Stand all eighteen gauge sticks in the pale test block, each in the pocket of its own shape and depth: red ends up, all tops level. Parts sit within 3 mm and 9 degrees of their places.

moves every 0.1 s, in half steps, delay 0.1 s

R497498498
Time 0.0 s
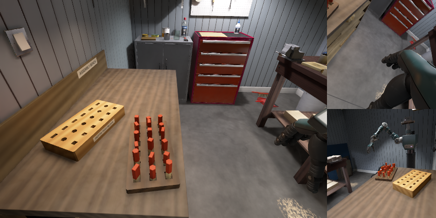C534 R574573307500600499508501600096t515488623i521606624m504606625r487607622l472604602e556482215

Rm500498500
Ri498500500m500481499r500489501l500498501
Ri496500500m500456485r500458494l502476507
Ri495500500m502446462r502437467l506446496
Rm502460457r503451448l507440468
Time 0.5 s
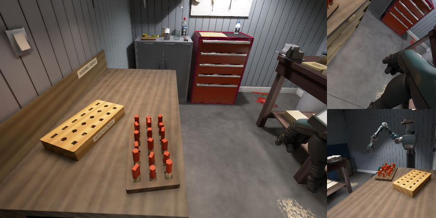C534 R574573307499600499508501600085t515488623i518605624m504571617r487575620l473588608e556482215

Ri498500500m502484470l505463455
Rl501490466
Rm500499494l500500486
Rm500500496r500500495l500501494
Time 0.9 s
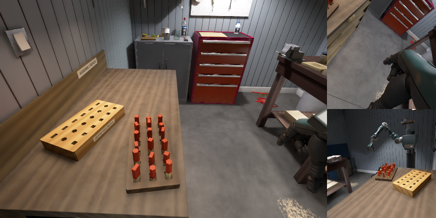C534 R574573307499600499508501600072t515488623i515605624m506544578r490540571l478538564e556482215

Rm500500497 B500499501
Rr500500498 B500497503
Rr500500499 B500495506
B499492509
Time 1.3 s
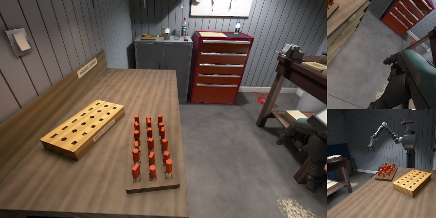C534 R574573307500600499508501600072t515488623i515606624m506544575r490540567l479539560e556482215

B499489512
B499486516
B500484519
B499481522
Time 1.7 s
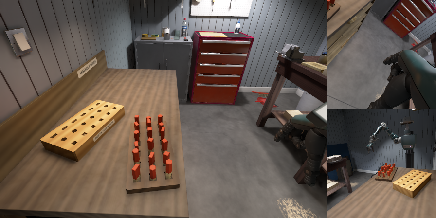C534 R574573311500600499504501600072t515488623i515606624m506544575r490540566l479539560e560482218

B499478524
B499476527
B499474530
B499471533
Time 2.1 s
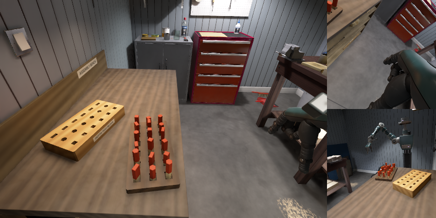C534 R576573318500600499497501600072t515488623i515606624m506544575r490540566l479539560e567482224

B499469535
B500467537
B499465540
B499462543
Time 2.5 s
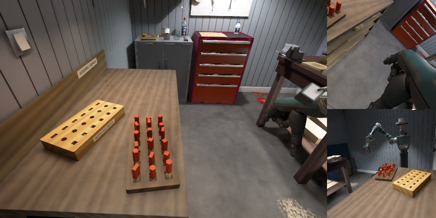C534 R576573328500600499486501599072t515488623i515606624m506544575r490540566l479539560e577482233

B499460545
B500458547
B499457549
B499455552
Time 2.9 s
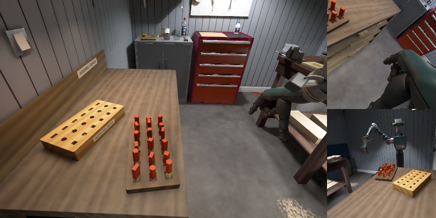C534 R575573342500600499473501596072t515488623i515606624m506544575r490540566l479539560e589482247

B499453553
R499498497 B500452555
B500451556
B500449558
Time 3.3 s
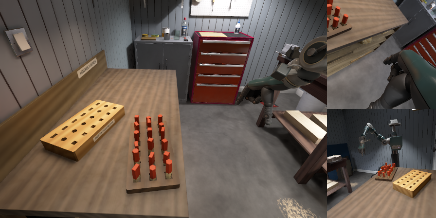C534 R572573357500600499459501591072t515488623i515606624m506544575r490540566l479539560e600482265

B499448559
B499447560
B499446561
B500445562
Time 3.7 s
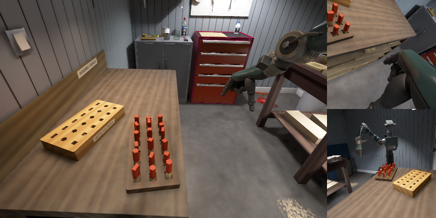C534 R566573373500600499444501583072t515488623i515606624m506544575r490540566l479539560e608482287

B500445562
B500445563
B500444563
B500444564
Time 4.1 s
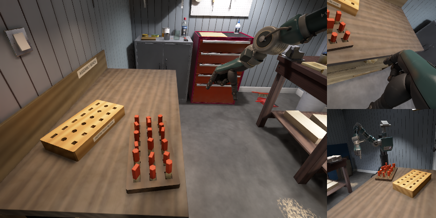C534 R556573388500600499430501571072t515488623i515606624m506544575r490540566l479539560e614482312

B500444564
B500444564
B500444563
B500444563
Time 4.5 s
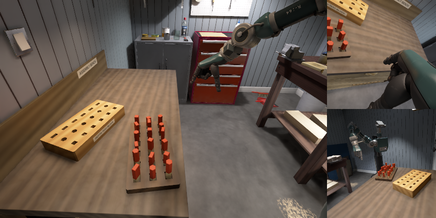C534 R543573402501600499418501557072t515488623i515606624m506544575r490540566l479539560e614482338

B499445563
B499446562
B500447561
B500447560
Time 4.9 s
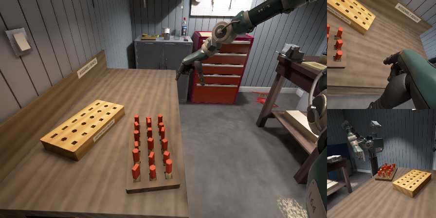C534 R529573413501600499409501541072t515488623i515606624m506544575r490540566l479539560e610482363

B500448559
B499449558
B499450556
B499452555
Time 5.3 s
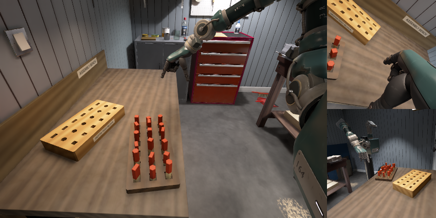C534 R514573421501600499403501525072t515488623i515606624m506544575r490540566l479539560e602482385

B500453553
B500455551
B499456549
B499458547
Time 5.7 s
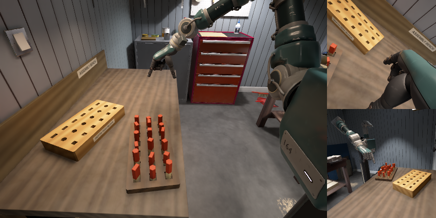C534 R499573426501600499401501510072t515488623i515606624m506544575r490540566l479539560e592482404

B499460546
B499463543
B499465541
B499467538
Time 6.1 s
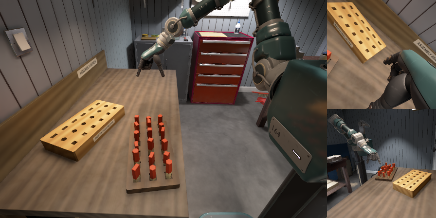C534 R486573428501600500400501497072t515488623i515606624m506544575r490540566l479539560e581482419

B499468536
B499471533
B499473530
B499476527
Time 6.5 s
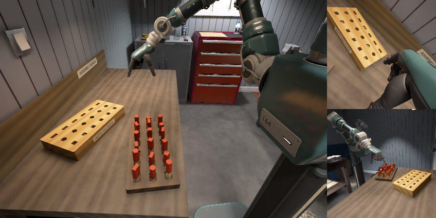C534 R476573429501600500401501487072t515488623i515606624m506544575r490540566l479539560e571482429

B499478524
B499481522
B499484519
B499487516
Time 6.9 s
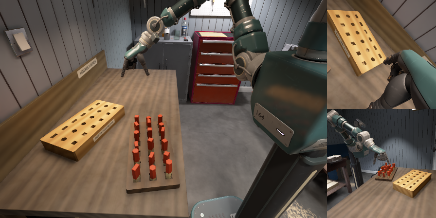C534 R469573428501600500402501480072t515488623i515606624m506544575r490540566l479539560e563482436

B500489512
B500491509
B500494506
B500497504
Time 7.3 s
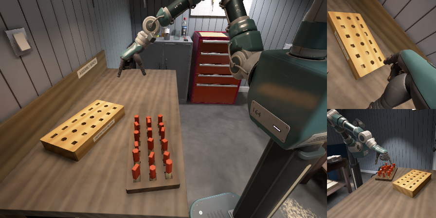C534 R466573428501600500403501477072t515488623i515606624m506544575r490540566l479539560e559482439

hold
hold
hold
hold
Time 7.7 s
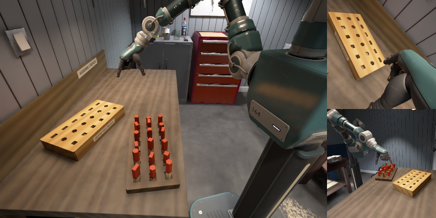C534 R465573428501600500403501476072t515488623i515606624m506544575r490540566l479539560e558482440

R503498499
R503490499e500496504
R504476497e500482504
R502460497e500468504
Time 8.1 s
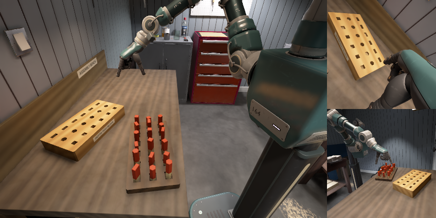C534 R465572428501600500403501476072t515488623i515606624m506544575r490540566l479539560e558481440

R502450497e501460503
R503446499e503458504
R503448499e503458504
R503454499e500460504
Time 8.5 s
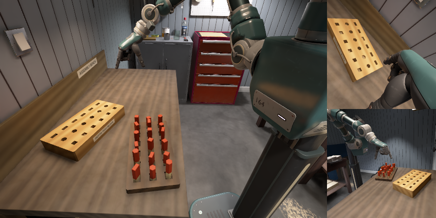C534 R465562428501600500403501476072t515488623i515606624m506544575r490540566l479539560e559473440

R502458497e497462505
R502460497e497462505
R504456497e500462504
R503456499e500462504
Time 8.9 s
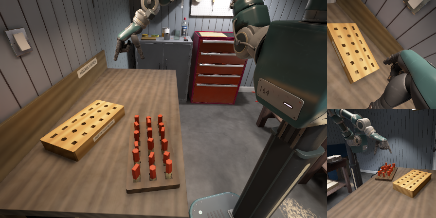C534 R465553428501600500403501476072t515488623i515606624m506544575r490540566l479539560e559464440

R503458499e499462506
R504458497e497462505
R504462497e497462505
R504472497e493470508
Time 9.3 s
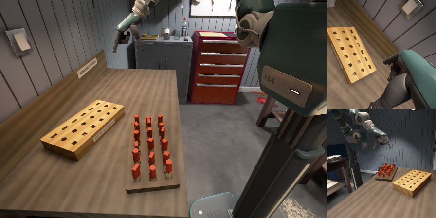C534 R465544428501600500403501476072t515488623i515606624m506544575r490540566l479539560e559455440

hold
hold
hold
hold
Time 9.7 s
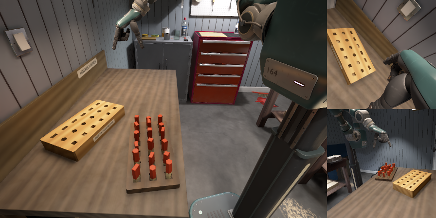C534 R465542428501600500403501476072t515488623i515606624m506544575r490540566l479539560e558450440

hold
R499498497t500503501i500497501
R497498496t500509502i500492502
Rt500511501i500489501
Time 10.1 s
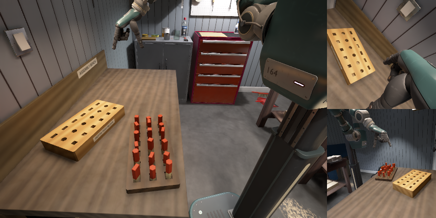C534 R465542428501600500403501476069t515489624i515604624m506544575r490540566l479539560e558450440

R501498498t500512500i500487500
Rt500510500i500489500
Rt500511500i500488500
Rt500513500i500487500
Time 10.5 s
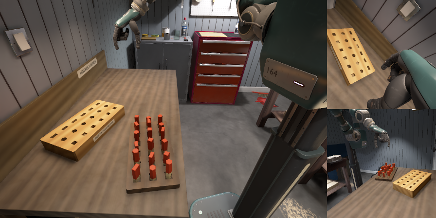C534 R464542428501600500403501476046t515504625i515588625m506544575r490540566l479539560e557451440

Rt500511500i500488500
R505498496t500510500i500488500
R505496496t500509500i500495500
R505496496t500509500i500495500
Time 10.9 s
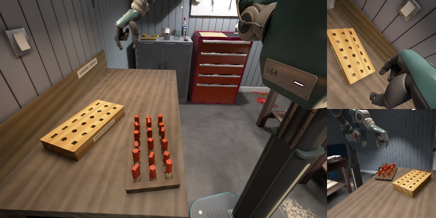C534 R465542428501600500403501476025t515518625i516572626m506544575r490540566l479539560e557451440

Rt500503499i500493499m500500499l500500499
Rt501515496i502480495m500500497r500501498l500501498
Rt500502500i500498500m500499500r500501500l501500500
Rt501511498i501493498m500500499r500500499l501500499
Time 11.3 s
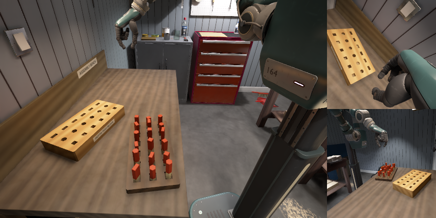C534 R465542427501600500403501476006t516530623i517558623m506544573r490540565l478539559e558450440

R498496499498500503500t499495501i498510502m500500502r500500501l500500501
R493490501492502510500t499495501
R484484505487506516500l500500501e512520527
R476476507484508521500e515526531
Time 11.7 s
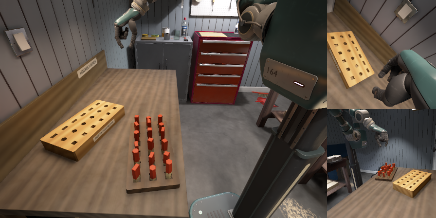C534 R463541427497600496403496477013t515527624i515567625m506543574r490540566l479539559e558452441

R466470511481510526500e517536539
R461466517475514532500e522548551
R458462527473518536500e523560557
R454460534471522539500e522570560
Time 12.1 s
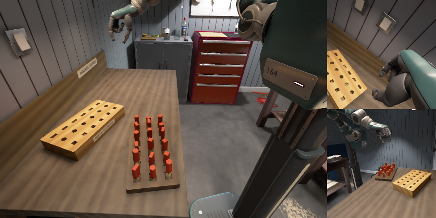C534 R454535430477596482404474488015t515525624i515568625m506543575r490540566l479539560e562458449

R452462542470526538500
R451468551468532537500
R451480555466536532500e506604556
R452494553465540526500e494610547
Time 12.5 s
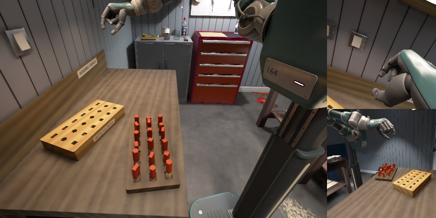C534 R443527439448580470415450515015t515525624i515568625m506543575r490540566l479539560e566473460

R453514547463540516500e483614539
R453532531465538506500e470618529
R452552508464534494500e454620518
R452564483469526485500e444610506
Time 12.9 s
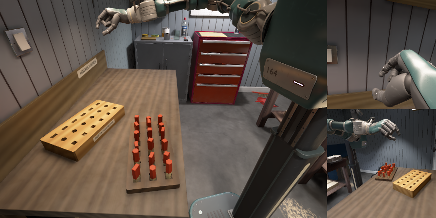C534 R432530448433567467428452550015t515525624i515568625m506543575r490540566l479539560e563495468

R461562480487516479500e443584496
R471554486505506471500e449562490
R480548482516496468500e448550487
R486542472521488466500e450538483
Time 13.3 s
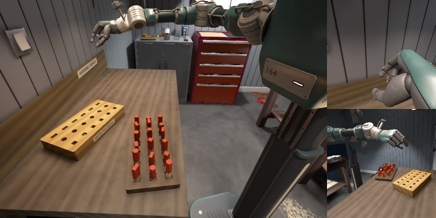C534 R424543445442575469427469560015t515525624i515568625m506543575r490540566l479539560e552514468

R490534465523482467500e451526482
R495524460523476467500e452516480
R498518455522470469500e453512478
R500510450521466470500e455506477
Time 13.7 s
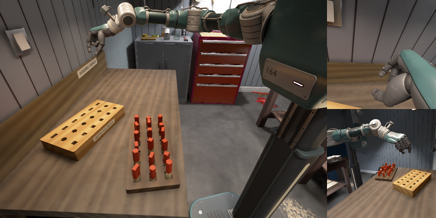C534 R422551438466591476413479544015t515525624i515568625m506543575r490540566l479539560e541520464

R505502446519462474500e454498476
R507494447517462477500e460496478
R509488450515462481500e462492479
R510486453513464484500
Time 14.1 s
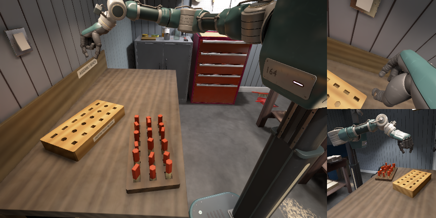C534 R423552428489598482402492518015t515525624i515568625m506543575r490540566l479539560e532520459

R510484457511466488500
R511484463510470490500
R509484471509474491500e478488486
R508486477506480494500e487488490
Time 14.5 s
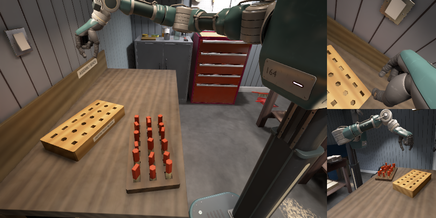C534 R425549420501599489400500494015t515525624i515568625m506543575r490540566l479539560e526519455

R507490483502488497500e488490493
R505496491501494498500e496500495
hold
R504498497
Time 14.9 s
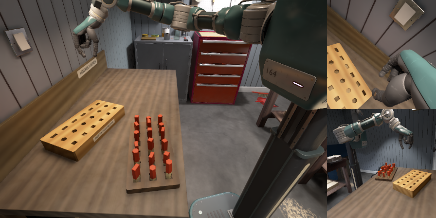C534 R426547418504600491401502486015t515525624i515568625m506543575r490540566l479539560e524517454

hold
hold
R508502490
R515508481500498500500
R528516463502494501500
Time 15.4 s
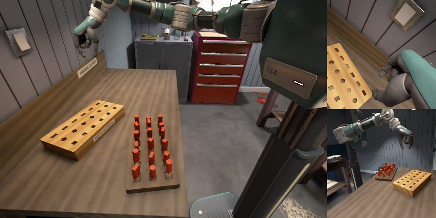C534 R427548417504600491401502486015t515525624i515568625m506543575r490540566l479539560e524517454

R539524446502490501500
R548532430502486501500
R555538421503482499500
R558542416503480502500
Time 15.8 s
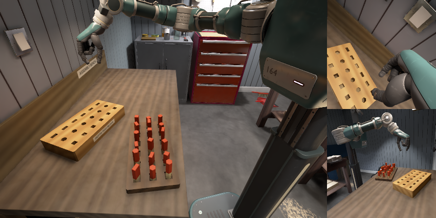C534 R433553407504600493402502479015t515525624i515568625m506543575r490540566l479539560e527519456

R558542416503480502500
R558542416502480501500
R559540414502480501500e497504498
R559542414502480501500e490510492
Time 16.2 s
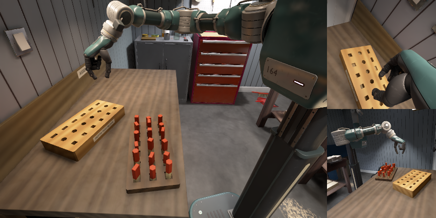C534 R445562390504600496406502466015t515525624i515568625m506543575r490540566l479539560e528521456

R558540416502482501500e489516491
R558542416502482501500e483518486
R558542416501480503500
R558542416503480504500
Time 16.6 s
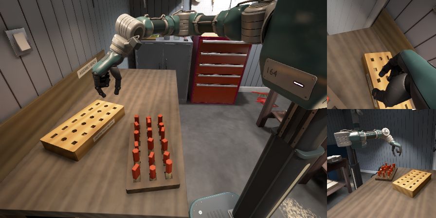C534 R457571373503600498412501453015t515525624i515568625m506543575r490540566l479539560e525524454

R559542414503480502500
R559542414502480501500
R557544417502480501500
R553546424501482503500
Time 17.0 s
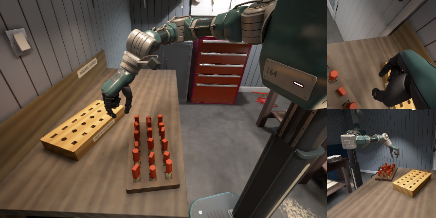C534 R469580356502600500419501441015t515525624i515568625m506543575r490540566l479539560e519529448

R550548431501484503500
R541548447501488503500e483528470
R529542461502492501500
R516532479500496500500
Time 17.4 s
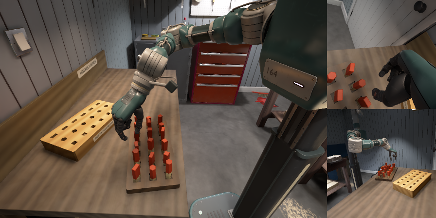C534 R479590342500600500426500432015t515525624i515568625m506543575r490540566l479539560e514537440

R508522490
R503512499
hold
hold
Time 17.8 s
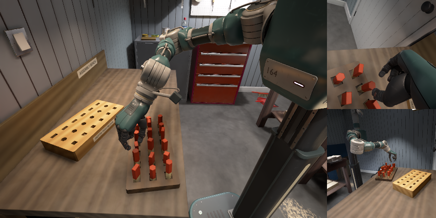C534 R481595340500600500428500431015t515525624i515568625m506543575r490540566l479539560e513539438

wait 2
R503502499
R504508500
R505514498
R505518498
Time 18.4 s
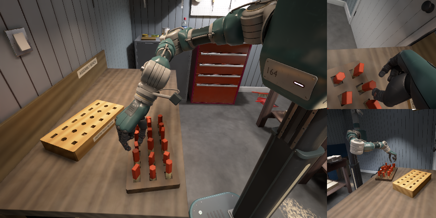C534 R481596340500600500428500431015t515525624i515568625m506543575r490540566l479539560e513540438

R505522498
R504524500499498502500
R504524500
R503522499
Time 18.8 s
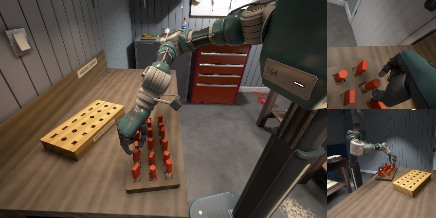C534 R481601340500600500428500430015t515525624i515568625m506543575r490540566l479539560e514542438

R501516498
R502510497
R504506497
hold
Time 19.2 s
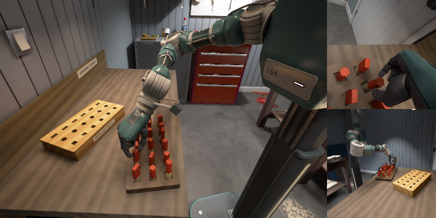C534 R481604340500600500428500430015t515525624i515568625m506543575r490540566l479539560e515543438

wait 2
Rt500506500i500496500
hold
Rt500505500i500496500
Rt500504500i500496500
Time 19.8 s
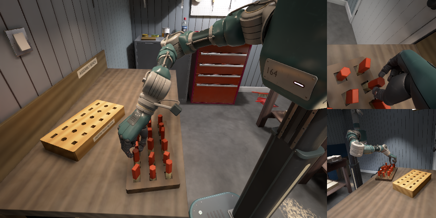C534 R481604340500600500428500430010t515530624i515565625m506543575r490540566l479539560e515544438

Rt500504500i500496500
Rt500502500i500497500
Rt501503499i501496499m500500499r500500499l500500499
Rt501508497i501492497m500500497r500500497l500500497
Rl501500497
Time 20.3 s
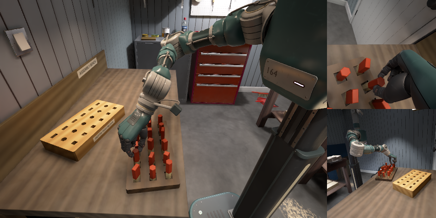C534 R481604340500600500428500430006t515532625i515563626m506543574r490540566l479539559e515544438

Rt501509498i501492498m500500497r500500497
Rm500500497r500500497l501501498
Rm500500497l500500498
Rm500500497r500500497l500500498
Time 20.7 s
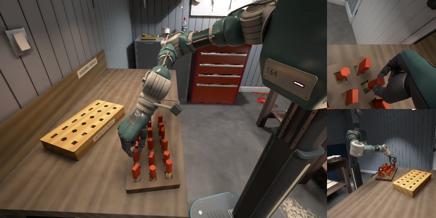C534 R481604340500600500428500430005t515533624i515562625m506544570r490540562l479540556e515544438

R503492499m500500497r500500497l500500498
R503482499
R495468504500502500500m500500497r500501497l500501498
R488454514500506500500
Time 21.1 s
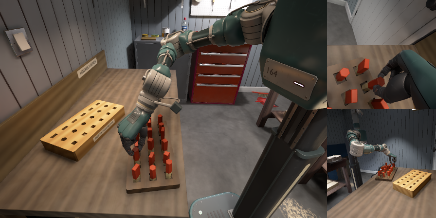C534 R481602340500600500428500430005t515533624i515562625m506544567r491540559l479540553e515543438

R469448531500510500500m500500497l500501498
R449452550500516500500m500501498r499501499e511462529
R434464566502520501500e516460534
R427474574502522501500
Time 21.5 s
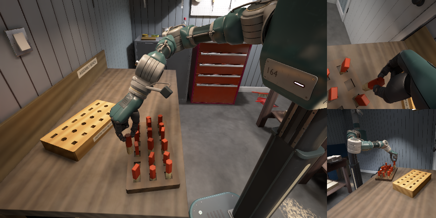C534 R473592348500600500422500437005t515533624i515562625m506545563r490541556l478541551e516537442

R426480576500522500500m500500499r500502499l500501500
R424482575500524500500
R426484576501524503500
R424484575501522503500
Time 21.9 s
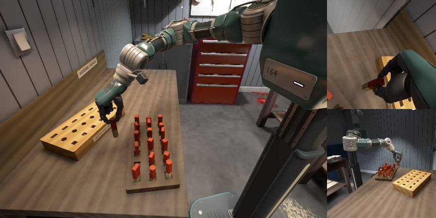C534 R457588364500600500413500451005t515533624i515562625m507545563r490543556l478542551e519532447

R425484577502522501500
R423484576502522501500
R426486576502524501500e497486501
R426488576499524502500
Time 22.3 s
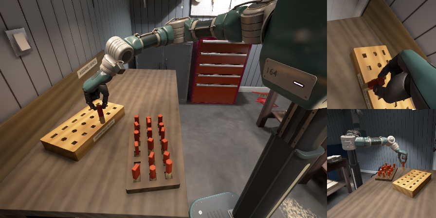C534 R440586380499600501406500465005t515533624i515562625m507545562r490543556l478542551e520530449

R428490572501522503500
R433500568502518501500
R447514555502514501500
R463530537502510501500
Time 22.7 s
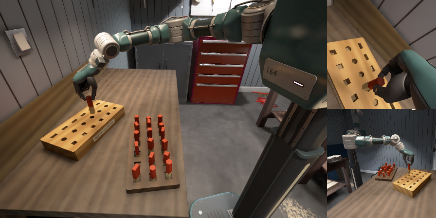C534 R425585395499600501402500479005t515533624i515562625m507545562r490543556l478542551e518529447

R483534518
R496528507
R502516501
R502506497499502502500
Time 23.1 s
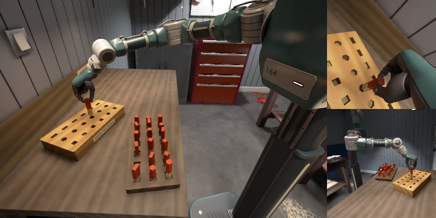C534 R421591399499600501402500482005t515533624i515562625m507545562r490543556l478542551e516531445

hold
hold
R504498497
R504500497500498500500
R505504498
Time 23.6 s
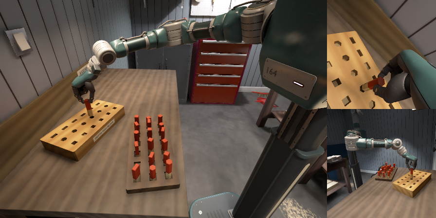C534 R421592399499600501401499483005t515533624i515562625m507545562r490543556l478542551e516532445

R505506498
R503508499
R503510499
R504512497
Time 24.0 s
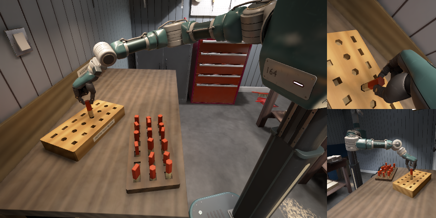C534 R421594399499600501402499482005t515533624i515562625m507545562r490543556l478542551e517532445

R504510497
hold
hold
R503498499
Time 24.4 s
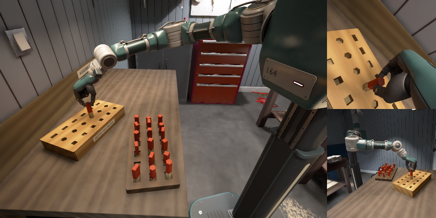C534 R421596399499600501402499482005t515533624i515562625m507545562r490543556l478542551e516533444

hold
R503504499
R503512499
R503522499t500508497
R503530499
R504528497
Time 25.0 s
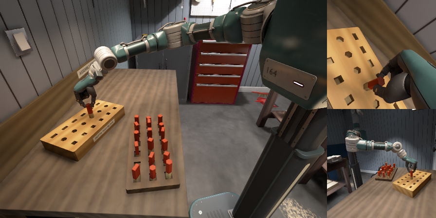C534 R421598399499600501402499482005t515533624i515562625m507545562r490543556l478542551e516534444

R504522497499500502500
R503512499
R503506499
hold
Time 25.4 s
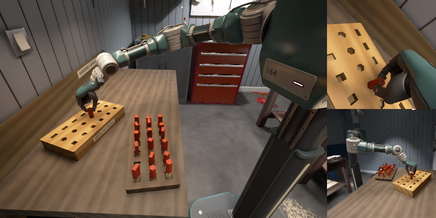C534 R421603399498600500402499482005t515533624i515562625m507545562r490543556l478542551e517536443

hold
R504498497
Rt500504499i501496499
R503500499t501500500i500499500
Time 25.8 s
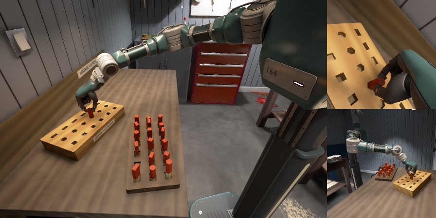C534 R421604399498600500402498482005t515533624i515562625m507545562r490543556l478542551e516536443

Rt500499500i500501500
R504498497t500499500i500502500
R504496497t500498500i500502500
Rt500497500i500503500
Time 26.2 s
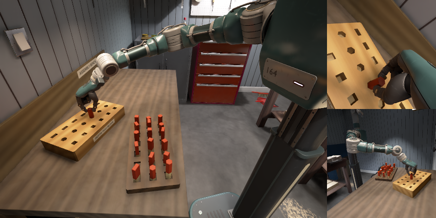C534 R421604399498600500402498482008t515531624i515564626m507545562r490543556l478542551e516536443

R501488498m500500501r500499501l500500501
R501476498t500497500m500499506r500498504l501498503e496484503
R509464496r500499503l501497504e502482508
R524454493m500500505r500498506l500499504e511480517
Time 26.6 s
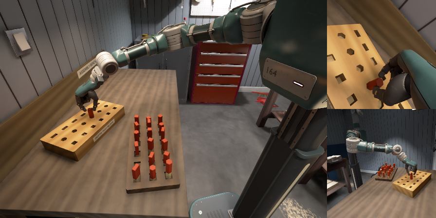C534 R421602399498600500402498482012t515528624i515567626m507544564r490542557l478541552e516535444

R551456487m500500502r500500504l500500503
R580464476500502500500m500500502r500500504l500500503
R603476468m500500502r500500502
R611486466499504497500m500500502r500500502l500500502
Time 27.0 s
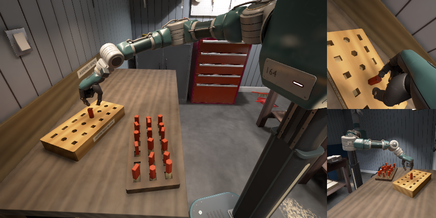C534 R430593396498600500401498483013t515527624i515567626m507544569r490541563l478540557e521531450

R613494465m500500502r500500502
R614498463501504498500m500500502l501500501
R616498464m500500502r500499501
R616498464499502497500m500500502
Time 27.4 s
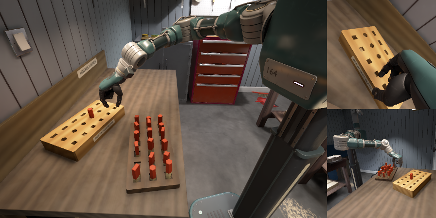C534 R453591390499600500401499485013t515527624i515567626m507543572r490541565l478540559e530528457

R615500466499504497500l500499501
R611506466
R597514469501502498500
R578522475e505502503
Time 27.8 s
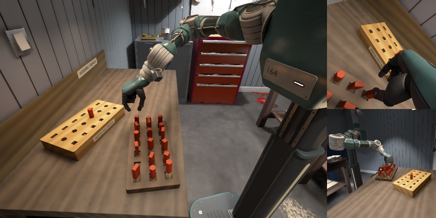C534 R477591383499600500401499488013t515527624i515567626m507543574r490540566l479539560e536528460

R553526484
R526524490
R512518495
hold
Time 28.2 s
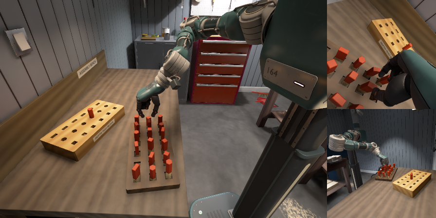C534 R488596380500600500401500488013t515527624i515567626m507543574r490540566l479539560e536529460

hold
hold
R503508499
R504518500
R504526500498500499500
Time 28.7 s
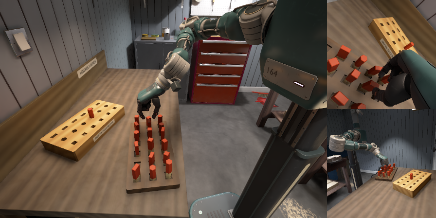C534 R489598379500600500401500488013t515527624i515567626m507543574r490540566l479539560e536530460

R504528500
R504524500
R503516499
R501508498
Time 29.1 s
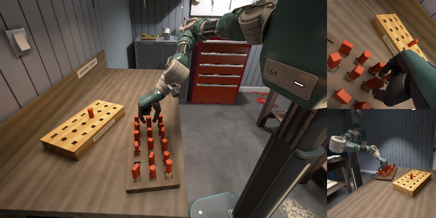C534 R489603380501600500401500488013t515527624i515567626m507543574r490540566l479539560e536531460

hold
hold
hold
Rt500504501i500494500
hold
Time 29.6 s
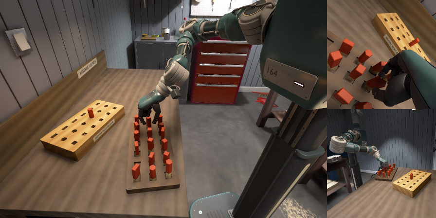C534 R489605380501600500401500488013t515527624i515567626m507543574r490540566l479539560e536532460

Rt500505500i500494500
Rt500506500i500494500
Rt500506500i501494500
Rt500505500i501493500
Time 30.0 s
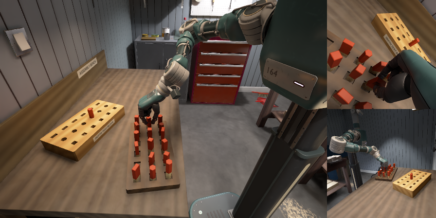C534 R489604380500600500401500488003t515533625i516559626m507543574r490540566l479539560e536532460

Rt501504498i501495498l500500499
Rt501508497i501491496m500500498r500500498l500501498
Rt501510497i501491496m500500497r500500497l501500497
Rt501510497m500500497r500500497l501501497
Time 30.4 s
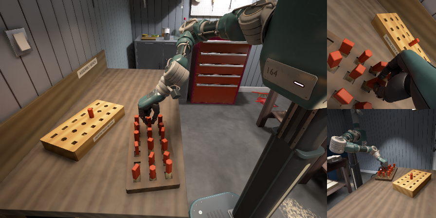C534 R489604380500600500401500488001t515534625i516557626m507544573r490540565l478539558e536532460

Rm500500497r500500497
Rt501509497m500500497r500500497l501501498
hold
Rm500500497r500500497l500500498
hold
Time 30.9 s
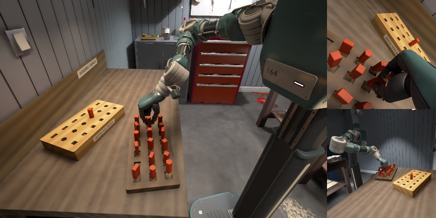C534 R489604380500600500401500488001t515534624i516557626m507544568r490540561l479540555e536532460

R503492499m500500497r500501497l500500498
R503482499
R503462499m500500497l500501498
R504440497m500501498r499501499
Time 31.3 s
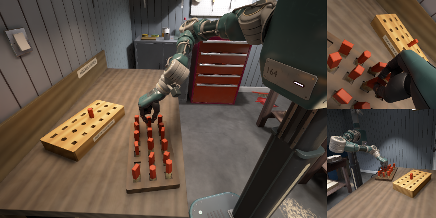C534 R489602380500600500401500488001t515534624i516557626m507544565r491541558l479540553e537531460

R498430499500504500500
R492434502500506500500
R483446506500508500500m500500499r500501499l500501499
R475462511500506500500
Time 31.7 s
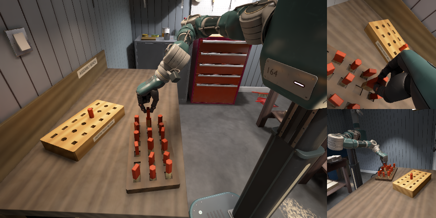C534 R488589380500600499400500491002t515534624i516557626m507545563r490542557l478541552e537527461

R465474522501508498500
R455480535502510501500
R440486547502514501500
R423492556500516500500
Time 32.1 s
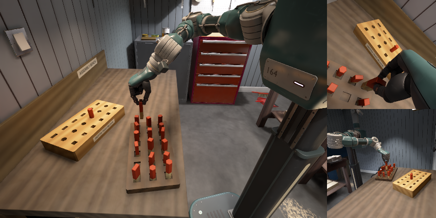C534 R479584386500600500400500497001t515534624i516557626m507545563r490542556l478542551e538524462

R414496560500518500500
R410498562502518501500
R410498562502518501500e481500489
R409498561502518501500e476502486
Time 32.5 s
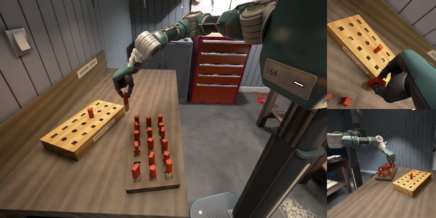C534 R461583399501600501401501510001t515534624i516557626m507545563r490542556l478542551e537524461

R410498560502518501500e474506485
R411500561500518500500e470510481
R410500562499518502500
R410500562502518501500
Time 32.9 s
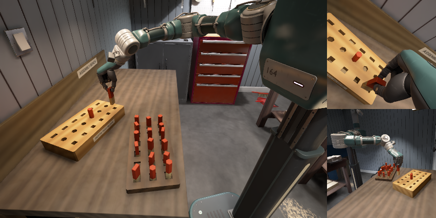C534 R441583412502600500403502523001t515534624i516557626m507545563r490542556l478542551e531525458

R413506562502518501500
R416514556502516501500
R434526545501514503500
R456536530
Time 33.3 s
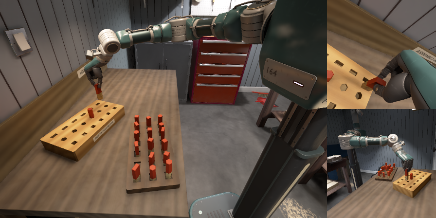C534 R423586424502600500406502534001t515534624i516557626m507545563r490542556l478542551e522528451

R477538517502504501500
R493530505
R501518498
hold
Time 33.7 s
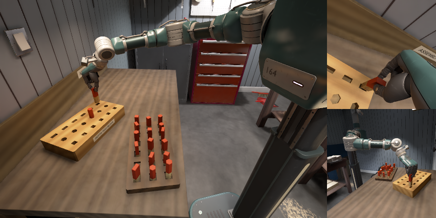C534 R418593428502600500407502537001t515534624i516557626m507545563r490542556l478542551e518532446

hold
hold
R503502499501500503500
R503506499
R503510499501500503500
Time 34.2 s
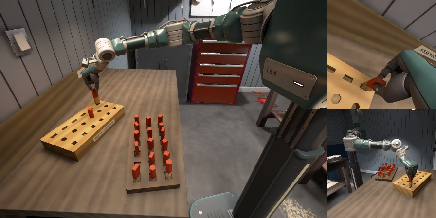C534 R418594428501600501407501537001t515534624i516557626m507545563r490542556l478542551e518532446

R504512497
R504508497
hold
hold
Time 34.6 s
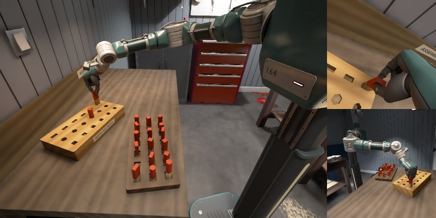C534 R418596428500600501407500537001t515534624i516557626m507545563r490542556l478542551e519533446

hold
R503508499
R503518499
R504528497
R502528497e491506491
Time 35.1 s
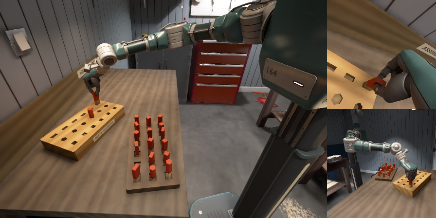C534 R418599428500600501407500537001t515534624i516557626m507545563r490542556l478542551e518534446

R502524497
R501516498
R504510497
hold
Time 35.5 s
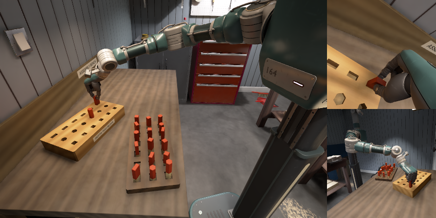C534 R417604428500600501407500537001t515534624i516557626m507545563r490542556l478542551e518535445

hold
Rt501504499i501495499
R503500499t500499500i500499500
Ri500501500
R503498499t500499500i500502500
R503496499t500498500i500502500
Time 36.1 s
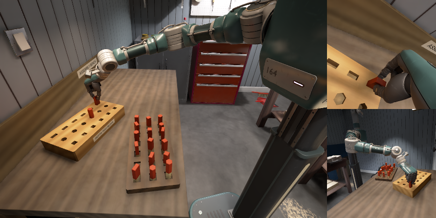C534 R418604428500600501407500537004t515533624i516558626m507545563r490542556l478542551e518535445

R503492499t500497500i499503500
R504484497t500493500i499508499m500499504r500500503l500498503
R505474496t500495500r500499504l500499503
R509462491m499499507r500497505l501498506
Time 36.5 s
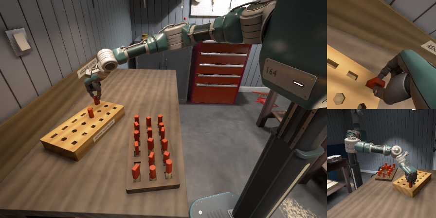C534 R418603428500600501407500537009t515529624i515562626m507544563r490542557l478541551e518535445

R518454485500498500500m499500505r500499505l500500503
R541458468500494500500r500500504l500500503
R563468448500490500500i500499500m500500502r500501503l500500502
R577480435500486500500m500500502r500500502
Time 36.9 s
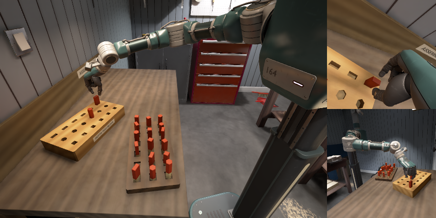C534 R421595424500600501406500535014t515526624i515568625m506543570r490540563l478540557e521532449

R582488431498486499500m500500502r500500502
R584494428499486497500m500500502l501500501
R584496428501484498500m500500502
R585498426500484500500l500499501e519490515
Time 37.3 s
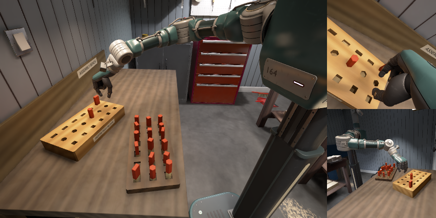C534 R438592411500600501403500526014t515526624i515567625m506543572r490541566l478540558e527530455

R586498429498486499500m500501502l500499501
R586496429498486499500
R585496430501484498500
R586496429501484498500
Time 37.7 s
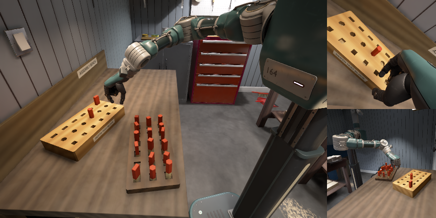C534 R455592396500600501401499515014t515526624i515567625m506543574r490541566l479539560e531529457

R585498426498484499500
R585498426498484499500
R584500428500484500500
R579504432500486500500e482516483
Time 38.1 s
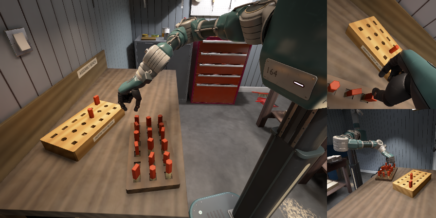C534 R473591382500600500400500504014t515526624i515567625m506544574r490541566l479539560e531531457

R573510438501488498500
R558516450501492498500
R544524463498494499500
R526524478
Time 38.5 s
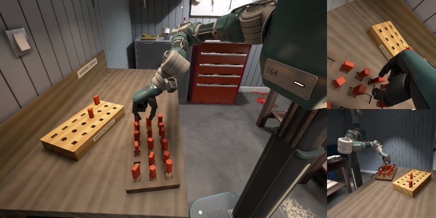C534 R487593370500600501400500496014t515526624i515567625m506544574r490541566l479539560e526536452

R515520490500498500500
hold
hold
hold
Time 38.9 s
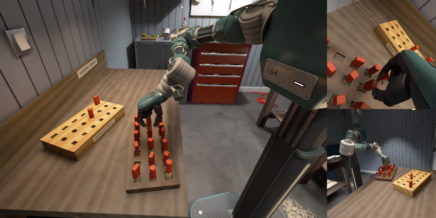C534 R491597367500600500400500494014t515526624i515567625m506544574r490541566l479539560e526539450

R501508498
R502518501
R502528501
R502530501
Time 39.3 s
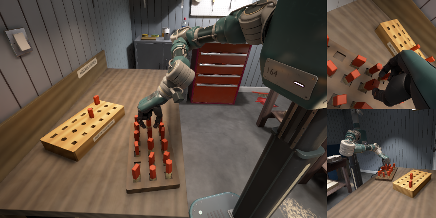C534 R491600367500600500400500494014t515526624i515567625m506544574r490541566l479539560e526540450

R502526497
R502518497
hold
R503502499
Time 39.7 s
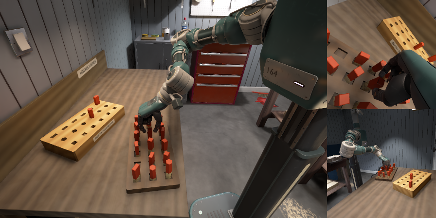C534 R491605367500600500400500494014t515526624i515567625m506544574r490541566l479539560e526542450

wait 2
Rt500503500i500498500
Rt500505500i500496500
Rt500505500i500496500
Rt500505500i500496500
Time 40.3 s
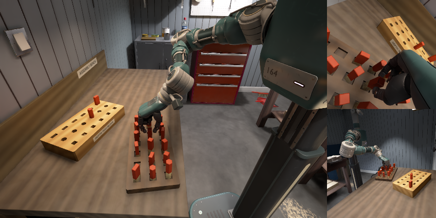C534 R491605367500600500400500494010t515530624i515565625m506544574r490541566l479539560e527542450

Rt500504500i500496500
Rt500504500i500496500
Rt500501499i500498499
Rt501505498i501495498m500500498r500500499l500500499
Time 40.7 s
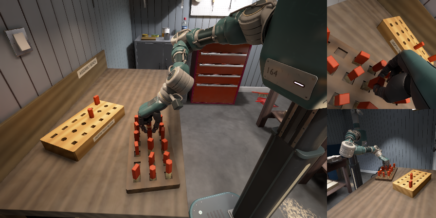C534 R491605367500600500400500494005t515533625i515562626m506544575r490541566l479539560e527542450

Rt501509497i501492497m500500497r500500497l501500497
Ri501493498m500500497
Rm500500497r500500497l501501497
Rm500500497r500500497l501501497
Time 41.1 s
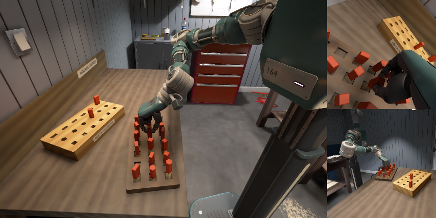C534 R491605367500600500400500494004t515534624i516561625m506544572r490540563l479539557e527542450

Rt501507498m500500497
R503496499m500500497r500500497l500500498
R503488499
R501474498m500500497r500501497l500500498
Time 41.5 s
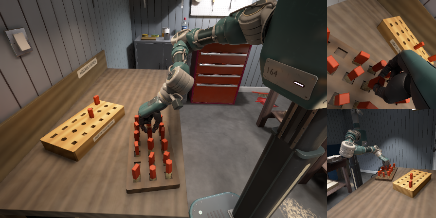C534 R491604367500600500400500494004t515534624i515561625m507544568r490540560l479540554e527542450

R502452497500502500500
R501434498m500500497r500501498l500501498e493470508
R497432498500504500500e491470504
R488438500500508500500m500501497r499501499e490474501
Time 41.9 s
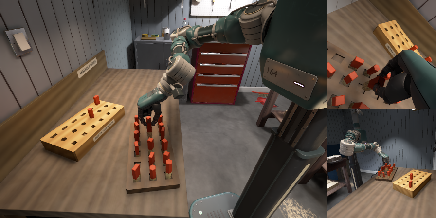C534 R490594367500600500400500495004t515534624i515561625m507544565r490541557l479541552e526539451

R475452504500510500500
R458464509500510500500
R438476516500512500500
R422484521502516501500
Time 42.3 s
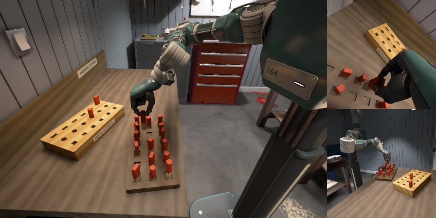C534 R483585369500600500400500502004t515534624i515561625m507545562r490542557l478541551e523534450

R408492525502518501500
R400494524501520503500
R397498525501520503500e477498480
R396500527502520501500e472498476
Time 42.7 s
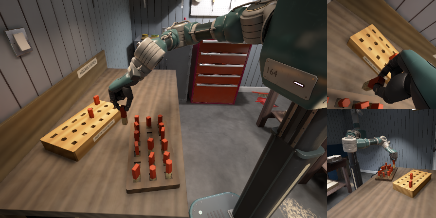C534 R463584374500600501401500515004t515534624i515561625m507545562r490542557l478541551e520534448

R394502526502520501500e471504470
R397504525501520503500e469506465
R402512523501518503500e469506462
R412520522501516503500
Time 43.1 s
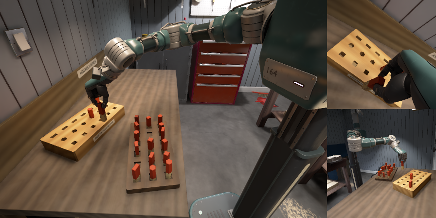C534 R441585379500600501404500529004t515534624i515561625m507545562r490542557l478541551e514534441

R437532515501512503500
R463540509
R486536504
R497524501
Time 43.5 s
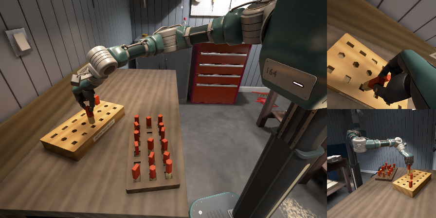C534 R429592382500600501406499535004t515534624i515561625m507545562r490542557l478541551e509537434

R503512499
hold
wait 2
R504500497
R506504497502500501500
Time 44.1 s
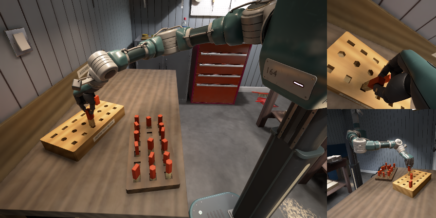C534 R428594382499600501406499535004t515534624i515561625m507545562r490542557l478541551e510538434

R506510497
R504512497
hold
R503502499
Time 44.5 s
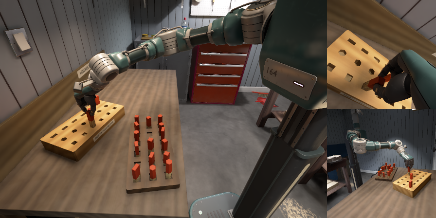C534 R429596382499600502406498535004t515534624i515561625m507545562r490542557l478541551e510539434

hold
hold
R503508499
R503520499
R503530499
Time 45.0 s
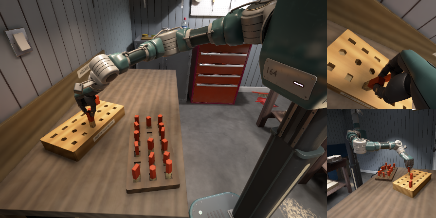C534 R429597382499600502406498535004t515534624i515561625m507545562r490542557l478541551e510539434

R503530499
R501526498
R502518497
R504508497
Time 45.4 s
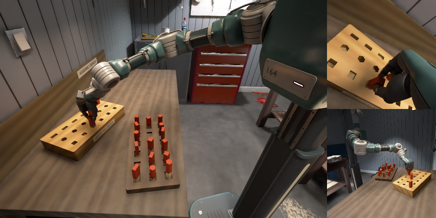C534 R429603382499600502406498535004t515534624i515561625m507545562r490542557l478541551e510542433

hold
R503500499
hold
hold
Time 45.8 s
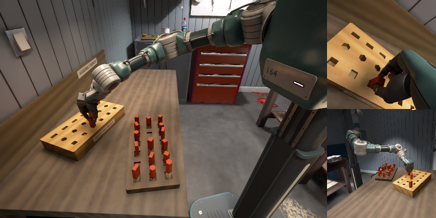C534 R429605382499600502406498535004t515534624i515561625m507545562r490542557l478541551e510543432

hold
Rt500503499i501496499
R503502499t500499500i500499500
R503500499i500501500
Rt500499500i499502500
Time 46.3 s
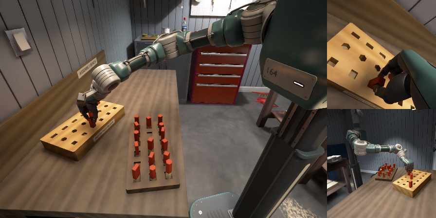C534 R429605382499600502406498535006t515532624i516561625m507545562r490542557l478541551e510543432

R501494498t500498500i500503500
R503492499t500497500i500503500
R503482499t500496500m500500502r500499502l500499502
R505472498i500502500m500499506r500497503l500499504
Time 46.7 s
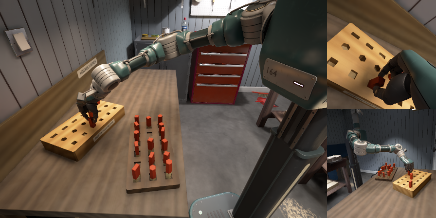C534 R429604382499600502406498535010t515530624i515565625m507545562r490542557l478541551e510543432

R514460492t500498500r500499506l500499503e500478512
R531454485m500497505r500500504l501499505
R559458471498500499500t500499500m500499504r500500503
R586472461m500499504r500500502l501500504
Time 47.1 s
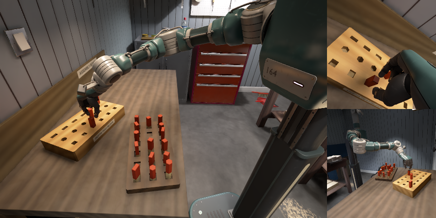C534 R433596381499600502406498535012t515528624i515567625m507543569r490540562l479539557e510539435

R601484453498502499500r500500502l500500502
R608492450m499500502r500500502
R609496448501502498500m499501502r500500502
R611500449501502498500e498510492
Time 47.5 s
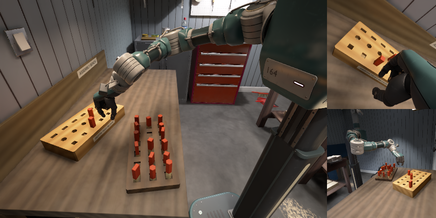C534 R454593371499600501407499536012t515527624i515567625m506542572r490540565l478539559e513540438

R609500448499502497500
R609500448499502497500
R606502449
R602508452501502498500
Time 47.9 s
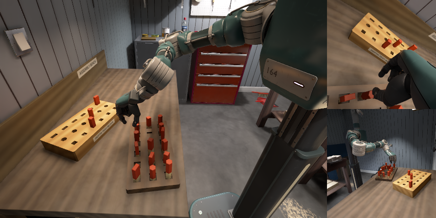C534 R476593362500600500407500538013t515527624i516567625m506543574r490540566l478539559e512543435

R584518460
R562526471
R537526484
R518522492e502508497
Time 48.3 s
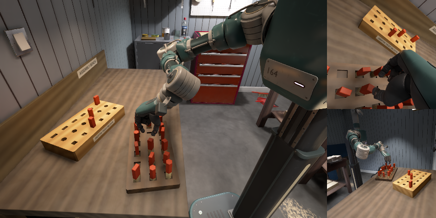C534 R491597355500600501408500538013t515527624i516567625m506543574r490540566l478539559e511551428

R506514497
hold
hold
hold
R501506498498502499500
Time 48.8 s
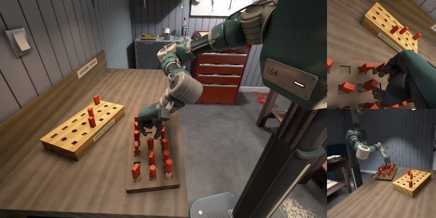C534 R492599354501600501408500538013t515527624i516567625m506543574r490540566l478539559e511552427

R501516498
R503524499498502499500
R504528497
R503524499
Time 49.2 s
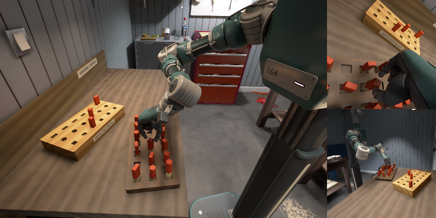C534 R492603354501600499408502540013t515527624i516567625m506543574r490540566l478539559e512554427

R503516499
R501508498
hold
hold
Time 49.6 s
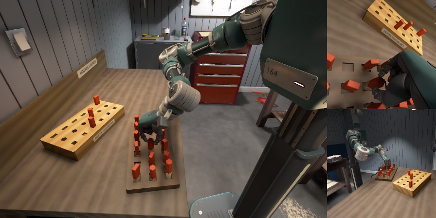C534 R492606354501600499408502540013t515527624i516567625m506543574r490540566l478539559e513555427

hold
Rt500504500i500496500
hold
Ri500496500
Rt500503500i500496500
Rt500503500i500496500
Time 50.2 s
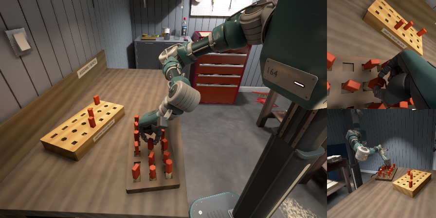C534 R492606354501600499408502540008t515531624i516563625m506543574r490540566l478539559e513555427

Ri500495500
Rt500501500i500498499
Rt501505499i501494498m500500499r500500499l501500499
Rt501508497i501492497m500500497r500500497l501500497
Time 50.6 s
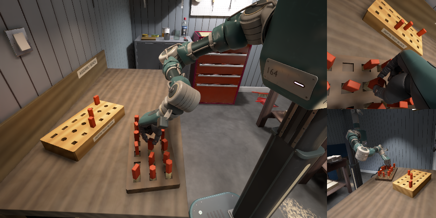C534 R492606354501600499408501540005t515532624i516560626m506543574r490540566l478539559e513555427

Ri501493498
Rt501509498i501492498m500500497r500500497l501500497
Rm500500497r500500497
Rm500500497l501501498
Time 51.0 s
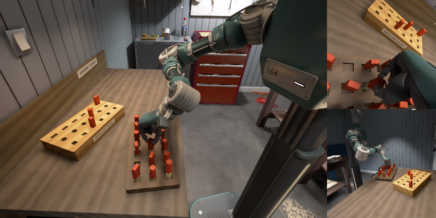C534 R492606354501600499408501540004t515532624i516560625m506544571r490540563l479539556e513555427

Rm500500497r500500497l500500498
hold
R503492499m500500497r500501497l500500498
R503482499
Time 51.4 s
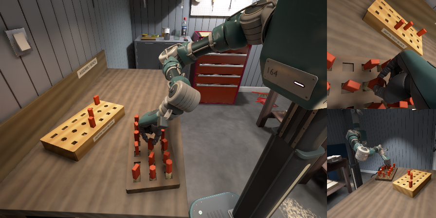C534 R492606354501600499408501540004t515533624i516560625m506544567r490540559l479539554e513555427

R504462497m500500497l500501498
R504438497e484476500
R497424501m500501498r500501499l500501499e481466501
R491428509e484460507
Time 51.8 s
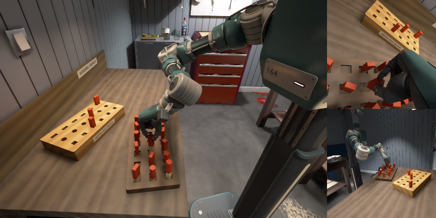C534 R492599354501600499408501540004t515533624i516560626m506544564r490541557l479540552e512553427

R475442525e491442529
R452458549r499501499l500501499e508434555
R433472568502498501500e527442570
R423486576e539456570
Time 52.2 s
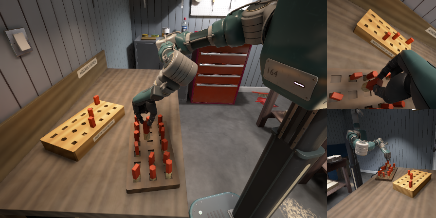C534 R486586359501600499408501539005t515533624i516560626m506545563r490542557l478541551e510542432

R420494577500498500500e542462565
R420498579500498500500e542472553
R420498579e538482542
R420500579502498501500
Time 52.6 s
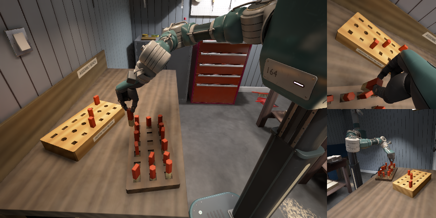C534 R469585376502600500408501538005t515533624i516560626m506545563r490542556l478542550e518534445

R420500579
R420500579
R422506578501498503500
R427514574
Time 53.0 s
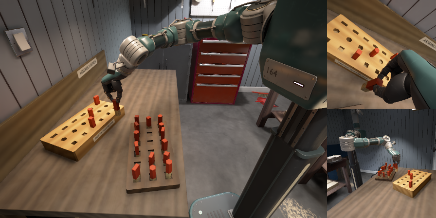C534 R452585392502600501407501537005t515533624i516560626m506545563r490542556l478542550e523531451

R439526560
R459536541500500500500
R479540521
R493532508
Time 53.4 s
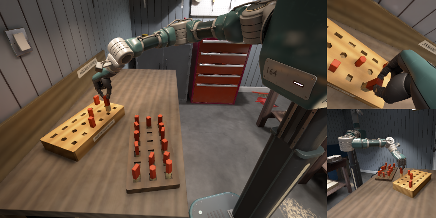C534 R438590405502600501407501536005t515533624i516560626m506545563r490542556l478542550e524532451

R501520498
hold
hold
Rt500508497r500501500
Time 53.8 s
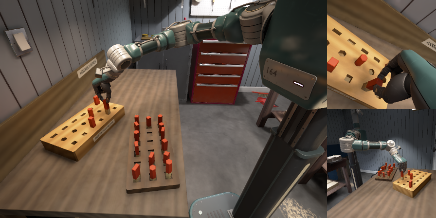C534 R437595406501600501407501536005t515533624i516560626m506545563r490542556l478542550e523533450

hold
R503504499502500501500
R504512497503498504500e498498499
R504520497
R503526499
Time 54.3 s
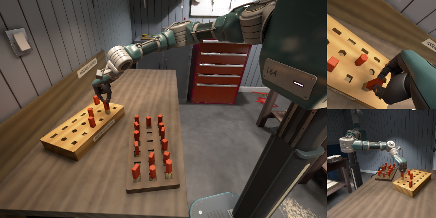C534 R437596406500600502407500536005t515533624i516560625m506545563r490543556l478542550e523533450

R503526499
R504522497
R504512497
hold
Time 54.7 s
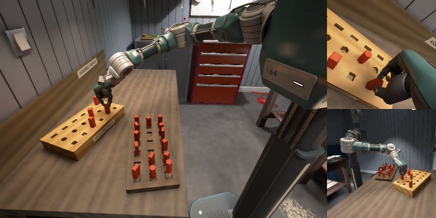C534 R437602406500600502406499535005t515533624i516560625m506545563r490543556l478542550e523535450

hold
R503500499t500506498i501494498
Rt500502500i500498500
Rt500499500i500501500
R503498499t500499500i500501500
R501496498t500498500i500502500
R501492498t500498500i499503500
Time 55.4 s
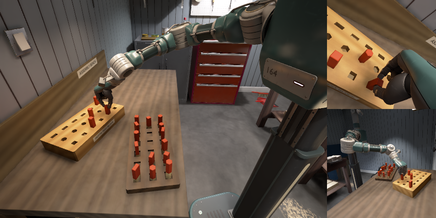C534 R437602406500600502406499535007t515531624i516561626m506545563r490543556l478542550e523535450

R501484498t500495500i499507500m500500502r500499501l500499501
R504472497m500501504r500500503l501497503
R512460491m500499506r500499504l500499504
R524454477500498500500m500499503r500497505l501499503
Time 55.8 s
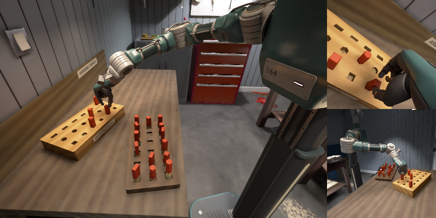C534 R437600406500600502406499535015t514527624i515567626m506545565r490542557l478540552e523534450

R542462453500494500500m500498505r500498506l501500505
R561472431500490500500m500499505
R575486418500488500500m500500505r500501503l500500503
R580494414500486500500r500500502l500500502e494502494
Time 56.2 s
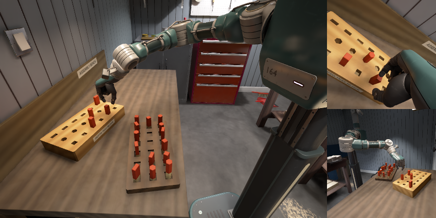C534 R445592398499600502405499532015t514526624i515569626m506543571r490540564l479539557e524533451

R580500414499486497500
R578500413499486497500
R579502411498486499500
R581502412500484500500
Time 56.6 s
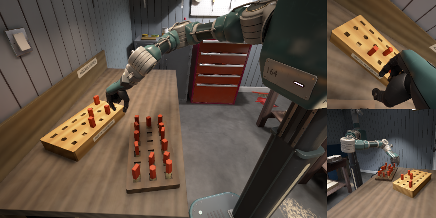C534 R461591380500600501403499523016t514526624i515569626m506543574r490540566l479539559e522535449

R581502412500486500500
R581500412500486500500e469528457
R581500412498486499500e466528449
R580500414499486497500e465532439
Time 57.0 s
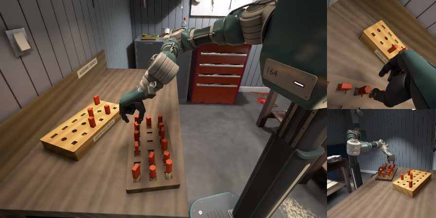C534 R478592363499600501401499512016t514526624i515569626m506544574r490540566l479539559e517541441

R580502414499486497500e465538430
R580502414500486500500e466540421
R577506415500486500500e472542415
R572512421500488500500e480542416
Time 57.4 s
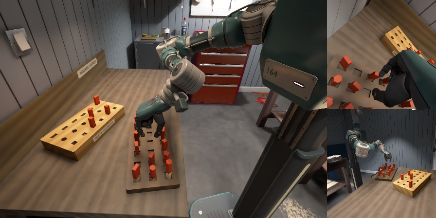C534 R494592345500600500400500502016t514526624i515569626m506544574r490540566l479539559e509549427

R561520436500490500500e489536430
R545526452500494500500
R526526473
R511522488500498500500
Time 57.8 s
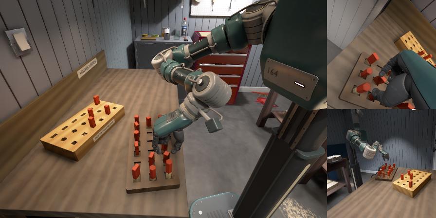C534 R507596332500600500400500495016t514526624i515569626m506544574r490540566l479539559e506557411

R505512496
hold
hold
R503508499499500497500
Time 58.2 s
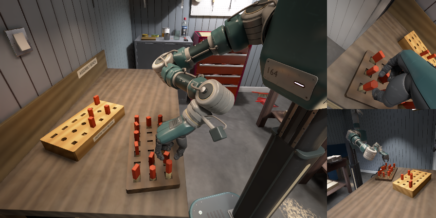C534 R508599330500600500400500494016t514525624i515569626m506544574r490540566l479539559e507558410

R503518499
R504526500
R503530499
R503526499
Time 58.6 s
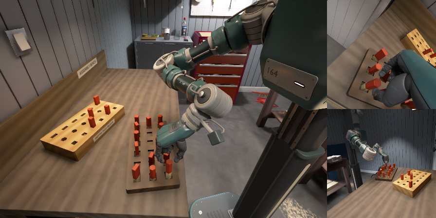C534 R509603330501600500400501494016t514525624i515569626m506544574r490540566l479539559e508560411

R503518499
R503508499
hold
hold
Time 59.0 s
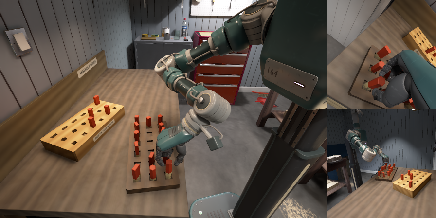C534 R508606330501600500400501494016t514525624i515569626m506544574r490540566l479539559e509561411

Rt500502501i500496500
Rt501504501i501493500
Rt501505500i501493500
Rt501506500i501493500
Rt500506500i500493500
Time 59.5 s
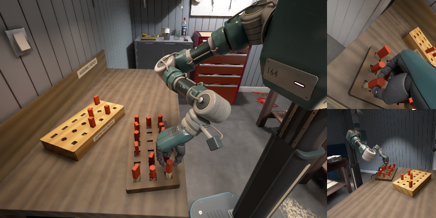C534 R508606330501600500400501494008t515529625i516562626m506544574r490540566l479539559e509561411

Rt500502499i500497499
Rt500506498i501493497m500500499r500500499l500500499
Rt501509497i502490496m500500497r500500497l501500497
hold
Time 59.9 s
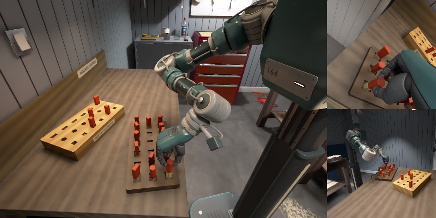C534 R508606330501600500400501494007t515530625i516560626m506544574r490540566l478539559e509561411

Rt501510497m500500497r500500497l501501497
Rm500500497r500500497
Rm500500497r500500497l500500498
Rm500500497r500500497l500500498
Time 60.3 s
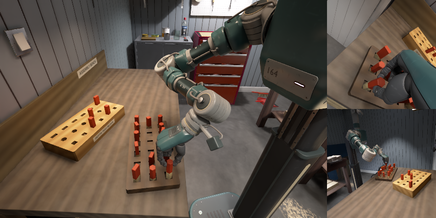C534 R508606330501600500400501494006t515531624i516560625m506544569r490540562l479540555e509561411

hold
R503488499m500500497r500501497l500501498
R503474499
R501452498t501509498m500500497r500501498l500501498e485480494
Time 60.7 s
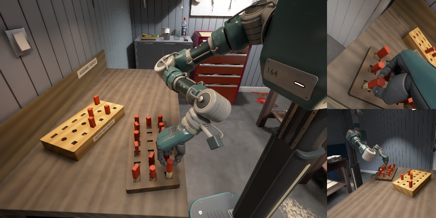C534 R509604330501600500400501494006t515531624i516560625m506544566r490541558l479541553e509561411

R497436501e480472496
R476436510e482464513
R453448522m500501498r500501499e489458537
R425462536500498500500e498448561
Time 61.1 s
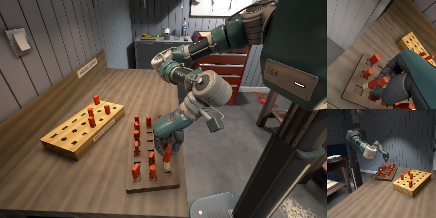C534 R505593332501600500400501494006t515531624i516560625m507544564r490541557l478541551e506556411

R407474544
R398486548500498500500r499502499l500501500
R399492547500498500500
R397494546500496500500
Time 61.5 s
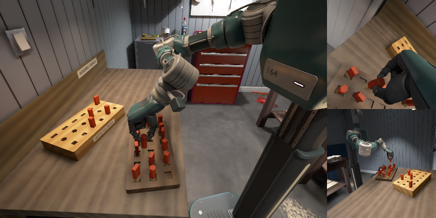C534 R485588341501600500400501493007t515531624i516560625m507545562r490543556l478542551e507546424

R396494547
R397494550500498500500e511468534
R398494548502498501500e505470524
R399494547502496501500
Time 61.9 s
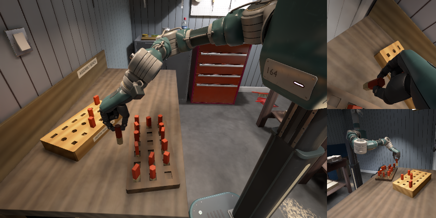C534 R463587351502600500400502491007t515531624i516560625m507545562r490543556l478542551e510540433

R399494547
R398494548499498502500
R398494548499498502500
R399496547500496500500
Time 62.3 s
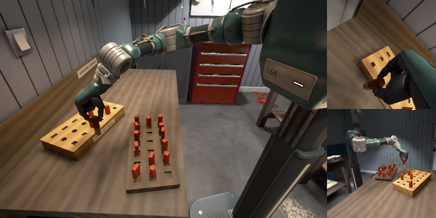C534 R441586361502600501401502489007t515531624i516560625m507545562r490543556l478542551e509536435

R400496545
R402504544501498503500e479492472
R410514542501498503500
R434528532
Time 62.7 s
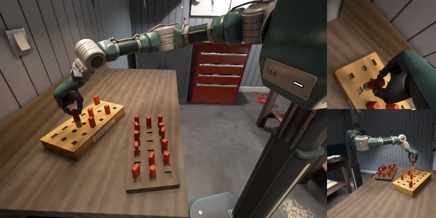C534 R420587371502600501401502486007t515531624i516560625m507545562r490543556l478542551e506535430

R460538519
R484538507
R497526501
R504512497
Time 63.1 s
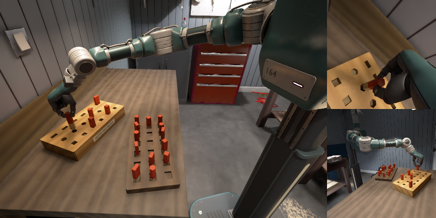C534 R411594375502600501401502486007t515531624i516560625m507545562r490543556l478542551e503537425

hold
hold
hold
R504502497500498500500
R504506497501498498500
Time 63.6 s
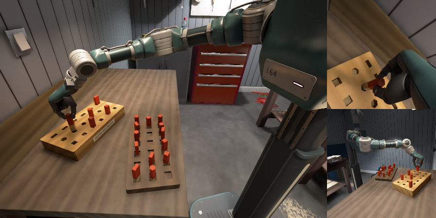C534 R411595375502600501401502486007t515531624i516560625m507545562r490543556l478542551e503537425

R504510497
R504510497
R503508499
hold
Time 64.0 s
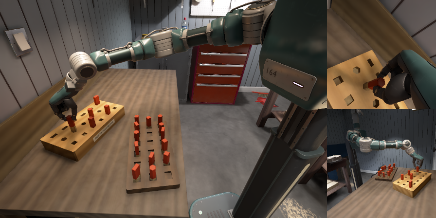C534 R411598375503600502401503485007t515531624i516560625m507545562r490543556l478542551e503538424

hold
hold
R504506497
R504514497
R504522497
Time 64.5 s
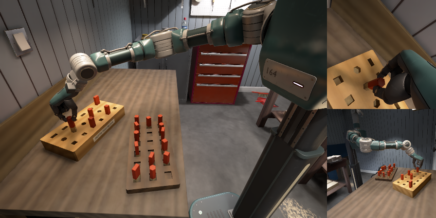C534 R411599375502600502401503485007t515531624i516560625m507545562r490543556l478542551e503539424

R503524499
R504522497
R504514497
R503506499
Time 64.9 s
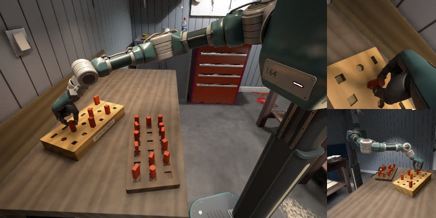C534 R411604374503600501401503485007t515531624i516560625m507545562r490543556l478542551e504541423

hold
hold
hold
R504500497t501505499i500496499
Rt499500500i500499500
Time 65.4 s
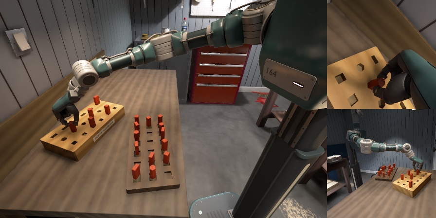C534 R411604375502600502401503485007t515531624i516560625m507545562r490543556l478542551e504541423

Rt500499500i500501500
R503498499t500498500i500502500
R503496499t500498500i500502500
R503492499t501497500i500503500
R503484499t500496500i499506500m500499504r500498504l501498502
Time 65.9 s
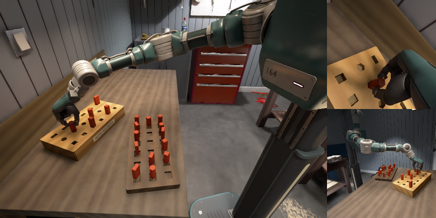C534 R411604375503600502401503485011t515528625i516562626m507545562r490543556l478542551e504541422

R505474498t500498500r500499503l500499502
R514460496m500499508r500498507l500499504
R529452493m500500505r500500504l500499503e509476528
R560458490499498502500m500500503r500500504l501498504
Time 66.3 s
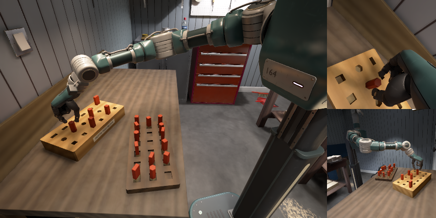C534 R413598374502600502401503485016t515525625i515568626m507544569r490541561l478541554e504540424

R590472486m500500502r500500502l501499504
R610488483500496500500r500500502l501499503
R615494482500496500500m500500502
R616500480500496500500m499500502r500499501l500500501
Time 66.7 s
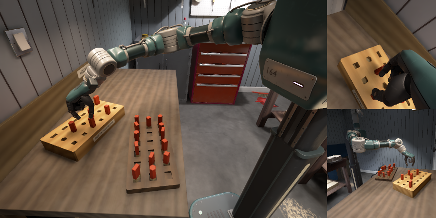C534 R431593372501600501401501483016t515525625i515568626m507543571r490541564l479539559e510537436

R616500480m499500502r500499501
R616502480498496499500m500500502e536494538
R615502482e535494536
R613508483500496500500e530496528
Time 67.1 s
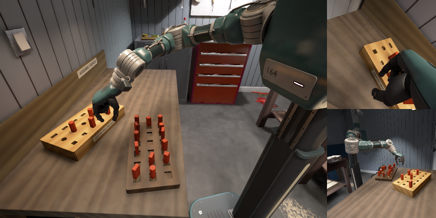C534 R455593369500600500402500481016t515525625i515568626m506543574r490540566l478539559e518537445

R605514483
R586520486500498500500
R563526489
R536526493
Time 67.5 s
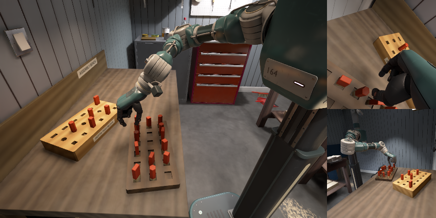C534 R475596366500600500402500479016t515525625i515568626m507543574r490540566l478539559e524537450

R516522495
R506512497
R504504497500498500500
hold
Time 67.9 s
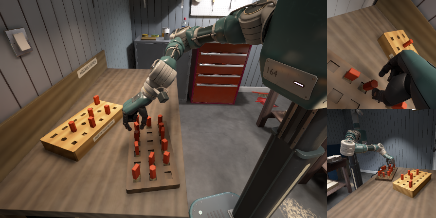C534 R478600365500600500402500479016t515525625i515568626m507543574r490540566l478539559e525539450

hold
R503508499
R503516499
R503524499
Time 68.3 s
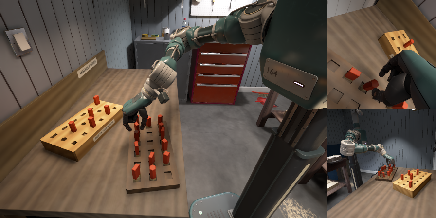C534 R478601366500600500402500479016t515525625i515568626m507543574r490540566l478539559e525539450

R503528499
R501524498
R503516499
R503508499
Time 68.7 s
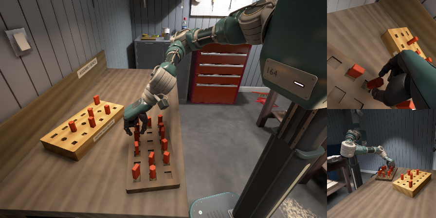C534 R478607366500600500402500479016t515525625i515568626m507543574r490540566l478539559e526542449

hold
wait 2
Rt500506500i500493500
hold
Rt500506500i501493500
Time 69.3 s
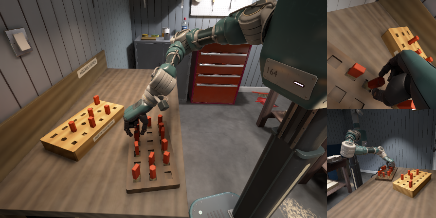C534 R478607366500600500402500479014t515527625i515567626m507543574r490540566l478539559e526542449

Rt500505500i501493500
Rt500502499i501496499
Rt500506498i501492497m500500499r500500499l501500499
Rt501510497i501490496m500500497r500500497l501500497
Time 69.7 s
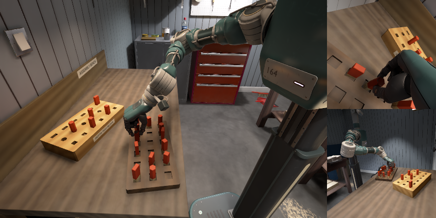C534 R478607366500600500402500479007t515531625i516561627m507543574r490540566l478539559e526542449

Ri501492497
Rt501511497i501492497m500500497r500500497l501500497
Rt501510497m500500497r500500497l501501497
Ri501491498m500500497
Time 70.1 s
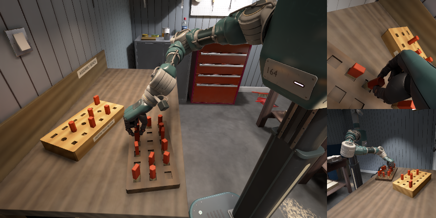C534 R478607366500600500402500479006t515531624i516560625m507544571r490540562l479539556e526542449

Rm500500497r500501497l500500498
Rm500500497l500500498
R501492498
R502482497m500500497r500501498l500501498
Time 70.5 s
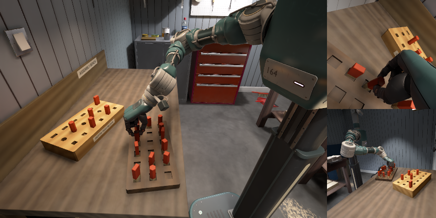C534 R478607366500600500402500479005t515532624i515561626m507544567r490541559l479540553e526542449

R504464497
R503444499
R497434505i502490497m500501498r500501498l500501499
R487434516
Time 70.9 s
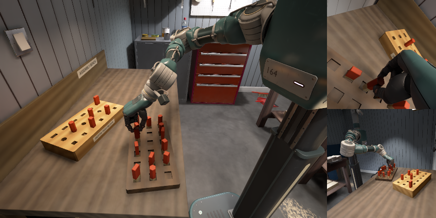C534 R478601366500600500402500479005t515532624i515561626m507544565r490542557l479541552e526540450

R471444536e514456524
R454456559500502500500e525452532
R440468574500504500500
R434476582
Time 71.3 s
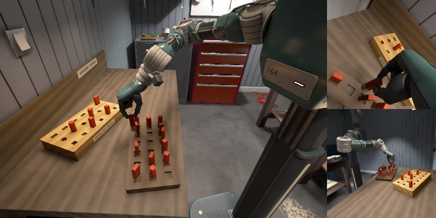C534 R472589373500600500402500479006t515532624i516561626m507545563r490543556l478541551e528532455

R433482584500502500500
R433486584500504500500
R434486582
R434486582
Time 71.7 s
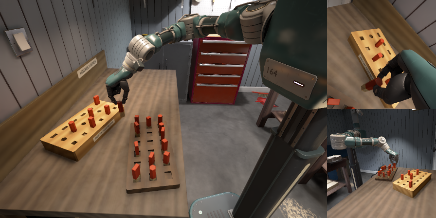C534 R457585390500600500402500481006t515532624i516561626m507545563r490543556l478541551e533526459

R433486584502504501500
R433488584
R435494580
R438500578500502500500
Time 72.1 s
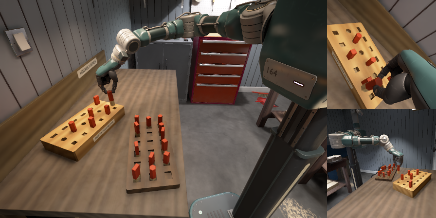C534 R442583408501600501401501483006t515532624i516561626m507545563r490543556l478541551e534525459

R448514565
R463530546502502501500t502509498e482508488
R481546526
R494552510501502503500
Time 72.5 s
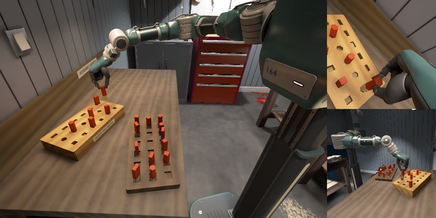C534 R431586422501600501401501485006t515532624i516561626m507545563r490543556l478541551e530526457

R503548499
R504534497
R504518497
hold
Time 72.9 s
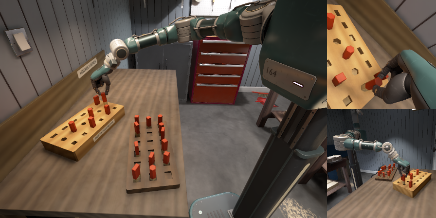C534 R430596423500600501401500485006t516532624i516560626m507545563r490543556l478541551e529529456

hold
hold
R503496499503498504500
R504494497503498506500
R505494498504498509500
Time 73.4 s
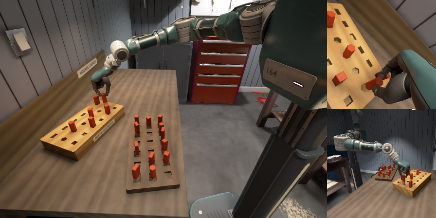C534 R429596423499600501401500485006t516531624i516560626m507545563r490543556l478541551e529529456

R505494498504498509500
hold
hold
hold
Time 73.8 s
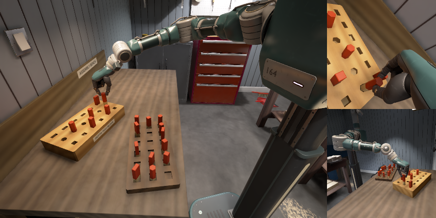C534 R430596423494600504402495483006t516531624i516560626m507545563r490543556l478541551e531529457

R503498499499500502500
R503500499
R504504500
R504510497
hold
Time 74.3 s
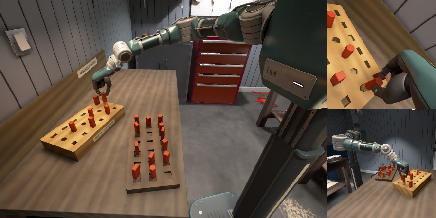C534 R430596424493600503402494484006t516531624i516560626m507545563r490543556l478541551e531529457

hold
R503498499
hold
R503500499
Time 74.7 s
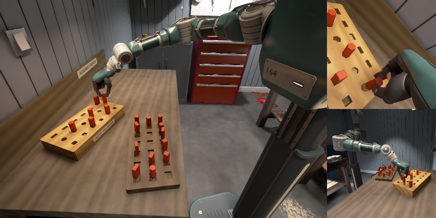C534 R430598423493600503402494484006t516531624i516560626m507545563r490543556l478541551e531529457

R502512497
R502522497500498500500
R504524497
R503520499
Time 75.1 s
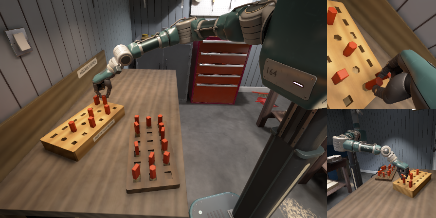C534 R430600423494600503402494483006t516531624i516560626m507545563r490543556l478541551e531530457

hold
R504502497
hold
hold
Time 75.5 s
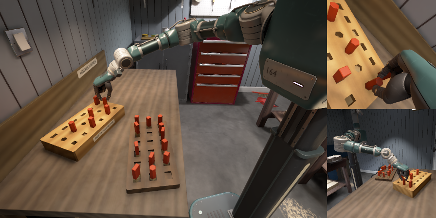C534 R430603423494600503402494483006t516531624i516560626m507545563r490543556l478541551e530531456

R503500499t500506499i500493498
Rt500502499i500497499
Rt500499500i500501500
Rt500499500i500502500
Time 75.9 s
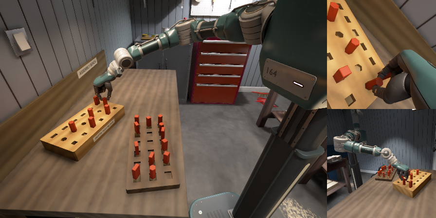C534 R430603424493600503402494483007t516531625i515560626m507545563r490543556l478541551e530531456

R502498497t500499500i500502500
R502492497t500498500i500502500
R504482497t500495500i500506500m500500502r500499502l500499501
R505472498t500497500i500505500m500500504r500497503l501497503
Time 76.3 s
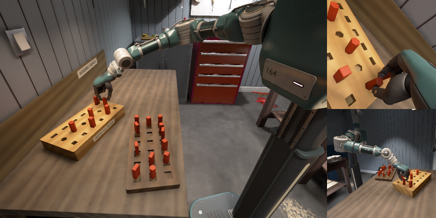C534 R430603423494600503402494483010t516529625i516563626m507545563r490543556l478541551e530531456

R512460491500502500500m500499504r500499505l501498505
R524454481500504500500t499500500i499500500m499500506r500499504
R549462461498506499500m499500506
R574476445499508497500m500500505r500501504l500501503
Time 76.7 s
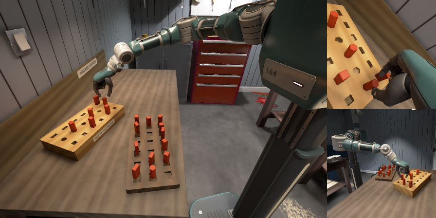C534 R432596422494600503401494484015t516526625i515568626m507544568r490541561l479539555e532529458

R589490435497510496500m500499504r500501504
R591496431497512496500m500500502l500500503
R593502431498514495500m500500501
R592504430498514495500r500499501
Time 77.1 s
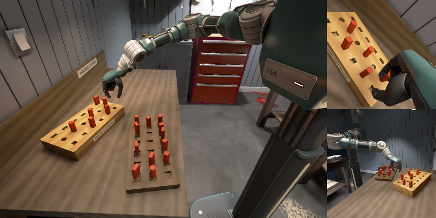C534 R449593410496600502400496491015t515526625i515567626m506543574r490541565l479540558e538526462

R591510431498512495500
R585516438497510496500e496504495
R570524448497508496500
R551526462497506496500
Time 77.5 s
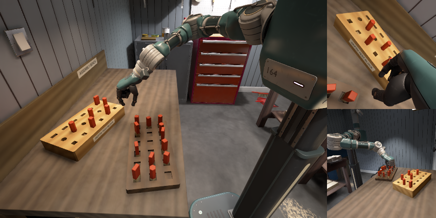C534 R467595396499600501400499500015t515526625i515567626m506544574r490540566l479539559e539526462

R531528478
R513522489
R505512496500500500500
hold
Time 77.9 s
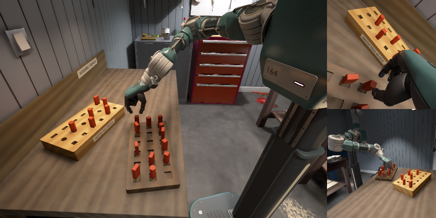C534 R474600391500600500400500503015t515526625i515567626m506544574r490540566l479539559e538529461

R503498499
hold
R503500499
R503508499
R503516499
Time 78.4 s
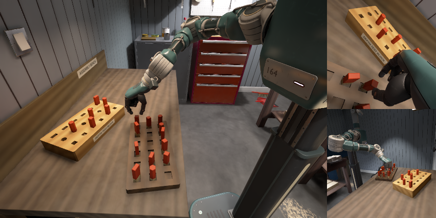C534 R474601391500600500400500503015t515526625i515567626m506544574r490540566l479539559e538529461

R504524497
R504526497
R504524497
R504516497
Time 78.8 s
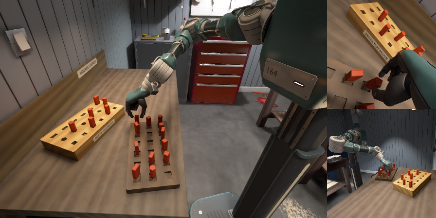C534 R475606391500600500400500503015t515526625i515567626m506544574r490540566l479539559e537531460

R503508499
hold
hold
hold
Rt500506500i501492500
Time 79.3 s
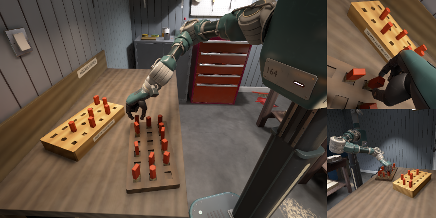C534 R475608391500600500400500503015t515526625i515567626m506544574r490540566l479539559e537532460

hold
Rt500506500i501492500
Rt500505500i501492500
Rt500503499i500495498
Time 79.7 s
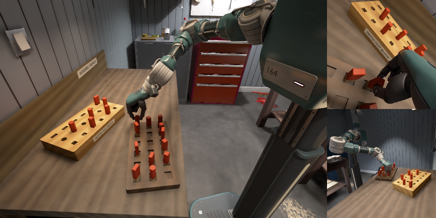C534 R475607391500600500400500503006t515531625i516560627m506544574r490540566l479539559e537532460

Rt501507497i501491496m500500498r500500498l500500499
Rt501510497i502490496m500500497r500500497l501500497
Rt501510497i501491497m500500497
Rt501510497m500500497r500500497l501501497
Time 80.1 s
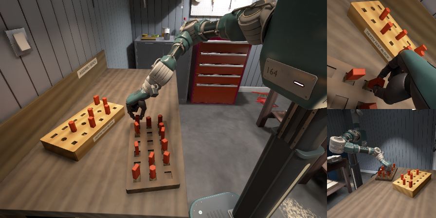C534 R475607391500600500400500503005t515531624i516558626m506544572r491540564l479539557e537532460

Rm500500497r500500497
Rt501509498m500500497l500500498
Ri502490497m500500497r499500497l500500498
hold
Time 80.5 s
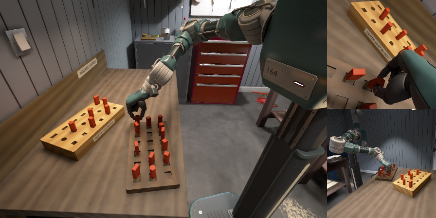C534 R475607391500600500400500503005t515531624i516558626m507544568r491540561l479540555e537532460

R501492498m500500497r500501497l500501498
R501482498
R494466494500502500500i501491497m500500497r500501498l500501498
R483450486500504500500
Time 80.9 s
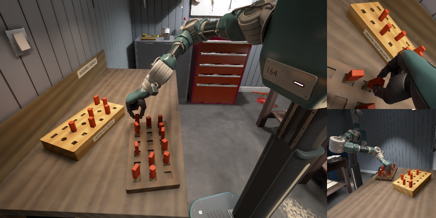C534 R474605391500600500400500503005t515531624i516558626m507544565r490541557l479541552e537531460

R461446471500508500500
R434452459500512500500m500501499r500501499
R413464447501516498500e425530442
R404472442501518498500e419526432
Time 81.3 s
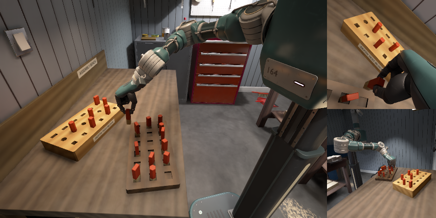C534 R464595385500600500400500510005t515531624i516558626m507545563r490542556l478541551e531533456

R405478440502518501500e420526421
R407480441502518501500e427520418
R408482444502518501500e430512413
R406482443500518500500
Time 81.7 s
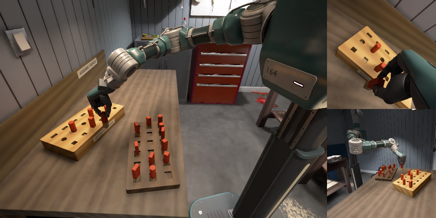C534 R443591373502600500403502523005t515531624i516558626m507545563r490542556l478541551e514539440

R408488444500518500500
R413496447500516500500
R429512456501512503500
R450528470501508503500
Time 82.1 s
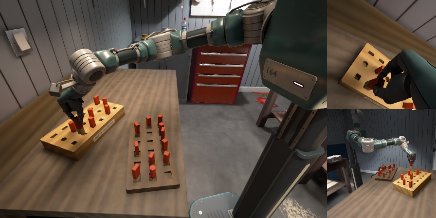C534 R424590361503600500406503534005t515531624i516558626m507545563r490542556l478541551e502540420

R474536485
R491530495
R501518498
R504508497
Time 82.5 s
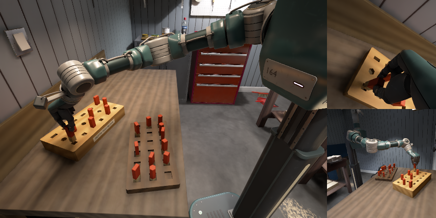C534 R419596359503600500407502537005t515531624i516558626m507545563r490542556l478541551e499542410

hold
hold
hold
R502500501500502500500
R502504501499504497500
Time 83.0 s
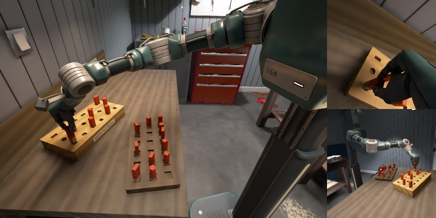C534 R419597358502600500407502537005t515531624i516558626m507545563r490542556l478541551e499543410

R503508499
R504512497
hold
R503502499
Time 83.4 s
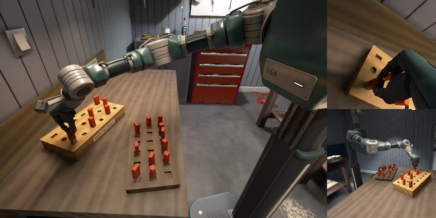C534 R419599359504600500408503538005t515531624i516558626m507545563r490542556l478541551e499544409

hold
hold
R503510499
R503522499
R503526499
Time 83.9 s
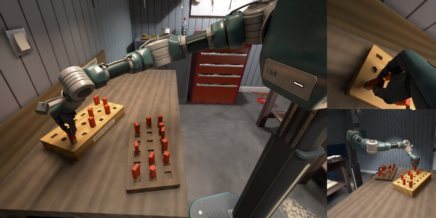C534 R419601359503600500408503538005t515531624i516558626m507545563r490542556l478541551e500544409

R502522497e499502493
hold
hold
R503500499
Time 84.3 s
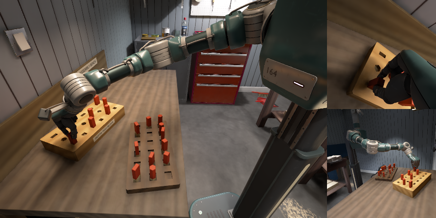C534 R419605358503600500408503538005t515531624i516558626m507545563r490542556l478541551e500545408

hold
Rt502507498i501493498r500501500
Rt500503499i500498499
R503500499t500499500i500501500r500499500
Rt500499500i500501500r500499500
R503498499t500498500i500502500
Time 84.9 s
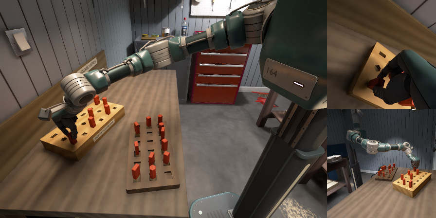C534 R419605359503600500408503538007t515530624i516559626m507545563r491542556l478541551e500545408

R503496499t500498500i500502500
R503492499t500495500i499507500m500500502r500500501l500499501
R504484497t500497500m500501504r500498503l501498503
R505474498t501500500i499504500m500500505r500499505l500498505
R512462502500496500500t500502500m500498507l500499504
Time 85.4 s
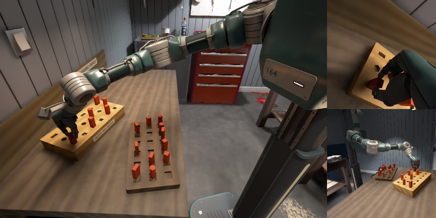C534 R419604359503600500408503538015t515526625i515565626m507545565r491541557l478540552e500545409

R526454507500490500500m499498506r500500503
R549460516500480500500m499500502r499501504l501500502
R571472521500470500500m500500502
R582486525499464502500m500500502r500500502l500500502
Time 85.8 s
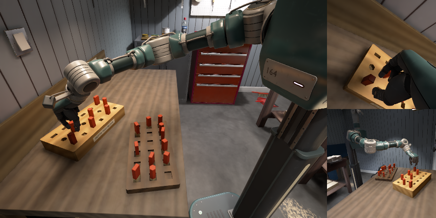C534 R424596360503600500405503531013t515527625i515567626m506544571r490540563l478539557e501542416

R582492525499462502500m500500502r500500502l500500502e544484586
R579496523500460500500m500500502e547482581
R579500523500460500500r500500501e550484574
R580502524500462500500e554482571
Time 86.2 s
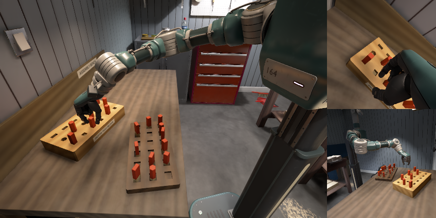C534 R440593366502600501400502505013t515527625i515567626m506543573r490541566l478539559e510540434

R580500524499462502500
R580500524499462502500
R579502526500462500500
R579506526500462500500
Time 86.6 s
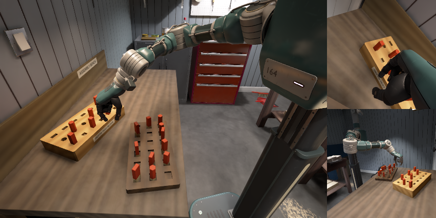C534 R456594371500600501403500477013t515527625i515567626m506543574r490541566l479539559e522535449

R579512523498462499500
R569520520498470499500
R555526517498480499500
R532524509500490500500
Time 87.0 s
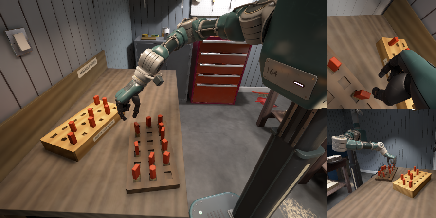C534 R472596377500600500412500453013t515527625i515567626m506543574r490541566l479539559e534530459

R515520502500496500500
R505512498
hold
R503498499500500500500
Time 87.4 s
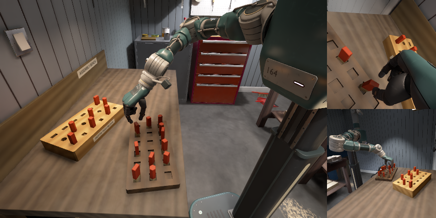C534 R476600378500600500414500449013t515527625i515567626m506543574r490541566l479539559e536530460

hold
R501500498
R501508498
R503516499
R503524499
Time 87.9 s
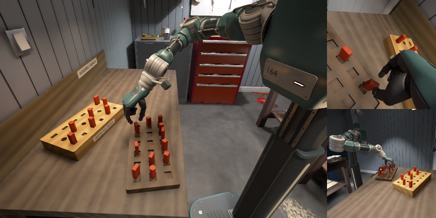C534 R476602378500600500414500449013t515527625i515567626m506543574r490541566l479539559e536530460

R503528499
R503524499
R503516499
R504508497
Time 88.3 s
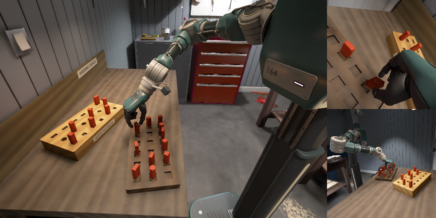C534 R476607378500600500414500449013t515527625i515567626m506543574r490541566l479539559e536532459

hold
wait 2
Rt500505500i501493500
hold
Rt500505500i501492500
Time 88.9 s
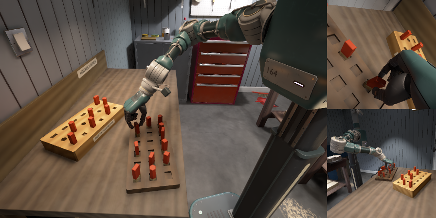C534 R476607378500600500414500449011t515529625i515565626m506543574r490541566l479539559e536532459

Rt500505500i501493500
Rt500505500i501493500
Rt500502499i500496498
Rt501506498i501492497m500500498r500500499l500500499
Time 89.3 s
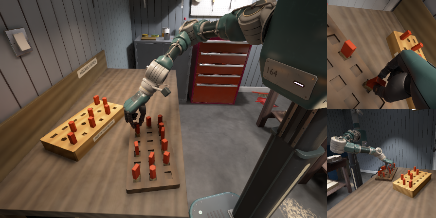C534 R476607378500600500414500449002t515533625i516558627m506543574r490541566l479539559e536532459

Rt501509497i501490496m500500497r500500497l501500497
Rt501510497m500500497
Rt501510497m500500497r500500497l501501497
Ri502490497m500500497r500500497
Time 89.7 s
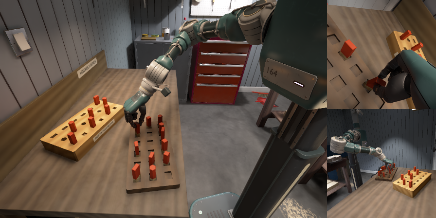C534 R476607378500600500414500449001t515534624i516556626m506543572r490541563l479539557e536532459

Rm500500497l500500498
Rm500500497r500500497l500500498
R501494498
R501482498m500500497r500501497l500501498
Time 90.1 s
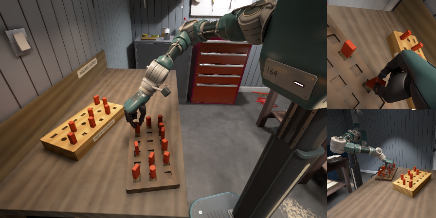C534 R476607378500600500414500449001t515534624i516557626m506544568r490541560l479540554e536532459

R495466502500502500500
R483450506500508500500m500500497r500501498l500501498
R459442516500516500500
R434446525501526498500
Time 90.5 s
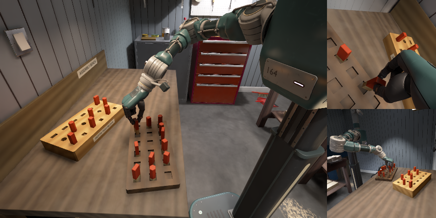C534 R474601379500600500413500451001t515534624i517557626m507544565r490542557l478541552e536530460

R412454531501534498500m500501499r499501499l500501499e473494487
R403462535500538500500
R401468539502538501500
R402472540502538501500
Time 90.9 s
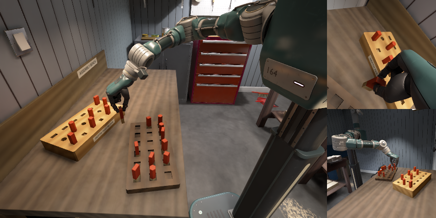C534 R457592385501600500404501471002t515534624i517557626m507545563r490542556l478542551e531529457

R401470539502538501500
R402472537502538501500
R402472537502538501500
R402474537501538503500e446500449
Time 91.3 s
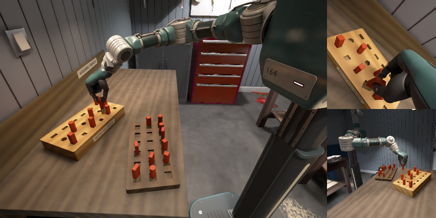C534 R436586394501600500400501498002t515534624i517557626m507545563r490543556l478542551e522531450

R404480536501536503500
R412492535502534501500
R430510527502528501500
R454530518502522501500
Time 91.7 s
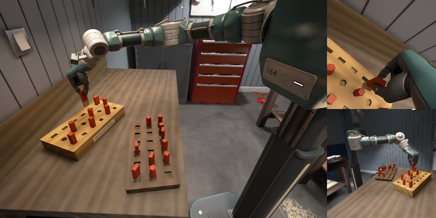C534 R415583401502600500403502524002t515534624i517557626m507545563r490543556l478542551e511532438

R477546508503516504500
R494556503501510503500
R503550499502504501500
R503536499502502501500
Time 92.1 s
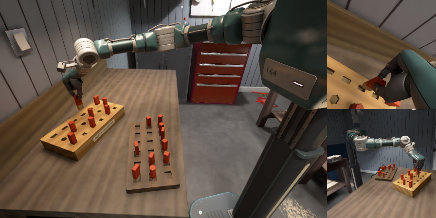C534 R408591404501600500407501536002t515534624i517557626m507545563r490543556l478542551e507535431

R503520499
hold
hold
hold
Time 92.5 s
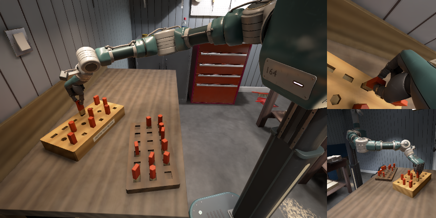C534 R408597404501600501407501537002t515534624i517557626m507545563r490543556l478542551e507538430

R504498497501504503500
R505502496502506505500t502509497
R505508496
R504512497
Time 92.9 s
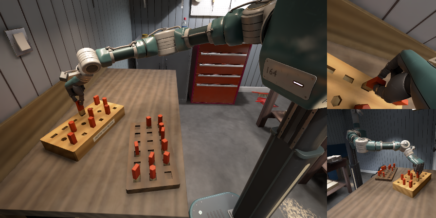C534 R408597404499600501408498539002t515534624i517556626m507545563r490543556l478542551e507538430

R503508499
hold
hold
R504506500
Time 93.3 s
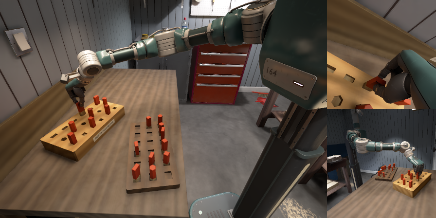C534 R408599404499600501408498539002t516534624i517556626m507545563r490543556l478542551e507539430

R504514500499498502500
R503520499
R503518499
R504516497
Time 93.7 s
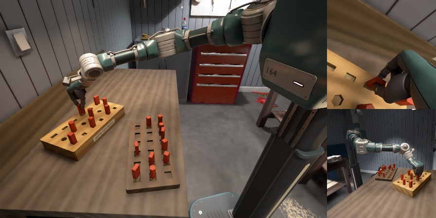C534 R408602404498600501408498539002t516534624i517556626m507545563r490543556l478542551e508540430

R504512497
R503506499
hold
hold
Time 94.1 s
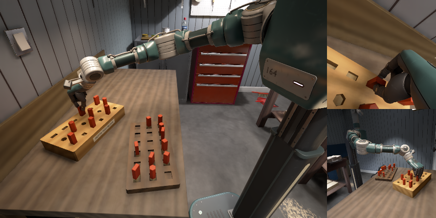C534 R409605404498600500408498539002t516534624i517556626m507545563r490543556l478542551e508541429

hold
hold
R503500499t501507498i500492497
Rt500502499i500497499
Rt500499500i500501500
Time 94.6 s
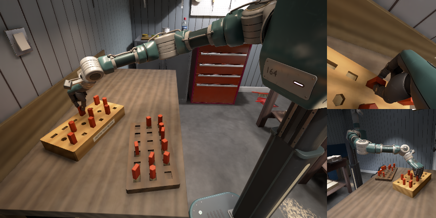C534 R409605404498600500408498539002t516534624i516556626m507545563r490543556l478542551e508541429

Rt500499500i500502500
R504498497t500499500i500502500
R504492497t500498500i500503500e496492500
R504484497t500495500i499507500m500500502r500499501l500499501
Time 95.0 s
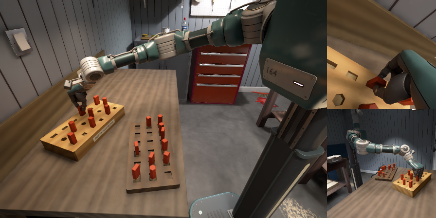C534 R409605404498600500408498539005t515532624i516558626m507545563r490543556l478542551e508541429

R504474497m500500504r500499504
R509462491t500498500m500499504l501498505
R517454482t500501500m500498505r500499507l501499504
R535460462i500500499m500499505l501499506
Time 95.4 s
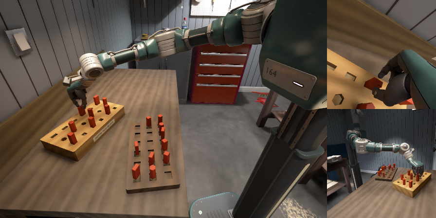C534 R409600403498600501408498539012t515527624i515565626m507544567r490541559l478540553e508539431

R554472443m500500503r500499505
R570484427500502500500m500500502r500500502l501499503
R576492421m500500502r500500501l500500502e504502505
R577498419499502497500l500500501
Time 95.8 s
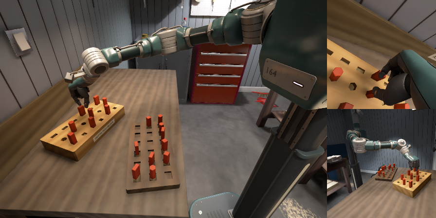C534 R419594393497600501408497539010t515529624i515565625m507543571r490540566l479539559e510538434

R575500418m500500502
R578502418
R577500419501502498500m499501502
R577500419e487512474
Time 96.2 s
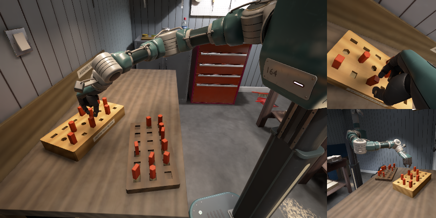C534 R435594377498600500408498540010t515529624i515565625m507543573r490540566l479539559e510540433

R575502418
R577502419
R577502419499502497500
R577500419
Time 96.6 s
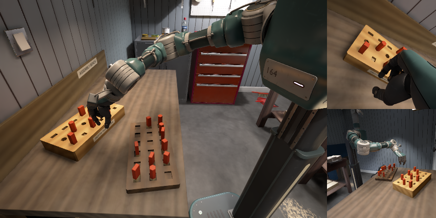C534 R451595361499600500409499541011t515529624i515565625m506544574r490540566l479539559e507544427

R577502419e483522445
R577502419e483520440
R576502421e486524435
R572508424499502497500e490528432
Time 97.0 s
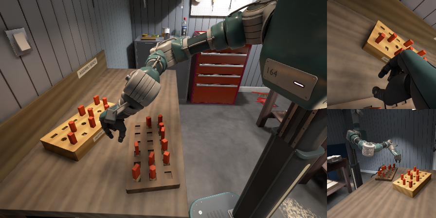C534 R466595344500600500409499542011t515529624i515565625m506544574r490540566l479539559e504549415

R567514430
R554522443
R540526461
R523524479
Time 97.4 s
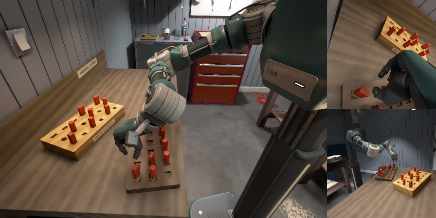C534 R480598330501600500410501543011t515529624i515565625m506544574r490540566l479539559e503555402

R510520490
R502512497
hold
hold
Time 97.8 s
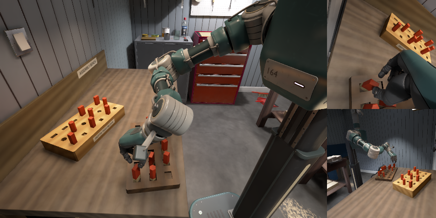C534 R483602327501600500410501543011t515529624i515565625m506544574r490540566l479539559e504558399

R503498499
R503500499
R503506499
R503516499
R503524499501500503500
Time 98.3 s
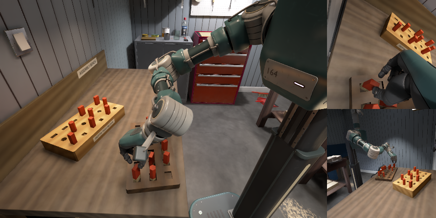C534 R483603327501600500410501543011t515529624i515565625m506544574r490540566l479539559e504558399

R504528497
R504524497
R503516499
R503508499
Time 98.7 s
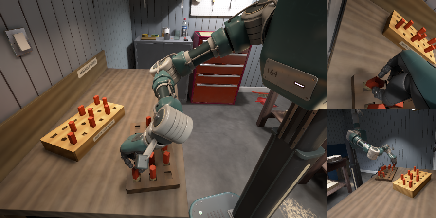C534 R483608327500600500410500543011t515529624i515565625m506544574r490540566l479539559e505560399

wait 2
Rt500502500i500498500
Rt500504500i500496500
Rt500504500
Rt500504500i500496500
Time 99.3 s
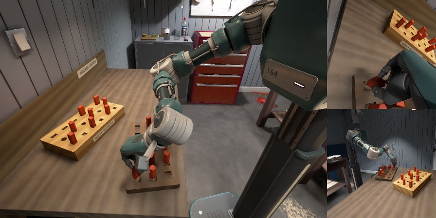C534 R483609327500600500410500543007t515531624i516563625m506544575r490540566l479539559e506561400

Rt499504500i500496500
Ri500496500
Rt500502500
Rt501503499i501496499m500500499
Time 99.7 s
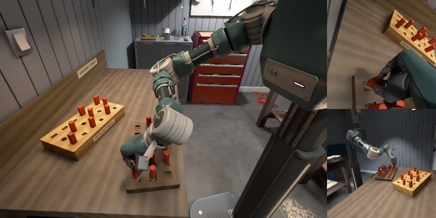C534 R483609327500600500410500543002t515534625i516559626m506544575r490540566l479539559e506561399

Rt501508497i501493497m500500497r500500497l500500497
Ri501493497l501500497
Rt501509498i501492498m500500497r500500497
Rm500500497r500500497l501501498
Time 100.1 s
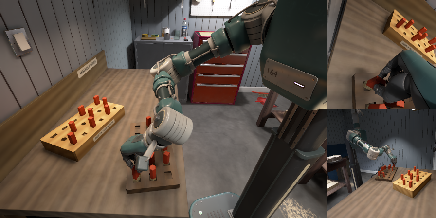C534 R483609327500600500410500543001t515535624i516558625m506544572r490540563l479539557e506561399

Rm500500497l501501498
Rm500500497r500500497l500500498
Rm500500497r500501497l500500498
hold
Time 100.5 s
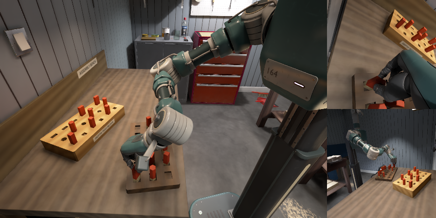C534 R483609327500600500410500543001t515535624i516558626m506544568r490540560l479540554e506560399

Rm500500497r500501497l500501498
hold
R501502498m500500497r500501498l500501498
hold
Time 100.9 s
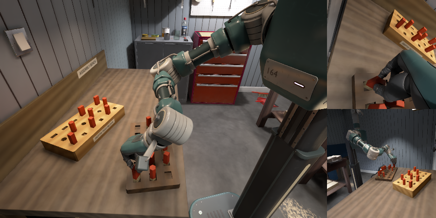C534 R483609327500600500410500543001t515535624i516558626m506545565r490541557l478541552e506560399

hold
hold
R503490499e495490502
R502476501
R489456508
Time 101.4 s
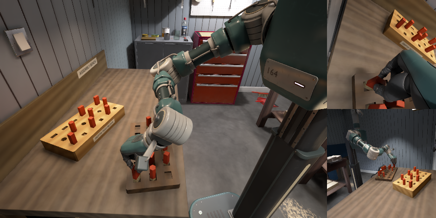C534 R483608327500600500410500543001t515535624i516558626m506545564r490542556l478541551e505560399

R471444518
R446444536
R424452549
R412464559500498500500e491454552
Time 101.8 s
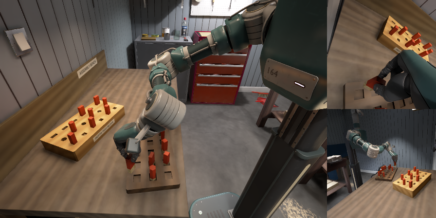C534 R476599331500600500409500543001t515535624i516558626m506545564r490542556l478541551e503555403

R408470559
R407474560
R408476559499498502500
R407476560501496503500
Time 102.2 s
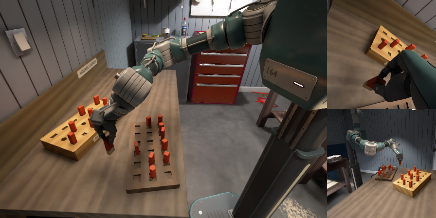C534 R457592344500600500409500542001t515535624i516558626m506545564r490542556l478541551e502546414

R409476561e499468527
R410476560
R408476559499498502500
R408476559
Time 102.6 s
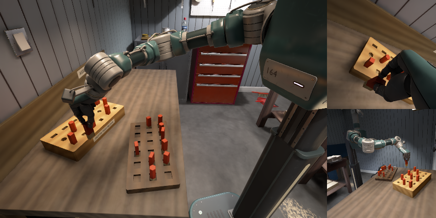C534 R437588356499600500408499540001t515535624i516558626m506545564r490542556l478541551e502540419

R409476561501498503500
R410478560
R410482560501498503500
R415492554e483480472
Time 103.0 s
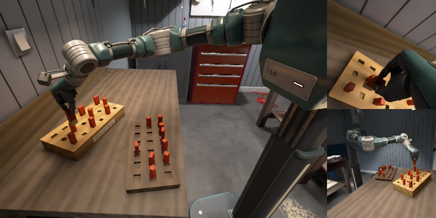C534 R417583369499600500408499539001t515535624i516558626m506545564r490542556l478541551e500536419

R426506546499498502500
R450526532
R474546518501498503500
R493560505
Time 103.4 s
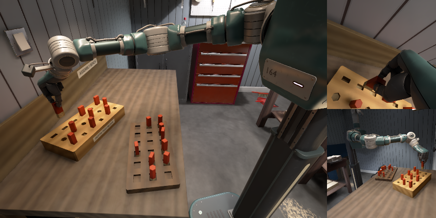C534 R401584379499600499407499537001t515535624i516558626m506545564r490542556l478541551e497534413

R500560500
R504548497
R504528497
R504512497
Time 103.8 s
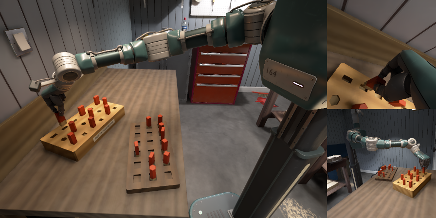C534 R400596380498600500407498537001t515535624i516558626m506545564r490542556l478541551e498539410

R504502497
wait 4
R504496497
hold
hold
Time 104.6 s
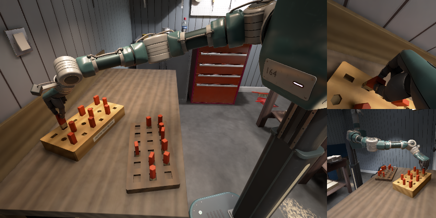C534 R400598380498600500407498537001t515535624i516558626m506545564r490542556l478541551e498540410

hold
R504500497
R505502498502500501500
R505508498
R504512497
R504508497
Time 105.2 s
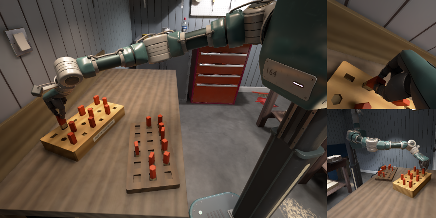C534 R400599380498600501407497537001t515535624i516558626m506545564r490542556l478541551e498540410

hold
hold
hold
R503508499
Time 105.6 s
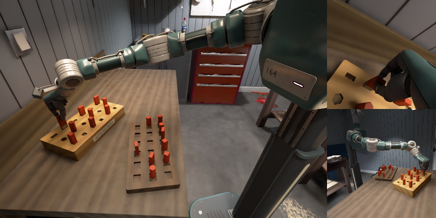C534 R400600379498600501407498537001t515535624i516558626m506545564r490542556l478541551e498540409

R503518499
R503520499
R503514499
R504508497
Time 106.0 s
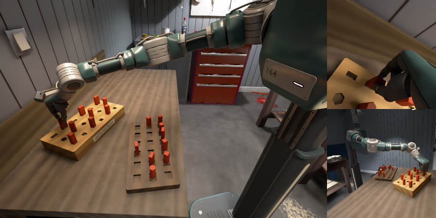C534 R400603380498600501407498537001t515535624i516558626m506545564r490542556l478541551e498542408

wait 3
Rt501504499i501496499
R503500499t500499500i500499500
Ri500501500
R504498497t500499500i500502500
R505496498t500498500i499503500
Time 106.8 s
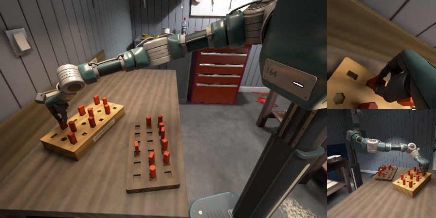C534 R400604380498600501407498537003t515534625i516559626m506545564r490542556l478541551e498542408

R504494500t500497500i499503500
Rt500495500i499505500m500500502r500499504l500500502
Rm500497504l500499503
Rm500499507r500497504l501498506
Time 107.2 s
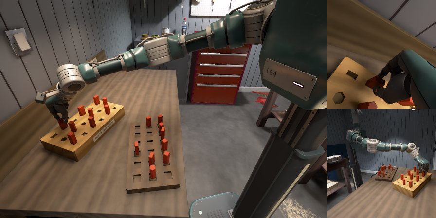C534 R400604380498600501407498537008t515531625i515563626m506544564r490542557l478541552e498542408

Rm500500504r500499505
R504496497m500500504l500500503
R504486497m500500502r500501503l500500502e497484494
R503470499m500500502r500500502l500500502e498468495
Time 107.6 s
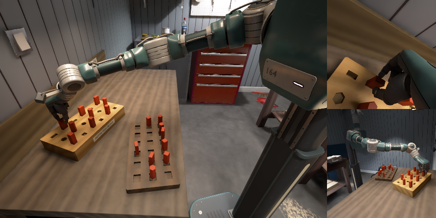C534 R400604380498600501407498537011t515528625i515566626m506543570r490540563l479539557e498542408

R503456499m500500502r500500502e498456495
R504456497m500500502e498456495
R504462497m500501502e499464493
R503476499e499480493
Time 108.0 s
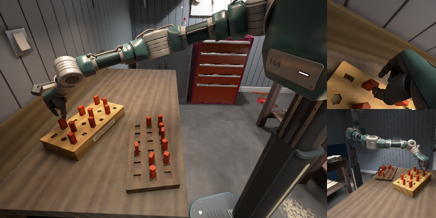C534 R400597380498600501407497537011t515528625i515566626m506542573r490540566l478539559e498534408

Re499494493
hold
hold
hold
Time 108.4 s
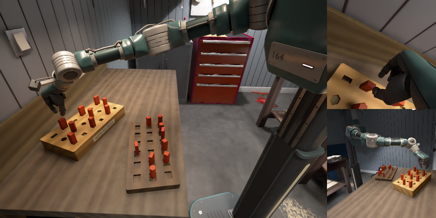C534 R400594380498600501407498537011t515528625i515566626m506543574r490540566l479539559e498532408

R508488498
R518478496501500503500
R544472495501498503500
R573476492501496503500
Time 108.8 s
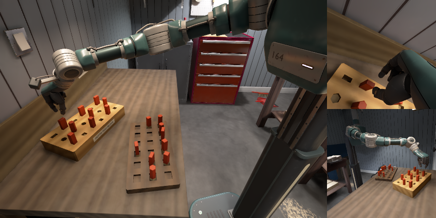C534 R402591379496600501407496537011t515528625i515566626m506543574r490540566l479539559e499531410

R597484490501494503500
R611494486503492504500e540500577
R616502485503492504500
R619504484503490504500
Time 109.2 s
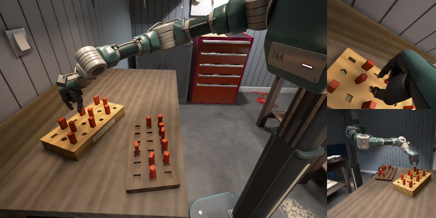C534 R422589378493600502406493532011t515528625i515566626m506543574r490540566l479539559e506532426

R619506484501490503500
R618506486501492503500
R618508486501492503500e537500544
R618508486503492504500e534498537
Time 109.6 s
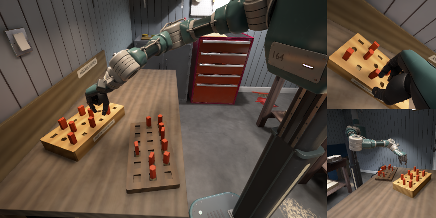C534 R445590375490599502404490526011t515528625i515566626m506543574r490540566l479539559e515533438

R618506486503492504500e533500532
R618508486503490504500e531504526
R618508486501490503500e530508524
R616506485501492503500e526510519
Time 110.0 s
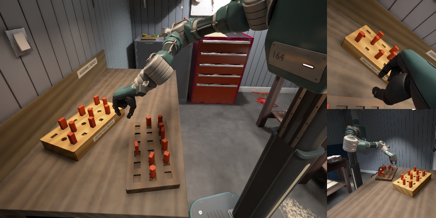C534 R469591373486599503403486520011t515528625i515566626m506543574r490540566l479539559e521533445

R609508485501492503500
R598510484503492504500
R580514483501494503500
R566518484501494503500
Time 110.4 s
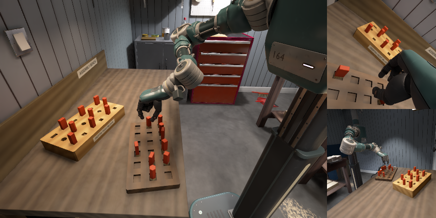C534 R491593370483599502402483514011t515528625i515566626m506543574r490540566l479539559e526536447

R560522490
R556524499
R538524501500498500500e510508503
R519520499
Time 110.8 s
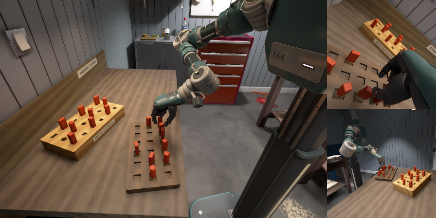C534 R502597369483598502402482512011t515528625i515566626m506543574r490540566l479539559e529542447

R505512498
hold
hold
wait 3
R501500498
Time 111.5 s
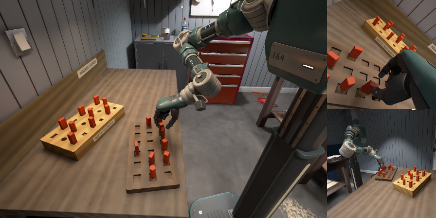C534 R503600369482598502402482512011t515528625i515566626m506543574r490540566l479539559e530543447

hold
R501500498
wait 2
R504506497
R504514497500502500500
R505524498
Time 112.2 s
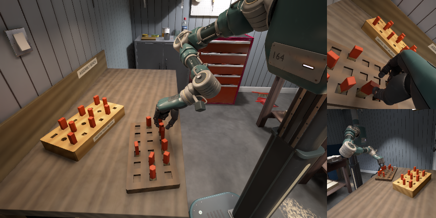C534 R503601369482598502402482512011t515528625i515566626m506543574r490540566l479539559e530543446

R504526497
R503522499
R503516499
hold
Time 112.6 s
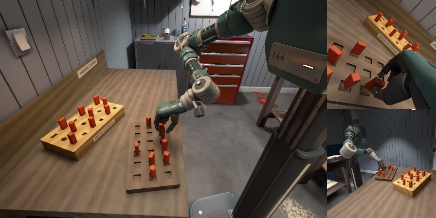C534 R503605369483598502402483513011t515528625i515566626m506543574r490540566l479539559e530545446

hold
hold
Rt500506500i501492500
hold
Rt500506500i501492500
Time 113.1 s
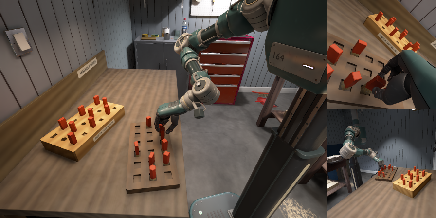C534 R504606369483598502402483513009t515530625i515564626m506543574r490540566l479539559e531545446

Rt500505500i501492500
Rt500503499i500495498
Rt500507498i501492497m500500498r500500498l500500499
Rt501510496i502490496m500500497r500500497l501500497
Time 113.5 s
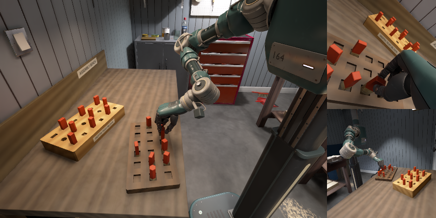C534 R504606369483598502402483513002t515533625i516557627m506543574r490540566l479539559e531545446

Ri501491497m500500497r500500497
Rt502511497i502490497m500500497r500500497l501501497
Rt501510498m500500497r500500497
Rm500500497r500500497l500500498
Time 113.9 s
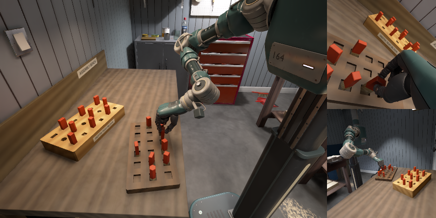C534 R503606369483598502402483513001t515534624i516557626m506544571r490540562l479540556e531545446

Rt501510497m500500497r500500497l500500498
hold
R501494498m500500497r500501497l500501498
R501482498
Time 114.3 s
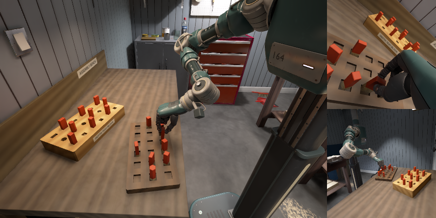C534 R504606369483598502402483513001t515534625i517557626m506544567r491540559l479540554e531545446

R493468496m500500497l500501498
R478456495t502510497m500501498r499501499
R462454495501502498500e480472503
R451460498501504498500e478470502
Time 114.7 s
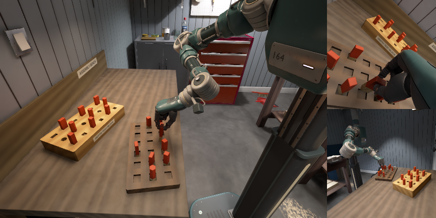C534 R501600369483598502402482513001t515534625i517557626m506544564r490541557l478541551e529543446

R436466501500506500500r500502499e481472501
R415470501500508500500e479476497
R400474499499510497500e474478490
R392478497499510497500e470482483
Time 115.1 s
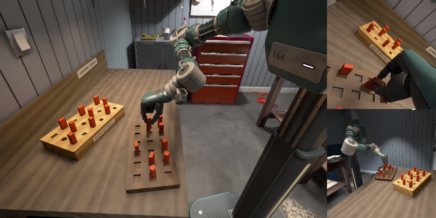C534 R488593369484599503403483516001t515535625i517557626m506545563r490543556l478541551e525538445

R389480498500508500500e470486479
R388482500500508500500e470488476
R391482499500510500500e466490470
R389480498500510500500
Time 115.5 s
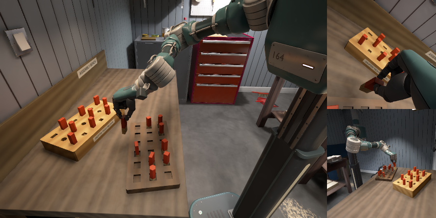C534 R464590368486599504404485523001t515535625i517557626m506545563r490543556l478541551e518535440

R389480498500508500500
R389480498500508500500
R391482499500510500500
R391482499500510500500e461488446
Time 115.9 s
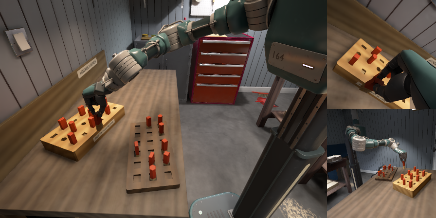C534 R440586368487599505405486529001t515535625i517557626m506545563r490543556l478541551e511534432

R391482499500508500500e459484438
R389480498499508502500e460484432
R391486499499508502500
R394494498500510500500
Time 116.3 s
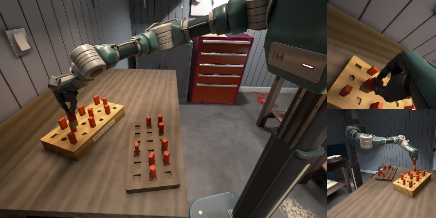C534 R417582368489599505407488535001t515535625i517557626m506545563r490543556l478541551e502531419

R410508498500508500500
R433526497502506501500
R461542501
R486554501501502503500
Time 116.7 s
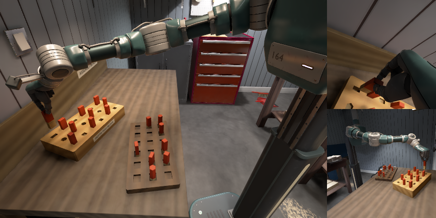C534 R397584367490599505409489540001t515535625i517557626m506545563r490543556l478541551e496530400

R502552501
R505538498
R504520497
hold
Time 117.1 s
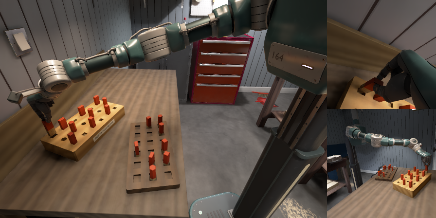C534 R395594368489599505410488541001t515535625i517557626m506545563r490543556l478541551e496533393

hold
hold
R505496498501500498500
R505494498499498497500
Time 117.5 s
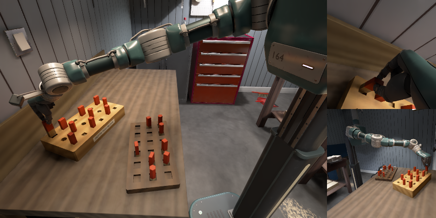C534 R395595368489599505410488541001t515535624i517557626m506545563r490543556l478541551e496533393

R505492498498498495500
hold
R505496498499500497500
hold
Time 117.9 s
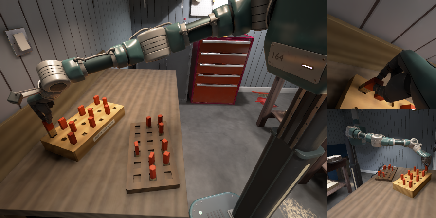C534 R395594368492600505409491541001t515535624i517557626m506545563r490543556l478541551e496533393

hold
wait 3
R507496499
hold
hold
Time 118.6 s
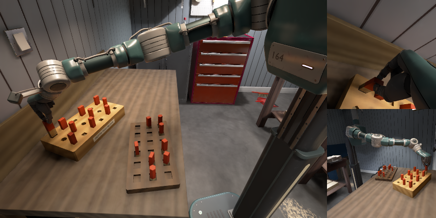C534 R395594368493600504409492541001t515535624i517557626m506545563r490543556l478541551e496533393

Rt503510497m500500499
hold
hold
R503498499500498500500
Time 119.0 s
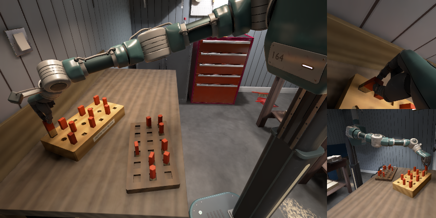C534 R395594368493600504409492541001t517535625i517557626m506545563r490543556l478541551e496533393

hold
R503504499499498502500
R504510497
Rt500510497
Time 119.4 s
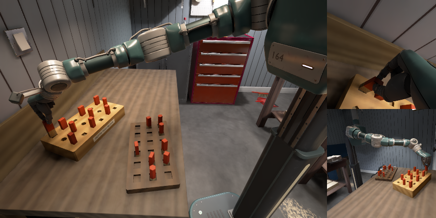C534 R395595368492600504409491539001t517535625i517557626m506545562r490543556l478541551e496533393

hold
hold
R504492500501496498500
R504484500501494498500
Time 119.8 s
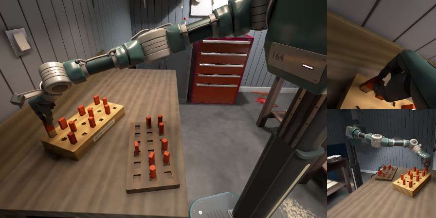C534 R395596368492600504408491539001t517535624i517557626m506545562r490543556l478541551e496534393

R503484499
R503492499500498500500
R504496497
hold
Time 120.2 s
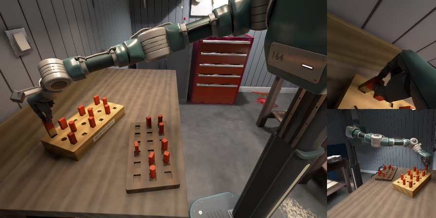C534 R395594368493600504407492536001t517535624i517557626m506545562r490543556l478541551e496533394

R505498498
R505502498501498498500
R505508498501496498500
R504510497
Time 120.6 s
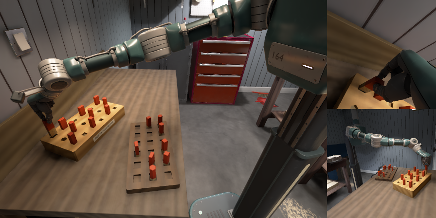C534 R395595368494600504407493536001t517535624i517557626m506545562r490543556l478541551e496533394

R505512498
R504506497
hold
hold
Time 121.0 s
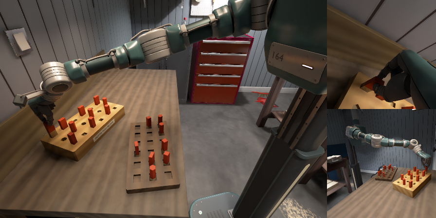C534 R395597367494600504407493535001t517535624i517557626m506545562r490543556l478541551e496534393

hold
R504506500502500501500
R504516500
R504524500
R504524497t499509497i501489496
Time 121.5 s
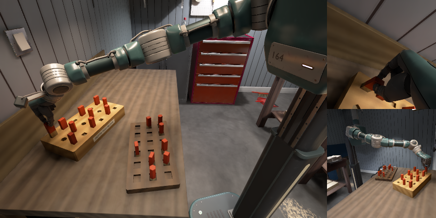C534 R395598368493600505407492535001t517535624i517557626m506545562r490543556l478541551e496534392

R505520498
R505514498
R504506500
hold
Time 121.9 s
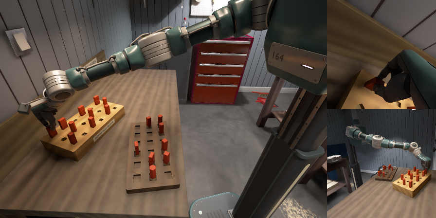C534 R395603368493600505407492535002t516534624i516556626m506545562r490543556l478541551e497536389

hold
hold
R505498498t500505499i501495499
R505500498t500501500i500499500
Rt500499500i500501500
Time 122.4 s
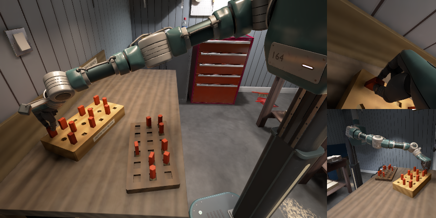C534 R395604368493600505407492535002t516534624i516557626m506545562r490543556l478541551e497536389

R504498500t500498500i500501500
R504494500t500498500i500502500
R504492497t500497500i499503500
R504484497t500493500i499509499m500499504r500499504l500500502
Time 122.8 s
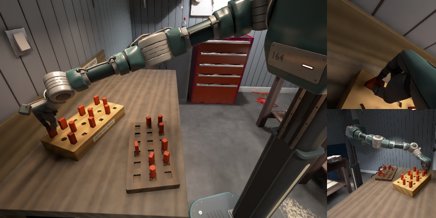C534 R395604368493600505407492535005t516532625i516559626m506545562r490543556l478541551e497536389

R507474499i499509499l500499503e497486514
R514462503500498500500t500497500m500499507r500498507l501498506
R525456505m500500505
R550462509498494499500r500501503l500500503
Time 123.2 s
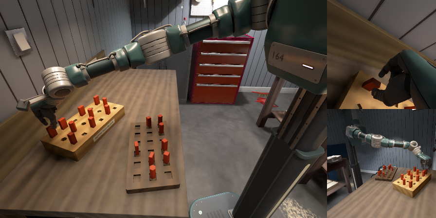C534 R396599368493600505406492534015t515525625i515568625m507543567r490541561l478540555e497534394

R574472516498490499500m500500502r500500502l500500502
R595486523499486497500m500500502r500500502
R605492524499484497500m500500502r500499502e546502610
R610500525499482497500m500500502l500500501e548496602
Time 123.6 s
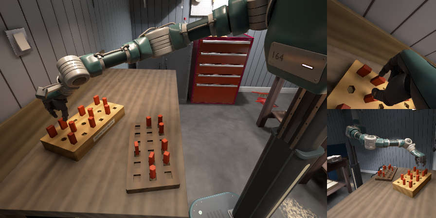C534 R409593371493600504404492528015t515526625i515569625m507543571r490541565l479540558e502535415

R612502526497482496500m500500502e554492596
R612504526497482496500m499500502e557492587
R612504526499482497500e558486580
R610504525500482496500e559482574
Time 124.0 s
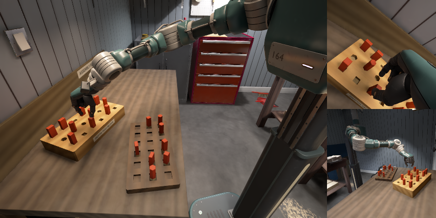C534 R432593377494600502402494516015t515526625i515569625m506543573r490541566l478539559e513533435

R610504525498482495500i500499500e560474570
R610504525497482496500
R610504525499482497500
R610504525500482496500
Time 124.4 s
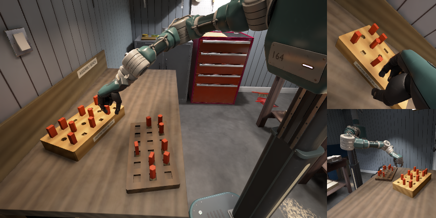C534 R454594383496600501400496504015t515526625i515569625m506543574r490541566l478539559e525529450

R609504526500482496500
R609504526499484497500
R608504524499484497500
R604508523499484497500
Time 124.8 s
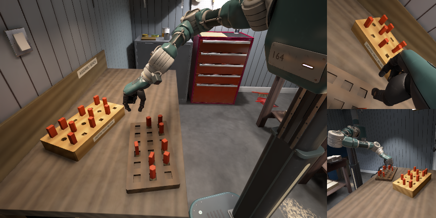C534 R476594389497600500400497491015t515526625i515568625m506543574r490541566l478539559e539521461

R596514521499484497500
R577522518499488497500
R558528512499492497500
R534526505
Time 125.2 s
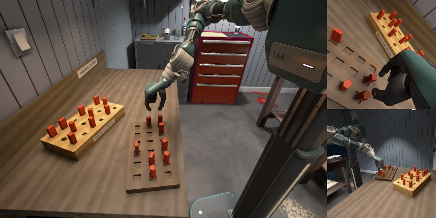C534 R496597394499600500402499481015t515526625i515568625m506543574r490541566l478539559e550512467

R515522502
R504512500
hold
hold
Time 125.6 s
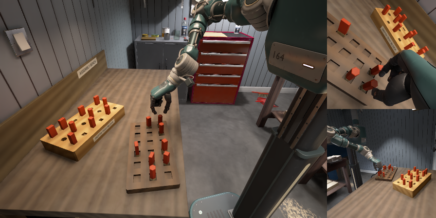C534 R500602395499600499402499479015t515526625i515568625m506543574r490541566l478539559e550512467

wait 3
R499500497
hold
R499500497
hold
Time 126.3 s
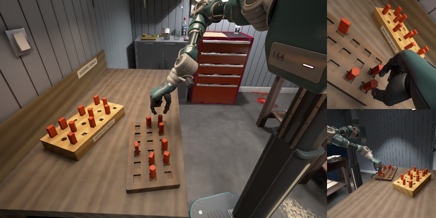C534 R500602394499600499402499479015t515526625i515568625m506543574r490541566l478539559e550512467

hold
R503506499
R504516497503500499500
R504524497
R501526498
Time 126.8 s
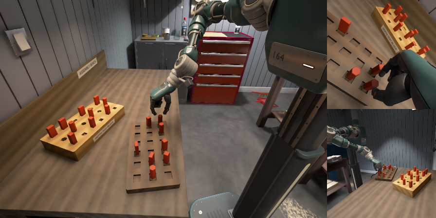C534 R500604394500600500402500479015t515526625i515568625m506543574r490541566l478539559e550513467

R501524498500502500500
R504518497
hold
hold
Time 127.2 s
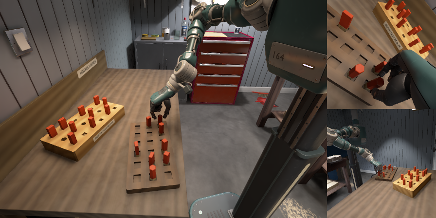C534 R500609394500600500402500480015t515526625i515568625m506543574r490541566l478539559e548517466

R501498498
hold
Rt500504500i500497500
Rt499506500i500495500
Rt499506500i500495500
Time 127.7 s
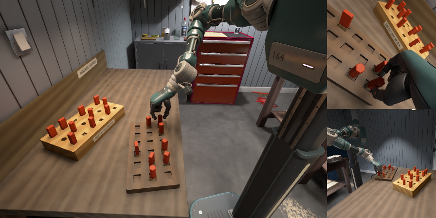C534 R500609394500600500402500480012t516528625i515567626m506543574r490541566l478539559e548517466

Rt499506500i500495500
Rt500506500i500495500
Rt500502499i500498499
Rt501506498i501494498m500500499r500500499l501500499
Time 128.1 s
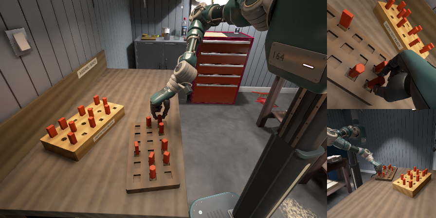C534 R500609394500600500402500480005t514533625i515563626m506543574r490541566l478539559e548517466

Rt501509497i501491497m501500497r500500497l501500497
hold
Rt501509497m500500497r500500497l501500497
Rm500500497r500500497
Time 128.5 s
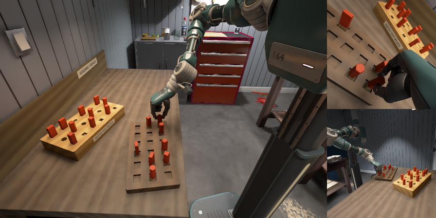C534 R500609394500600500402500480005t515533625i515562625m507543571r490540563l479540557e548517466

Ri501491498m500500497l500500498
Rm500500497r500500497l500500498
R503498499
R503488499m500500497r500501497l500501498
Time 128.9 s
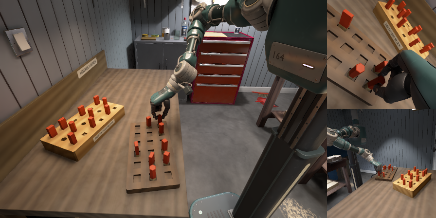C534 R500609394500600500402500480005t515533624i515562626m507544568r490540560l479540554e548517466

R503476499
R501456498m500500497l500501498
R501440498m500501498r499501498
R490436497
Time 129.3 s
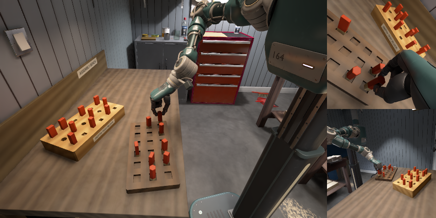C534 R500602394500600500402500480005t515533624i515562626m507544564r490541557l479541552e549514467

R474440497
R444450494
R418460491499502502500
R401472488
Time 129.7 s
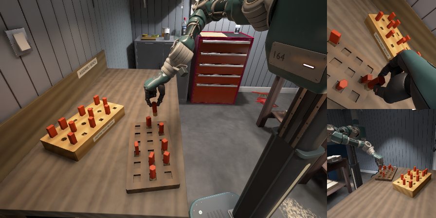C534 R492591394500600500402500480005t515533624i515562626m507545564r490542556l478541551e551509467

R396480490501502503500e453530478
R394486489501502503500
R394486489
R397488491498502503500
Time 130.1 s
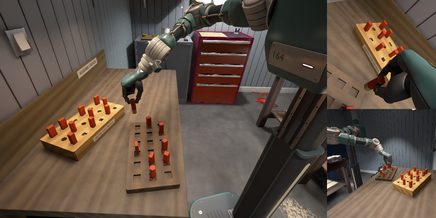C534 R469587392499600500402499482005t515533624i515562626m507545564r490542556l478541551e541516463

R396488490500502504500
R396488490
R396488490501502503500e442520456
R396488490500502504500e443512455
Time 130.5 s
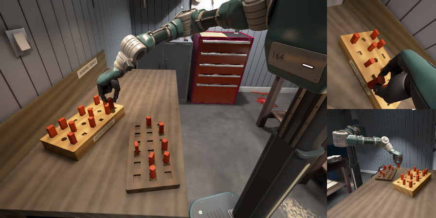C534 R447585390498600500402498483005t515533624i515562626m507545564r490542556l478541551e530523456

R396490490500502504500e442516447
R400498490e446518445
R409508491501502503500
R430524493
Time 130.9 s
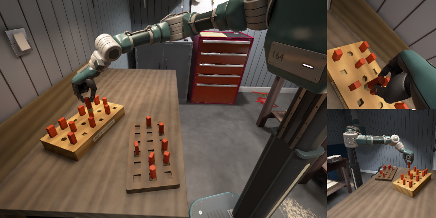C534 R425584388496600500401496484005t515533624i515562626m507545564r490542556l478541551e518526445

R456540496
R482552499
R498552499
R504540500501502503500
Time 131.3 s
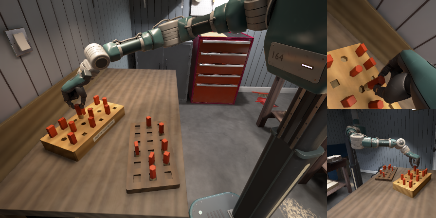C534 R416593387496600500401496484005t515533624i515562626m507545564r490542556l478541551e512530436

R504526497
hold
hold
R503498499
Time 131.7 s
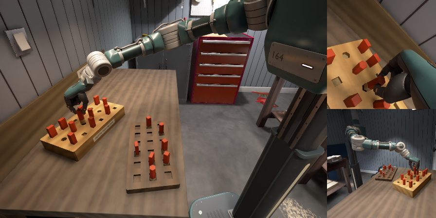C534 R416598387495600500401495485005t515533624i515562626m507545564r490542556l478541551e512533435

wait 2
R505500498498498503500
R505504498497498505500
R505508498
R504510497
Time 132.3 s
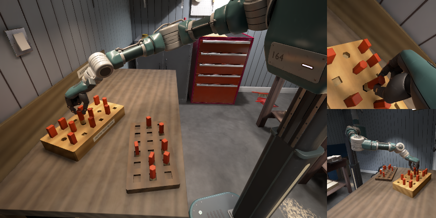C534 R416599387492600499402492484005t515533624i515562626m507545564r490542556l478541551e513533435

R504508497t501508498i502490497m500501499r500501500l500501500
hold
R503504499
R503504499
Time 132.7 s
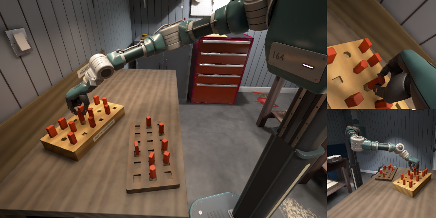C534 R417600387492600499402492484006t515533624i516562625m507545563r490542556l478542551e513534435

hold
R504502497
R505500498499502502500
hold
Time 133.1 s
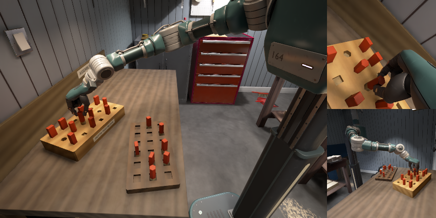C534 R417601387492600499402492485006t515533624i516562625m507546563r490542556l478542551e513534435

hold
hold
hold
R502506497501502498500
R502514497
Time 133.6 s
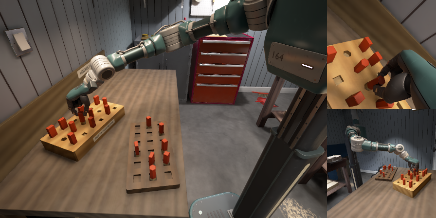C534 R417601387492600498401492485006t515533624i516562625m507546563r490542556l478542551e513534435

R502516497
R503512499
R503506499
hold
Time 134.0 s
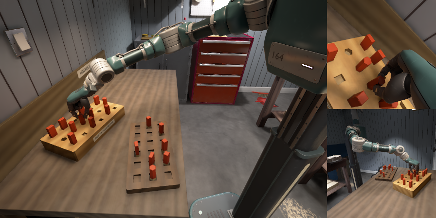C534 R417604387493600499401493486006t515533624i516562625m507546563r490542556l478542551e513536434

R504500497
hold
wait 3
R505498498
hold
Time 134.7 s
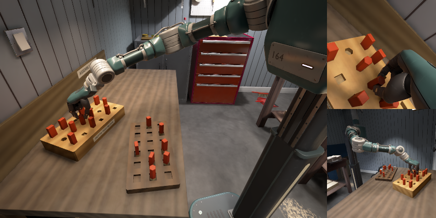C534 R417605387493600499401493486006t515533624i516562625m507546563r490543556l478542551e513536434

hold
hold
Rt500505499i500496499
Rt500501500i500499500
Rt500499500i500501500
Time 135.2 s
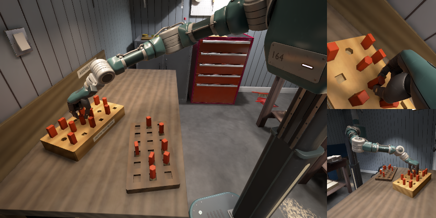C534 R417605387493600499401493486006t515532625i516562625m507546563r490542556l478542551e513536434

Rt500498500i500502500
R503496499t500498500i500502500
R501494498t500497500i500503500
R502484497t500496500i500503500m500500502r500499502l500499501
R506472497m500498506l501498503
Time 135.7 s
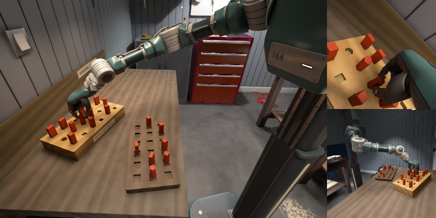C534 R417604387493600499401493486011t514530625i516565626m507546563r490542556l478542551e513536434

R516458495502498501500m500498507r500498506l501497504e502476517
R531454490502496501500i499500500m499499507r500499504l501499505e507474524
R559460476501492498500m500499504
R587476466499488497500m500500502r500500502l500500503
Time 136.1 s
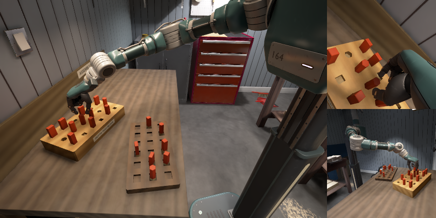C534 R420597386492600499401492485014t514527625i515567626m507543570r490540561l479539556e514532438

R604488462499484497500m500500502r500500502
R612496459499482497500r500500502l500500502
R613500458502482497500m500501502r500500502
R611502457502482497500r500500502
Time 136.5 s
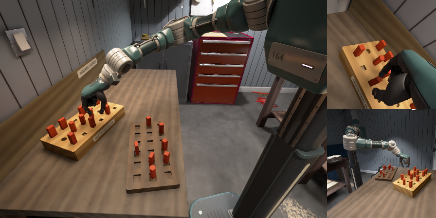C534 R439594379494600498403494475014t514527625i515567626m506543573r490540564l478539559e521530446

R611504457500482496500
R612504459500482496500
R612502459502482497500e522492519
R610502458501480498500e517494514
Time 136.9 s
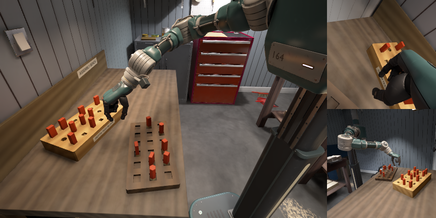C534 R462594371496600499407496463014t514527625i515567626m507544574r490540566l478539559e528530452

R611502457501482498500
R612504459500482496500
R607508459500482496500
R601514462502484497500
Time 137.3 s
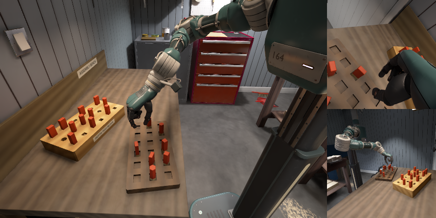C534 R485595363497600499413497451014t514527625i515567626m507544574r490540566l478539559e531530454

R585522467501488498500
R562526475501492498500
R537528486
R517522494500498500500
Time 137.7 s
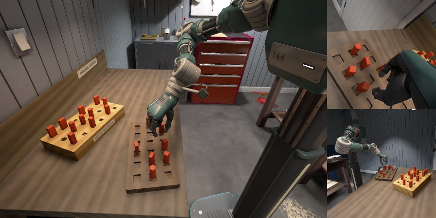C534 R503599357499600499418499443014t514527625i515567626m507544574r490540566l478539559e532535453

R506512497
R504504497
hold
hold
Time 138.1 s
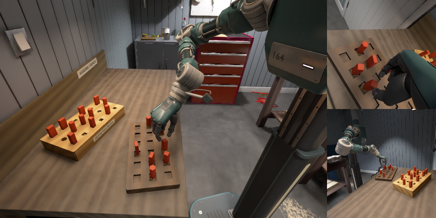C534 R505602356499600499418499442014t514527625i515567626m507544574r490540566l478539559e533537452

R503508499501498498500
R503516499501496498500
R503524499
R501528498500498500500e499502497
R502524497
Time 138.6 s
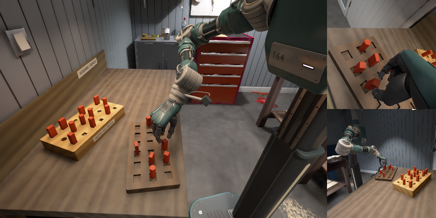C534 R505605356500600500419500441014t514527625i515567626m507544574r490540566l478539559e533538452

R501516498
R503508499
hold
hold
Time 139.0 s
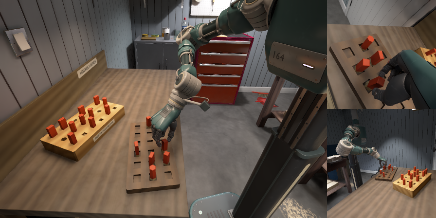C534 R505609356500600500420500441014t514527625i515567626m507544574r490540566l478539559e533539451

Rt500504500i500496500
Rt501506500i501494500
Rt501506500i501493500
Rt500506500i501493500
Rt500505500i501493500
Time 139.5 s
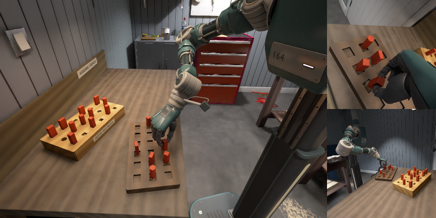C534 R505609356500600500420500441006t515532625i516562626m507544574r490540566l478539559e533539451

Rt500504498i500495498
Rt501509497i501491497m500500497r500500498l501500498
Rt501510496i501491496r500500497
Rt501511497i502490497m500500497r500500497l501500497
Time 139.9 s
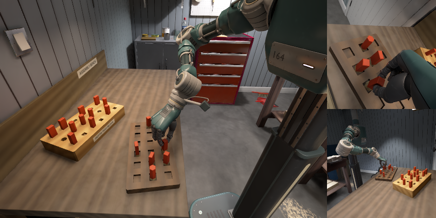C534 R505609356500600500420500441005t515532625i516560626m507544573r490540565l479539559e533539451

Rm500500497r500500497
Rm500500497r500500497l501500498
Rm500500497r500500497l500500498
hold
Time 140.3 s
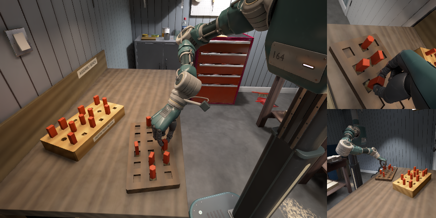C534 R505609356500600500420500441004t515533624i516560626m507544569r490540561l479539556e533539451

R503498499m500500497r500501497l500500498
R503488499
R500476500m500500497r500501498l500501498
R488460505502506501500
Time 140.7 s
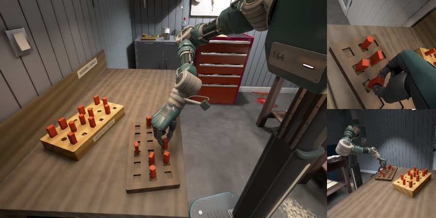C534 R505607356500600500420500441004t515533624i516560626m507544566r490541558l479540553e533539451

R474450513500512500500m500501497r499501499
R450450527500522500500r499501499l500501499
R428460540500530500500
R415472546500536500500
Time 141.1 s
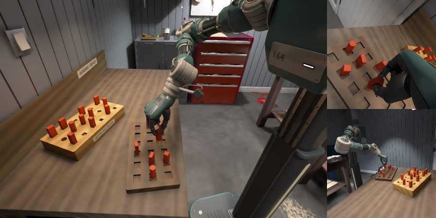C534 R497598360500600500413500450004t515533624i516560626m507545563r490542557l478541552e532534453

R411480549499538502500
R411484549499540502500
R414486548501540503500
R414486548501538503500e483490493
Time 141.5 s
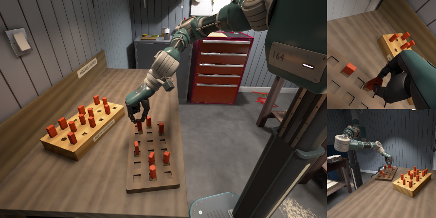C534 R478594371500600499403500476004t515533624i516560626m507545562r490542556l478541552e531530454

R411486549501538503500
R411486549499538502500
R411486549499538502500
R414486548501538503500
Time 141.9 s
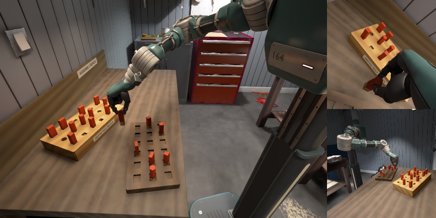C534 R459592381499600499400499503004t515533624i516560626m507545562r490542556l478541551e528530452

R414488548501538503500
R417498546502536501500
R421508543502532501500
R441524531502522501500
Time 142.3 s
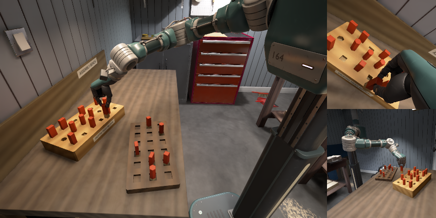C534 R440591391498600500404499529004t515533624i516560626m507545562r490542556l478541551e522532446

R466534520501512503500
R488532509501506503500t502509498r500501499
R499524502e497504494
hold
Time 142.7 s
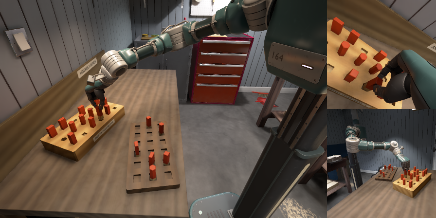C534 R433597395498600500407498537005t515533625i516560626m507545562r490542556l478541551e519535442

hold
hold
R504494497
R503490499502498501500
R503490499502496501500
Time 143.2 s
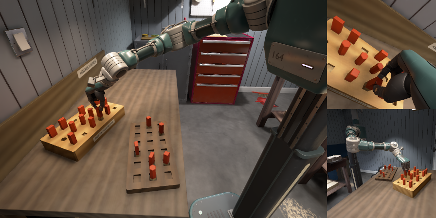C534 R433598395497600500407498537005t516533625i516560626m507545562r490543556l478541551e519535441

hold
hold
R502498497
hold
hold
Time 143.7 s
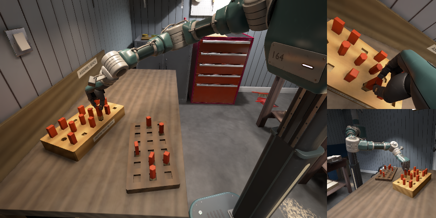C534 R433597395497600501407497536005t516533625i516560626m507545562r490543556l478541551e519534442

hold
R503500499
R503506499
R503510499
R502508497500498500500
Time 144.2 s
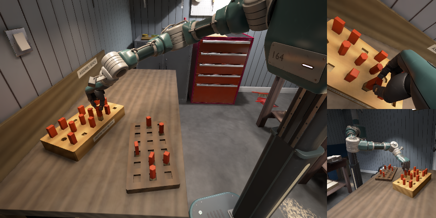C534 R433598395497600501407497536005t516533625i516560626m507545562r490543556l478541551e519535442

hold
hold
hold
R504508500
R504518500499502502500
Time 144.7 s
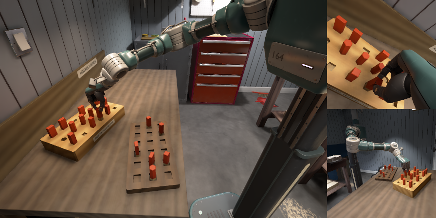C534 R433599395497600501406497535005t516533625i516560626m507545562r490543556l478541551e519535441

R504520500
R503514499
R501508498
hold
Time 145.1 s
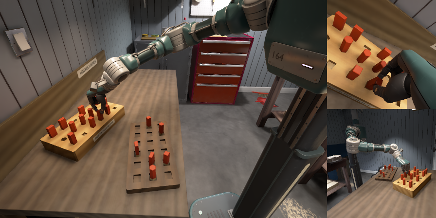C534 R433602395497600500407497536005t516533625i516560626m507545562r490543556l478541551e519537441

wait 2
R504500497t500505499i500495499
Rt500499500i500499500
Ri500501500
R503500499t500498500i500501500
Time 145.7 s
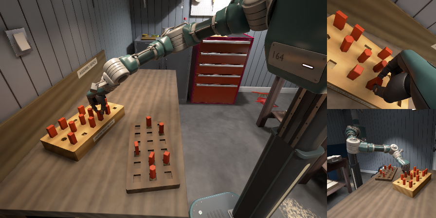C534 R433603395497600500407497536006t515532625i516560626m507545562r490543556l478541551e519537441

R503498499t500498500i500502500
R503492499t500497500i500503500
R503484499t500496499i499505499m500499504r500499504l500499502
R504474497t500498499l501498505
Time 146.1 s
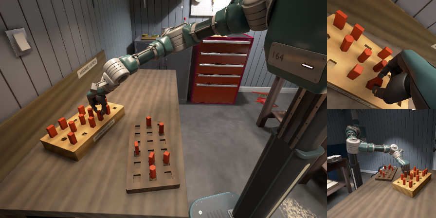C534 R433603395497600500407497536010t515529625i516562626m507545562r490543556l478541551e519537441

R509462491500498500500t500499500m500499508r500497504l500499504
R519456483500494500500m499500505r500499505
R539464462500486500500m499501504r500499505l500500502
R561478444501478498500m500500502r500500504
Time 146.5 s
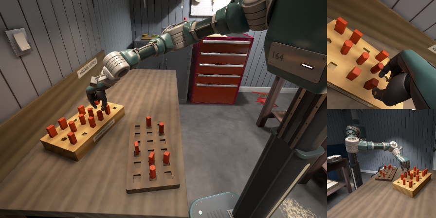C534 R435596393497600500406497534013t515527625i515567625m507544570r490540561l478540556e520534443

R576492430501472498500i500499500m500500502l501500502e511494513
R580500426501468498500m500500502r500500501l501500502
R582504422499466497500m500500502r500500501
R583508425499466497500
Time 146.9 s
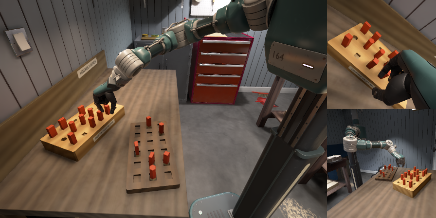C534 R449593381497600500401497516013t515527625i515567625m506544572r490540565l478540558e522533445

R584508423501468498500m500500502l500499501
R581510424501468498500m500500501
R578514426501468498500e495514488
R572520432499472497500e494516485
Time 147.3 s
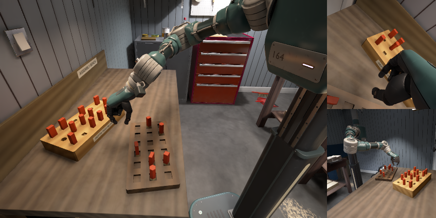C534 R466595365498600500400498492013t515527625i515566625m506544574r490540566l478539559e523537444

R558526445499478497500e495520484
R543530460500486500500
R523526479500494500500
R512520491500498500500
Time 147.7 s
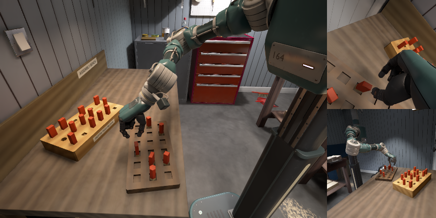C534 R478600354499600500403499476013t515527625i515566625m506544574r490540566l478539560e522541441

R504512497
hold
hold
R503498499
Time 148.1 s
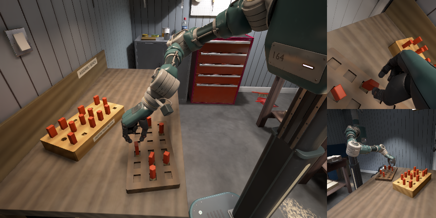C534 R479603353499600500403499475013t515527625i515566625m506544574r490540566l478539560e522543440

hold
R503506499
R501514498501500498500
R502524497
R502526497
R504524497
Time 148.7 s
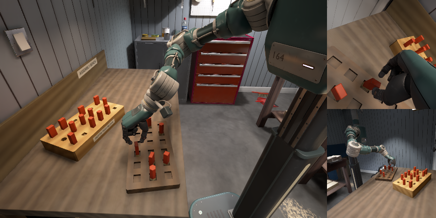C534 R479606353500600500403500475013t515527625i515566625m506544574r490540566l478539560e522544439

R503516499
R503508499
hold
hold
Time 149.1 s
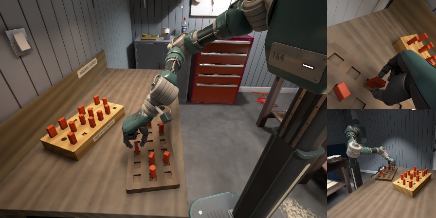C534 R479610353500600500403500475013t515527625i515566625m506544574r490540566l478539560e523545439

hold
Rt500506500i500495500
hold
Rt500506500i501495500
Rt500506500i501495500
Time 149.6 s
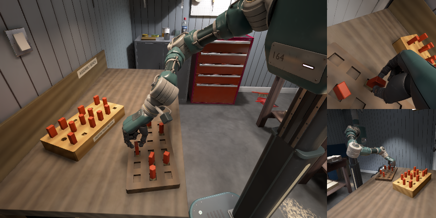C534 R479610353500600500403500475006t515532625i515562626m506544574r490540566l478539560e523546439

Rt500505500i501495500
Ri500495500
Rt500504498i500496498
Rt500509497i501492497m500500497r500500497l501501498
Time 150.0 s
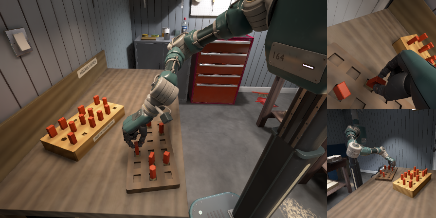C534 R479610353500600500403500475002t515535625i516559626m506544574r490540566l478539560e523545439

Rt501510497
Rt501510497i502491497m500500497r500500497l501501497
Rm500500497r500500497
Rt501509497i501491497m500500497r500500497l500500498
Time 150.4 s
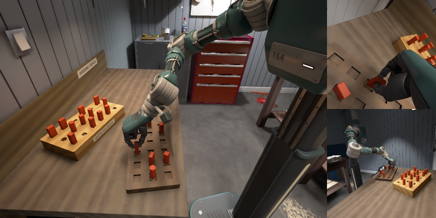C534 R479610353500600500403500475000t515536624i516559625m507544571r490540563l479540557e523545439

Rm500500497r500500497l500500498
R503494499
R503482499m500500497r500501497l500501498
R495464504
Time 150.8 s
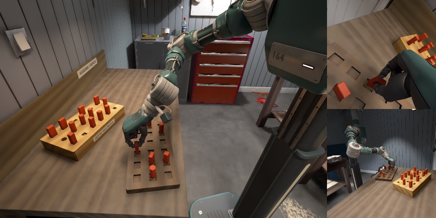C534 R479609353500600500403500475000t515536624i516559625m507544568r490540560l479540554e523545439

R485448515500504500500m500500497r500501498l500501498
R468442533500510500500e496460523
R448446553500516500500m500501497r500501498l500501498e500454530
R431456567500520500500e504456530
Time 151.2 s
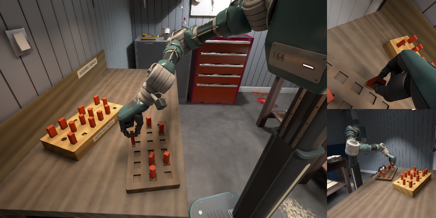C534 R474599358500600500402500480001t515536624i516559625m507544564r490541557l478541552e522540441

R425464573500520500500
R424468575499520502500r499502499
R423470576501520503500
R423472576501522503500
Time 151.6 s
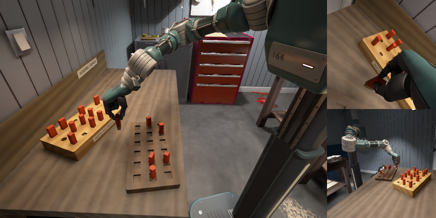C534 R458592373500600499400500494001t515536624i516559625m507545563r490543556l478542551e523533447

R423472576502522501500
R424472575502520501500
R424472575501520503500e489482499
R424472575501522503500
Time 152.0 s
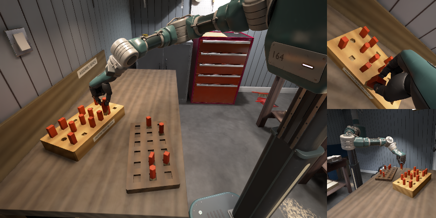C534 R441586389499600500400499509001t515536624i516559625m507545563r490543555l478542551e523529448

R424472575502522501500
R425474573500520500500
R425478573501520503500
R433490568501520503500
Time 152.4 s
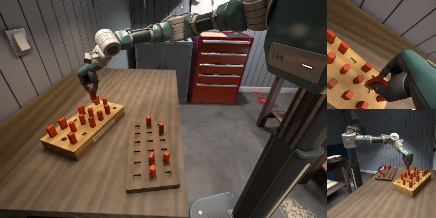C534 R425581405499600500403499524001t515536624i516559625m507545563r490543555l478542551e519527446

R446506557501516503500
R462528539502514501500
R482552520502512501500e484516475
R496568503502510501500
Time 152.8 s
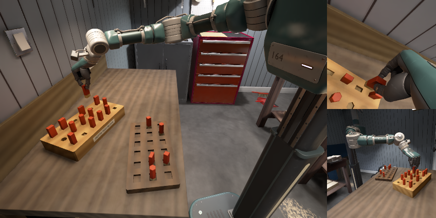C534 R414585416499600501406499535001t515536624i516559625m507545563r490543555l478542551e515528441

R503566499501506503500
R504554497501504503500
R503536499
R502518497
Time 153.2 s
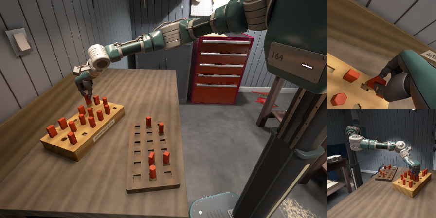C534 R413597416498600501408498539001t515536624i516559625m507545563r490543555l478542551e514532437

hold
hold
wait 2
R504500497500498500500
R505504498500496500500
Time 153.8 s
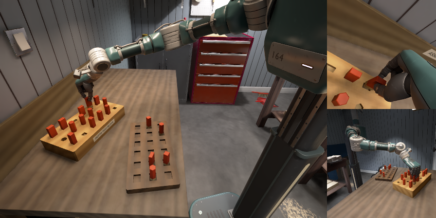C534 R413599416498600501408498539001t515536624i516559625m507545563r490543555l478542551e514534436

R505508498500496500500
R504510497
R504508497
hold
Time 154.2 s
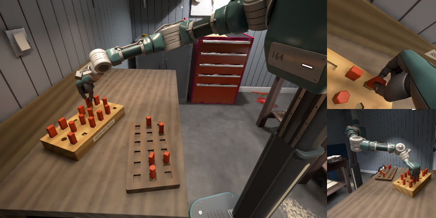C534 R414601416498600501407498537001t515536624i516559625m507545563r490543555l478542551e514534436

R503498499
hold
hold
hold
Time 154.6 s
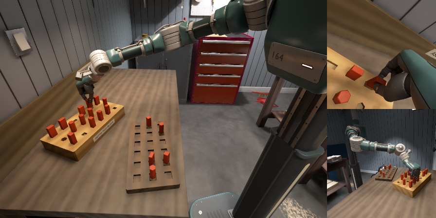C534 R414601416498600501407498537001t515536624i516559625m507545563r490543555l478542551e514534436

R502506497
R502512497502500501500
R504514497
R504510497
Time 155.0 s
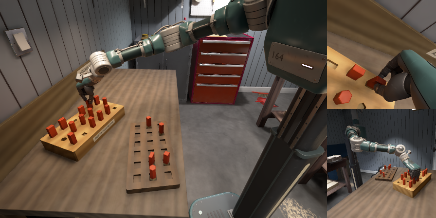C534 R413603416498600502407497537001t515536624i516559625m507545563r490543555l478542551e514535436

hold
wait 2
R503500499t501506498i501493498
Rt500502499i500498499
Rt500499500i500501500
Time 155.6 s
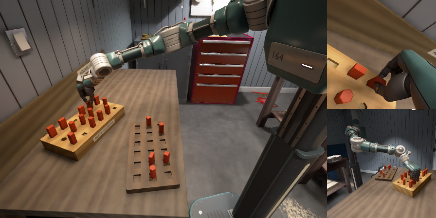C534 R413604416498600502407497537002t515535624i516559625m507545563r490543555l478542551e514536435

R503498499t500499500i500501500
R503496499t500498500i500502500
R503492499t500498500i499502500
R504484497t500494500i499506500m500500502r500499501l500499501
R504474497t500492500i499507500r500499502l500500503
R510464494500498500500i500505500m500499507r500498506l500499504
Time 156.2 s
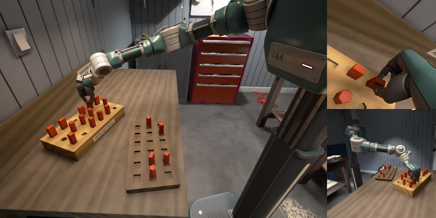C534 R414603416498600502407497537007t515532624i515563626m507545563r490543556l478542551e514535436

R522456489500496500500m500497506r500499504l501498506
R547460481500494500500m499499506r500499507
R573472472500490500500m499500505l501500502e537480548
R593486465498486499500r500499503l501500502e546480553
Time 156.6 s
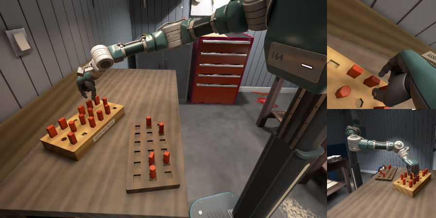C534 R418595414498600502406497535015t515525624i515568626m507543570r490541562l478540557e517532441

R600494460498484499500r500500502e546482549
R604502457499482497500m500500501e546482544
R604504457499482497500l500499501
R603504459499482497500
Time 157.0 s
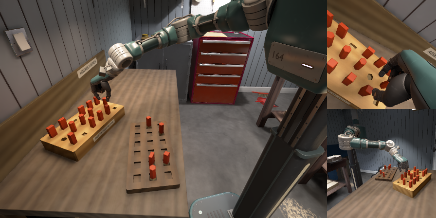C534 R438594406498600501403497524015t515525624i515568626m506543573r490540566l479540559e526528451

R603504459498482499500
R603504459498482499500
R603504459499482497500
R603504459501484498500
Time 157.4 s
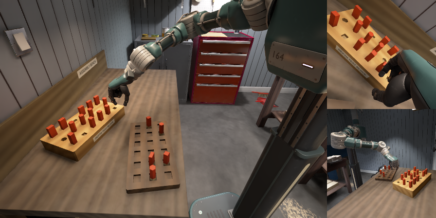C534 R459595398498600500401498512015t515525624i515568626m506543574r490540566l478539560e535525458

R601504458501484498500
R601504458499482497500
R600506460499482497500
R598510460498484499500
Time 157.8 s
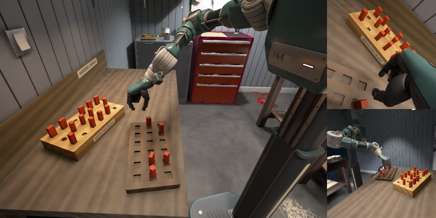C534 R480595390499600500400499500015t515525624i515568626m506543574r490540566l478539560e540522461

R588516465500486500500
R571522471501490498500
R552528476501492498500e497512496
R530526487
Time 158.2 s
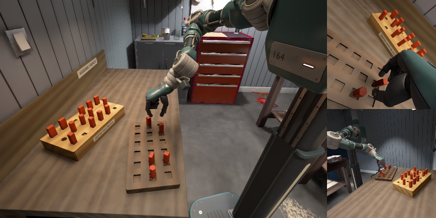C534 R498599383499600500401499490015t515525624i515568626m506543574r490540566l478539560e543524462

R513520493
R506512497
R504504497
hold
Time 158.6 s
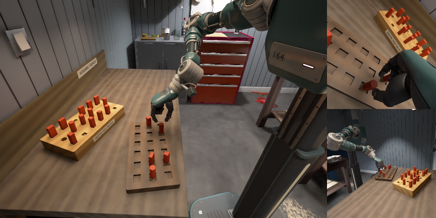C534 R501603382500600500401500488015t515525624i515568626m506543574r490540566l478539560e542526461

hold
hold
hold
R500498500
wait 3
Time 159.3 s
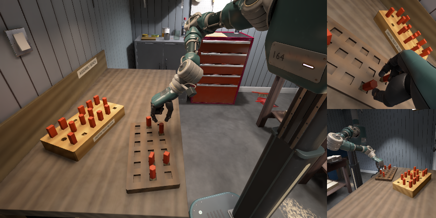C534 R501603382500600500401500488015t515525624i515568626m506543574r490540566l478539560e542526461

R504508497
R505516496
R505526496498500499500
R504528497
R504524497
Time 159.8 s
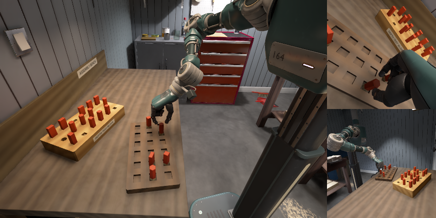C534 R502606381500600500401500488015t515525624i515568626m506543574r490540566l478539560e542528461

R504516497
R503508499
hold
R501500498
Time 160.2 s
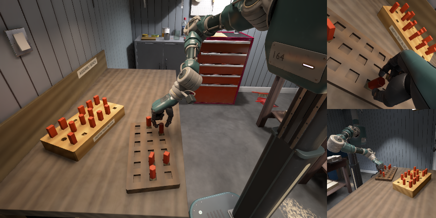C534 R502610381500600499401500488015t515525624i515568626m506543574r490540566l478539560e542530460

hold
Rt501503500i500497500
Rt500505500i500495500
Ri500494500
Rt500504500i500494500
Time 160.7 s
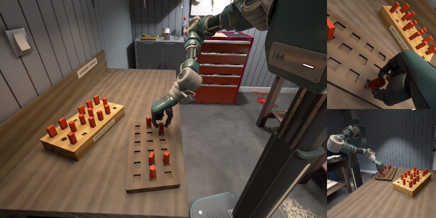C534 R502610381500600499401500488010t515529624i515565626m506543574r490540566l478539560e542530460

Rt500504500i500494500
Rt500501500
Rt501503499i501495498r500500499l501500499
Rt501508498i502491497m500500497r500500497l501500497
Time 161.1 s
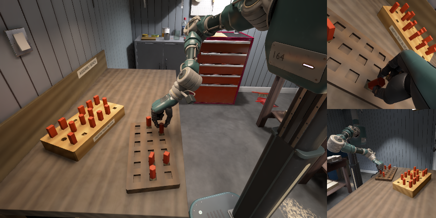C534 R502610381500600499401500488007t515530625i515561626m506543574r490540566l478539560e542530460

Rt501509497
Rt501511497m500500497r500500497l501500497
Ri501492497m500500497r500500497l501501497
Rt501509498i501491497m500500497
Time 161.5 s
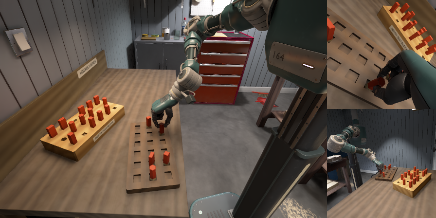C534 R502610381500600499401500488006t515531624i516560626m506543571r490540563l479539556e542530460

Rm500500497r500500497l500500498
R503496499m500500497l500500498
R503488499m500500497r500501497l500500498
R499476497
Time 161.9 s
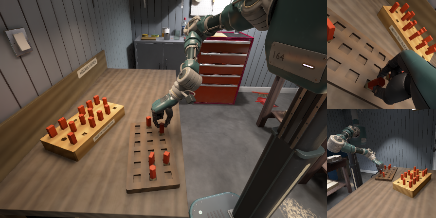C534 R502610381500600499401500488006t515531624i516560625m506544567r490540559l479540553e542530460

R489460496m500500497r500501498l500501498
R472448493
R443448487
R417456481m500501499r500501499l500501499
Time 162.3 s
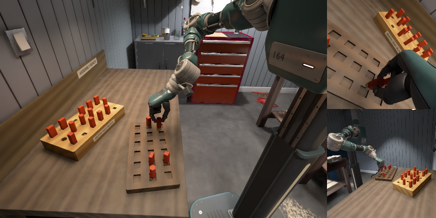C534 R497601381500600499401500488006t515531624i516560625m506544564r490541557l478541551e542527461

R400466479
R395474478
R395478478501498503500r499501499e452510467
R397480479
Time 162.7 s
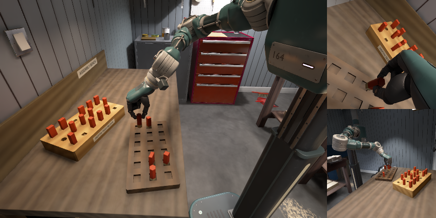C534 R476595376500600499401500488006t515531624i516560625m506545563r490542556l478541551e534529456

R397480479
R396480477
R395480478
R395480478
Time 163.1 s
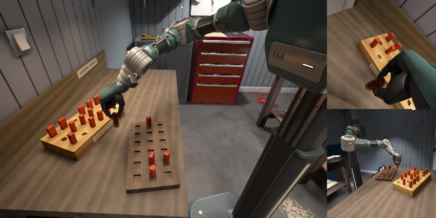C534 R454591372500600500401500487006t515531624i516560625m506545563r490543556l478541550e523532447

R395480478e448500446
R395480478501500503500
R397480479
R397484479
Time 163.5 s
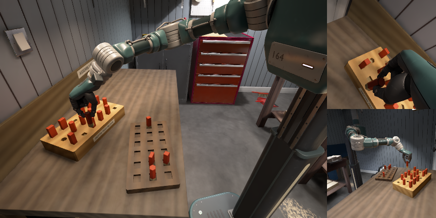C534 R432588368500600500401500487006t515531624i516560625m506545563r490543556l478541550e512532436

R400490479
R409502482501500503500
R431518484
R455536491
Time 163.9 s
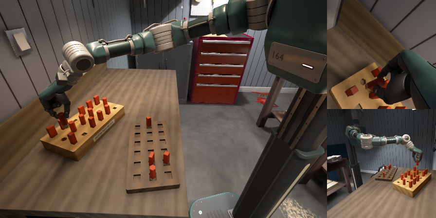C534 R411587364499600500401499487006t515531624i516560625m506545563r490543556l478541550e503532420

R480548496
R498554499e498516478
R504542500
R503526499
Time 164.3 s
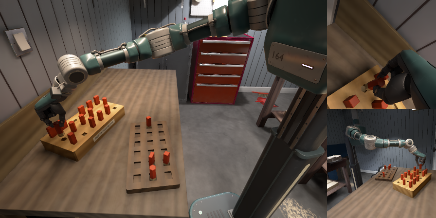C534 R407597363499600500401499487006t515531624i516560625m506545563r490543556l478541550e501535412

R504512497
hold
hold
hold
R503498499
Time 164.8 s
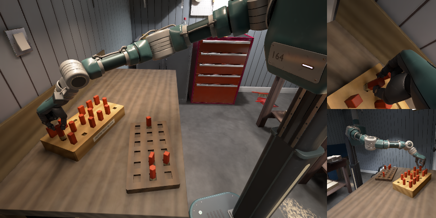C534 R407599363498600500401498487006t515531624i516560625m506545563r490543556l478541550e501536411

hold
R504500497
R505502498499498502500
R505508498
R504512500
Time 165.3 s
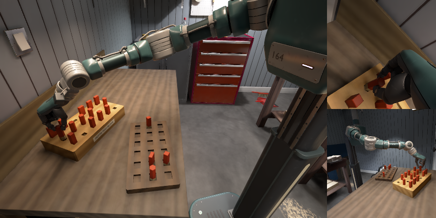C534 R407600363498600500401498486006t515531624i516560625m506545563r490543556l478541550e501536411

hold
hold
R501498498
hold
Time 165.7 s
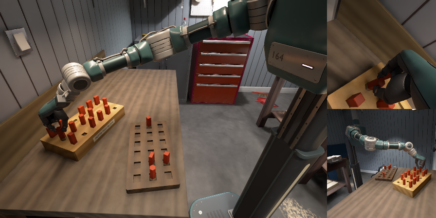C534 R407602363498600500401498486006t515531624i516560625m506545563r490543556l478541550e501537411

hold
R504504497502500501500
R505510498
R505514498502500501500
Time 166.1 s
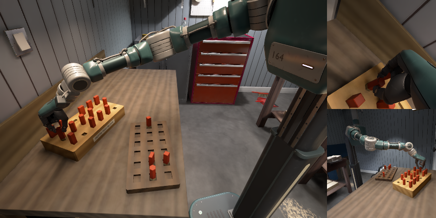C534 R407602363498600500401498486006t515531624i516560625m506545563r490543556l478541550e501537410

R503510499
hold
hold
hold
hold
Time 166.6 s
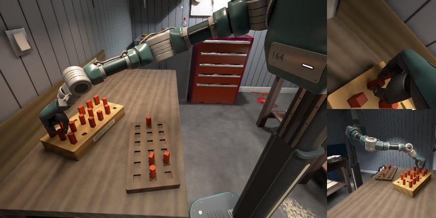C534 R407604363497600501401497486006t515531624i516560625m506545563r490543556l478541550e502538410

hold
R505500498
hold
hold
hold
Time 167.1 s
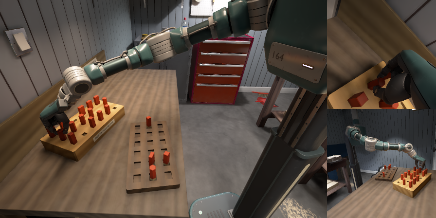C534 R407604363497600501401497486006t515531624i516560625m506545563r490543556l478541550e502539410

Rt501505499i500496499
Rt500499500i500499500
Ri500501500
Rt500498500i500502500
R503496499t500498500i500502500
R503492499t500497500i500503500
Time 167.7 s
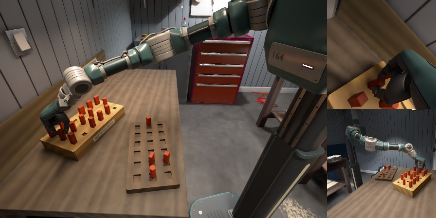C534 R407605363497600501401497486009t515529624i516562626m506545563r490543556l478541550e502539410

R504484497i500505500m500500502r500499502l500499501
R505474498t500499500i499504500m500497504r501497503l500499503
R512462502m500499507r500498506l501498506
R526454507500496500500m500500504r500499504
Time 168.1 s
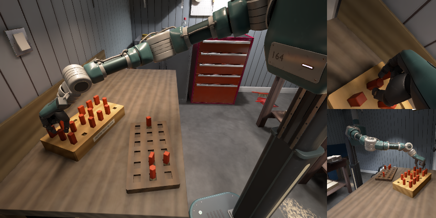C534 R407602363497600501401497486014t515526624i516566626m506544565r490541557l478541552e502538411

R550460517500492500500m500502505r500500503l500500502
R577472527500488500500m500501504r500500502l500500502
R596488533500484500500m500501503r500500502e548486595
R604496535499480497500m500500502r500500502
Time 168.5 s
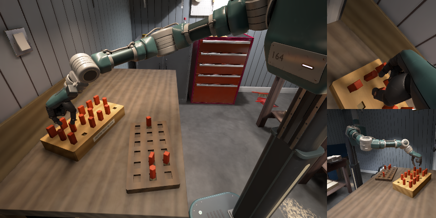C534 R416594366497600501402497481014t515526624i515567626m506544571r490540562l478540556e506536424

R608502537499480497500m500500502r500500502l501500502
R606504536499480497500r500500502
R606506536499480497500m500500501r500500502
R607506534499480497500
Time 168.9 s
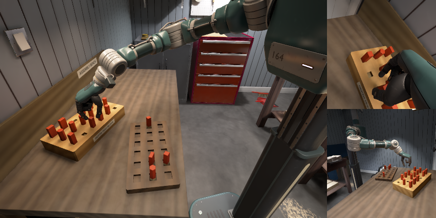C534 R438594374497600500405497468014t515526624i515567626m506544574r490540565l479539559e518532442

R608504537499480497500
R608504537501480498500
R606506536501480498500
R604508535499480497500
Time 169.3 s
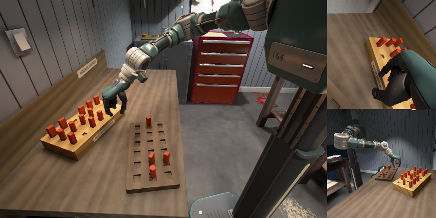C534 R459595382498600500411498455014t515526624i515567626m506544574r490540566l479539559e532525456

R600510535499480497500
R593516531501482498500
R576522524501488498500
R555528517499492497500
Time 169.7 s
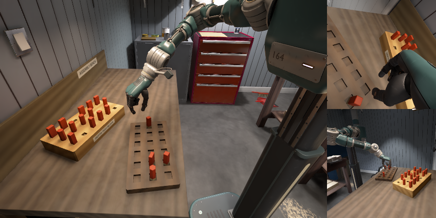C534 R479597390498600500418499443014t515526624i515567626m506544574r490540566l479539559e545516465

R531526510
R514522503
R505512498
hold
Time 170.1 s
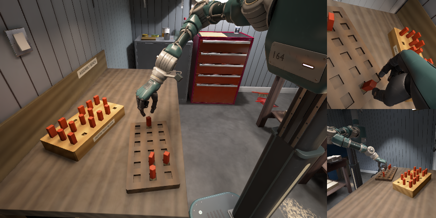C534 R487602393500600499420499440014t515526624i515567626m506544574r490540566l479539559e548513466

hold
hold
R503508499502500501500
R503516499
R504526497
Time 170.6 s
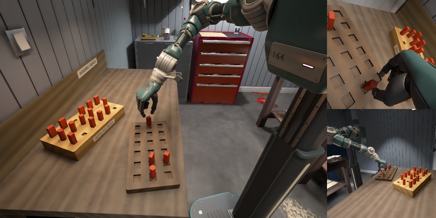C534 R487603393499600500420499440014t515526624i515567626m506544574r490540566l479539559e548514466

R504528497500502500500
R503524499
R503516499
hold
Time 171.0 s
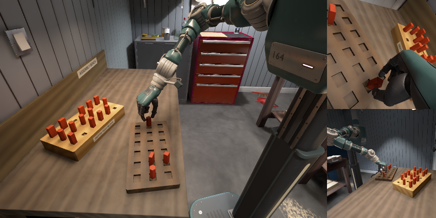C534 R487609393500600500419500441014t515526624i515567626m506544574r490540566l479539559e546517465

R502502497
hold
hold
R503498499t500503500i500496500
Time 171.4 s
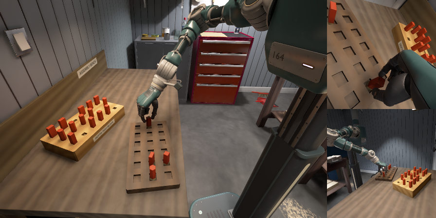C534 R487610393500600500419500441014t515526624i515567626m506544574r490540566l479539559e546518465

Rt500505500i500494500
Rt500505500i500493500
Rt500505500i501493500
Rt500504500i501493500
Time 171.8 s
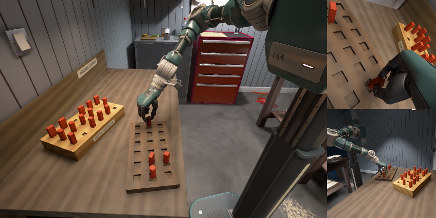C534 R487610393500600500419500441007t515531625i515561626m506544574r490540566l479539559e546518465

Rt500502499i501496499
Rt500506498i501493497m500500498r500500498l500500499
Rt501509497i501491496m500500497r500500497l500500497
Rt501510497m500500497r500500497
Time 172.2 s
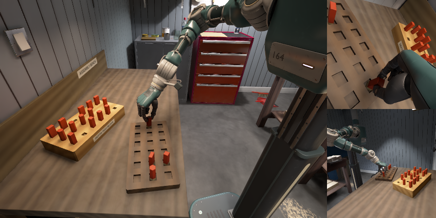C534 R487610393500600500419500441005t515531624i516559626m507544573r490540565l479539559e546518465

Ri501491497m500500497r500500497l501501497
Rm500500497r500500497
Rt501509498m500500497r500500497l501501498
hold
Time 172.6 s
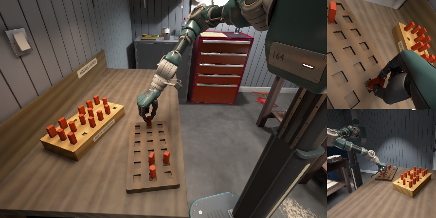C534 R487610393500600500419500441005t515532624i516559625m507544569r490540561l479540555e546518465

R501496498m500500497r500501497l500500498
R501486498
R500474500500502500500m500500497r500501497l500500498
R489456508500510500500
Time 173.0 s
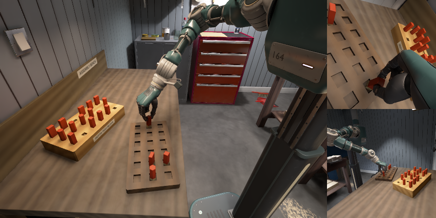C534 R487608393500600500419500441005t515532624i516559625m507544566r490541558l479540553e546517465

R473446515500520500500m500500497r500501499l500501499
R459450525500530500500
R449464529500536500500
R443474532500540500500m500501499r499501499l500501499
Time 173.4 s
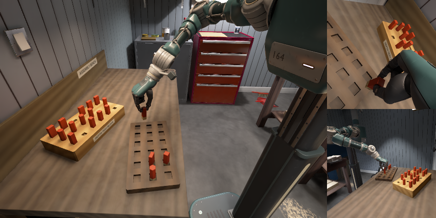C534 R480599397500600500411500455005t515532624i516559625m507544563r490541557l478541552e548513466

R443480532500540500500
R445482533501540498500
R445484533500540500500e478508490
R443484532502542501500
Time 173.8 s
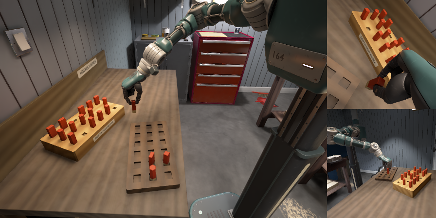C534 R468595404501600500402501482005t515532624i516559625m507545562r490542556l478542551e545515465

R442486534502542501500
R443488532500540500500
R442490534500540500500
R441494536500540500500
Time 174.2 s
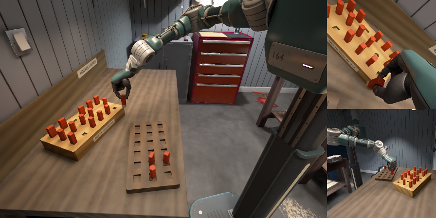C534 R455593411501600499401501511005t515532624i516559625m507545562r490542556l478542551e540518462

R441502536502538501500
R449518529502528501500
R463532521502520501500
R483532511
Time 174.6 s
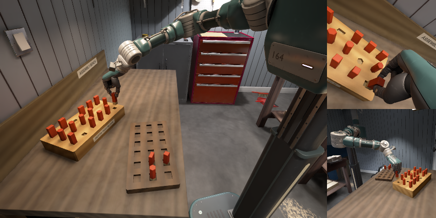C534 R443595418501600499406501534005t515532624i516559625m507545562r490542556l478542551e533523457

R496524503
R503512499
R504504497
hold
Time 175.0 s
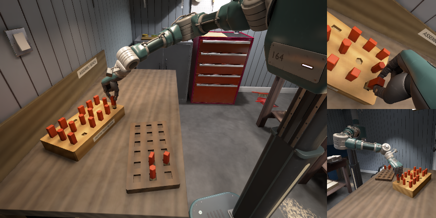C534 R442599419501600500407501537005t515532624i516559625m507545562r490542556l478542551e531527455

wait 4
R502496497
hold
hold
Rt502510498i501491498r500501500
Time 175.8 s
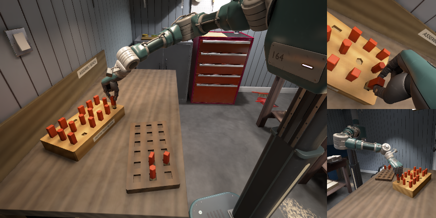C534 R442599419501600500407501537005t515532624i516559625m507545562r490542556l478542551e531527455

hold
R503500499
R503502499499502497500
R503508499
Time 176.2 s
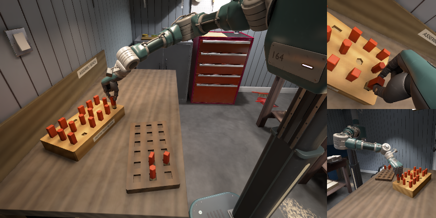C534 R442599419501600500407501537005t516533625i515560626m507545562r490543556l478542551e531527455

R501512498
R503512499
hold
hold
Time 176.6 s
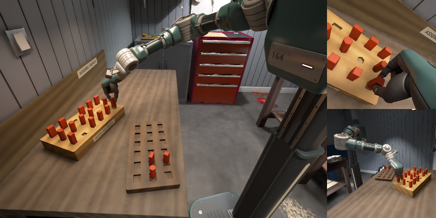C534 R442602419502600499407502538005t516533625i515560626m507545562r490543556l478542551e530528454

hold
R504504497501496503500
R505510498502492505500
R505512498
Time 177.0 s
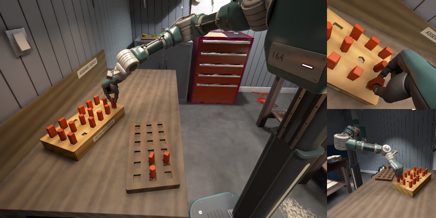C534 R442603419501600499407501536005t516533625i515560626m507545562r490543556l478542551e531528455

R504508497
R502504497499498502500
hold
R503500499500500500500
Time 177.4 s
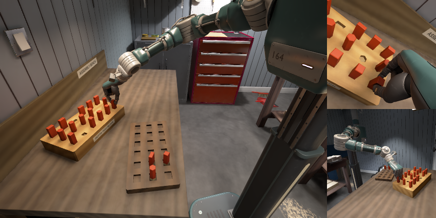C534 R442604419499600499406500534005t516533625i515560626m507545562r490543556l478542551e531528455

R503500499
hold
Rt500506498i501492498
Rt500502499i500497499
Rt500499500i500501500
Rt500499500i500502500
Rt500499500i500502500
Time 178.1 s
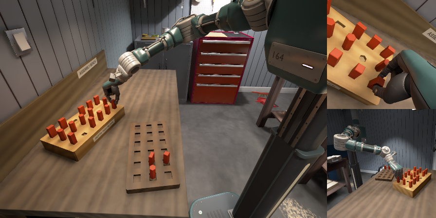C534 R442604419500600499406500534007t516531625i515561626m507545562r490543556l478542551e531528455

R503496499t500498500i499502500
R503492499t500495500i499506500m500500502r500499501l500499501
R501482498t500494500i500507499m500497504r500500503l501497503
R503472495t500496500i500505499m500499505r500499504l501497504
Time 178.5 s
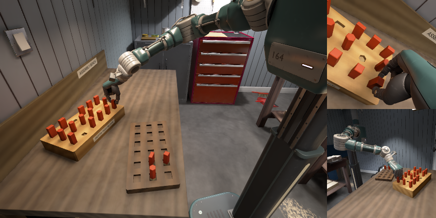C534 R442604419500600499406500534013t515528625i515565626m507545563r490542557l478542551e532528455

R508462486t500499500m499499508r500498507l501499505
R517456473500498500500l500500503
R533464445500494500500m500500502r500499505l500500502
R548476422500490500500i500499500m500500502r500500502l500500502
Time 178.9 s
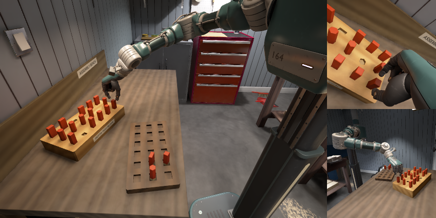C534 R444596415499600499406500533016t515525625i515569625m506543571r490540564l478539557e532526456

R556490403500488500500m500500502r500500502e490506492
R558498400500486500500r500500501l500500502
R559502398501486498500m500501502
R562504397501486498500l501500501
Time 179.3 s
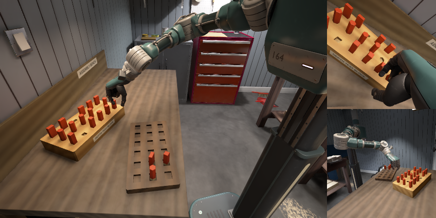C534 R455594396499600499403499525015t515525625i515569626m506543573r490540566l478539559e531527455

R562504397500488500500
R562506397500488500500
R560506396500486500500e471534458
R559504398500486500500e467534452
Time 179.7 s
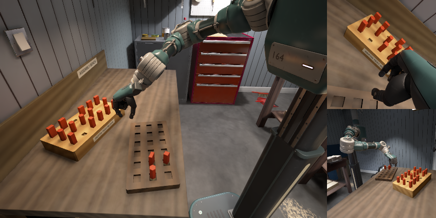C534 R468595375499600500401500516016t515525625i515568626m506544574r490540566l479539559e526534449

R559502398500486500500
R562504397501486498500
R562506397501486498500
R561508399500488500500e471542424
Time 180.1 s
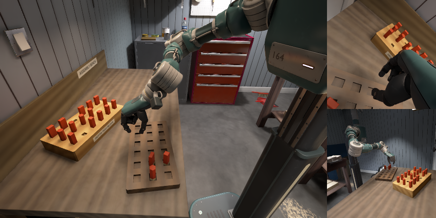C534 R480596354500600500400500506016t515525625i515568626m506544574r490540566l479539559e519543437

R557510401500488500500
R554514407500488500500
R546522425500490500500
R533528445500494500500
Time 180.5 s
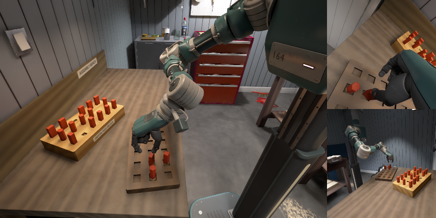C534 R492599334500600500400500497016t515525625i515568626m506544574r490540566l479539559e515552420

R519528470
R511522485
R505512496
hold
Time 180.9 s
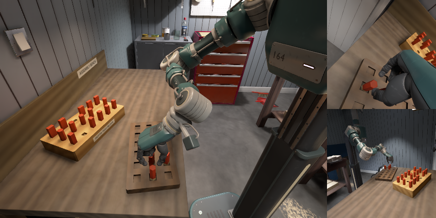C534 R495604329500600500400500496016t515525625i515568626m506544574r490540566l479539559e515557413

hold
hold
R503506499e496496503
R503516499
R503526499
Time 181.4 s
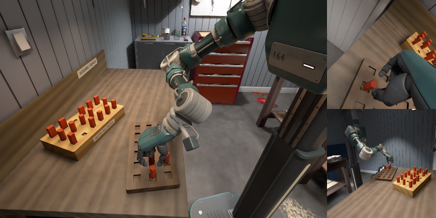C534 R495605329500600500400500496016t515525625i515568626m506544574r490540566l479539559e515558413

R503528499500498500500
R503524499
R501518498
hold
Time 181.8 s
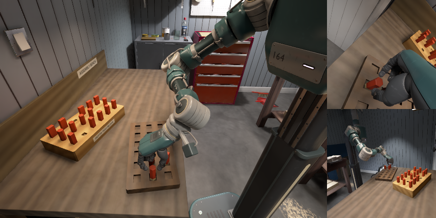C534 R495610329500600500400500495016t515525625i515568626m506544574r490540566l479539559e516559414

hold
hold
Rt500506500i500495500
R503500499
Rt499506500i500494500
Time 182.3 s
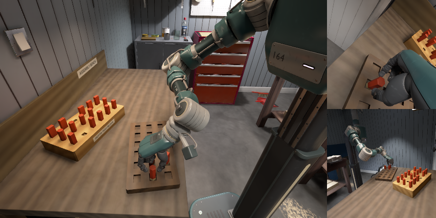C534 R495611329500600500400500495014t515527625i515567626m506544574r490540566l479539559e517559414

Rt499505500i500494500
Rt500505500i501494500
Rt501504499i501496499
Rt501508497i501492497m500500497r500500497l500500498
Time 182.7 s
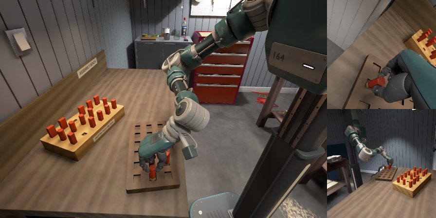C534 R495611329500600500400500495006t515532625i515562626m506544574r490540566l479539559e517559414

Rt501509497i501491497
Rt501511497i501490497m500500497r500500497l501500497
Rm500500497r500500497
Rm500500497r500500497l501501498
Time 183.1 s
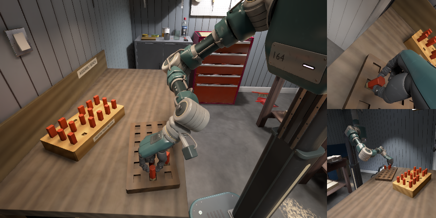C534 R495611329500600500400500495005t515532625i515561626m506544571r490540563l479539557e517559414

Rm500500497r500500497l500500498
hold
R503492499m500500497r500500497l500500498
R503482499
R501464498
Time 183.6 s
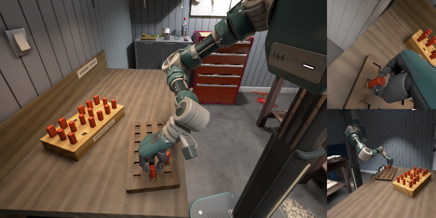C534 R495611329500600500400500495005t515533625i515561626m507544567r490540560l479540554e517559414

R500444500m500500497r500501498l500501498e485480503
R488436514e481468517
R471442536e487458541
R453456561500498500500m500501499r499501499l500501499
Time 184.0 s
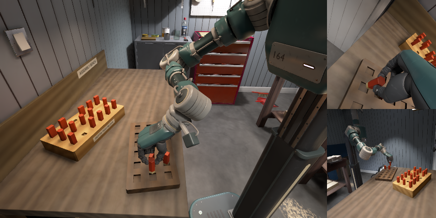C534 R494601330500600500400500495005t515533625i515561626m507545564r490541557l478541552e514555415

R439466576
R433476584500496500500
R430482585r500502500
R427486585e523444574
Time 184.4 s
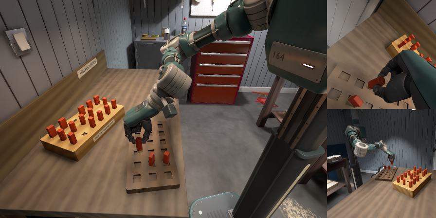C534 R482594345500600500400500493006t515533625i515561626m507545563r490541556l478542551e515545430

R429486586501498503500
R429486586501496503500
R430488585
R429486586500496500500
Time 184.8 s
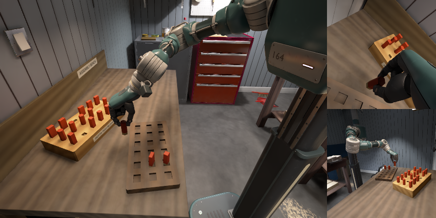C534 R466591363499600500400499491006t515533625i515561626m507545563r490543556l478542551e520535443

R429486586
R429486586
R430488585499498502500e512470520
R430486585501496503500
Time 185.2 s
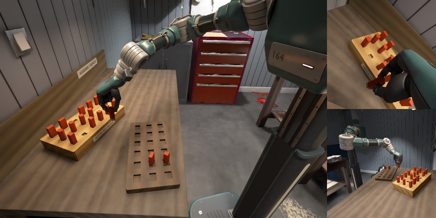C534 R451589381500600500401500489006t515533625i515561626m507545563r490543556l478542551e525528450

R431486587
R432492586500498500500
R434498582500496500500
R443510569
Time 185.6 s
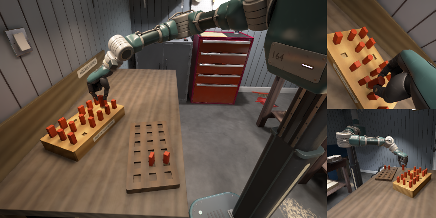C534 R436587399499600500401499487006t515533625i515561626m507545563r490543556l478542551e526524452

R457528552501498503500
R476544530
R493554512
R502550501
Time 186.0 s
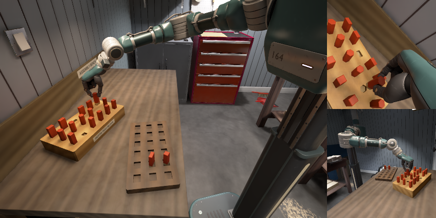C534 R425592411499600500401499485006t515533625i515561626m507545563r490543556l478542551e523526450

R504538497
R503518499
R504506497
hold
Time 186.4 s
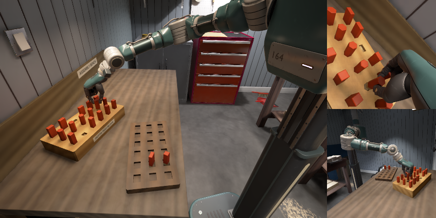C534 R425600411499600500401499485006t515533625i515561626m507545563r490543556l478542551e523529448

hold
hold
R504500497
R504504497501498498500
R504510497
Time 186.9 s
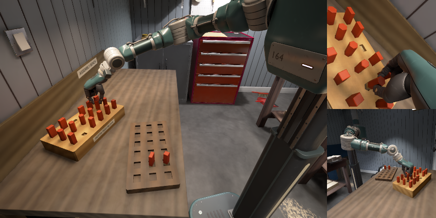C534 R425601411498600500401498485006t515533625i515561626m507545563r490543556l478542551e523529448

R503512499e494500494
R503508499
hold
hold
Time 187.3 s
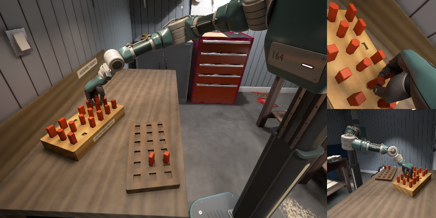C534 R425603411499600501401499484006t515533625i515561626m507545563r490543556l478542551e522529447

hold
R504504497
R504510500499500502500
R504510500
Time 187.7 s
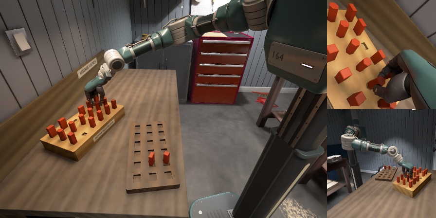C534 R425603411499600501401499484006t515533625i515561626m507545563r490543556l478542551e522530447

hold
hold
Rt501505499i501495499
Rt500499500i500499500
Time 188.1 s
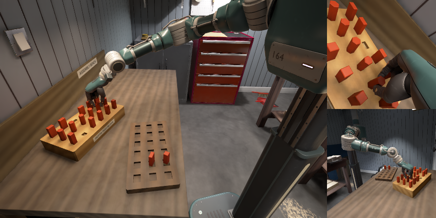C534 R425605411498600500401498484006t515533625i515561626m507545563r490543556l478542551e522530447

Ri500501500
Rt500498500i500501500
R502496497t500498500i500502500
R502492497t500498500i500503500
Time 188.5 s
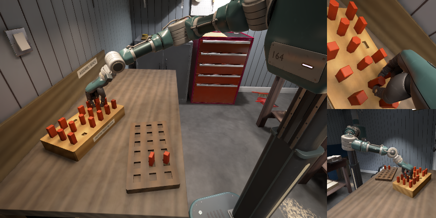C534 R425605411499600500401499484009t515531625i515563626m507545563r490543556l478542551e522530447

R502484497t500496500i500504500m500498503r500498503l500499503
R504474497m500499504r500499503
R509462491500502500500m500499507r500498506l501498506
R520456481500504500500i500500499r500499505l500499504
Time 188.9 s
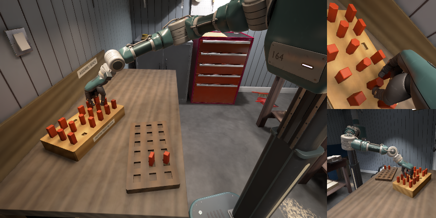C534 R425602411499600500401499484014t515527625i515567626m507544565r490542559l478541553e523529448

R540462461502506501500m500500502r500500504l500500503
R558474441500510500500m499500502r500500502l500500502
R571488425500512500500m499500502r500500502
R577496419500514500500l501500501
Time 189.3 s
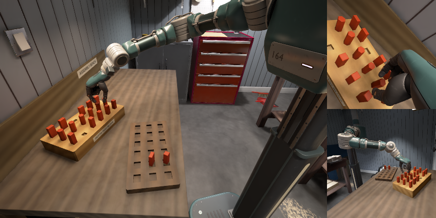C534 R433595404498600500401498489014t515526625i516567625m507544570r490541564l478540557e525527451

R580502418501514498500m500500502l501500501
R580504418499514497500m500500502r500499501e494514490
R578504418499514497500m500500502
R578504418500516500500
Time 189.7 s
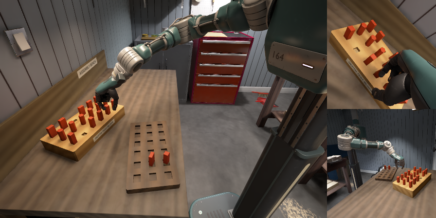C534 R449595388499600500400499499014t515526625i516567625m506543573r490541565l479540559e526529451

R580506418500516500500
R580504418500514500500
R580504418501514498500e476540457
R580506418501514498500e472542448
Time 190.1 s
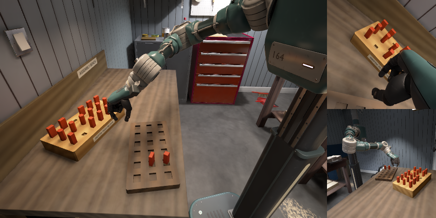C534 R465596371499600500401499510014t515526625i516567625m506543574r490540566l479540559e523537445

R578506418501514498500
R577508419501514498500
R575510423500514500500
R569516429500512500500
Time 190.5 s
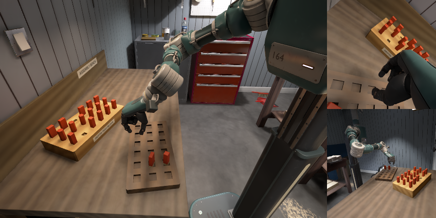C534 R481597355500600500402500520014t515526625i516567625m506543574r490540566l479540559e518547432

R557522443500508500500e496540441
R541528459500506500500e498528458
R524526477
R510522490
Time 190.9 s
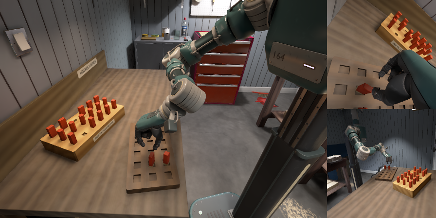C534 R492601343499600500404499527014t515526625i516567625m506543574r490540566l479540559e517556419

R502512497
R503504499
hold
hold
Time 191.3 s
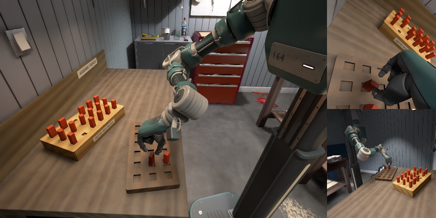C534 R494604342500600500404500527014t515526625i516567625m506543574r490540566l479540559e518558418

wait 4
R503500499
hold
hold
R501508498501500498500
R501516498
R502524497
R504528497498500499500
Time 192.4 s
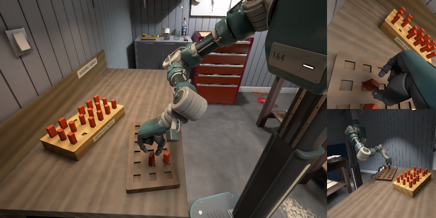C534 R494606342501600500404500527014t515526625i516567625m506543574r490540566l479540559e518558418

R504526497
R503516499
R501508498
hold
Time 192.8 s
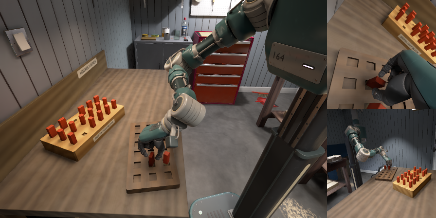C534 R494611342501600500404501527014t515526625i516567625m506543574r490540566l479540559e520560418

R503500499
hold
Rt500504499i500499500
Rt500507499i500497500
Rt500506500
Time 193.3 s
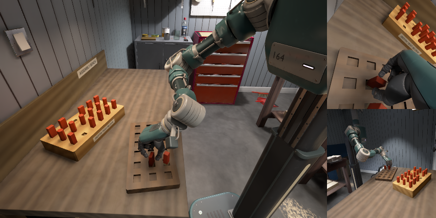C534 R494612342501600500404501527012t515528624i516567625m506543574r490540566l479540559e520560418

Ri500496500
Rt500503500i500496500
Rt500504500i500496500
Rt500505500i500496500
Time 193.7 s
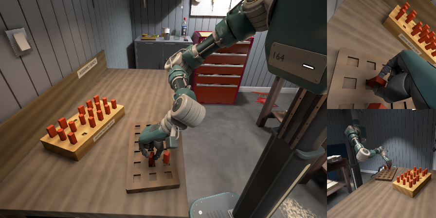C534 R494612342501600500404501527004t515534624i516562625m506543574r490540566l479540559e520560418

Rt500504500i500496500
Rt500501500i500499500
Rt500505498i500495498m500500499r500500499
Rt500509497i501492497m500500497r500500497l500500497
hold
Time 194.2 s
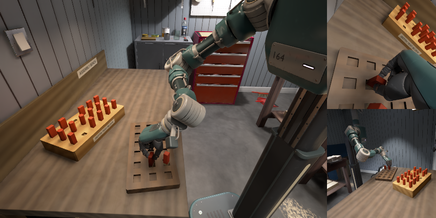C534 R494612342501600500404501527001t515536625i516560625m506544574r490540566l479540559e520560418

Rt501509497i501492498m500500497r500500497
Rm500500497r500500497l501501498
Rm500500497l501501498
R501498498t501508498m500500497r500500497l501501498
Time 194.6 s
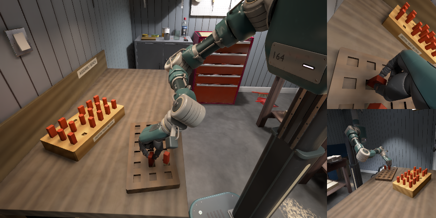C534 R494612342501600500404501527000t515537624i516560625m506544570r490540562l479540556e520560418

R501488498m500500497l500500498
R500476500m500500497r500501497l500500498
R493460505
R477448512502502501500m500500497l500501498e483472514
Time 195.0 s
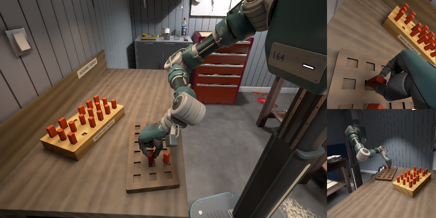C534 R494609342501600500404501527000t515537624i516560625m506544566r490540559l479541553e519559418

R450446527r500501499e481460526
R428454540500502500500e484454537
R415466549500504500500e490456543
R411472553m500501499r499501499
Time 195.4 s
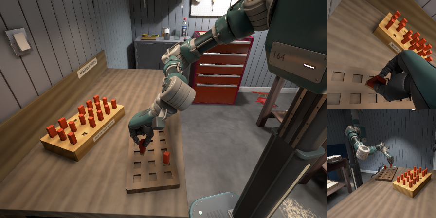C534 R484599347501600500404501528000t515537624i516560625m506544564r490541557l478542551e516552423

R409476552499504502500
R410478551499504502500
R410478551
R409478552501504503500
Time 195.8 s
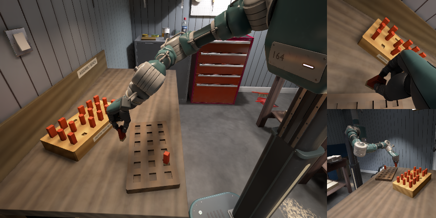C534 R465595358501600500405501531001t515537624i516560625m506545563r490542556l478542551e515545430

R409478552e490470510
R409478552501504503500e487470507
R409478552
R410478551500504500500
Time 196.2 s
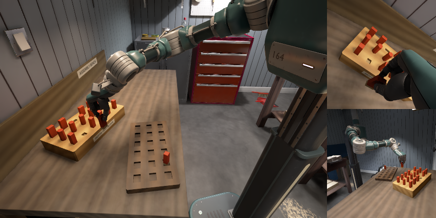C534 R445590369500600500406500533001t515537624i516560625m506545563r490542556l478542551e513539432

R410478551
R410478551501504503500
R409482552
R412486552501504503500
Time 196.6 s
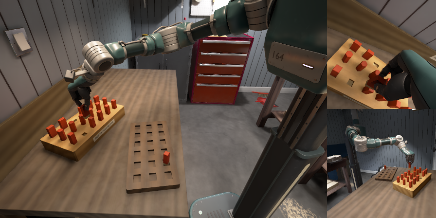C534 R425586380500600500406500535001t515537624i516560625m506545563r490542556l478542551e509535429

R420498545
R433512538501502503500
R457534524501502503500
R480550512e491510472
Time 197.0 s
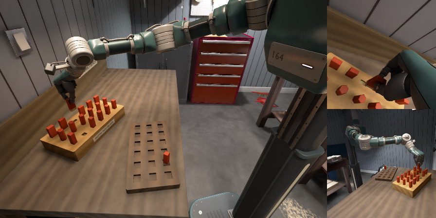C534 R408586390500600500407499537001t515537624i516560625m506545563r490542556l478542551e504533422

R496560503
R502554501
R504542497
R504526497
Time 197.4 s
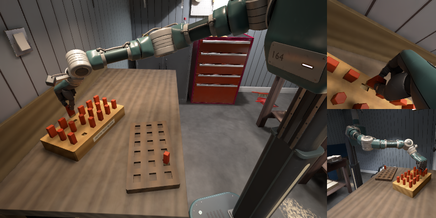C534 R404597392499600500407499538001t515537624i516560625m506545563r490542556l478542551e503536418

R504510497
R504502497
hold
hold
hold
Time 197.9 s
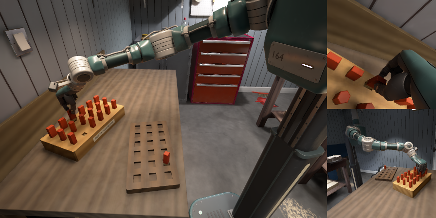C534 R404601392499600500407499538001t515537624i516560625m506545563r490542556l478542551e504538416

hold
R504496497
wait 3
R505500498501500503500
R507502499500500504500
R507508499500500504500
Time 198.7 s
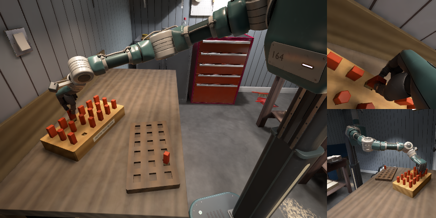C534 R405601391497600501407497538001t515537624i516560625m506545563r490542556l478542551e504538417

R505510498
R504508497
hold
hold
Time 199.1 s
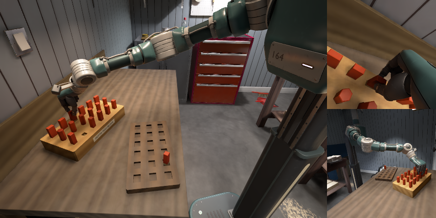C534 R405603392496600500408496538001t515537624i516560625m506545563r490542556l478542551e505539417

hold
R503504499
R501508498
R502508497
hold
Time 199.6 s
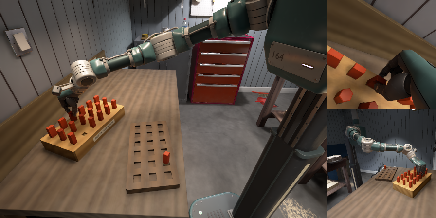C534 R405604391496600500407496538001t515537624i516560625m506545563r490542556l478542551e505539417

R504498500
hold
Rt501506498i501494498r500501499
Rt500502499i500498499r500501500
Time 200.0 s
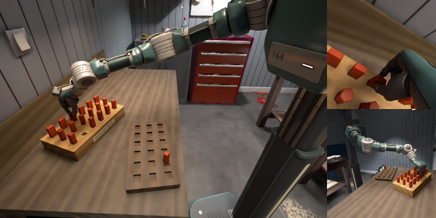C534 R405605392496600500407496538001t515537624i516560625m506545563r490542556l478542551e505540416

R504500497t500499500i500501500r500499500
Rt500499500i500501500r500499500
R503498499t500498500i500502500
R503494499t500498500i499502500
R503492499t500493500i499505500m500500502r500500501l500499501
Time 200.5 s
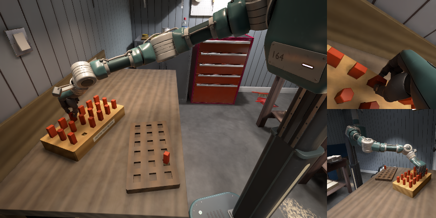C534 R405605392496600500407496538004t515535624i516562625m506545563r490542556l478542551e505540416

R504484497t500492500r500499504
R504474497i500503500m500499507l500498505
R513460493m500497506r500499506l501499504
R526454487m500499506l501498504
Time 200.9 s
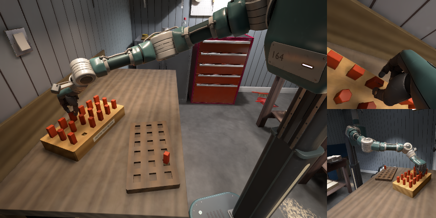C534 R405601391496600500407496538013t515527624i515567626m506544567r490541560l478540554e505539417

R553462475500502500500m500500505r500500504l501499503
R579476461499502497500r500500502e521496544
R597488453499502497500r500500502l500500502
R603496450499502497500
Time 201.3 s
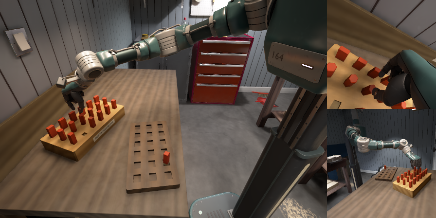C534 R417594386496600500408497539014t515527624i515567626m506543573r490540565l479538558e508538425

R605502446501504498500m500500501r500500501
R605504446
R604506448499502497500
R606506449499502497500e514514508
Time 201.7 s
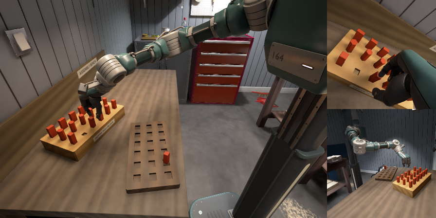C534 R438594376497600500409497541014t515527624i515567626m507543574r490540566l478538559e513540431

R604506448499504497500e509514500
R605506446
R605506446500502496500
R605506446502504497500
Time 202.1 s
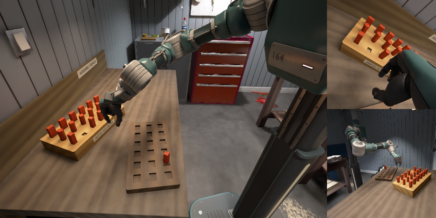C534 R460595365498600500410498542014t515526624i515567626m507543574r490540566l478538559e516544432

R604506448501504498500
R604506448e503532470
R604504448499502497500e503532465
R603506450e505538457
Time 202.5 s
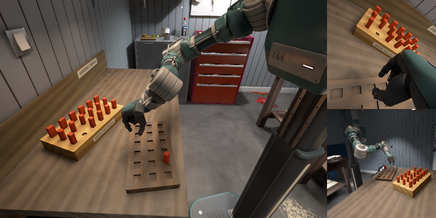C534 R481596355498600500410499544014t515527624i515567626m507543574r490540566l478538559e517551427

R593508451501502498500e490520456
R583512457501502498500e448468453
R568516465e433444451
R555526476501502498500e452460455
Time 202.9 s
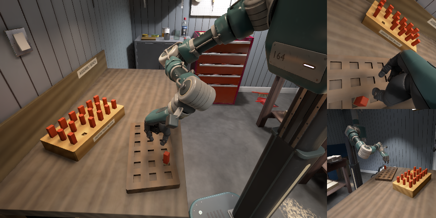C534 R500599346499600500411499546014t515526624i515567626m507543574r490540566l478538559e513553417

R539528483501502498500e479486468
R521524491e495500484
R509516496e500504496
hold
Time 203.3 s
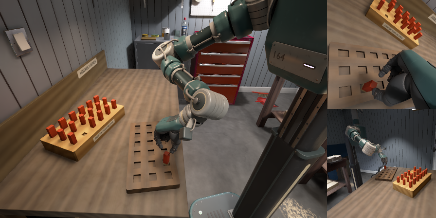C534 R506604343500600500412500547014t515526624i515567626m507543574r490540566l478538559e507548410

hold
hold
R501500498
R503508499
R503516499498500499500
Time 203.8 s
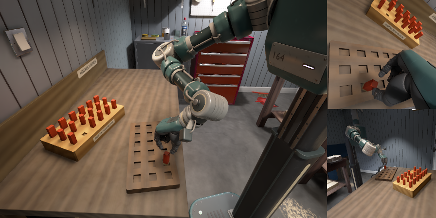C534 R507604343500600500412500547014t515526624i515567626m507543574r490540566l478538559e507549410

R503524499
R501528498
R501524498
R504516497
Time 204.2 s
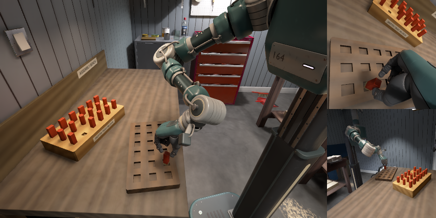C534 R507609343501600500412501547014t515526624i515567626m507543574r490540566l478538559e509550411

R504508497
hold
hold
Rt500503500i500497500
Rt500505500i500494500
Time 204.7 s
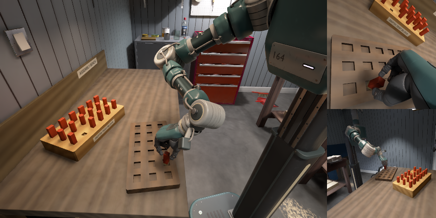C534 R507611343501600499412501547014t515527624i515567626m507543574r490540566l478538559e509551410

Rt500505500
Rt500505500i500494500
Rt501504500i501494500
Rt500501500i500498500
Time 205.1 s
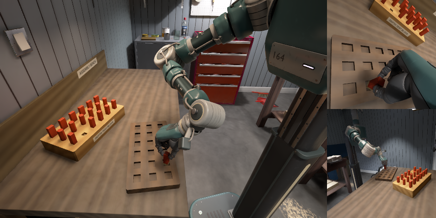C534 R507611343501600499412501547005t515532625i515561626m507543574r490540566l478538559e509551410

R503500499t501505498i501494498m500500499r500500499
Rt501509497i502491496m500500497r500500497l501501498
Rl501501497
Rt501510497i501491497m500500497r500500497
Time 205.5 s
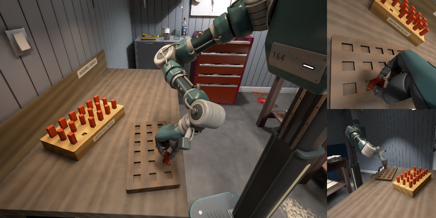C534 R507611343501600499412501547004t515532624i516559625m507543572r490540564l479539558e509551410

Rm500500497r500500497l501500498
Rt501509498m500500497r500500497l500500498
hold
Rm500500497r500500497l500500498
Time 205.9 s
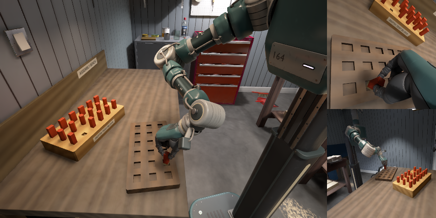C534 R507611343501600499412501547004t515533624i516559625m507543569r490540560l479539555e509551410

hold
R501500498m500500497r500501497l500501498
hold
Rm500500497l500501499
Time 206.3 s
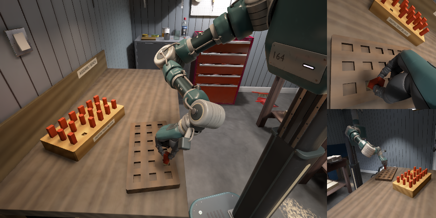C534 R507611343501600499412501547004t515533624i516559625m507544566r490541557l478540552e509551410

R503500499m500501498r500501499l500501499
hold
hold
R503490499m500501499r499502499l500501499
R500476500
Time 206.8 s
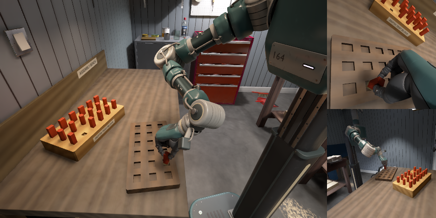C534 R507611343501600499412501547004t515533624i516559625m507544563r490542556l478541551e509551411

R486458504e486474508
R470448509
R439450519500498500500
R415462528500496500500
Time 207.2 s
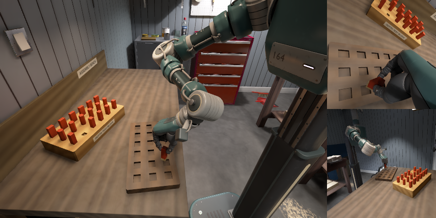C534 R503604344501600499412501547005t515533624i516559625m507545563r490543556l478542550e507547412

R401472534500496500500e493444549
R398480535500496500500e496448544
R396482534500496500500e499456538
R396484534499496502500e502464533
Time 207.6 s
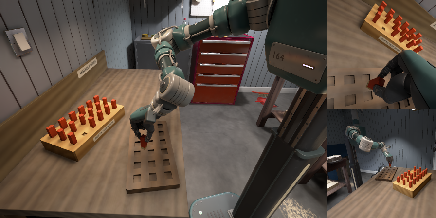C534 R484598351501600499410501544005t515533624i516559625m507545563r490543556l478542550e505536421

R395486536499496502500e502468526
R395486536499496502500e501472519
R396486534500494500500e499476511
R396484534e495478504
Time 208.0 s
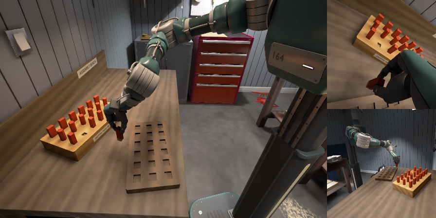C534 R462595358501600499409502541005t515533624i516559625m507545563r490543556l478542550e505530427

R396486534501496503500e494484499
R396488534501496503500e491490491
R404496533499496502500e488492484
R413508529499496502500
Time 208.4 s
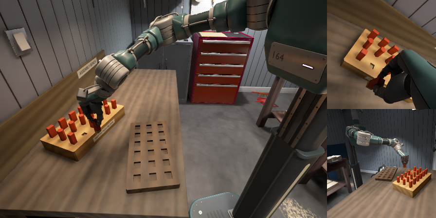C534 R439593365501600500408501538005t515533624i516559625m507545563r490543556l478542550e504526426

R435524521
R461536513
R486534504
R498526499
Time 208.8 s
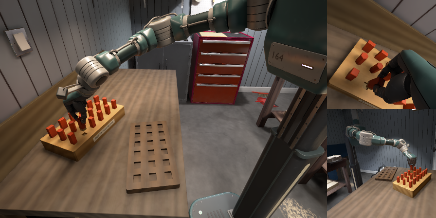C534 R424597370501600499407501537005t515533624i516559625m507545563r490543556l478542550e502527422

hold
R504504497
hold
hold
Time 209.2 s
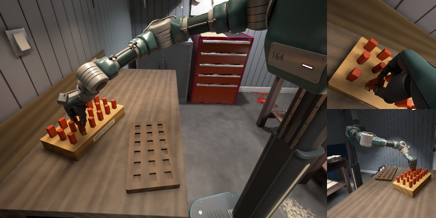C534 R423601370501600499407501537005t515533624i516559625m507545563r490543556l478542550e502529421

R504500497501498498500
R505500498502498497500
R504500497
R504502497
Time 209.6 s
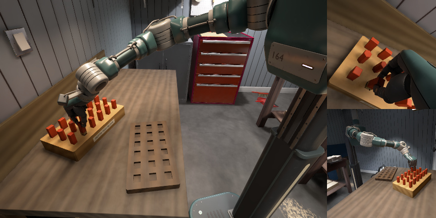C534 R424601370502600500407502536005t515533624i516559625m507545563r490543556l478542550e502529421

R504508497
R503512499
R503508499
hold
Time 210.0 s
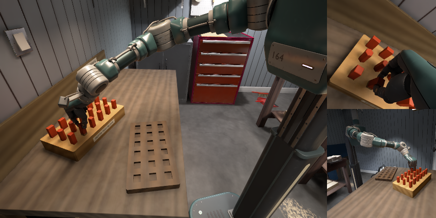C534 R424603370502600500407502536005t515533624i516559625m507545563r490543556l478542550e502530420

hold
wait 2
R503504499
R503508499
R504508497
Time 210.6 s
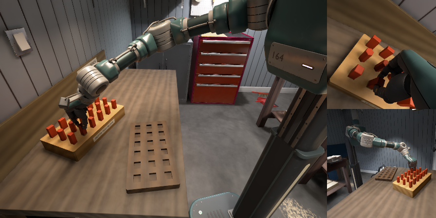C534 R424604370502600500407502536005t515533624i516559625m507545563r490543556l478542550e502530420

hold
hold
hold
R503500499t500505499i500496499
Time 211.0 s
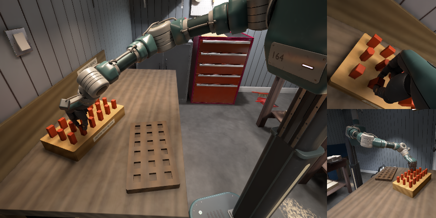C534 R424604370502600500407502536005t515533624i516559625m507545563r490543556l478542550e502530419

Rt500499500i500499500
Ri500501500
Rt500498500i500501500
R503496499t500498500i500502500
R503492499t500497500i499503500
R501482498t500496500i499505500m500498503r500498504l501498503
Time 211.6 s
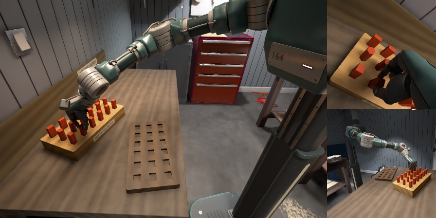C534 R424605370502600500407502536008t515530625i516561626m507545563r490543556l478542550e502531420

R503470499m500499504r500499504l500499503
R505444498t500499500i500503500m499499507r500498507l501498506e496472511
R514422499r500500504l500499503e496462519
R536418502m500500503r500500503
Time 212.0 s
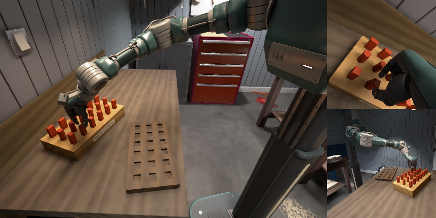C534 R424598370502600500407502536014t515526625i515567626m507544567r490541560l478540554e502528421

R559432505m500500502r500500502l500500502
R571456505m500500502r500500502
R567474503m500500502r500500502
R552488501m500500502l501500501
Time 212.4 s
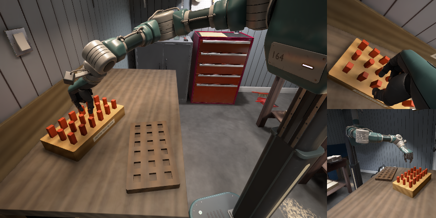C534 R434584371501600500407501536014t515527625i515567626m506543571r490541564l478540558e505522430

R531494501m500500502r500499501l501500501
R516498500m500500502
R507498499r500499501l500500501
hold
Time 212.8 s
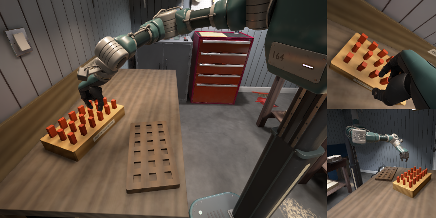C534 R441583372502600500407502536014t515527625i515567626m506543573r490540566l479540559e507521434

hold
hold
hold
hold
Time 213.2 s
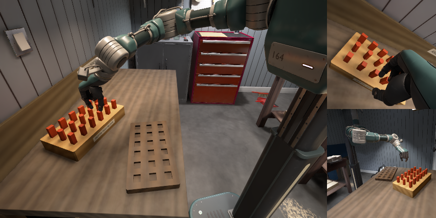C534 R441583372502600500407502536014t515527625i515567626m506543574r490540566l478540559e507521434

hold
hold
hold
hold
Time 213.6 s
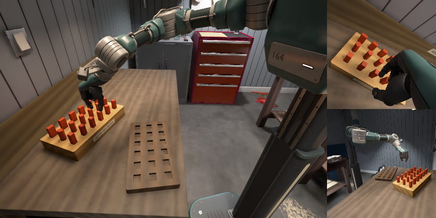C534 R441583372502600500407502536014t515527625i515567626m506543574r490540566l478540559e507521434

done
